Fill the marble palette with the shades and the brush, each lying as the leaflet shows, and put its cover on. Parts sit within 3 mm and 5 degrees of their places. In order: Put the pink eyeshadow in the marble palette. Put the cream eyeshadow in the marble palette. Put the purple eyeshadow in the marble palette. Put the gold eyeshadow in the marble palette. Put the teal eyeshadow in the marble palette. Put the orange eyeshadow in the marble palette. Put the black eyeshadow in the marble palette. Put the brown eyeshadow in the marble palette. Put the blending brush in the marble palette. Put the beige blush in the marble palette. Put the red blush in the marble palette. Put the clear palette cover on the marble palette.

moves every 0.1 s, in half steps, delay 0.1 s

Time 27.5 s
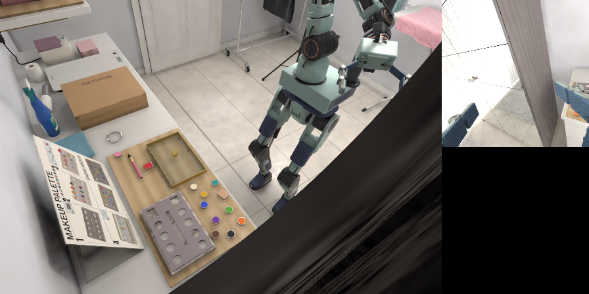C549 R602610394472528408405506531138e587550528

hold
B504502500
B514506500
B528512500
B540518500
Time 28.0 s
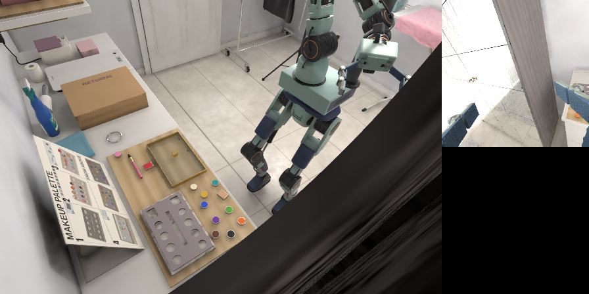C549 R599610389472528408405506531138e584550522

B549522500
B553523500
B552522500
B547521500
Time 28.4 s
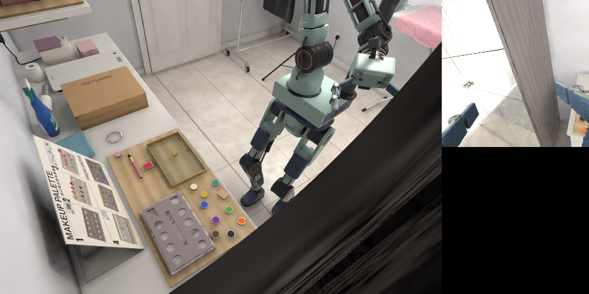C549 R588610367472529408405506531138e573550501

B539517500
B527512500
B513506500
hold
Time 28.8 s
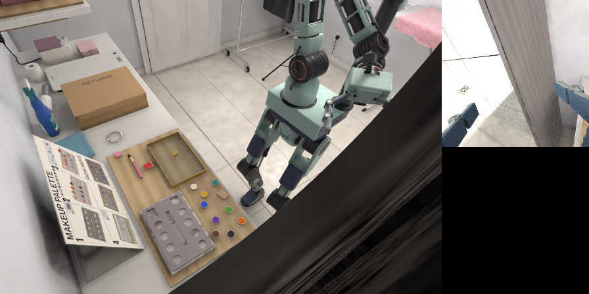C549 R581611354472529408405507531138e567550488

hold
hold
hold
hold
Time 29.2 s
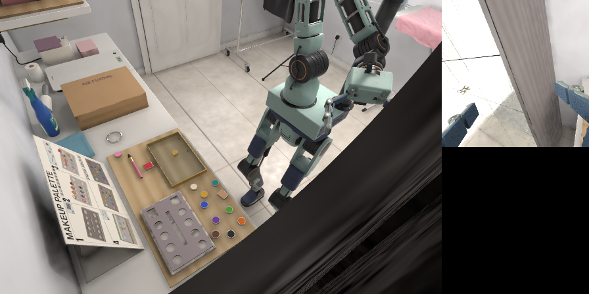C549 R582610355472528408405506531138e567550489

hold
R467504500504506499460
R430510498510512497460
R408514498514514495460
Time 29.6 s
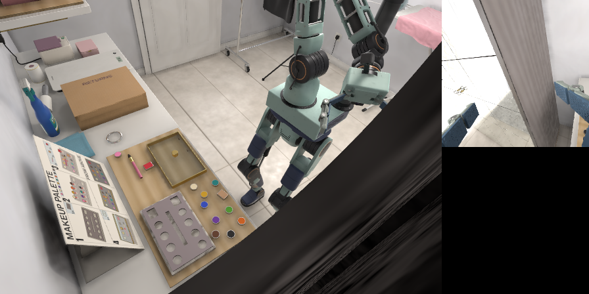C549 R574611355468532411407506535132e567550490

R399514500514516495460
R396516502514516495460
R392520505514516495460e502500499
R394522506512516496460e501498494
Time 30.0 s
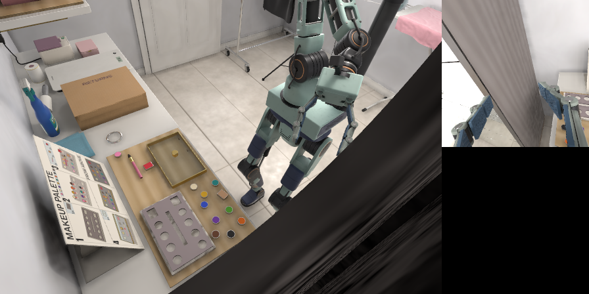C549 R552615355460542419412506546077e568551492

R396522509512514496461
R396524512512514496500
R397528514509514495500
R399532517509514495500
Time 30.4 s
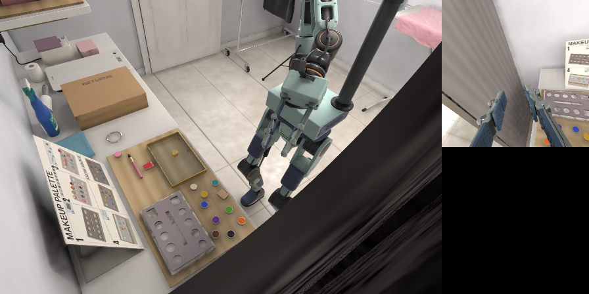C549 R529621358454550427417505555038e570550488

R399532520509514495500
R401534523511514494500
R403536524510514493500e509492453
R404540526508512494500e509492445
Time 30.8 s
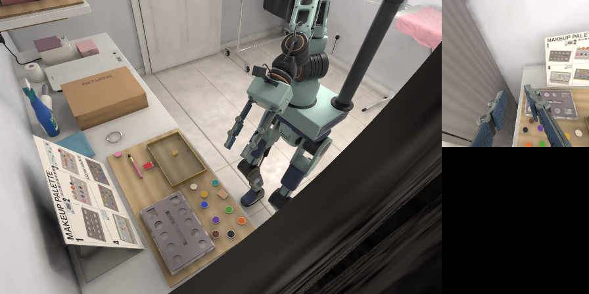C549 R507628362450558436423504564038e573548479

R411540528509512495500
R439526522508510497500
R469512512
R480508507502504499500
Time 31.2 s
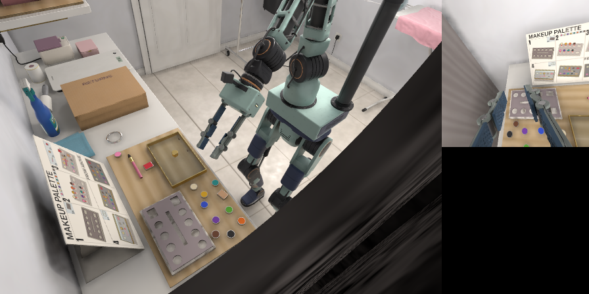C549 R494635367448562441427503568038e574547470

R482508506
R481508505502502499500
R480508507502502499500
R482508506502504499500
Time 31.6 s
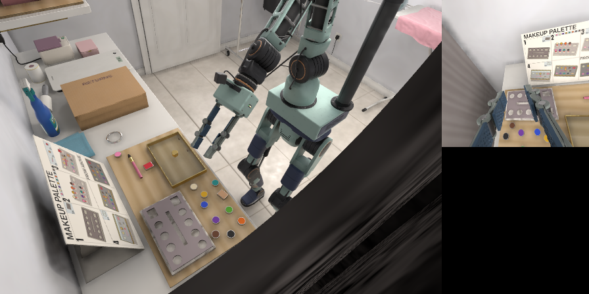C549 R490637369448563443429503570038e574547467

R481506505
R481504505502502499500
R474510512503504498500
R450526523505508496500e454508500
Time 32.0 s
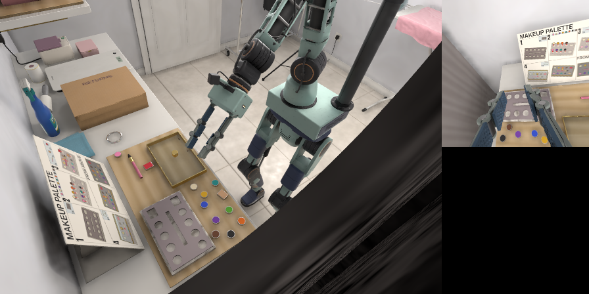C549 R485639370447565446430503572038e570547467

R430540531508510494500e430514501
R416550539508512491500
R411552545508514491500
R414552546508516491500e409534520
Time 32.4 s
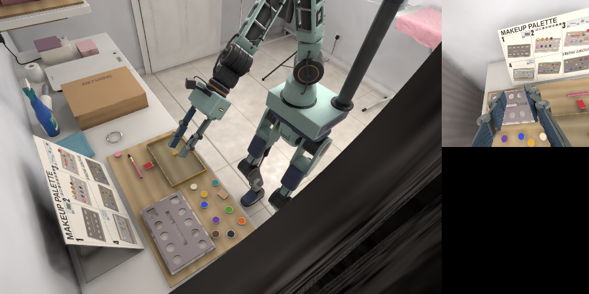C549 R468649378447571454437503577038e552552469

R419552545508516491500e415538520
R418552548508516491500
R421552548508514491500
R422554550508514491500e423552524
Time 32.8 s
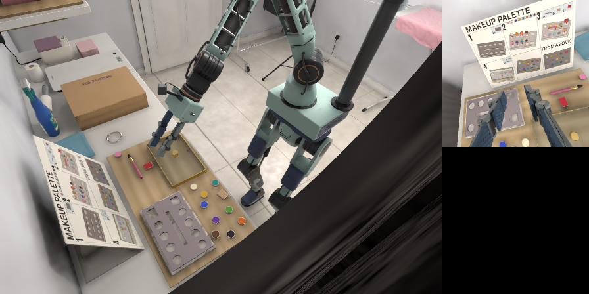C549 R451661388448578465446502584038e533561473

R422554553508516491500e426556522
R423552551507518490500e434556513
R424554549509518488500e441556505
R425556550509516488500e437568510
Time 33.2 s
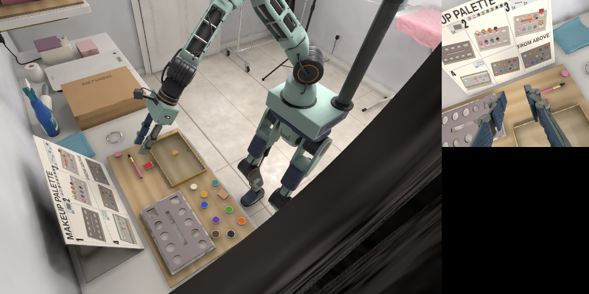C549 R434673400452584476457501590038e518574477

R426554552506516488500e439574516
R437544546504516489500e453562508
R452534532504512492500
R474518515
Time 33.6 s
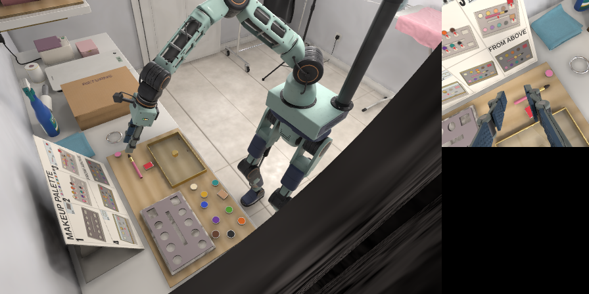C549 R420683409458589484467501594038e507588479

hold
R500498503501502502500
R500498500
hold
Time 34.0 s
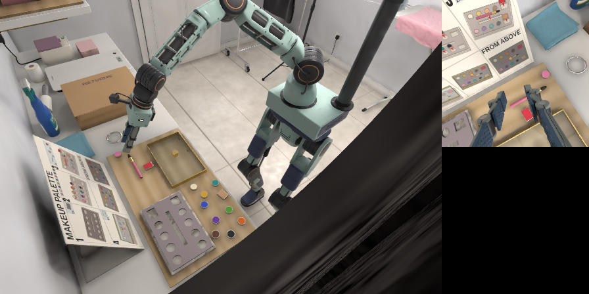C549 R419684410458589486468500595038e507589479

R498502501
R485518514500504500500e489522511
R468538527500510500500e478540514
R454550538498514501500
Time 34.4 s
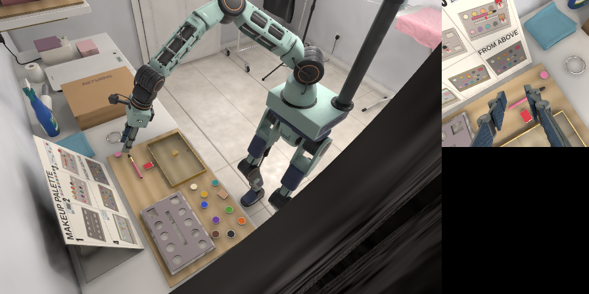C549 R416688413457589487471500596038e504594480

R447552543498514501500
R447556546500514500500
R447558546500516500500
R450562543500516503500
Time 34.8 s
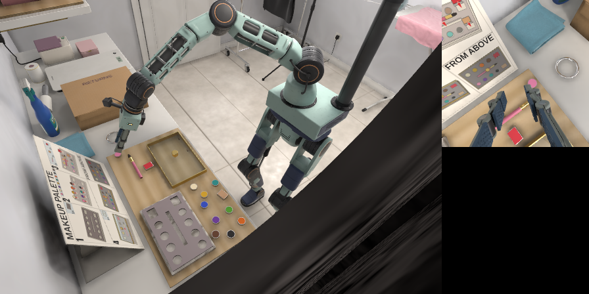C549 R404700423456590492482500598038e499605480

R456564539500516503500
R466560528501514502500
R478548517501510502500
R490526507
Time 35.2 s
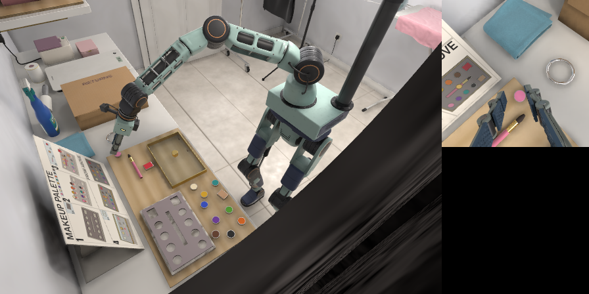C549 R397713429455589497492500600038e495615478

R498508504
hold
hold
R500520500
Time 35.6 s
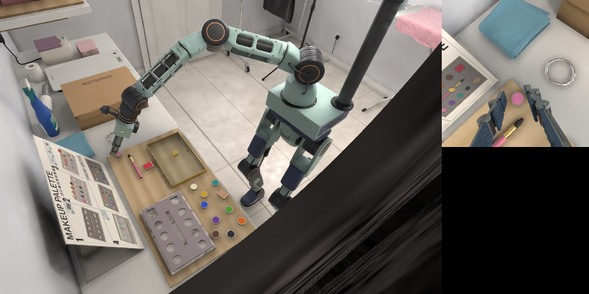C549 R397714430455589497493500600038e495616478

R500538500
R499536498499502498500
R499518498
R500508500
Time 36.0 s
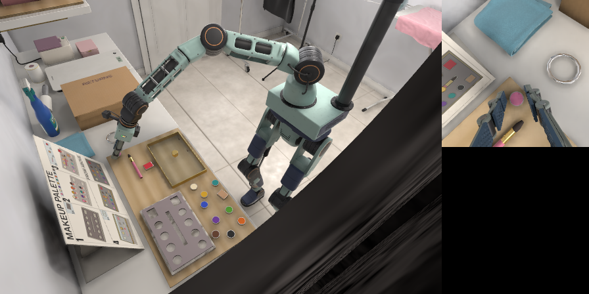C549 R397720430455589497494500600038e494620477

hold
hold
R501500502500500500484
hold
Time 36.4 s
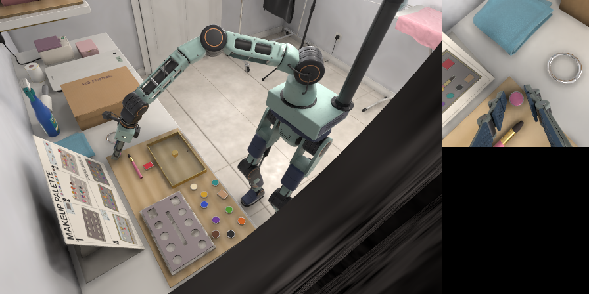C549 R397720430455589497494500600038e494620477

R500500500
hold
hold
hold
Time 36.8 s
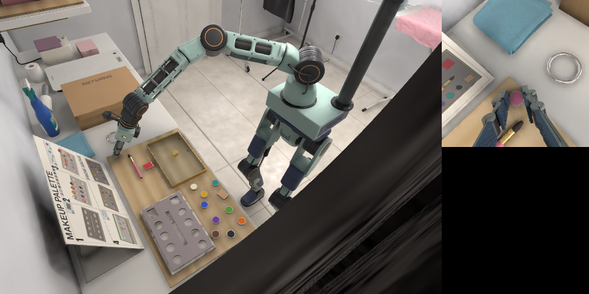C549 R397720430455589497494500600026e494620477

R500500500500500500495
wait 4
R500474500
R506452495500498500500e509464505
R528458474500494500500e512454499
R553480447500490500500e511458494
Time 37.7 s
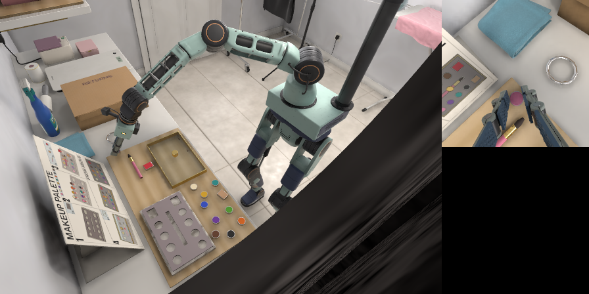C549 R399713428455589496491501600026e496614477

R568492430500486500500e509470498
R572492427500484500500e508474497
R575492424500484500500
R574494423500484497500
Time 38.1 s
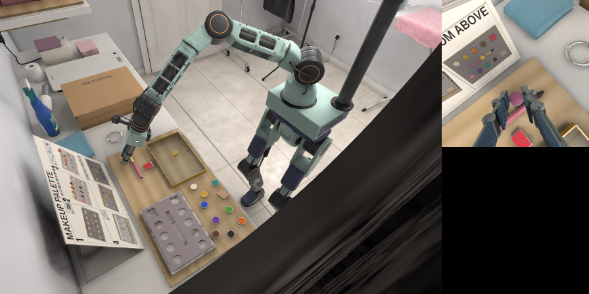C549 R414711412455589491481500598026e498607476

R576496421500484497500e503492490
R575496424499484498500e500498490
R575496427500484500500
R574494423500484500500
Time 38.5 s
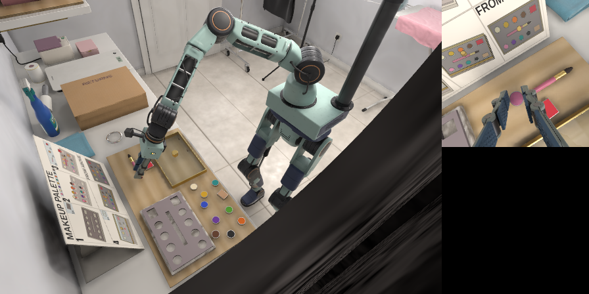C549 R431710395457589486469500595026e499604472

R574496423500484500500
R574498425499484498500
R575498424499484498500
R575498424502484499500
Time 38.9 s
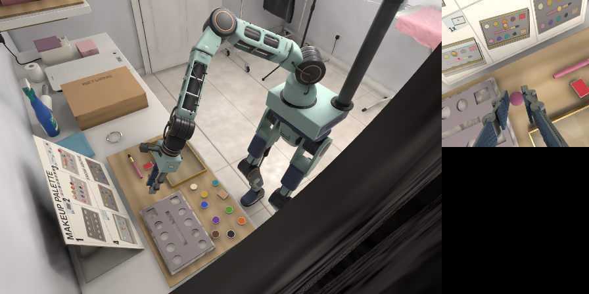C549 R447710379459589480458500591026e500602464

R575498424502484499500
R575498424500484500500e509494450
R575500424499484498500e511496449
R575502424499484498500
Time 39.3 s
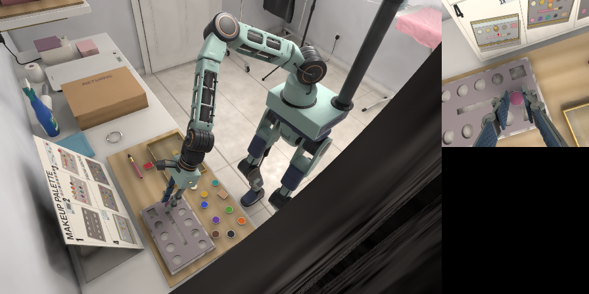C549 R463709362462589476447500585026e501601453

R575504424500484500500
R574502425500484500500
R574504423499484498500
R574508425497484500500
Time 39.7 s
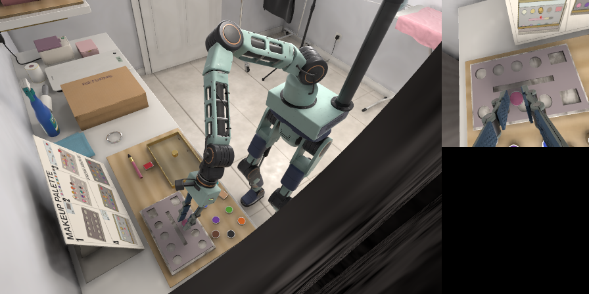C549 R479710345465589472437500578026e503603441

R562512437498486501500
R548510451498490501500
R526506475500494500500
hold
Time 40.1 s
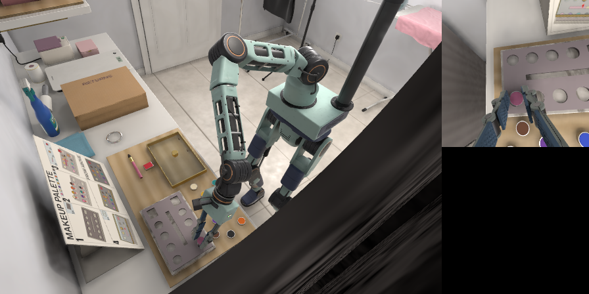C549 R490712334467589469432500573026e506607433

hold
hold
R500510500
R498518501
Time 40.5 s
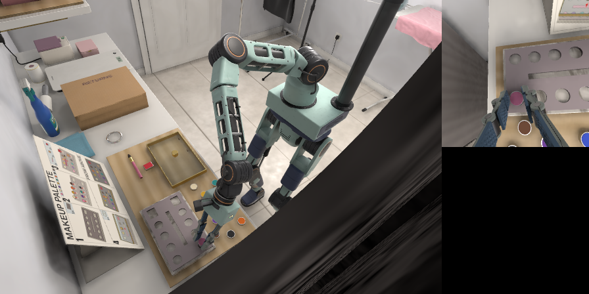C549 R490713335467589469431500573026e506607433

R498520501
R500516500
R502510499
hold
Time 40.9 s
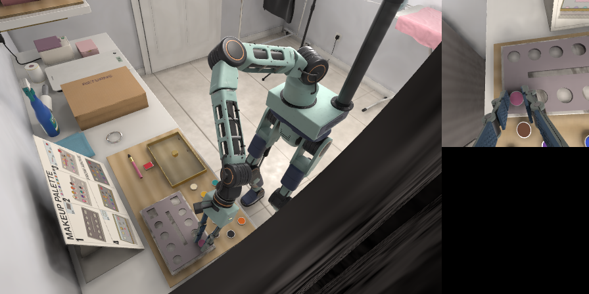C549 R490716335467589469431500573026e505609432

hold
R500502500500500500510
R500502500500500500506
hold
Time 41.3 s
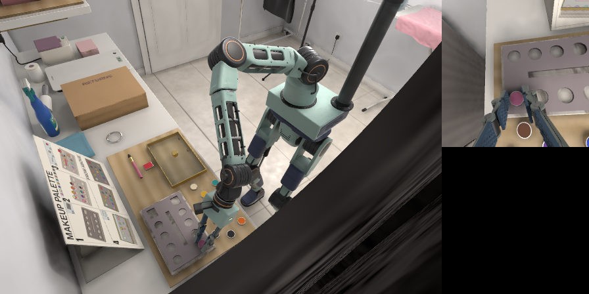C549 R490716334467589468431500573033e505609432

hold
R498500501
R498498501
R498492501
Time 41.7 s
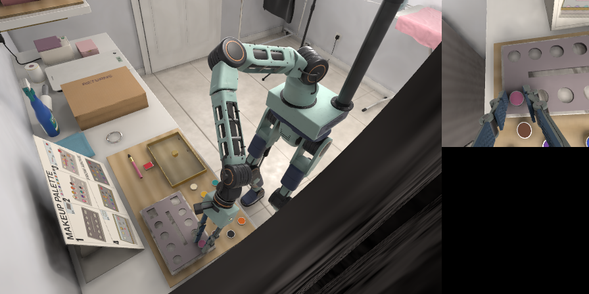C549 R490716335467589469431500573033e505609432

R502474499
R501462504500500500505
R494468535502502499500
R484480568502506499500e485476559
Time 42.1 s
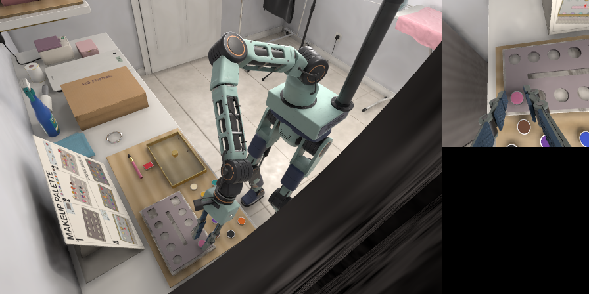C549 R489710337467589469432500573038e505604436

R481490590502508499500e479484577
R480496596502510499500e483482579
R482500597502510499500
R482502597502508499500
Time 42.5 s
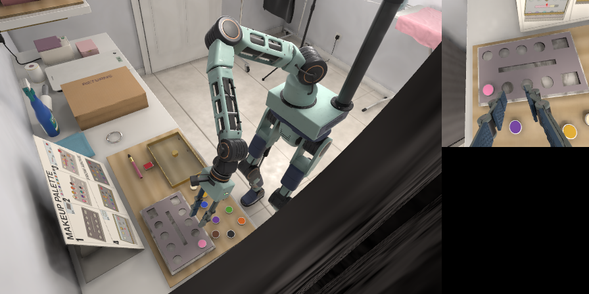C549 R485708358465589472437500578038e502600453

R480506599502508499500
R482508597502510499500
R482512597502510499500
R481516593503510498500
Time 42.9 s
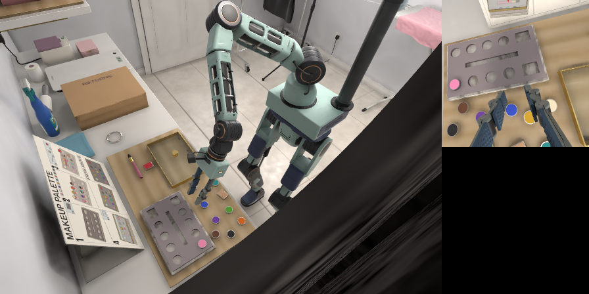C549 R481710379464590474442500582038e502595468

R483520579503508498500
R490520559502506499500
R496514531
R497506510
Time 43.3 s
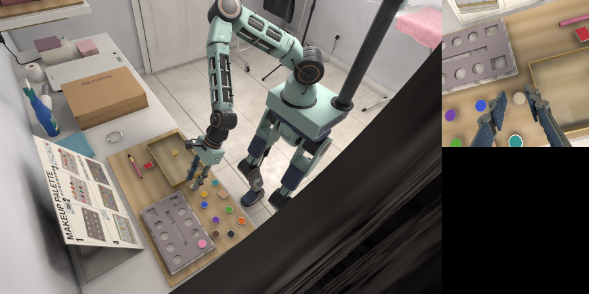C549 R479713392464590476446500584038e503595477

hold
R500500500
hold
hold
R500518497
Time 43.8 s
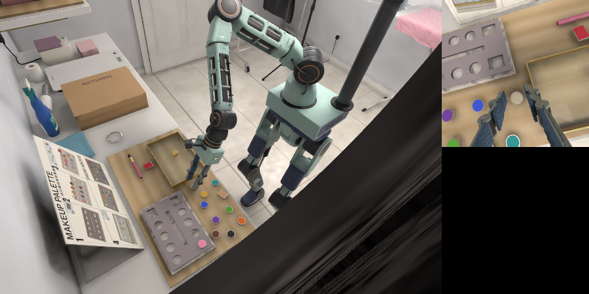C549 R479714392464590477446500584038e503595477

R500536497
R499534498
R500518500
R500506500
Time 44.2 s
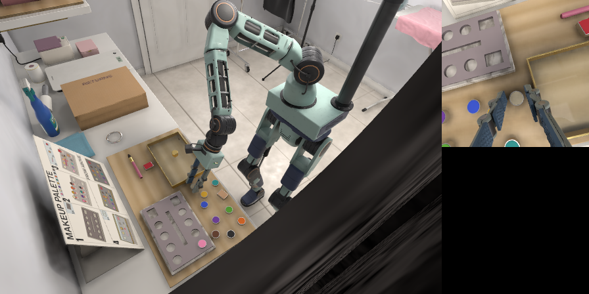C549 R479720392464590477446500584038e500600476

hold
hold
R500500500500500500484
hold
hold
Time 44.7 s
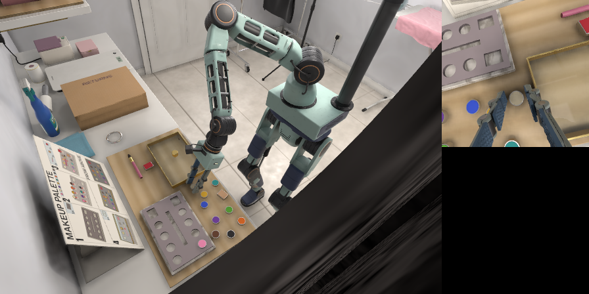C549 R479720392464590477446500584035e500601476

hold
hold
hold
R500500500500500500495
hold
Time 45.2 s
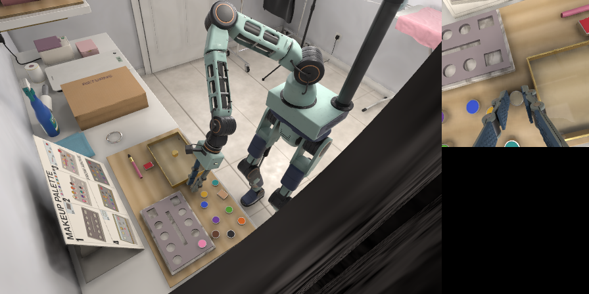C549 R479720392464590477446500584026e500601476

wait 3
R500474500
R499452496
R497454467500498500500
R493468432500496500500
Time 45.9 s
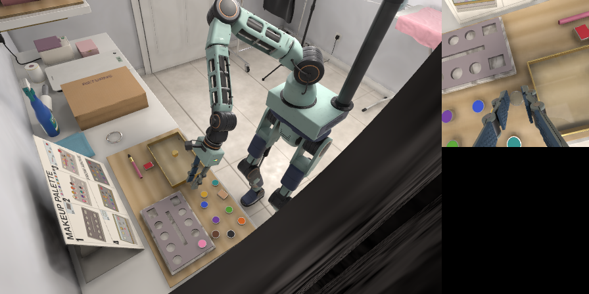C549 R479713389464590476445500584026e503595475

R488478409500494500500
R489482400500494500500
R489486400498494501500
R489490400498494501500
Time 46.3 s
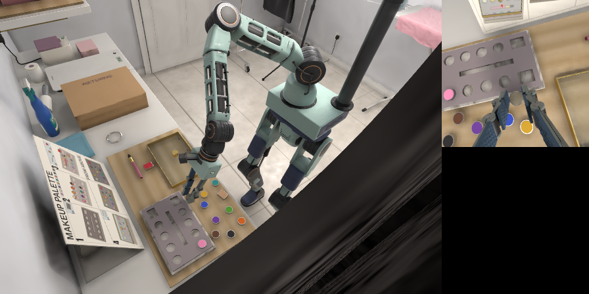C549 R476709368465591475442500581026e501599461

R489492400498494501500
R489496397498494501500
R488498399498494501500
R488502399498494501500
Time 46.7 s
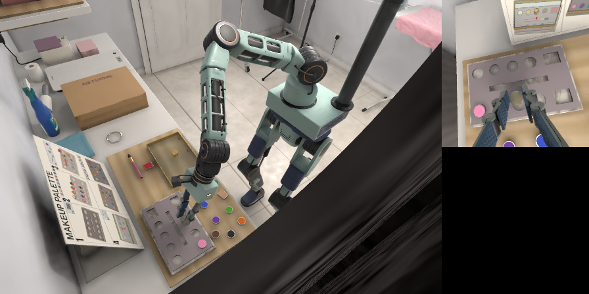C549 R474708347467591474438500579026e501607445

R488506399498494501500
R488512403497494502500
R491514416498496504500e510570441
R492516438497496502500e497594467
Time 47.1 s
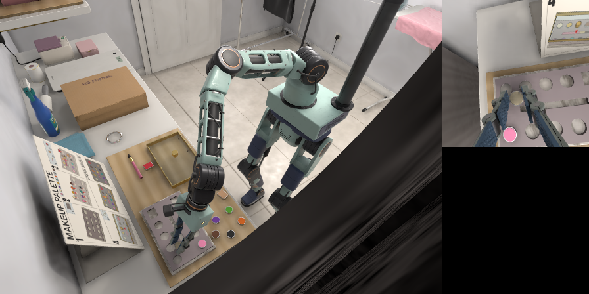C549 R471710326468591473435500576026e504620429

R494514469e493572490
Re494530505
hold
hold
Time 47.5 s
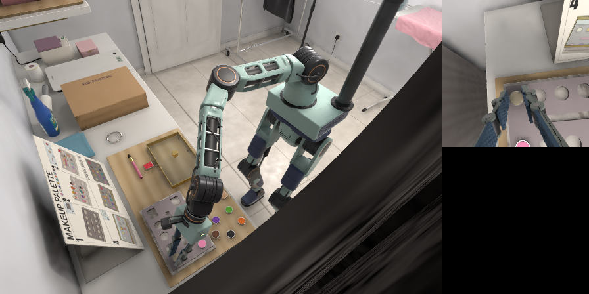C549 R471712322468590471434501576026e503629428

R499502498
R498504501
hold
hold
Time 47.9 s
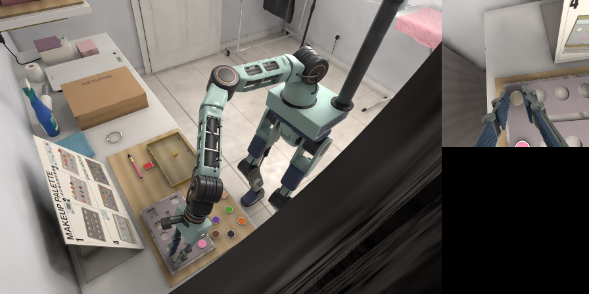C549 R470713322468590471434501576026e503629428

hold
R500492500
R500486500
R500488500
R502498499
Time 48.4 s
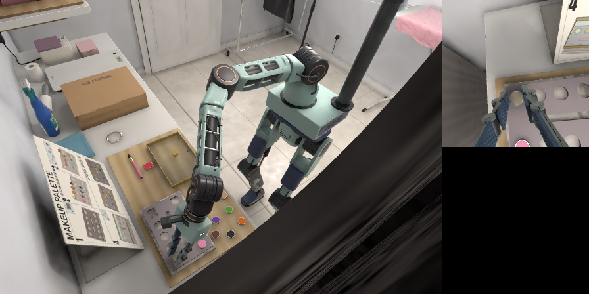C549 R470711322468590471434501576026e503628428

R502508499
R500514500
R500512500
R500504500
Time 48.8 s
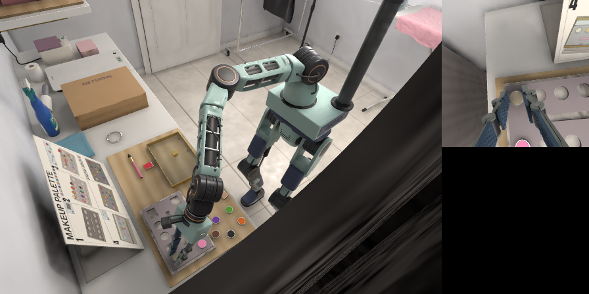C549 R471712322468590471435501576026e503629428

hold
hold
hold
R500492500
R500486500
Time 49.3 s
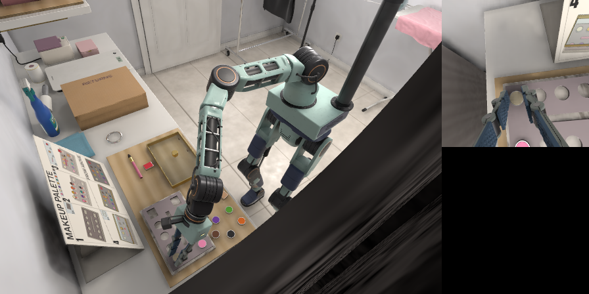C549 R471712322468590471434501576026e503629428

R500488500
hold
R499508498
R500514500
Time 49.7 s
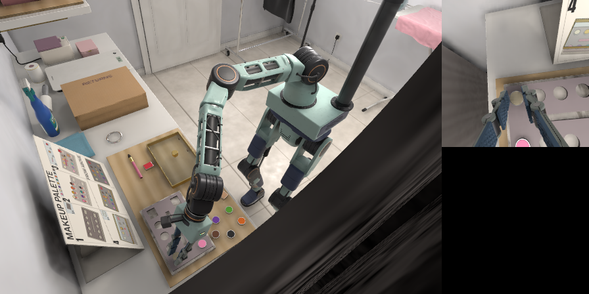C549 R470711322468590471435501576026e503629428

R500512500
hold
hold
R500492500
R500484500
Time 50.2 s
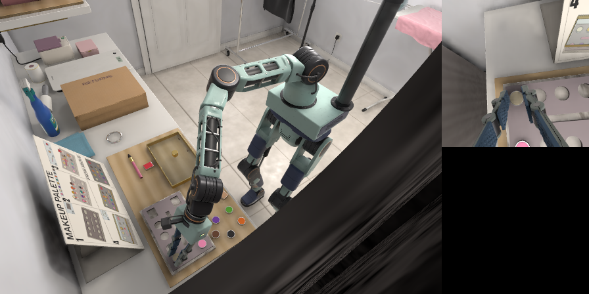C549 R470713322468590471435501576026e503629428

hold
R500498500
R500508500
R500514500
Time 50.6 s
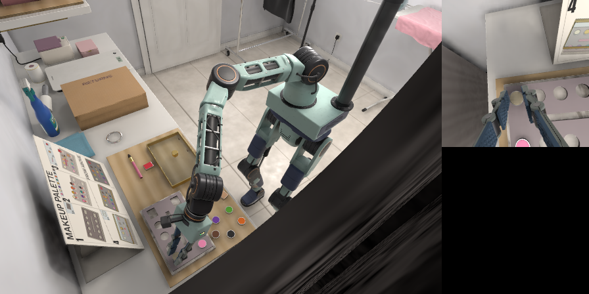C549 R470711322468590471435501576026e503629428

R500512500
hold
hold
hold
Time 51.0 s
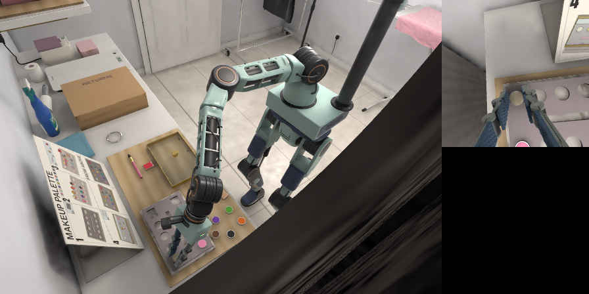C549 R470713322468590471434501576026e503629428

R498500501
R495500504500502500500 B500500502
R490500507 B500500504
R487500513500502500500 B500500507
R482500516500504500500 B501500509
R479500519500506500500 B501500510
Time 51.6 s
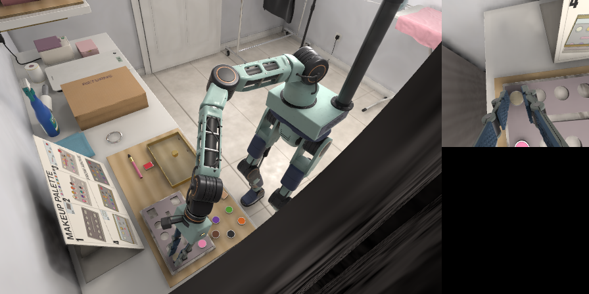C549 R471713322468590471435501576026e503629428

R474500522 B501500512
R472500526502506499500 B501500514
R469500529500508500500 B502500516
R466500531501508502500 B502500517
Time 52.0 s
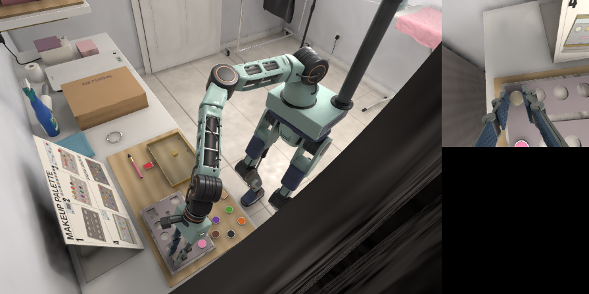C549 R470713323468590472435501576026e502629428

R463500534501506502500 B502500519
R461500538500508500500 B502500520
R459500539500508500500 B502500521
R455500540500508500500 B502500522
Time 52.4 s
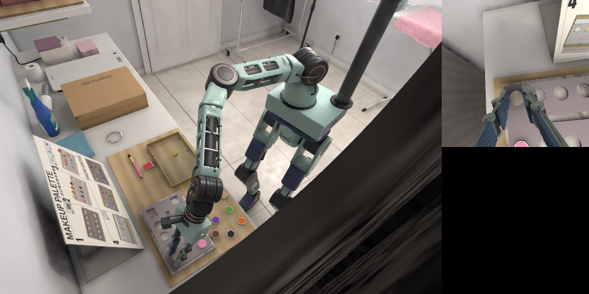C549 R470713323467590472435500576026e502628428

R455500540502510499500 B502500523
R455500543500510500500 B502500524
R453498544500510500500 B502500524
R453498544500510500500 B502500524
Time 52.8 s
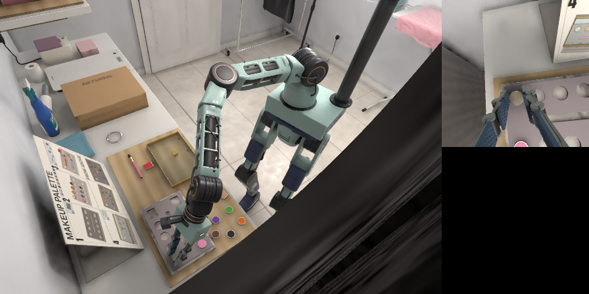C549 R470713323468590472435500576026e501627427

R455500543500510500500 B502500524
R455502543500510500500 B503500524
R456500541500508500500 B503500523
R455500540502508499500e486504531 B502500522
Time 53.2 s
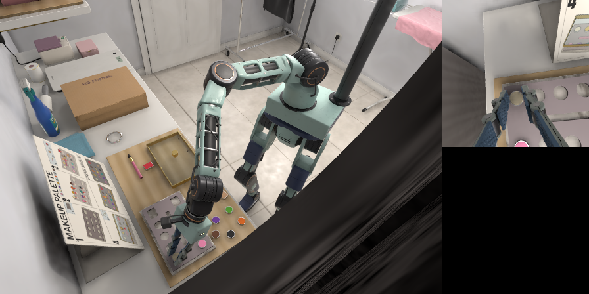C549 R470713323468590471435501576026e500626427

R459500539500508500500 B502500521
R461500538500508500500 B502500521
R461500535501508502500 B502500520
R464502532501508502500 B502500518
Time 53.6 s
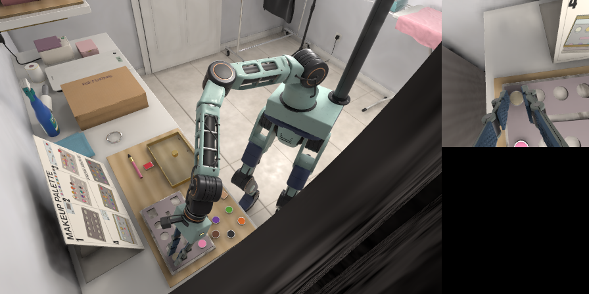C549 R470713323468590472435500576026e500626427

R468500530500508500500 B502500516
R470500526500506500500 B501500515
R474500522500506500500 B501500514
R480500520 B501500512
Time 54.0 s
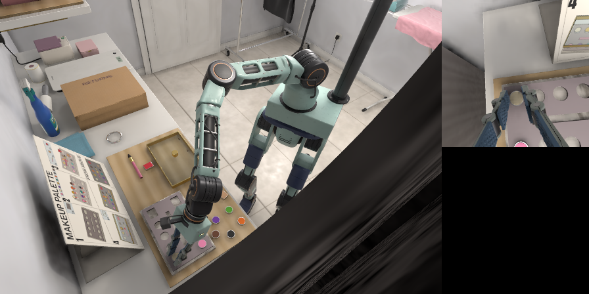C549 R470713322467590472435500576026e500625427

R481500517500504500500 B501500510
R485500514 B501500507
R490498507500502500500 B500500505
R494500505
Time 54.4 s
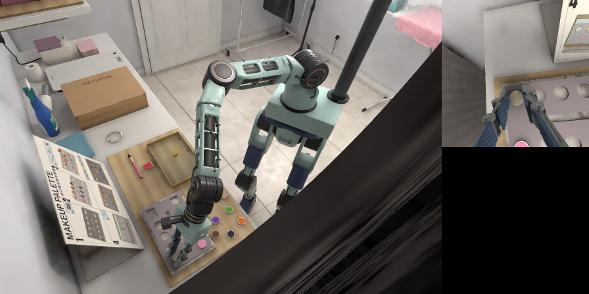C549 R470713322467590471435500576026e500625427

hold
hold
hold
R502504496
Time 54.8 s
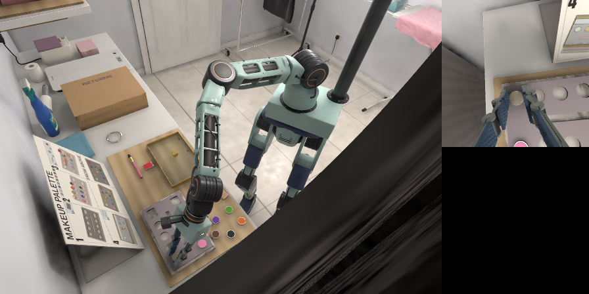C549 R470713323467590472435500576026e500625427

R504508495502500499500e507492487
R502510496e509486488
R502508499e505490494
R501512502e504496495
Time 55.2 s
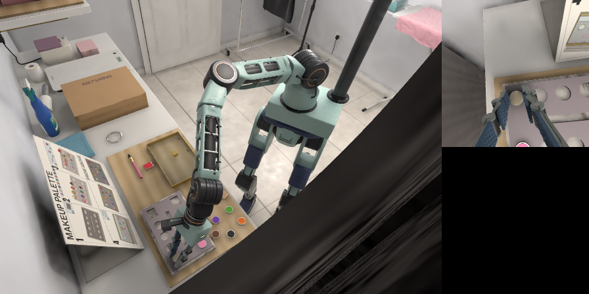C549 R471715322468590472435500576026e501623425

R500514500e504498492
R500510500e504496495
hold
hold
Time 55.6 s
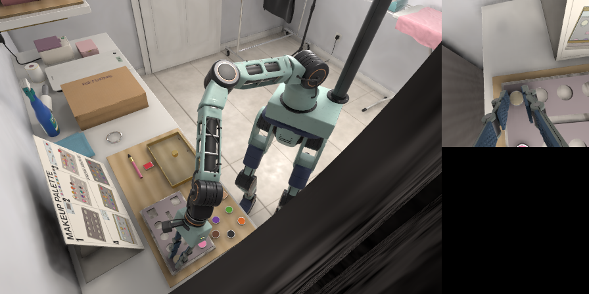C549 R471716322468590472435500576026e502622424

hold
R500502500500500500510
R500502500500500500506
hold
hold
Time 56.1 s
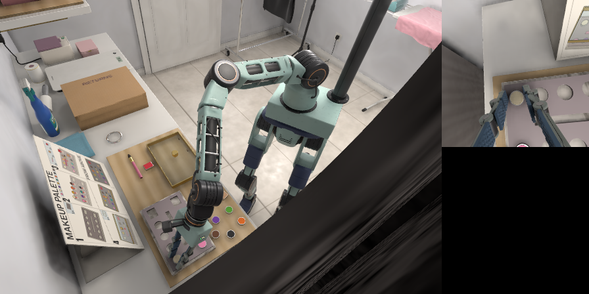C549 R471716322468590472435500576032e502622424

R498500501
R497498500e503490498
R499486498e508476494
R502466499e509466498
R514460515500500500505
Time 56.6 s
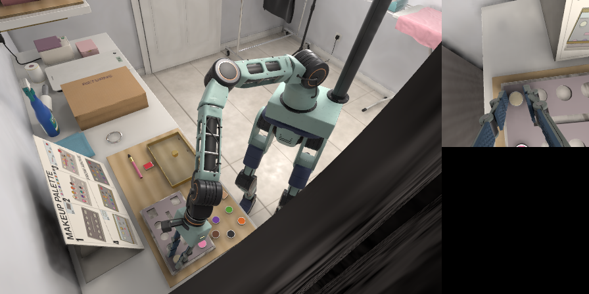C549 R471714322468590472435500576033e503618423

R532472541
R550486562
R559492570502500499500
R563498575
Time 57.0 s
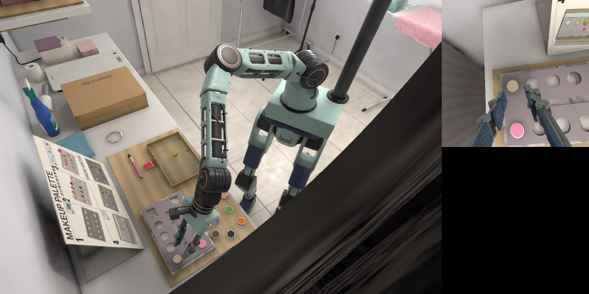C549 R478709331467590472435500576038e502607433

R564504577
R564510577
R565516574503500498500
R557520567
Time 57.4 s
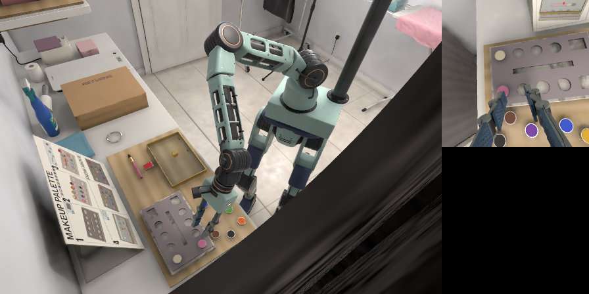C549 R492710348468590472435500576038e502599442

R544522554
R530520535
hold
R504504502
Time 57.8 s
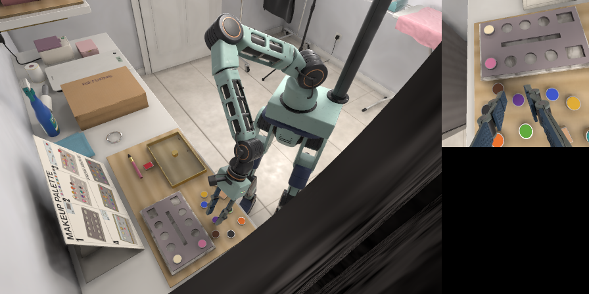C549 R501714358468591473435500576038e502598445

hold
hold
R499518498
R499536498
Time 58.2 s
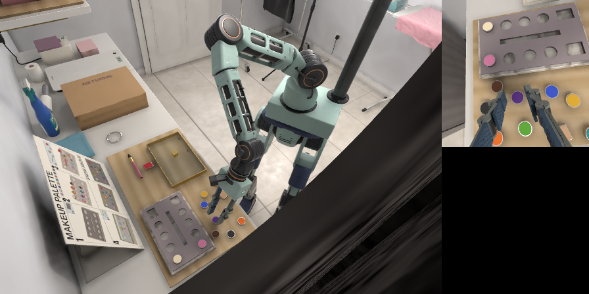C549 R501714358468591473435500576038e502599444

R499534498499500498500
R500518500
R501506502
hold
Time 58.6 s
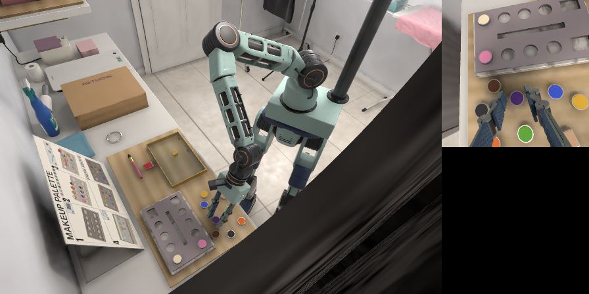C549 R501720358469591473435501576038e500603443

R500502500
R500500500500500500484
R500500500
hold
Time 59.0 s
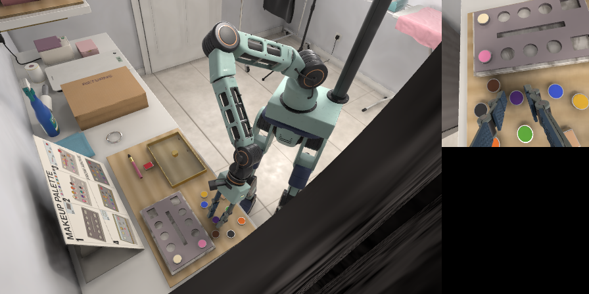C549 R501720358469591472435501576033e500603443

hold
hold
R500500500500500500494
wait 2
R500476500
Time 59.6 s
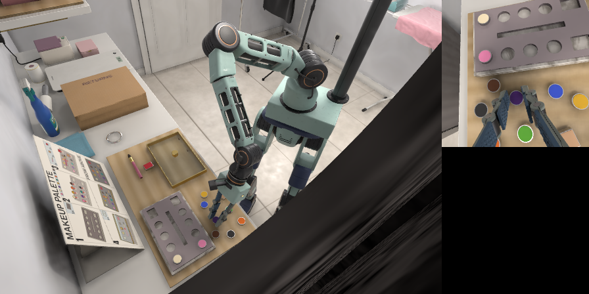C549 R501720358469591472435501576026e500603443

R496452498
R477452483
R455466464502504499500
R439478451
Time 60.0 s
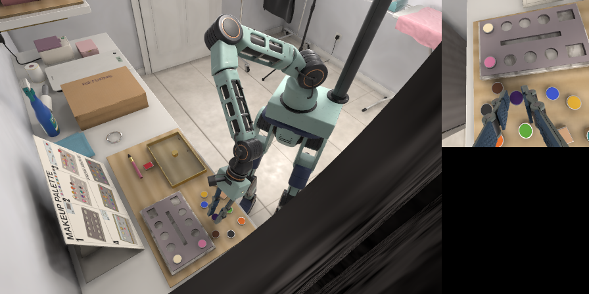C549 R498712355469591473435501576026e502598444

R434488450500504503500
R443504458
R460516470498502501500
R479514483498502501500
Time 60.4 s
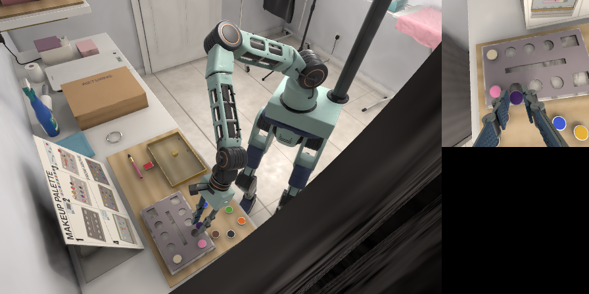C549 R485711346468591474437500578026e501604439

hold
hold
R498498501
hold
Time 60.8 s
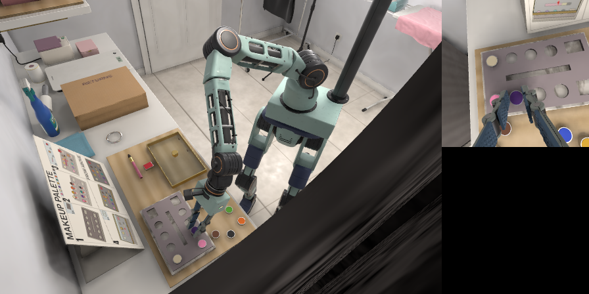C549 R483712344467591474438500578026e501604439

R500502500
R502508499
R500516500
R500520500
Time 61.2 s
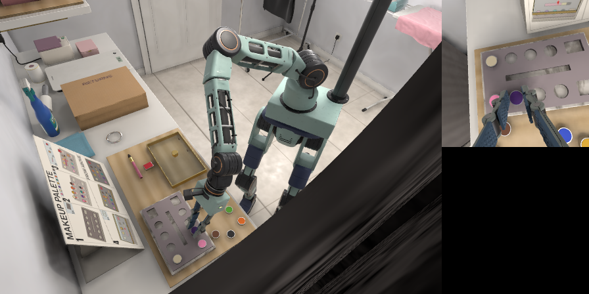C549 R483713344468591474438500578026e501605438

R500518500
R500510500
hold
hold
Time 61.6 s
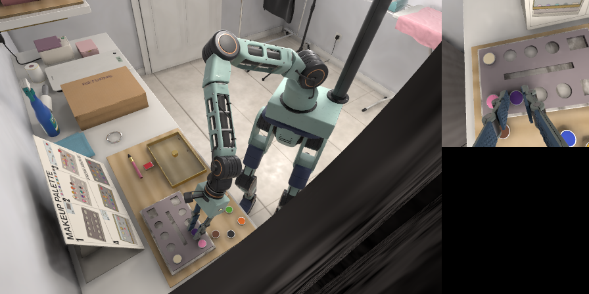C549 R483716344468591474438500578026e500607438

R500500500500500500510
R500500500500500500506
hold
hold
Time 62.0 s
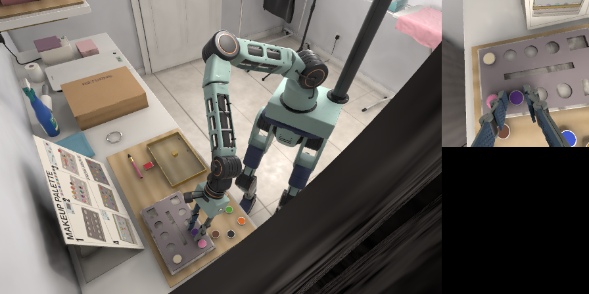C549 R483716344468591474438500578033e500607438

hold
R500498500
R500492500
R500474500
R501462504500500500505
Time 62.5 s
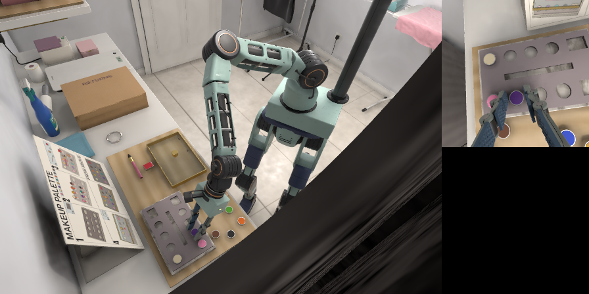C549 R483714344468591474438500578033e501605438

R506466538
R510478575500498500500
R513490599
R513500606500496500500
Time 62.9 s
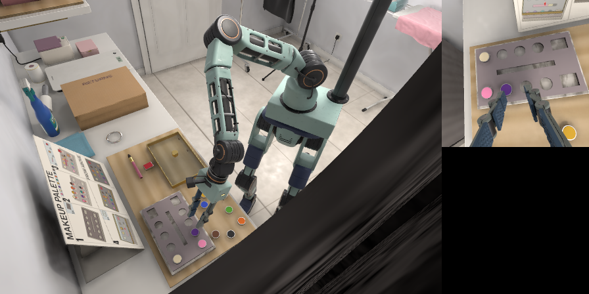C549 R485708358467591473437500578038e502597450

R516510606
R515516602502498499500
R512522584502498499500
R510526565
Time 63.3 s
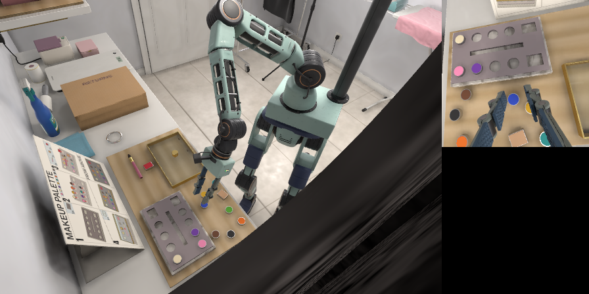C549 R488711379468590472435500576038e503592467

R506518534502498499500
R503508510
R500502500
hold
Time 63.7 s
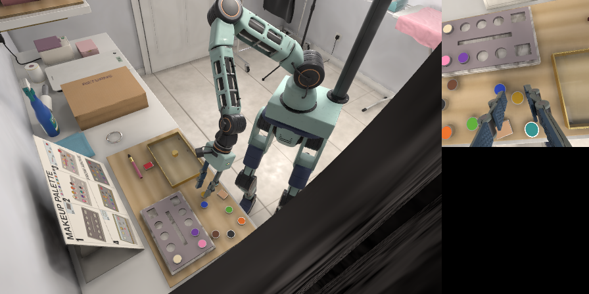C549 R489713383468591472434500575038e503593470

hold
hold
R500520500
R500538500
R497534500
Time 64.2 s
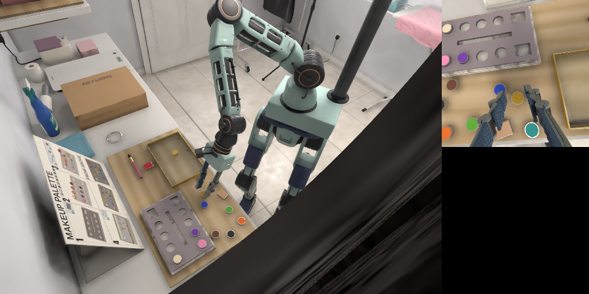C549 R489716383469591472434500575038e501596469

R500518500
R500506500498500501500
hold
hold
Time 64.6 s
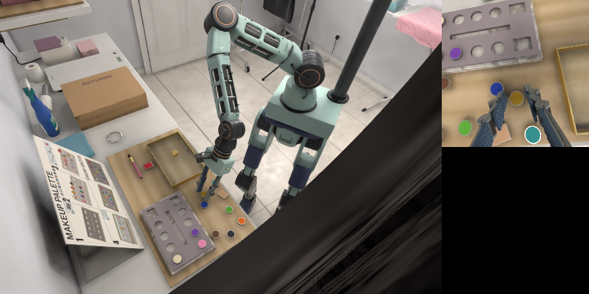C549 R489720383468591472434500575038e500599469

R500500500500500500484
hold
hold
hold
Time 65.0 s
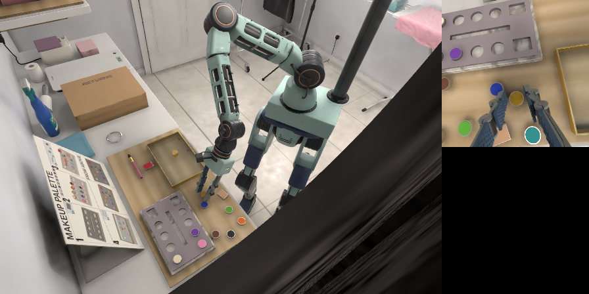C549 R489720383468591472434500575027e500599469

hold
hold
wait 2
R500476500
R499452496
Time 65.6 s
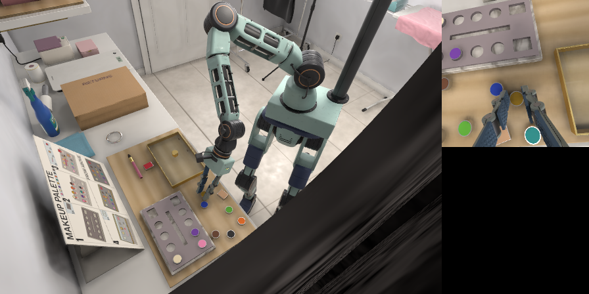C549 R489720383468591472434500575026e501597469

R487454470502502499500
R471470439502504499500
R462482418500504500500
R460484412
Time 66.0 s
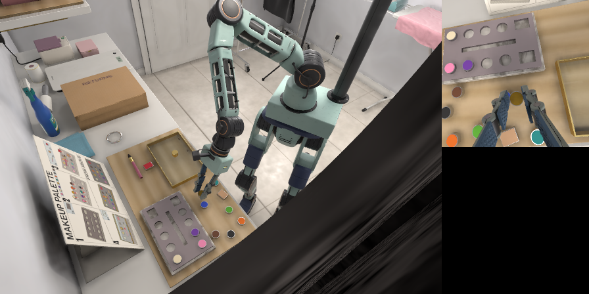C549 R485711375468591473436500577026e502594462

R457488412498504501500
R456492410498504501500
R459496410498504501500
R459498410498504501500
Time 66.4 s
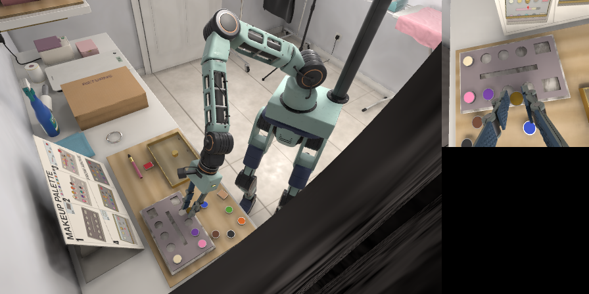C549 R475709355468591474438500578026e500601448

R457502412500504503500
R459508413
R464516427498502501500
R473518445498504501500
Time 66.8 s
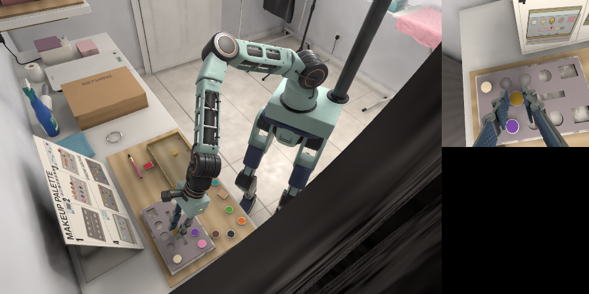C549 R467710337467591476440500580026e500612433

R485512471
hold
hold
hold
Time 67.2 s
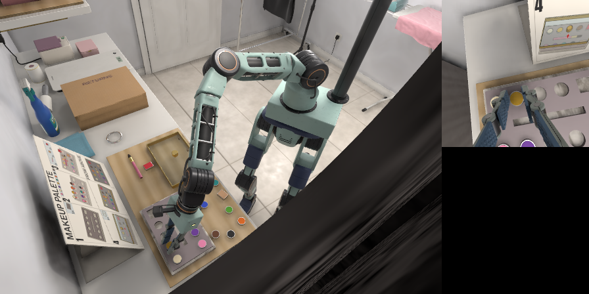C549 R464712331466591476441500581026e501615429

R498508501
R498516501498498501500
R498520501
R500518500500500500500
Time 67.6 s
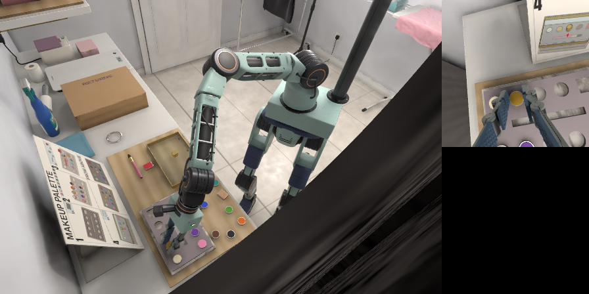C549 R464715332466591475440500580026e500616429

R500510500
hold
hold
R500502500500500500510
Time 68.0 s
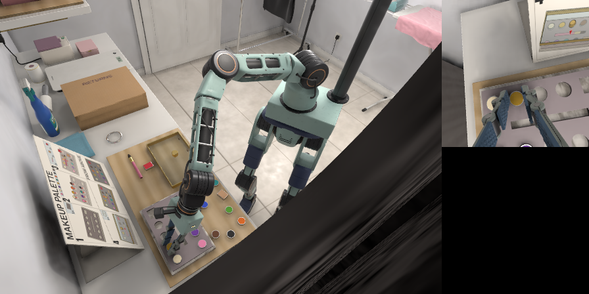C549 R464716332466591475440500580026e500617429

R500502500500500500506
hold
hold
R498500501
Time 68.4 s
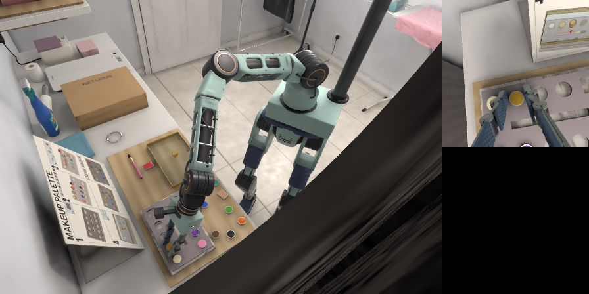C549 R464716332466591475440500580032e500617429

R498498501
R500492500
R502474499
R504462505500500500505
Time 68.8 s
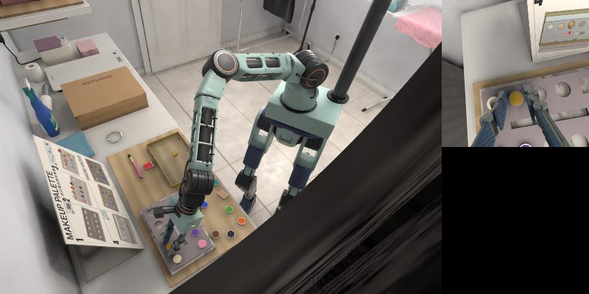C549 R464714332466591475440500580033e501616429

R518468534500502500500
R534480564
R545490584502504499500
R548494592e504442560
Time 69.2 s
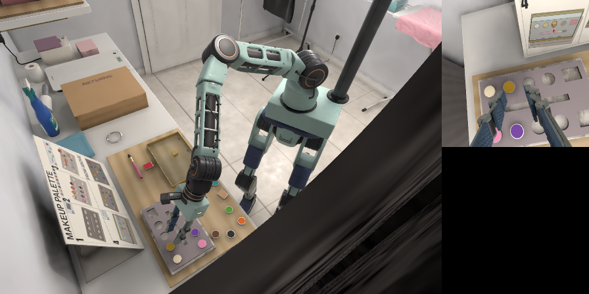C549 R470709343465591475442500581038e500606439

R549498593500504497500
R552500597502504496500
R550504595503504498500
R550506595503504498500
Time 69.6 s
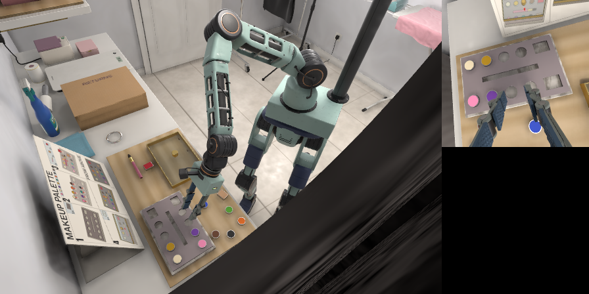C549 R481708364465591476444500583038e502595453

R550508595502504496500
R549508593500504497500
R551512592502504499500
R550516591503504498500
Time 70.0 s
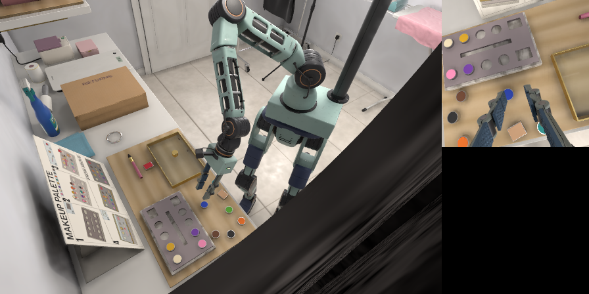C549 R492710384466591477446501584038e505588465

R541518577503504498500
R532518558
R517514532502502499500
hold
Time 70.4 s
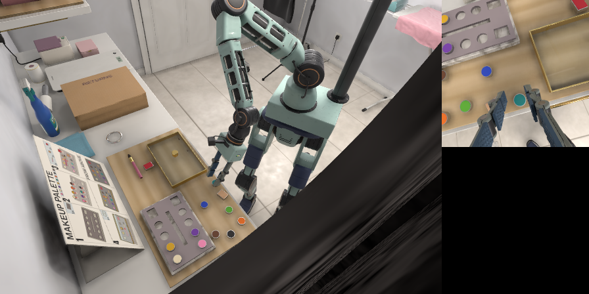C549 R499713397466591478448501585038e506588473

hold
hold
R502520499
R502538499
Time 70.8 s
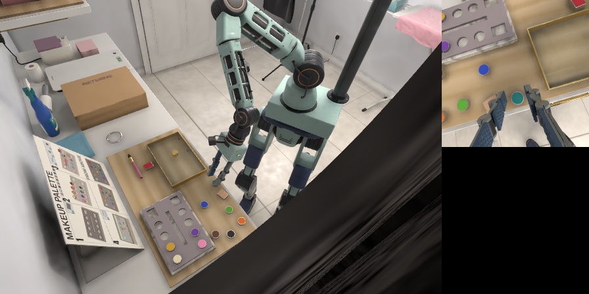C549 R499715397466592479448500586038e505590472

R500534500
R498518501
R501508502
hold
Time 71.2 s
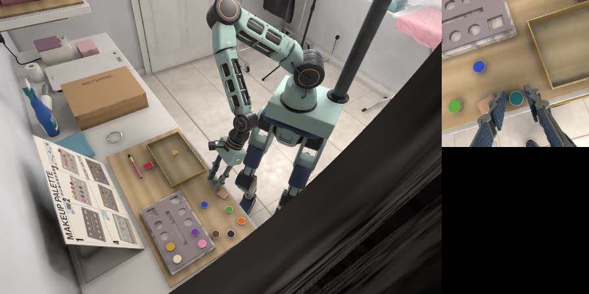C549 R499720397466592479448500586038e502595471

hold
R500500500500500500484
hold
hold
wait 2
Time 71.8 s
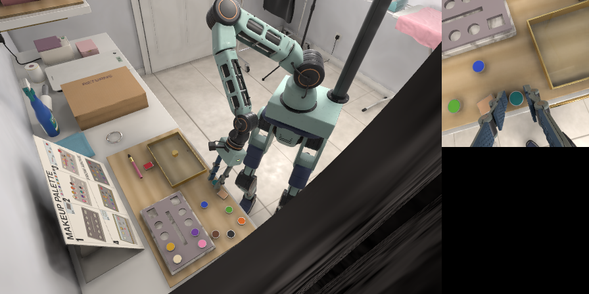C549 R499720397466592479448500586027e502595471

hold
hold
R500500500500500500495
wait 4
R500474500e518468501
R498452494
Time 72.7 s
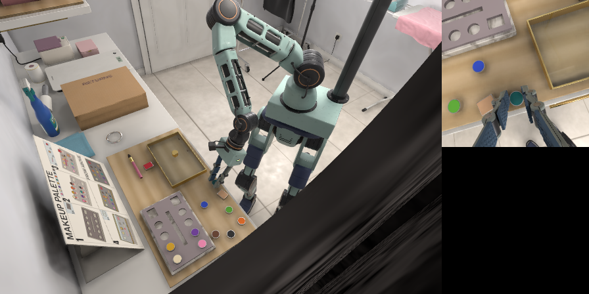C549 R499720397466592479448500586027e503592471

R484454469500498500500
R468472439
R458484419502498499500
R455486411500496500500
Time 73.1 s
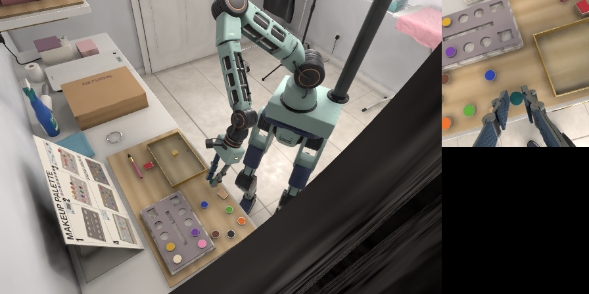C549 R495711388467592479448500585027e506588465

R453490410498496501500
R452494411498496501500
R452498411498496501500
R453502413
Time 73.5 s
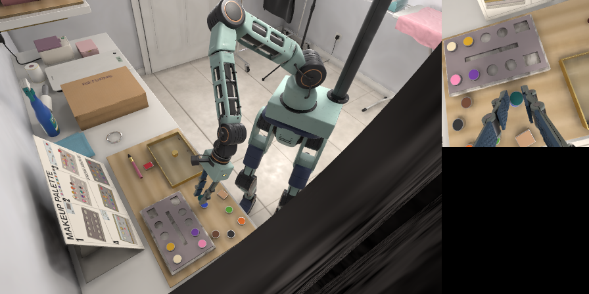C549 R484709368468592479445500584027e503594453

R462512428500498503500
R471518446
R482512471497498502500
hold
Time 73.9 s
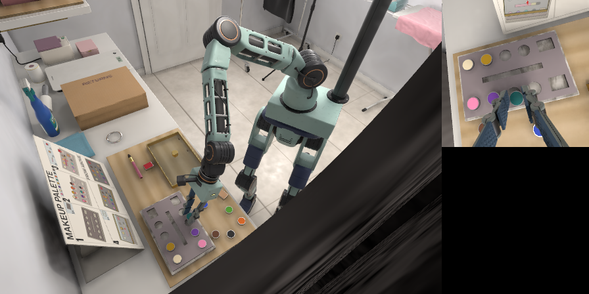C549 R477712354467592478444500583027e501602444

hold
R501498502500500500500
R500500500
hold
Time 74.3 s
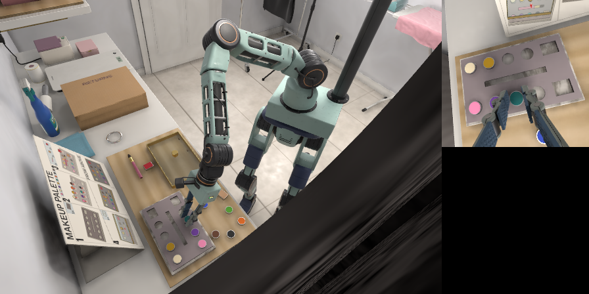C549 R477712354467592477443500582027e500602445

R500502500
R500508500
R502514499
R502518499
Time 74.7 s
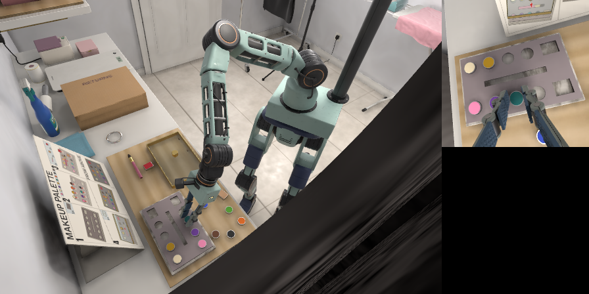C549 R477713354467592477443500582027e500603444

R500518500
hold
hold
R500500500
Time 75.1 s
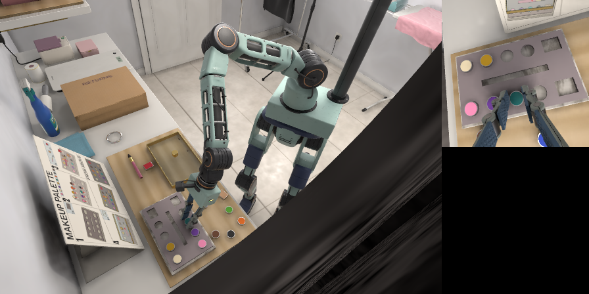C549 R477716354467592477443500582027e500604444

hold
R500500500500500500510
R500500500500500500506
hold
hold
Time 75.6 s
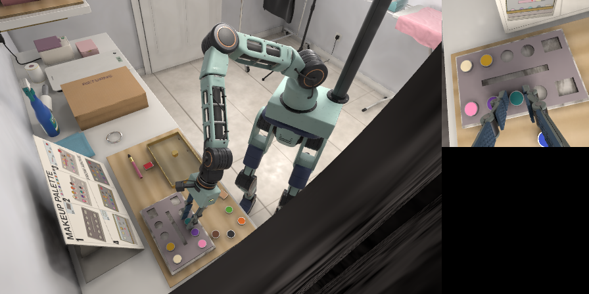C549 R477716354467592477443500582033e500604444

hold
R500498500
R500492500
R500474500
R506462501500500500505
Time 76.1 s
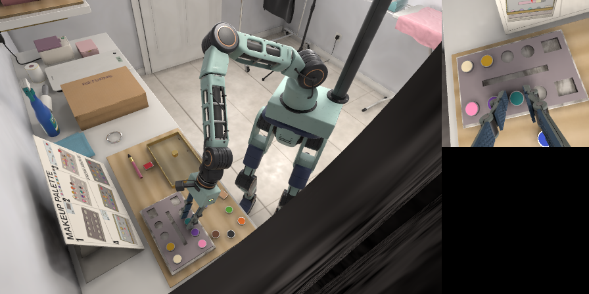C549 R477714354467592477443500582033e500603444

R535466503500498500500
R568480506500494500500
R589492507500492500500
R596496507500494500500e519470485
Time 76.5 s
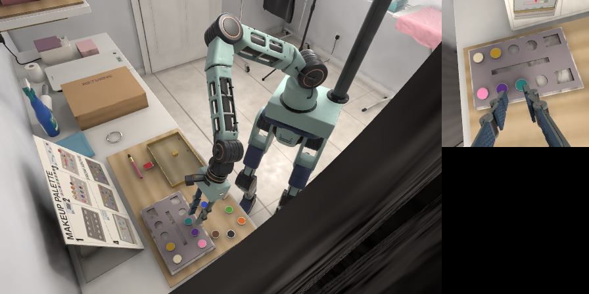C549 R489709355468591476441500580034e503596445

R597502508498494501500
R597506508498492501500
R597512508500492500500
R593516506502494499500
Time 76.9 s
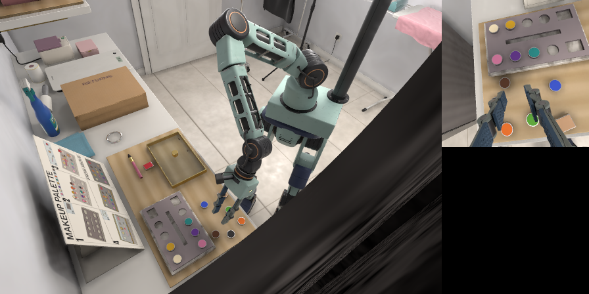C549 R510709356468591473436500577038e506592440

R580522506500494500500
R559522505500494500500
R532516503
hold
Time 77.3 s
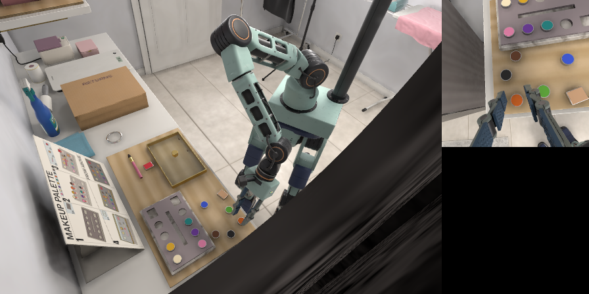C549 R524713357468591472434500575038e507595434

hold
hold
R500518500
R499536498
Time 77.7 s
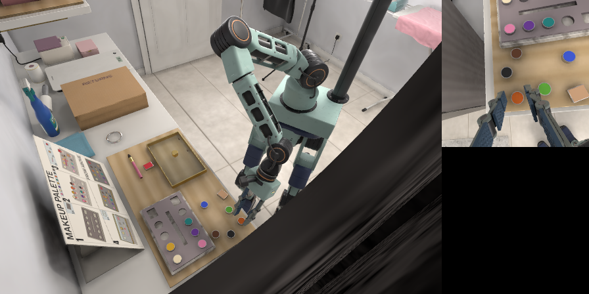C549 R524715357469591472434500575038e507596433

R499534498
R500520500
hold
R500502500
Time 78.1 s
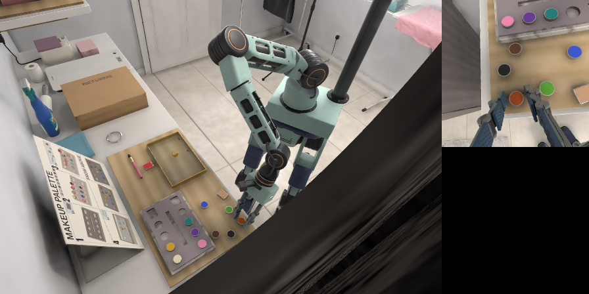C549 R524720357469591472434500575038e505600431

hold
R500500500500500500484
hold
hold
hold
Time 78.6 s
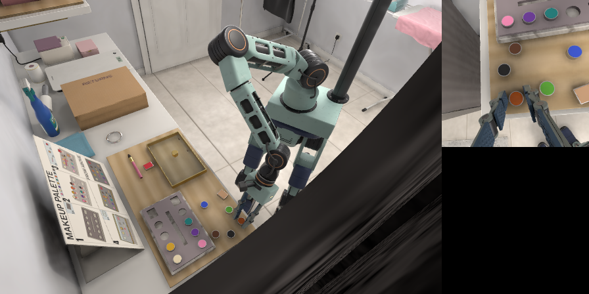C549 R524720357469591472434500575027e505600431

hold
hold
R500500500500500500495
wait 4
R500476500
R494452499
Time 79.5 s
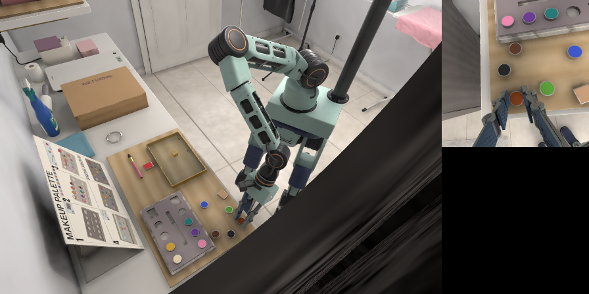C549 R524720357469591472434500575026e506599432

R468454494500502500500
R436474486500506500500
R415484477502506499500
R406486476500506500500
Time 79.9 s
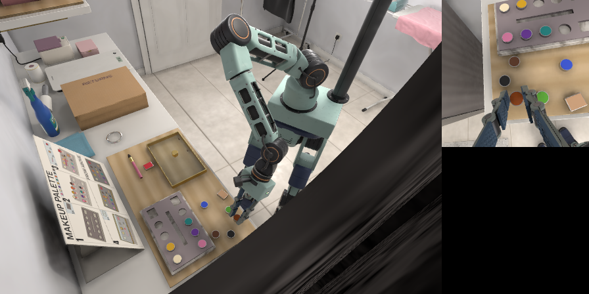C549 R514711355468591473436500577026e506594438

R405488478498506501500
R405490478498506501500
R406492476500506503500
R406494476500506503500
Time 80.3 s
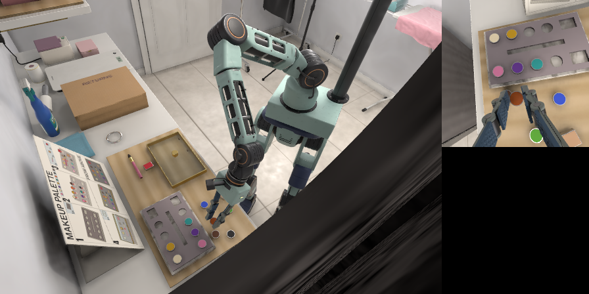C549 R494709350467591475439500579026e504597440

R406498476498506501500
R405500478498506501500
R406504476498506501500
R409508477498506501500
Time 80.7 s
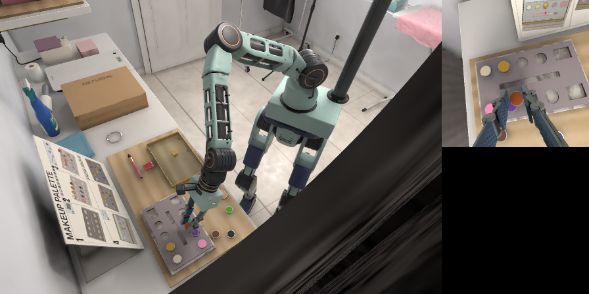C549 R473709345466591476443500582026e501605439

R423514481500506503500
R443518485500504503500
R470512490
hold
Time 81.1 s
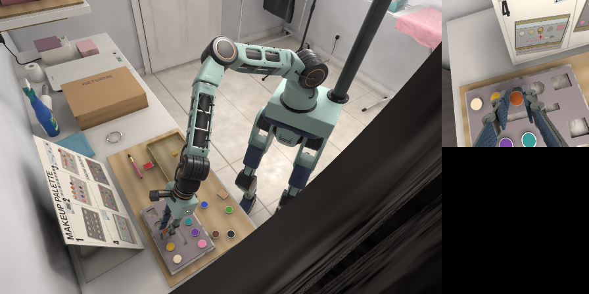C549 R458712341465591478446500584026e499612436

R500498500
hold
R500502500
R502508499
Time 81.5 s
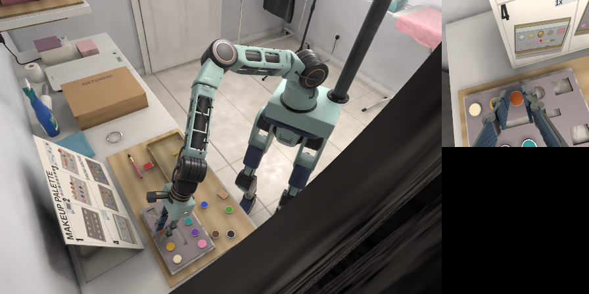C549 R458712341465591477446500584026e499612436

R502514499
R500518497
R500518500
R500512500
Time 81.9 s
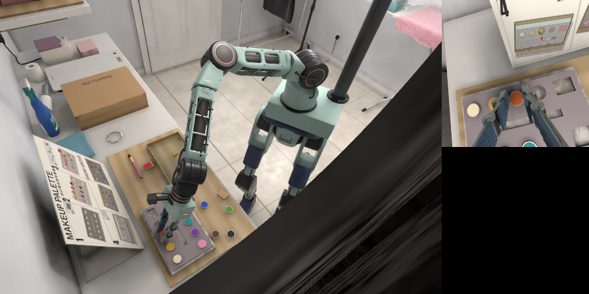C549 R458715341465591477446500584026e499614435

hold
hold
R500500500499502498510
R500500500499502498506
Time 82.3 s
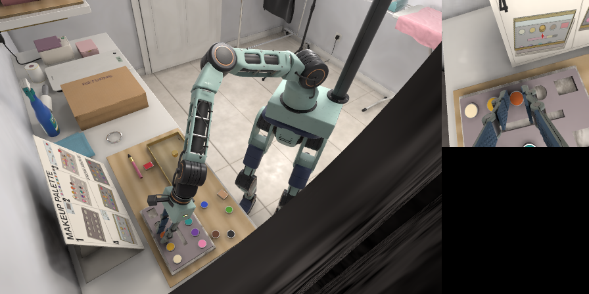C549 R458716341465591477446500584027e499614435

R500500500500500500500
hold
hold
R500496500
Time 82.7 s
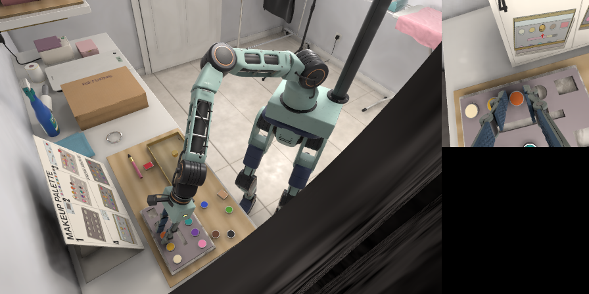C549 R458716341465591477446500584033e499615435

R500490500
R500476500
R506464501500500500505
R535468503500498500500
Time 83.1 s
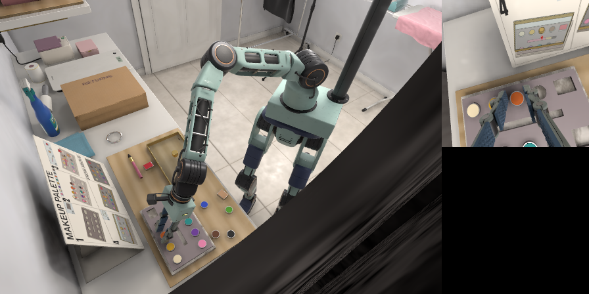C549 R458713341465591477446500584033e499612436

R565480506500496500500
R586490507500494500500
R593494506502494499500e516460498
R595498505502494499500e518464494
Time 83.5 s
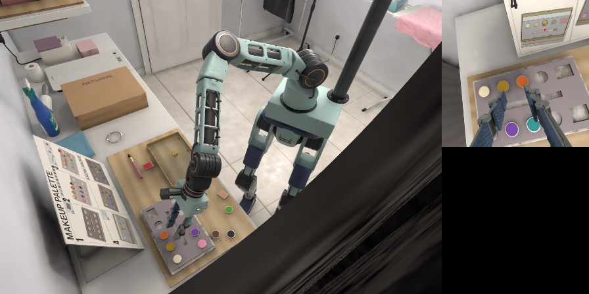C549 R472708342465591476443500582038e502603437

R596502507502492499500e517472492
R596506507502492499500
R595508505502494499500
R595512505500494497500
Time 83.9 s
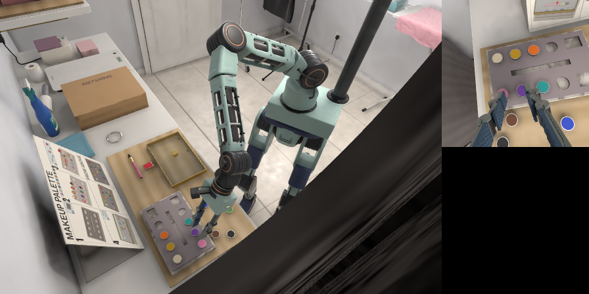C549 R493709343467591474439500579038e505598434

R592516508500494497500
R576520507502494499500
R556520505
R532514503
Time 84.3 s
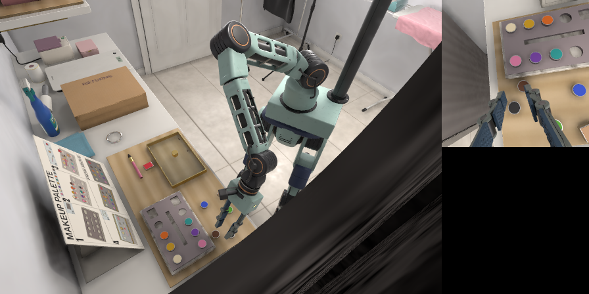C549 R511712345468591473436500577038e508598430

hold
hold
hold
R499520498
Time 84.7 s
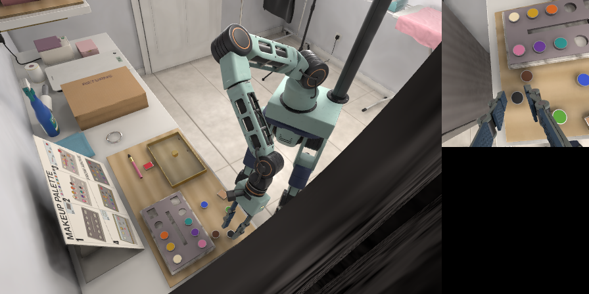C549 R514713345468591473436500577038e508598429

R499538498
R500534500500498500500
R500518500
hold
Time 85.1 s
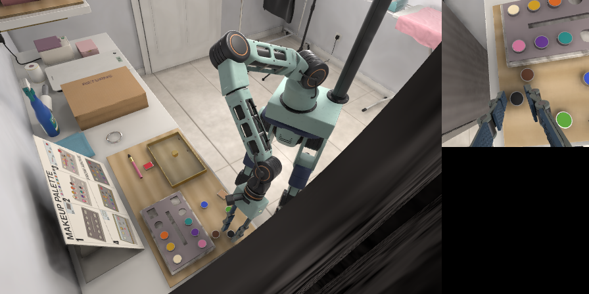C549 R514720345469591473435500576038e506602427

R500502500
R500500500499500498484
hold
R500500500500500500500
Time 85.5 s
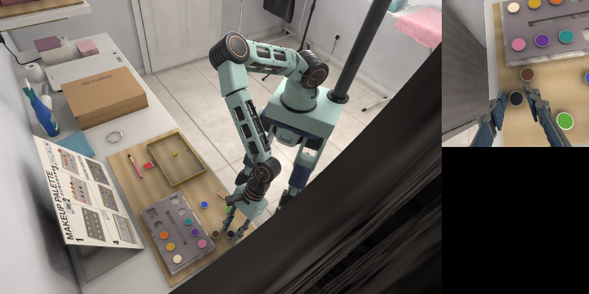C549 R513720345469591473435501576036e506603428

hold
hold
hold
R500500500500500500495
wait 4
R500476500
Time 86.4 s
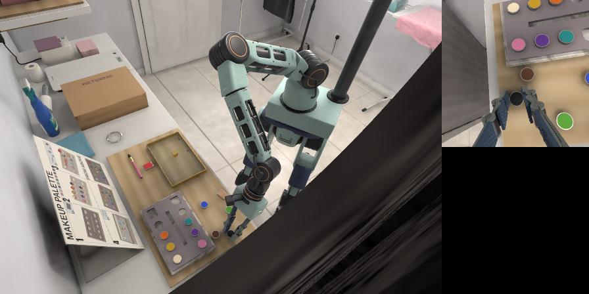C549 R514720345469591473435500576026e506603427

R495452504
R468454514500504500500
R438470525500508500500
R419480532500510500500
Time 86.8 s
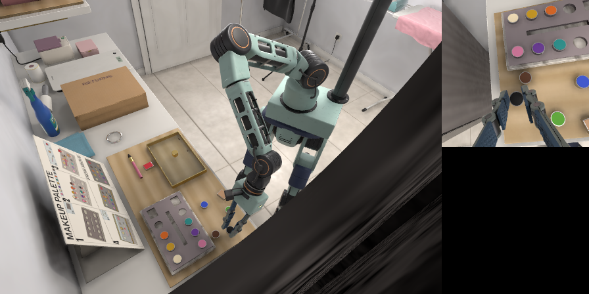C549 R509712347468591473437500577026e506597434

R412482537500510500500
R411486538500510500500
R408492538501512502500e490494540
R406500539501512502500e491498535
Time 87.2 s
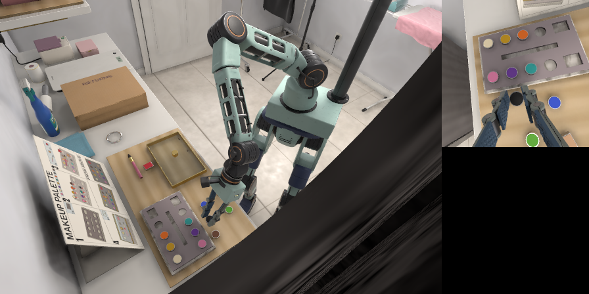C549 R490708355467591476443501582026e504595445

R412506537498510501500
R426514532498508501500
R445520524501508502500
R470514510
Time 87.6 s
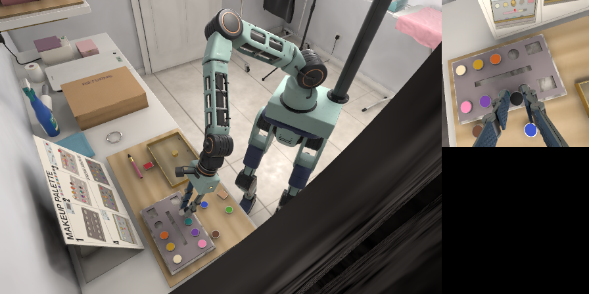C549 R473711362465591478449501586026e501598450

hold
hold
hold
R501510502
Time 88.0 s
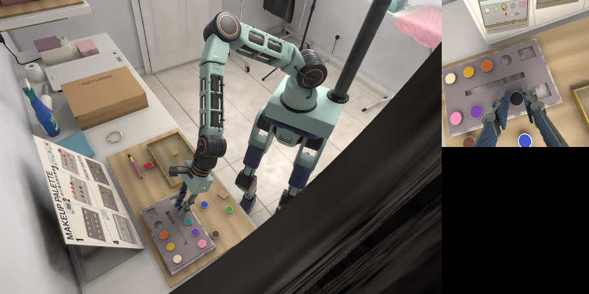C549 R470712363464591479450500587026e501598450

R503518500
R502520499
R500518500
hold
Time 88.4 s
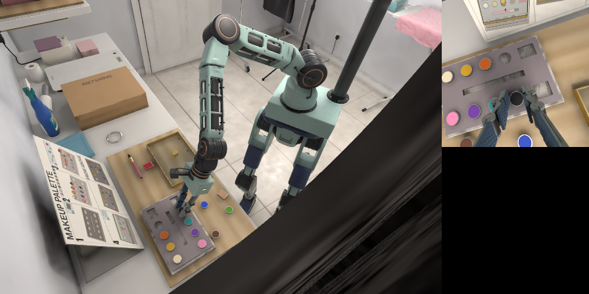C549 R471715363464591479450500587026e500600449

R500504500
hold
hold
R500502500499500498510
R500502500499500498506
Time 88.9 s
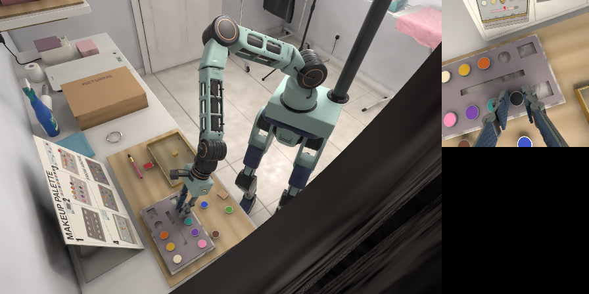C549 R470716363464591479450500587026e500601449

R500502500500500500500
R500500500
R500498500
R500496500
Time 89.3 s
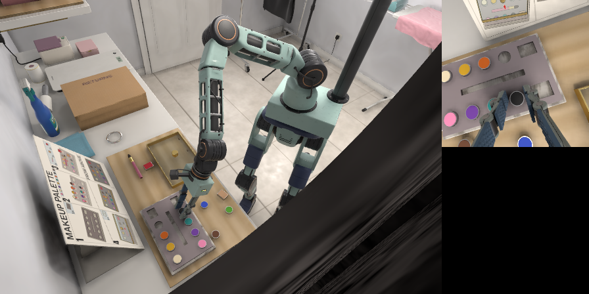C549 R471716363464591479450500587033e500601449

R500484500
R500466500
R515462491500500500505
R543472474500498500500
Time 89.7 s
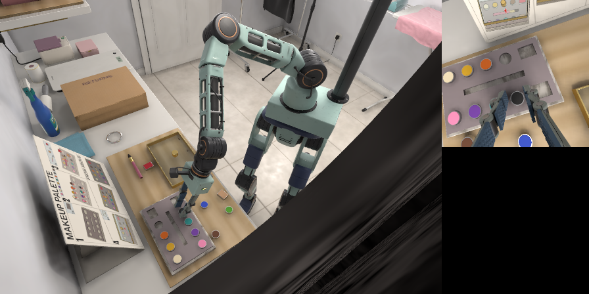C549 R471711363464591479450500587033e501597450

R567486456
R576496451500498503500
R582504449
R582510449500498500500
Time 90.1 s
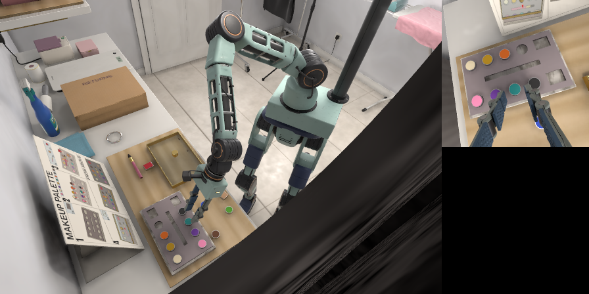C549 R485709354464590478449500586038e504596441

R576518454
R556524465500498500500e512514450
R536522478
R515512491
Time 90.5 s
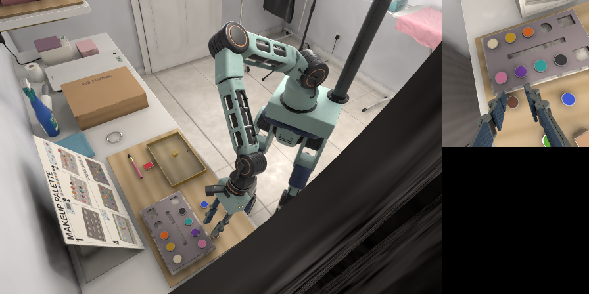C549 R500713345464590478447500585038e507599430

hold
hold
hold
R500518500
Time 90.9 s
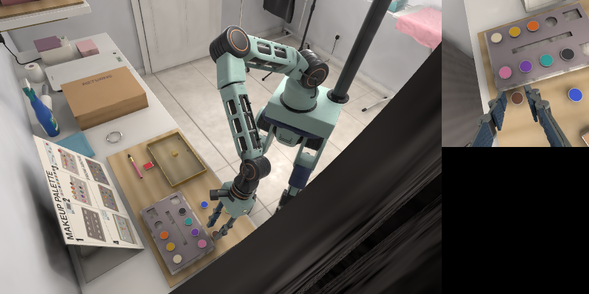C549 R501714345464590478447500585038e507599430

R500536500498500501500
R502534499
R500520500
R500508500
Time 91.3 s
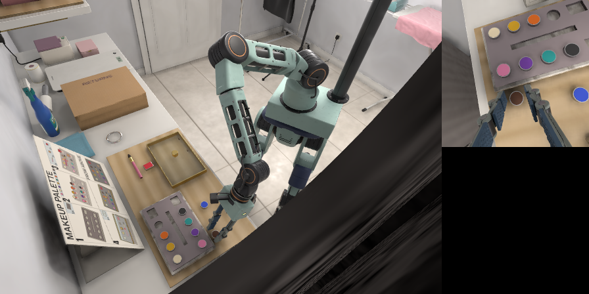C549 R501719344463590477447500585038e506603428

hold
hold
R500500500500500500484
hold
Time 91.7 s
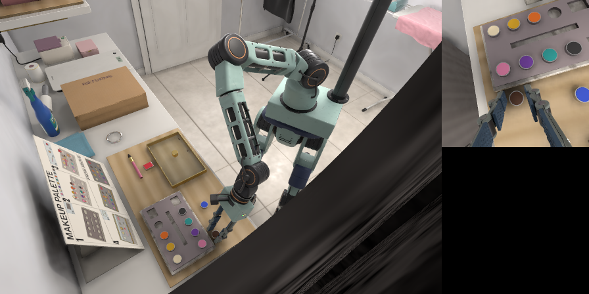C549 R501720344463590477447500585038e505604428

hold
hold
hold
hold
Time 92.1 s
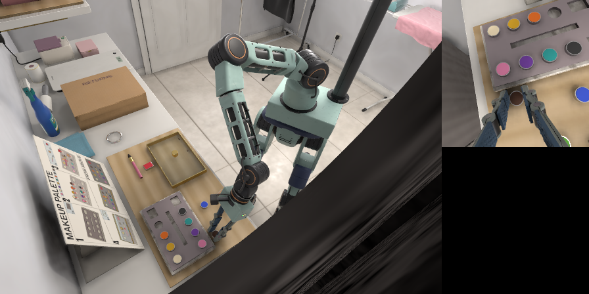C549 R501720344463590477447500585026e505604428

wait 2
R500474500
R494450502
R466446506
R433458508500502500500
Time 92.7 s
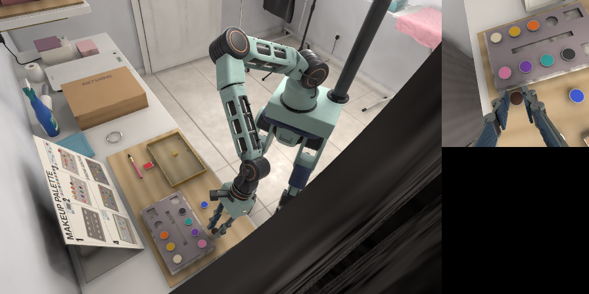C549 R498712345463590477447500585026e506599431

R409470510
R400480511500504500500
R396490512
R394496513
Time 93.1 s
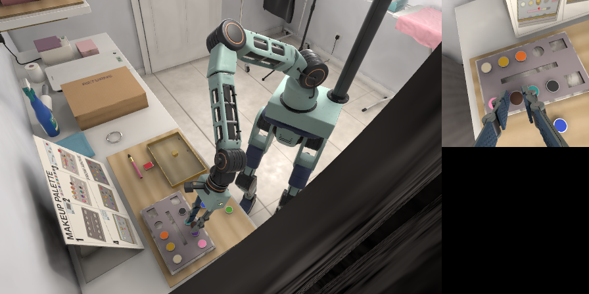C549 R477707347463590478449500586026e503600439

R394504513498504501500
R399514512
R416522509
R436524506500502503500
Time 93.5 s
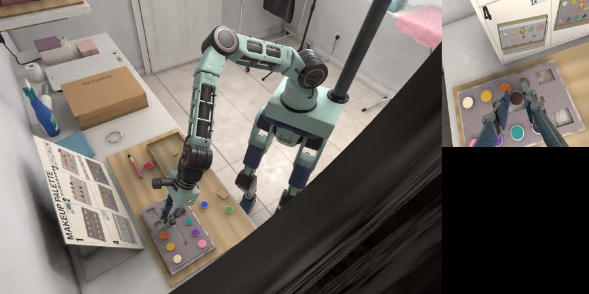C549 R456710350463591478451501587026e499607442

R465516504
hold
hold
hold
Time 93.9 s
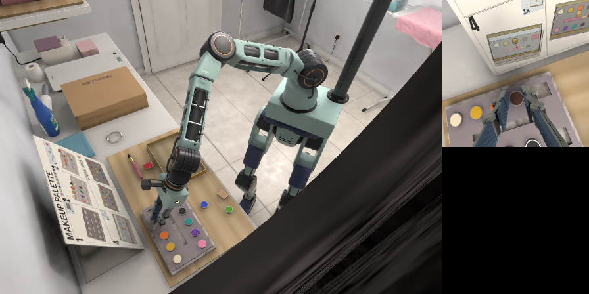C549 R451712351462590479451500587026e498610442

R502510499
R502518499
R502520499
R500516500
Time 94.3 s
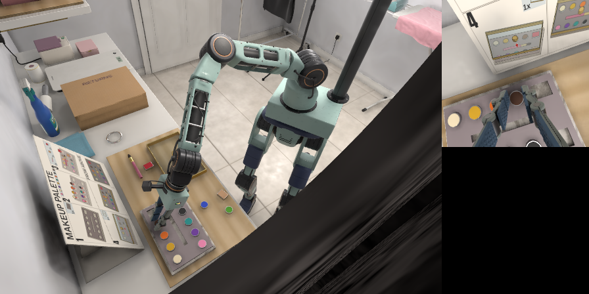C549 R452715351462590479451500587026e498611441

R501510502
hold
R500500500
hold
R500500500502500499510
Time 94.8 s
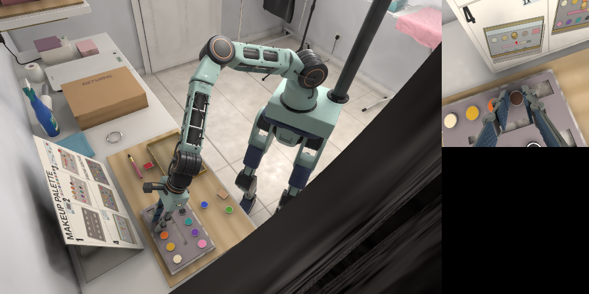C549 R452716351462590479451500587026e498612441

R500500500502500499506
R500500500500500500500
hold
hold
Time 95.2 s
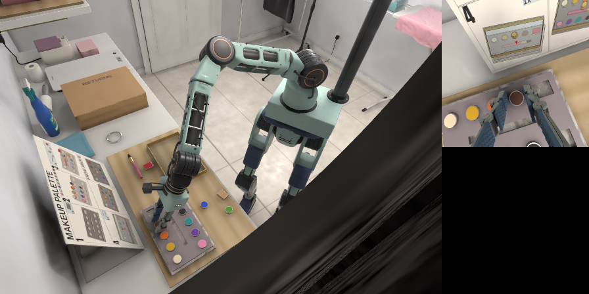C549 R452716351462590479451500587033e498612441

R500496500
R500490500
R500476500
R498464504500502500493
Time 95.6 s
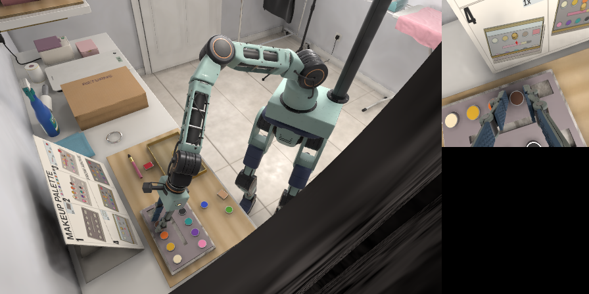C549 R452715351462590479451500587033e498611442

R489468521500516500500
R479482539502530499500
R472494549500536497500e505484504
R467496556500536497500
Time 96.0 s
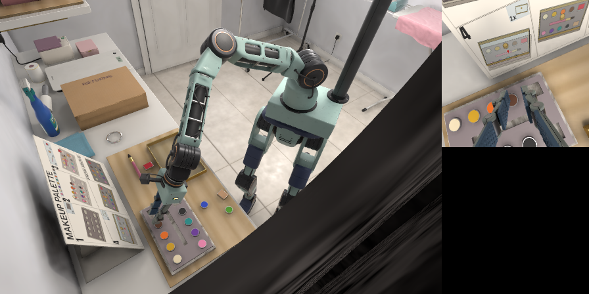C549 R449709356460591485465500594026e499607443

R466496561502536499500
R468498560502536499500
R467500558500536500500
R468500560500536500500
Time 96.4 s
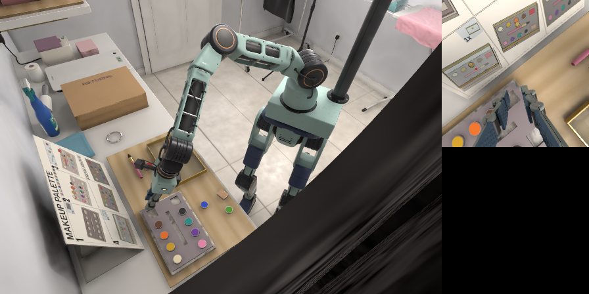C549 R442709369459591496491500600026e499605446

R468500560500536497500
R467500558500538497500
R467502558502536499500
R470504559502536499500
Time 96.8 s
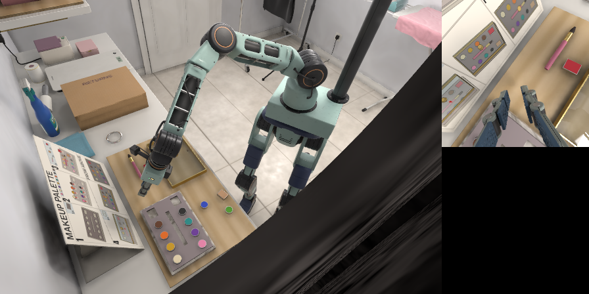C549 R435709382460592507519500598026e498606448

R471504560500536500500
R468504557500536500500
R467504558499536498500
R468506560500536497500
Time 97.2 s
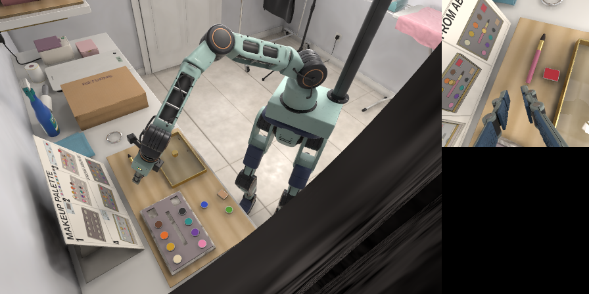C549 R428709395465592518545500589026e497609450

R468508560500536500500
R468510557500536500500
R468510557500536500500
R470514556499536498500
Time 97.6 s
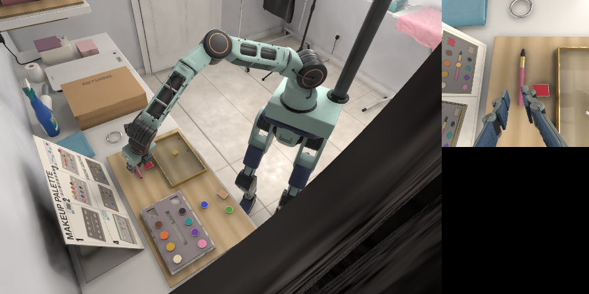C549 R421711408472592526567500574026e495614451

R475514547499536498500
R483514533500534500500
R491508517501520502500
hold
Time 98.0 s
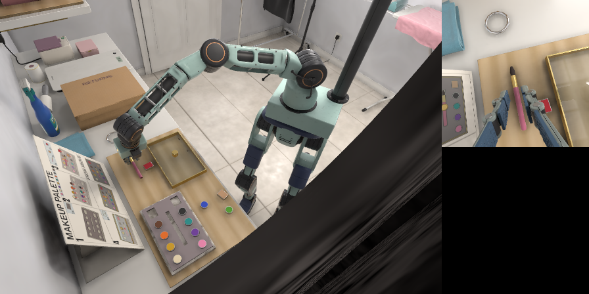C549 R417714417480593532584500555026e494621449

hold
R500500500500500500500
R500500500
hold
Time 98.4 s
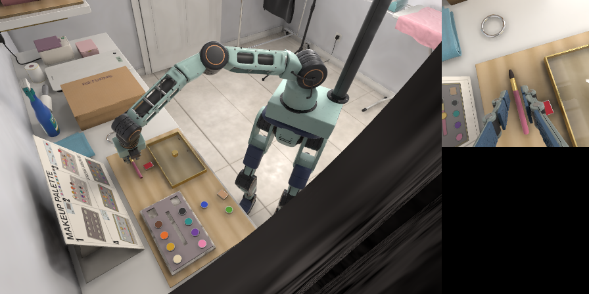C549 R416714417480593532584500554026e494621449

R502506496500498500500
R502516493
R501526494500498500500
R499528498
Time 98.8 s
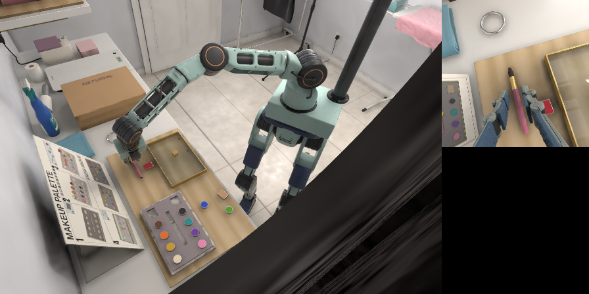C549 R417717416480593532584500555026e494622449

R500524500
R502516499
R500508500
R500502500
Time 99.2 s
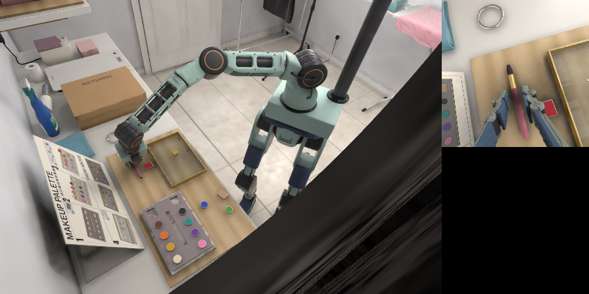C549 R417721416480593532584500555026e493625448

hold
R500500500500500500482
hold
hold
hold
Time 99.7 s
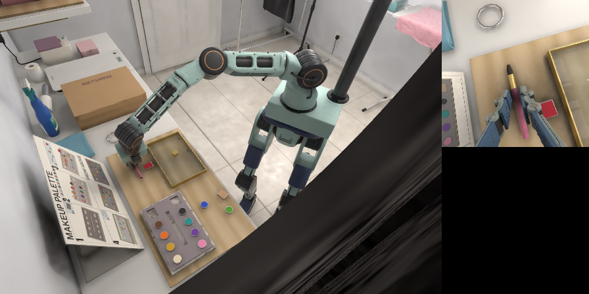C549 R417721416480593532584500555011e493625448

hold
hold
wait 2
R500474500
R504452495
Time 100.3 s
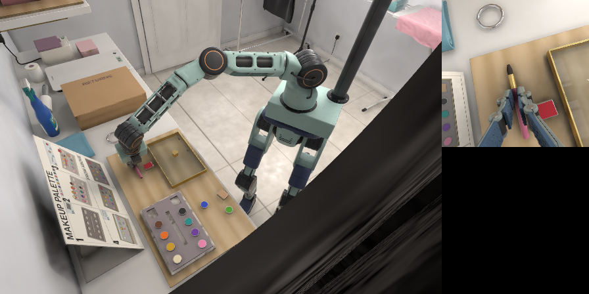C549 R417721416480593532584499555011e493623449

R522456470e509464488
R545476443
R555486425
R559486419
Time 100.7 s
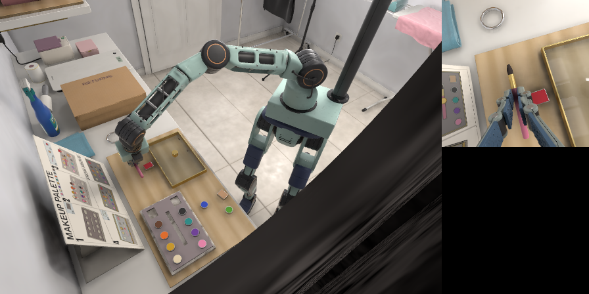C549 R423713408479593532584500555011e495617444

R562488417
R564490416
R563492414
R562492417
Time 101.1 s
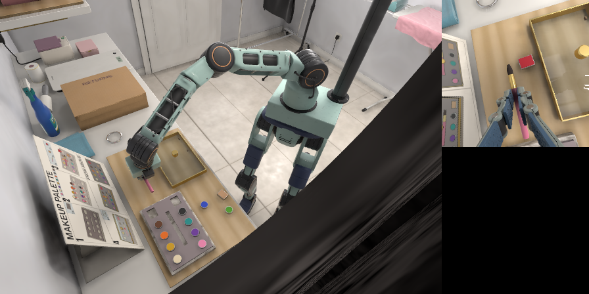C549 R436710390479593532584500555011e499615434

R562494417
R564496416
R563500414e531510436
R561502415
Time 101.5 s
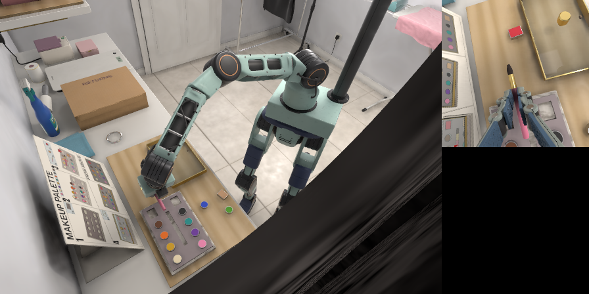C549 R450709371480593532584500555011e504617421

R561506415
R561510418
R550516434
R537518449
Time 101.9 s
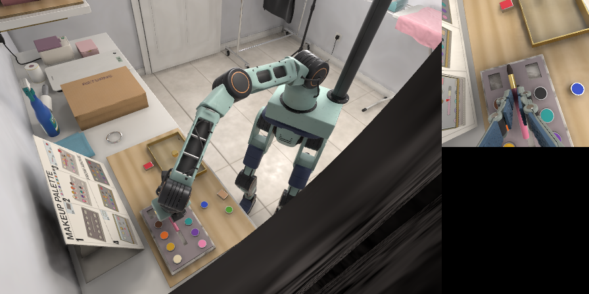C549 R463711353480593532584499555011e512623407

R519512473
hold
hold
hold
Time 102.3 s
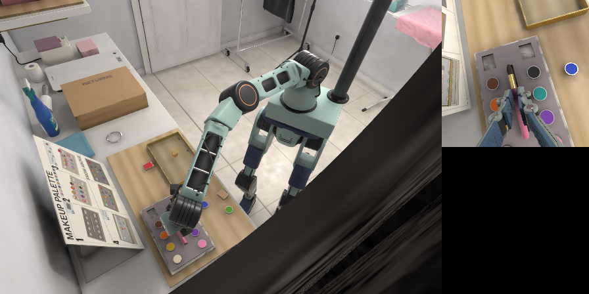C549 R467713348479592532584500555011e514625405

R500510503
R499518506
R499518506
R501512502
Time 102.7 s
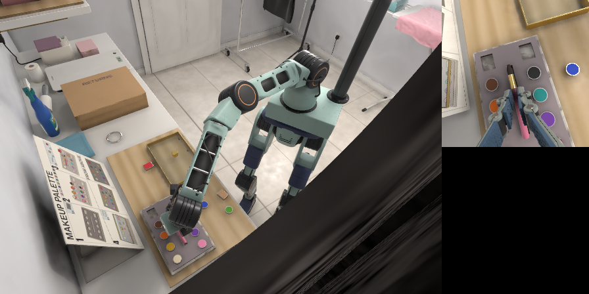C549 R466715349480592532584500555011e513626405

R502508499
R502504496
hold
hold
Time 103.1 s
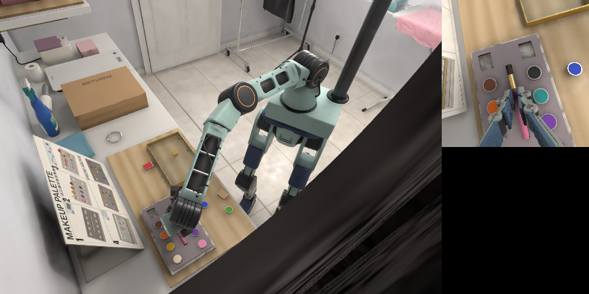C549 R467717349480593532584500555011e514627405

hold
R500500500500500500510
R500500500502500499508
hold
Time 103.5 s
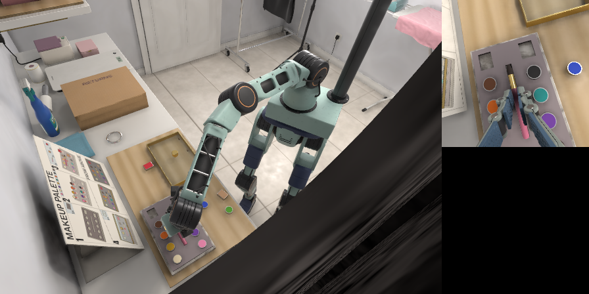C549 R467717349480592532584499555020e514628404

hold
hold
R500496500
R500490500
R500476500
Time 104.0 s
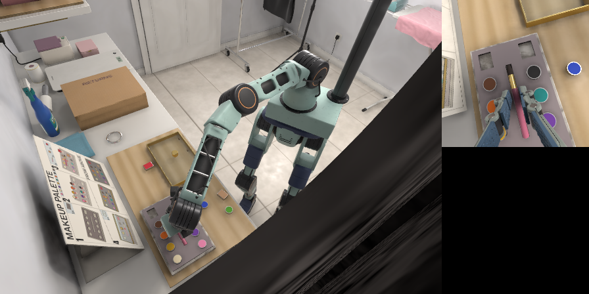C549 R467716349480592533584499555019e514627404

R501462502500496500528
R507468510500484503500
R516484518501470502500
R525494523500464500500
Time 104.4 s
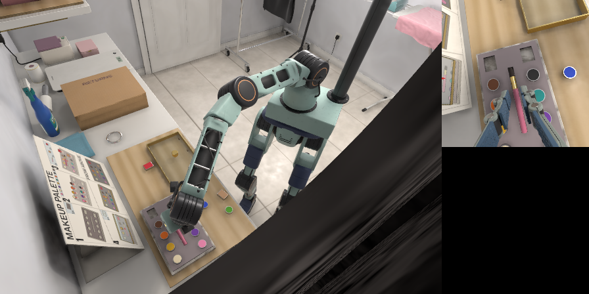C549 R468710350476592531579500562033e511618410

R530494525500462500500
R532496528502464499500e481458550
R531496527500464497500e479468551
R530498525500462497500
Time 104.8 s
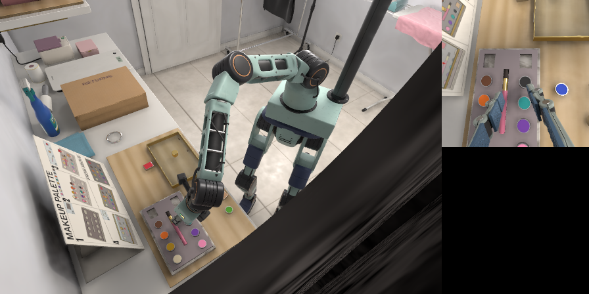C549 R474709356468592523558500581047e507608421

R531498527500462500500
R531498527500464500500
R528500526502464499500
R528500526502464499500
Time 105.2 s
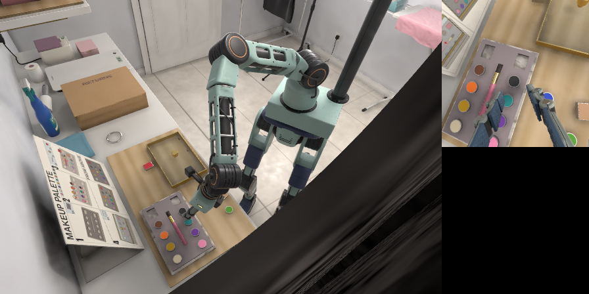C549 R481708361463592513533500594047e506600431

R530500525500464500500
R531500527500464500500
R531502527502462499500
R530502525502462499500
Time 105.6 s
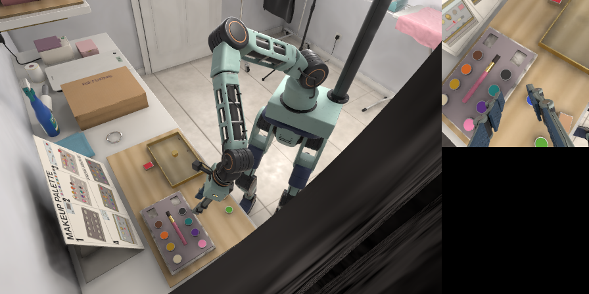C549 R487708367460592502505500600047e506594439

R531504527502464499500
R531504527500464500500
R530504525499464498500
R531504527500462500500
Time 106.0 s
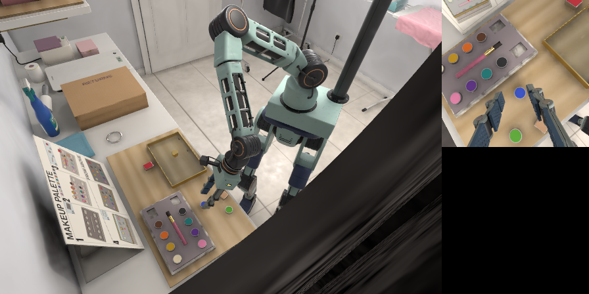C549 R494709372461592491477500597047e506590448

R531506527500462500500
R530508525502464499500
R528508526502464499500
R530510525499462498500
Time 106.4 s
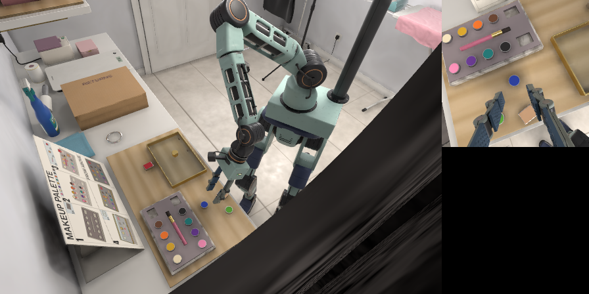C549 R500710378465592481451500587047e506587456

R530510525499462498500
R523512520500464500500
R518512514500466500500
R509508508502478499500
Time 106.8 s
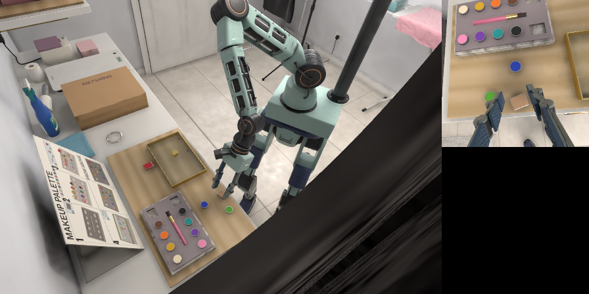C549 R506713383472592471428500570047e506587464

hold
R500500500500500500500
hold
hold
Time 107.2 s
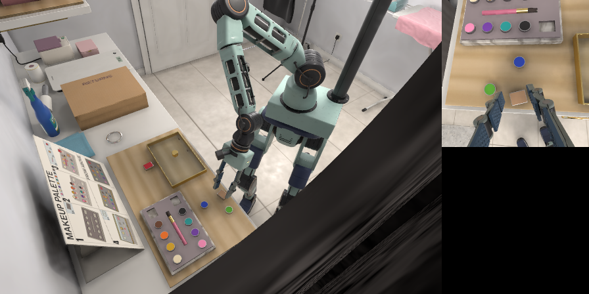C549 R507713383474592470424500565047e506587464

R498522501500502500500
R497540502
R496536501499502498500
R498520501
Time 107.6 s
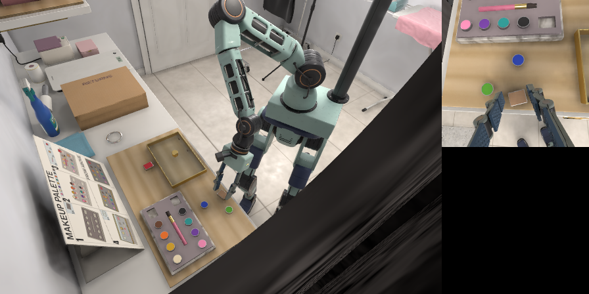C549 R507719384474592470425501566047e503593464

R501508502
hold
hold
R500500500500500500484
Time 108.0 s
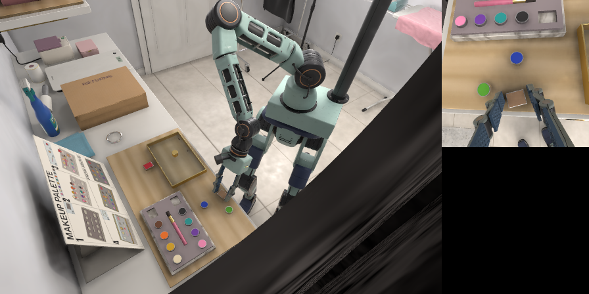C549 R506720384475592470425501566047e502594464

hold
hold
hold
hold
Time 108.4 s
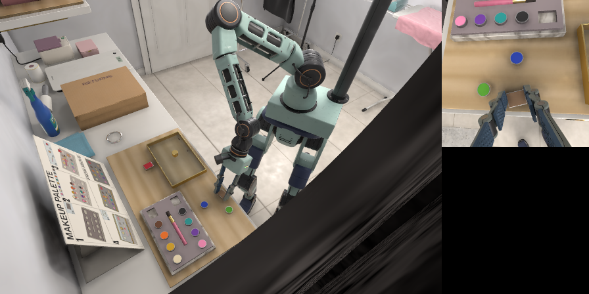C549 R506720384475592470425501566035e502594464

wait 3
R500474500
R494452499e534444502
R470456493500506500500e532448498
R439472484500512500500e518474497
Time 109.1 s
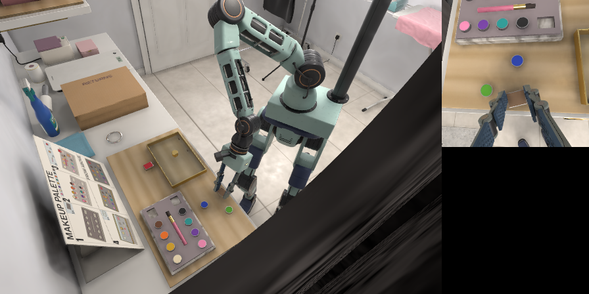C549 R505714384474592470425501566035e507586464

R419482479500514500500
R413486481501514502500
R410488481501516502500
R410492478498516501500
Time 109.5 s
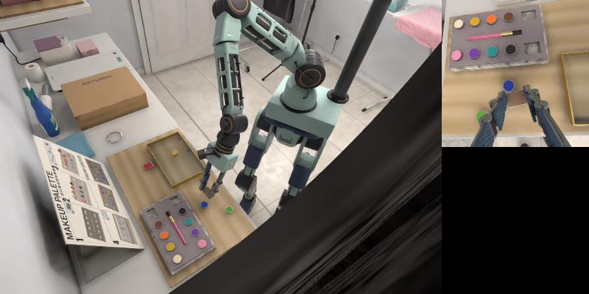C549 R488710380471592473433501574035e507586462

R409498480498516501500
R410504481500516503500
R425512482500514503500
R446516486500510503500
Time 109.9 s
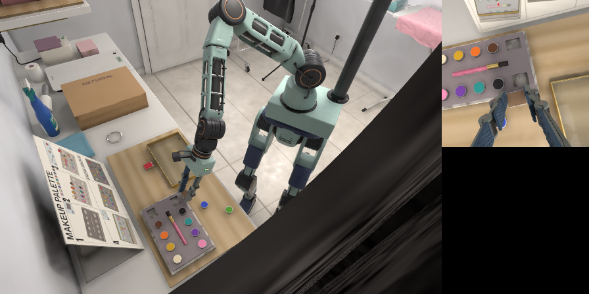C549 R469710375468592477442501581035e503593460

R471510495
hold
hold
hold
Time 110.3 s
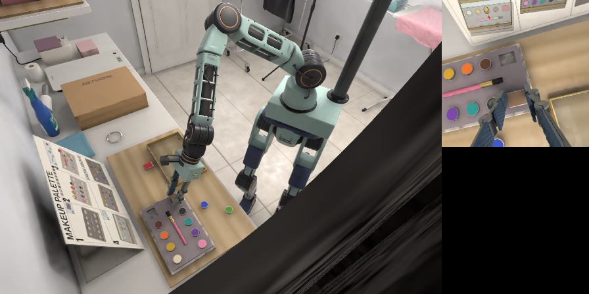C549 R463712374467592478445500583035e502595459

R500508497
R500516497
R499518498
R500516500
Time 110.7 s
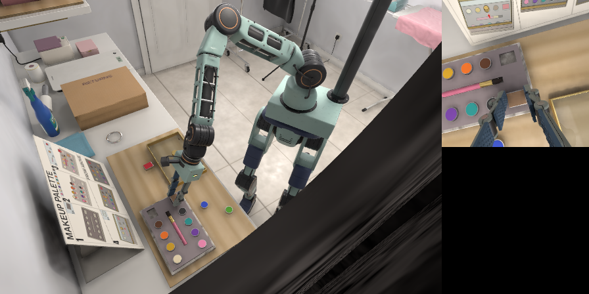C549 R463714374467592478444500583035e501597458

hold
R500504500
hold
hold
R500500500500500500510
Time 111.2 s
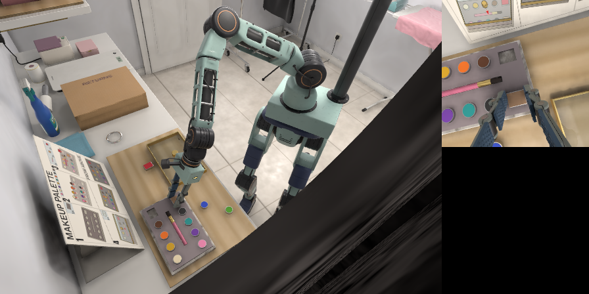C549 R463716374467592478444500583035e500598458

R500500500500500500507
hold
hold
hold
R500496500
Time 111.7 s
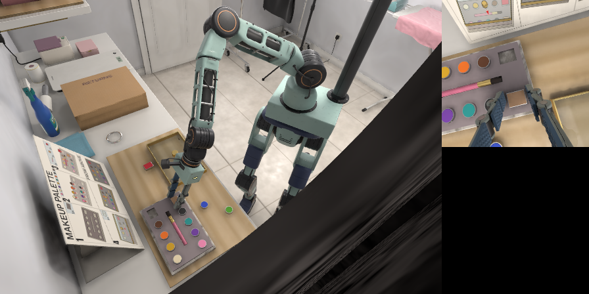C549 R463716374467592478444500583042e500598458

R500490500
R500476500
R498462504500504500503
R490468513500516500503e513474500
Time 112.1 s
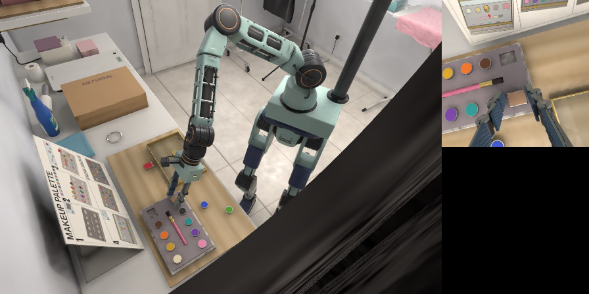C549 R463711374466591478445500584042e502595459

R480484523500528500500e511480494
R475494530500534500500
R471494535500536500500
R469496539500536500500e496506505
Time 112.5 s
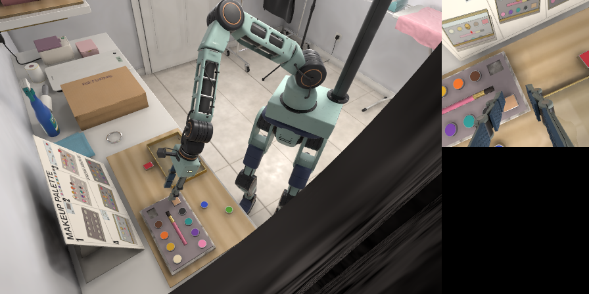C549 R458709380462591486466500594045e503592458

R469498539500538503500e490516513
R471500538500538503500
R470498536501536502500
R468500537500536500500
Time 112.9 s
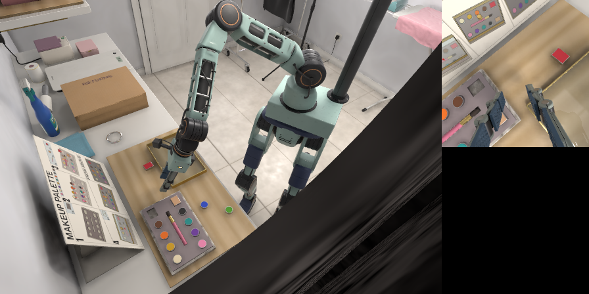C549 R452708389459591497494500600045e502594460

R470502536500536500500
R471502538501536502500e491518502
R471502538501536502500e486528508
R471504538501536502500e489524506
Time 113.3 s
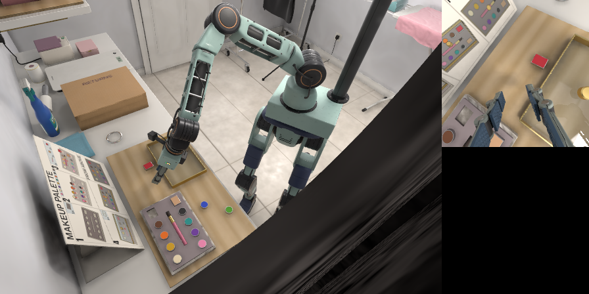C549 R445709397459591509521500598045e500598460

R471504538501536502500
R472504536501536502500
R470504536501536502500
R470508536501536502500
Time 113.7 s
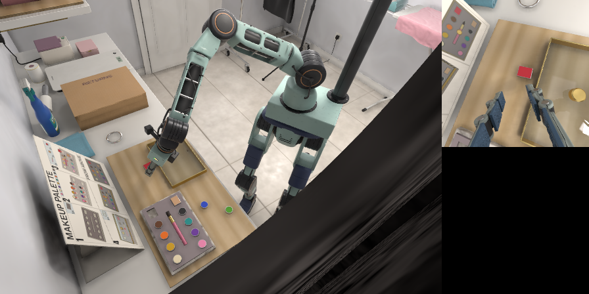C549 R439709405463591520547500588045e499601459

R472510536501536502500
R472510536501536502500
R473512534501534502500
R476514528501534502500
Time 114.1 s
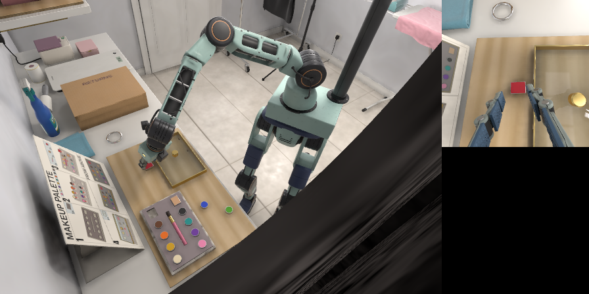C549 R433712413469590530569500573045e497607457

R484514522501534502500
R493508510501520502500
R497502502500506500500
hold
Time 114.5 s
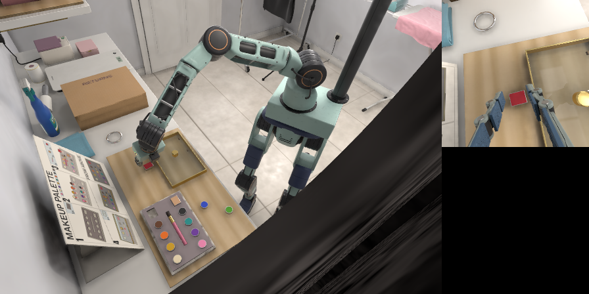C549 R431714416474590535580499561045e495611455

hold
R502520499
R503538500
R503536500
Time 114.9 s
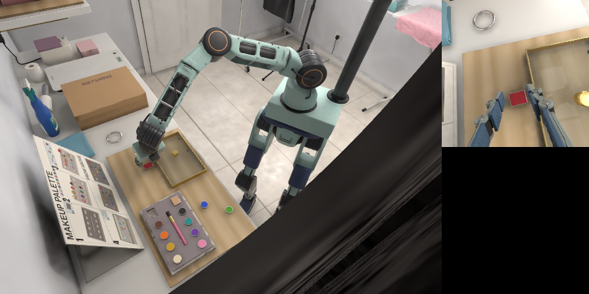C549 R431718416474590535579499561045e495613454

R500520500
hold
hold
R500500500498500501486
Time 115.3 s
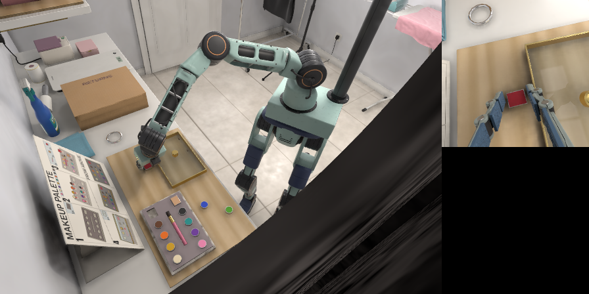C549 R431720416474590535579499561045e494615454

hold
hold
hold
R500500500
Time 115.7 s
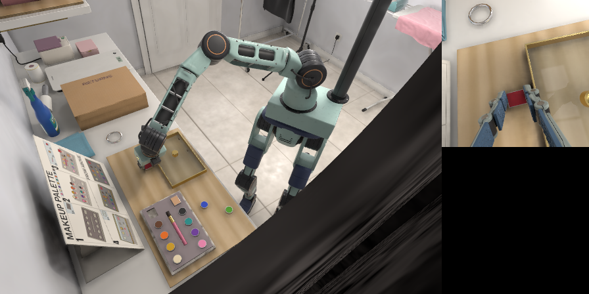C549 R431720416473590535579500561035e495614454

R500500500500500500495
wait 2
R500474500
R500454497500496500500
R503458485500484500500
R510480470502472499500
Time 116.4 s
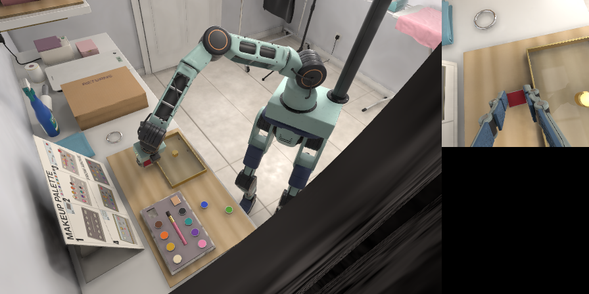C549 R431714414471590533576500565035e496610456

R511490459502466499500
R512492453500464500500
R511492451498464501500
R512492453500464500500
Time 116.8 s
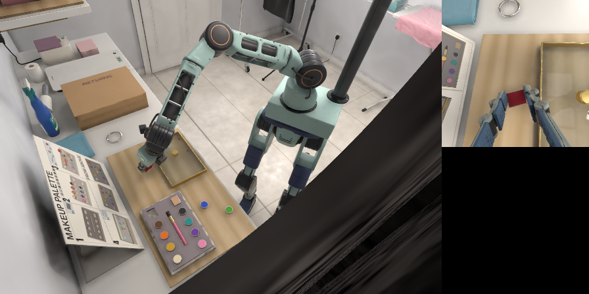C549 R434712405464590525556500583035e497607455

R512492453500464500500
R513494452499464498500e505486494
R513494452500464500500e504490495
R512496453498464501500e502494499
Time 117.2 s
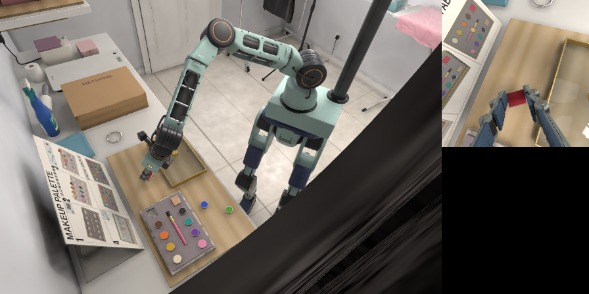C549 R436710394458590514532500595035e498604454

R513498452497464500500
R512496450500464500500
R513496452500466500500
R513498452500464500500
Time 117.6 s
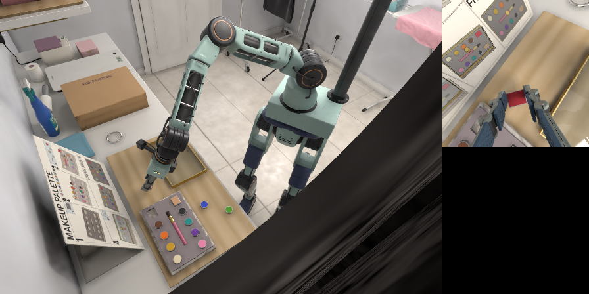C549 R439709384456590503506500600035e498604454

R512498453500464500500
R513500452500464500500
R512502450497464500500
R512504450497464500500
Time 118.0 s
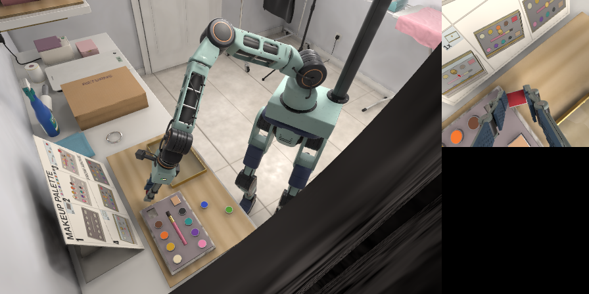C549 R442709373457590490478500598035e497606453

R512504453500464500500
R513508455500464500500
R511510461498464501500
R508512471498466501500
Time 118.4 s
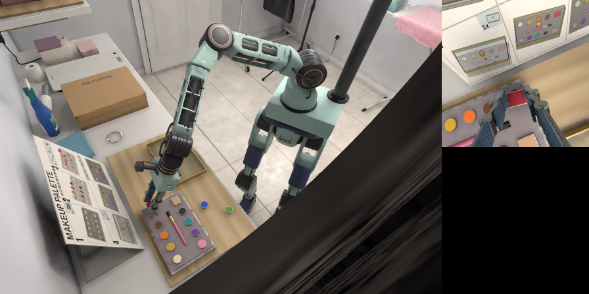C549 R444711363461590479453500588035e496609453

R503506485500480500500
hold
hold
hold
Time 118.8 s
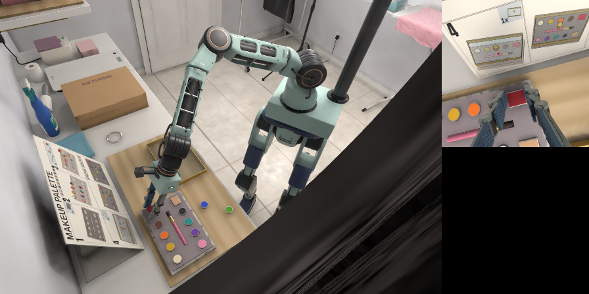C549 R445712361463590476445500584035e496611454

R498510501
R498518501
R500522500
R500516500
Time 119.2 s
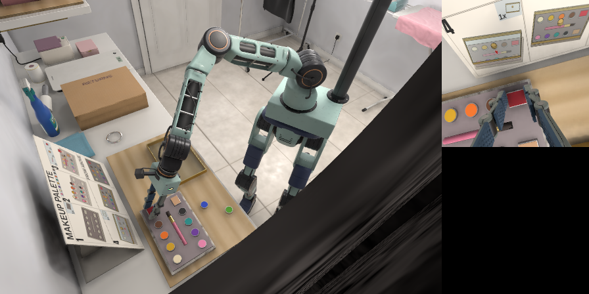C549 R444715361463590476445500584035e495613453

R500510500500498500500
hold
hold
R500500500500500500510
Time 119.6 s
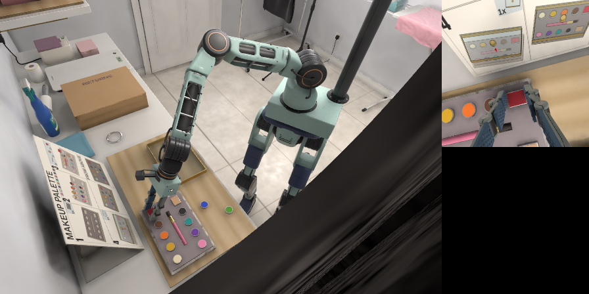C549 R444716361464590476444500583035e495613453

R500500500500500500507
hold
hold
hold
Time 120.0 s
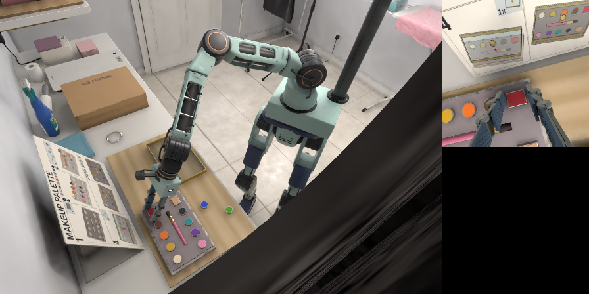C549 R444716362464590476445500583042e495613453

R500498500
R500492500
R500476500
R502462506500502500504
R508464534500506500500
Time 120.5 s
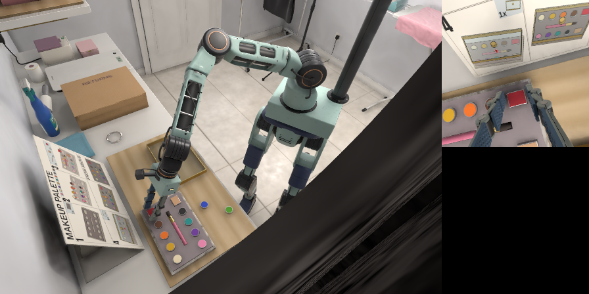C549 R444713362463590476445500583042e496610454

R513476566499508498500
R515484585500510497500
R518486592502512499500
R519488594502512499500
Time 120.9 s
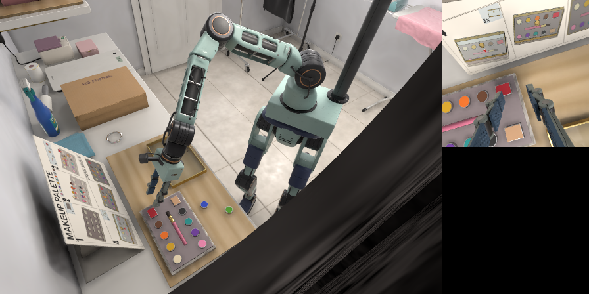C549 R447707376462590478450501587046e499601467

R519488594500512497500
R519490594500512497500
R519492594502514499500e531458554
R519494594503514498500
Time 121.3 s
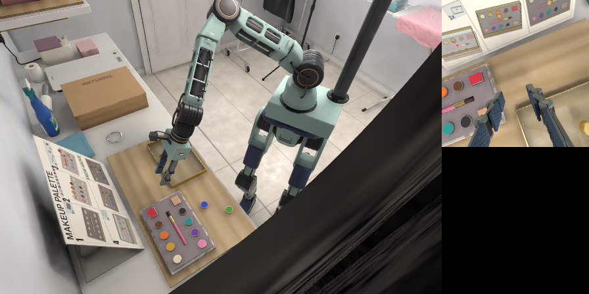C549 R452705397461590481458501591046e505592481

R519496594503512498500
R519500597500512497500
R519502594500512497500
R515508579502510499500
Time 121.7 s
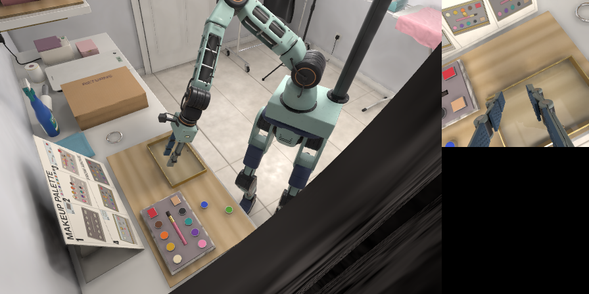C549 R456704417460591485467501595046e513586493

R511514557502508499500
R506512531
hold
hold
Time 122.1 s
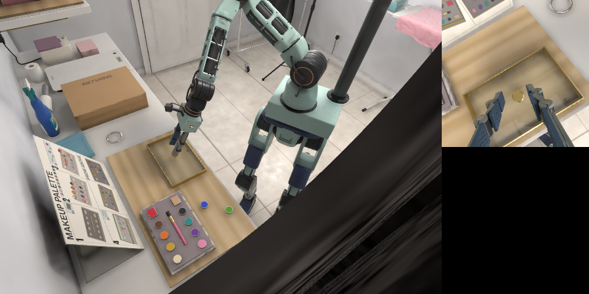C549 R458706427460591487471501596046e515585497

hold
R496510501
R492522499500502500500
R493530498
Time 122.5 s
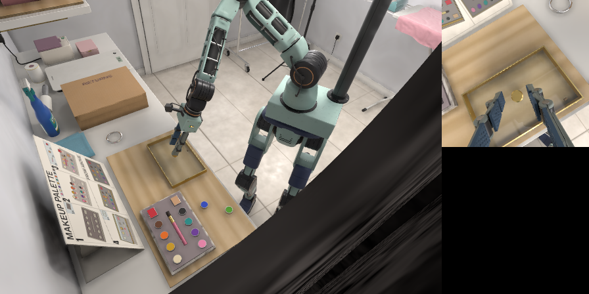C549 R458708428460591488472500596046e514587497

R499530498
R501522502
R500514500
R500508500
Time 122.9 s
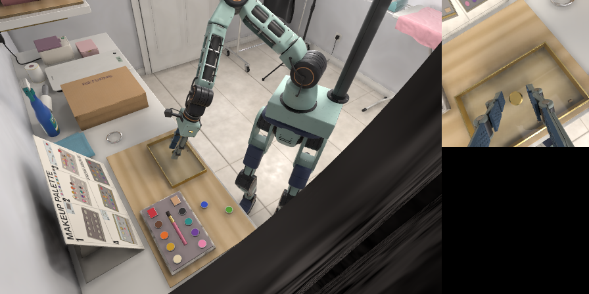C549 R457713427460591488472500596046e511591497

hold
R500500500
R502500499500500500460
R502500499500500500460
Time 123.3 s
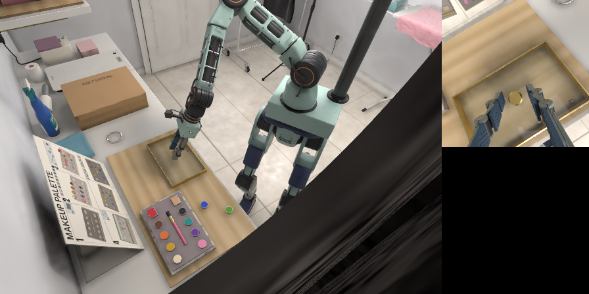C549 R457714427460591488472500596045e511592497

R500500500500500500460
R500500500500500500464
hold
hold
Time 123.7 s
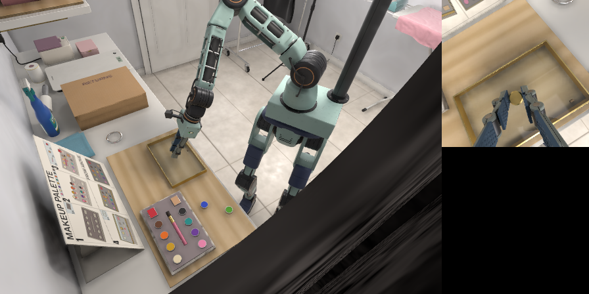C549 R457714427460591488472500596025e511592497

hold
hold
R500466500
R501438494
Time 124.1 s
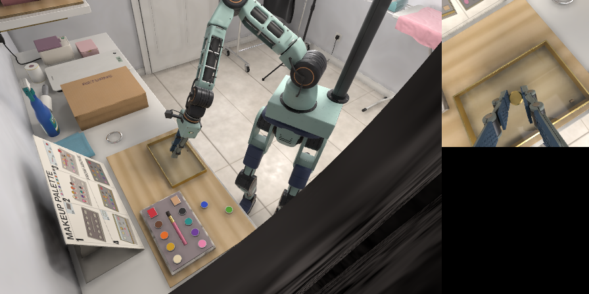C549 R457712427460591488472501596025e512590497

R503444465
R507470434
R510486411e477500437
R511488403
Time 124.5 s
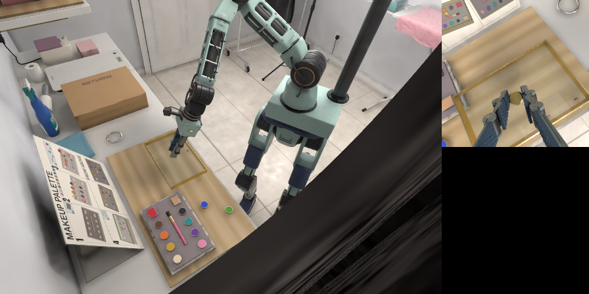C549 R459704415460591488473500596025e511586488

R513490402
R511492403498498501500
R511494403
R513494402
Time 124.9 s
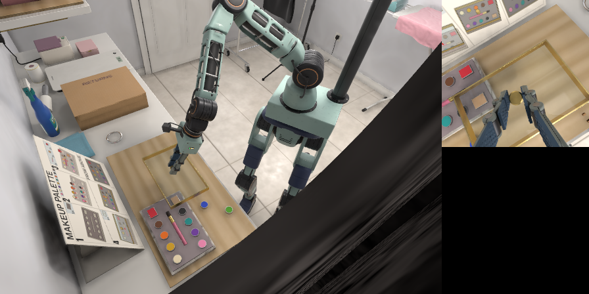C549 R461702394460591488472500596025e505589473

R514496403
R512498405
R512498405
R512500405
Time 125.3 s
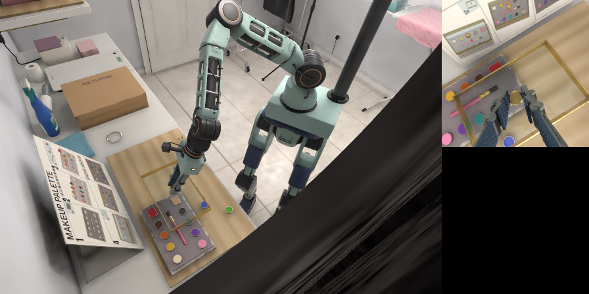C549 R464702373460591488472500596025e502595457

R513504402
R512508405
R509510420498498501500
R508512441
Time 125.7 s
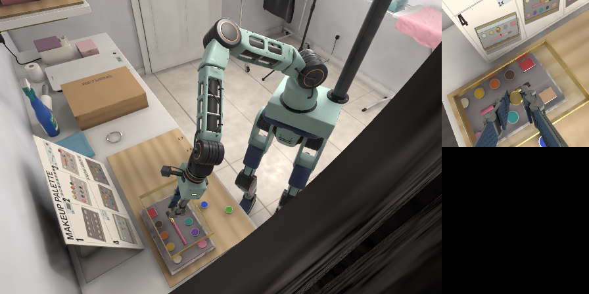C549 R466704353460591489472500596025e501602440

R504506469
R501500489
hold
hold
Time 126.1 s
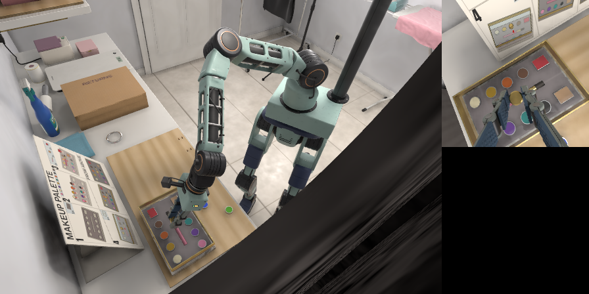C549 R467705349460591488471500596025e502604437

R500510500500500497500
R500520500502500496500
R501522502
R501516502
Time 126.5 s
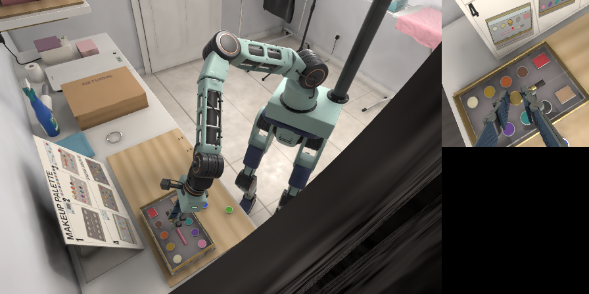C549 R467709349462592489471500596025e501607436

R500508500
R500504500
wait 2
R500502500500500500519
hold
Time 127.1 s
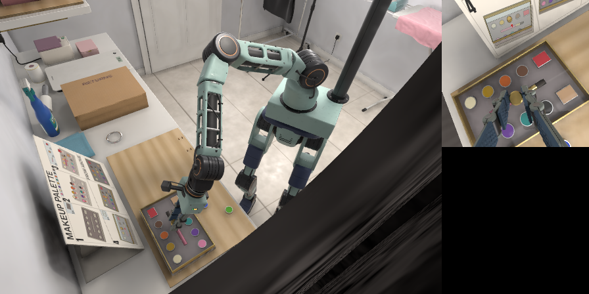C549 R467710349461591488472500596025e501607436

R500500500
hold
hold
hold
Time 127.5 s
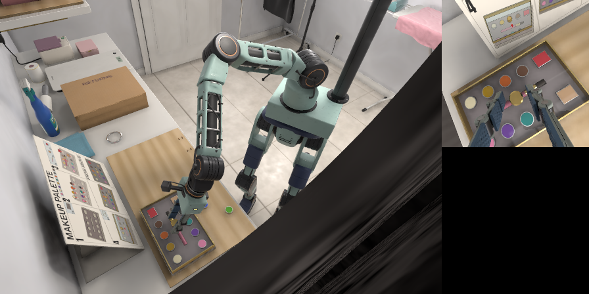C549 R467710349461591488471500596044e501607436

hold
R500498500
R500484500
R500460500
R506436508
R517420519
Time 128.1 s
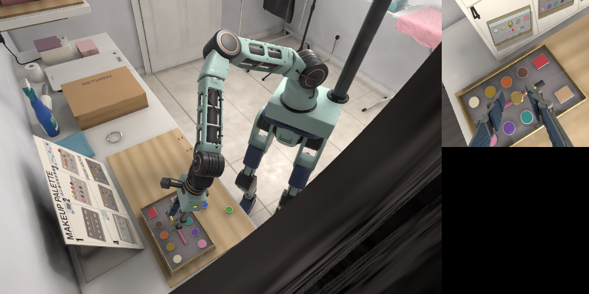C549 R467702349461591488472500596044e502603438

R533414533
R544416544
R548430549
R544448544
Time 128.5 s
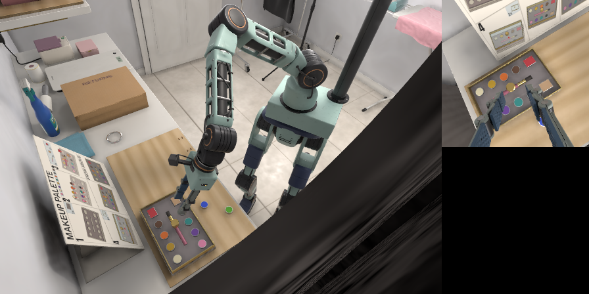C549 R476685358461591488471501596044e507589448

R532468531e522460526
R514486515
R502498503
hold
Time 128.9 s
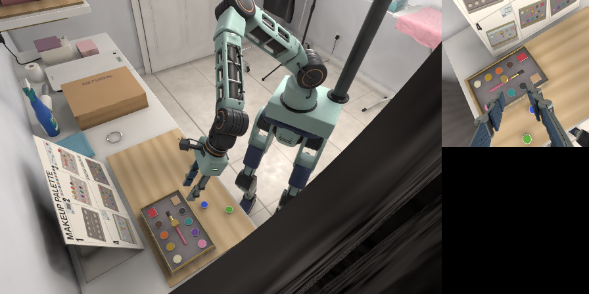C549 R480680362461591488471500596044e510583452

hold
hold
hold
hold
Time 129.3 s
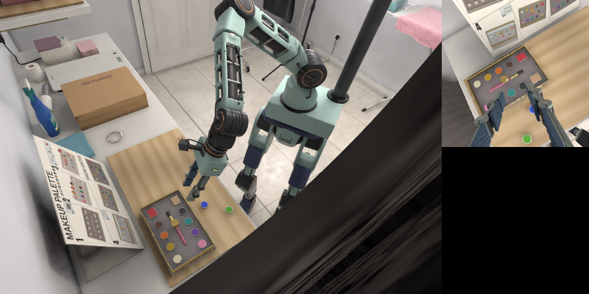C549 R480680362461591488471500596044e510583452

hold
hold
hold
hold
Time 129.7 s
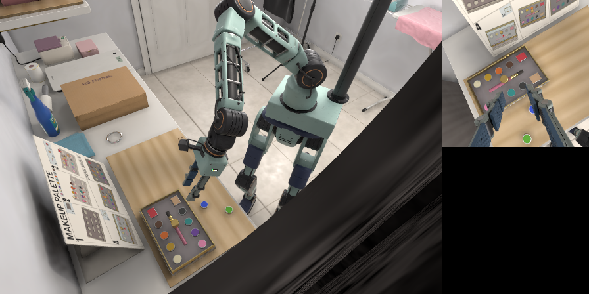C549 R480680362461591488471500596044e510583452

done
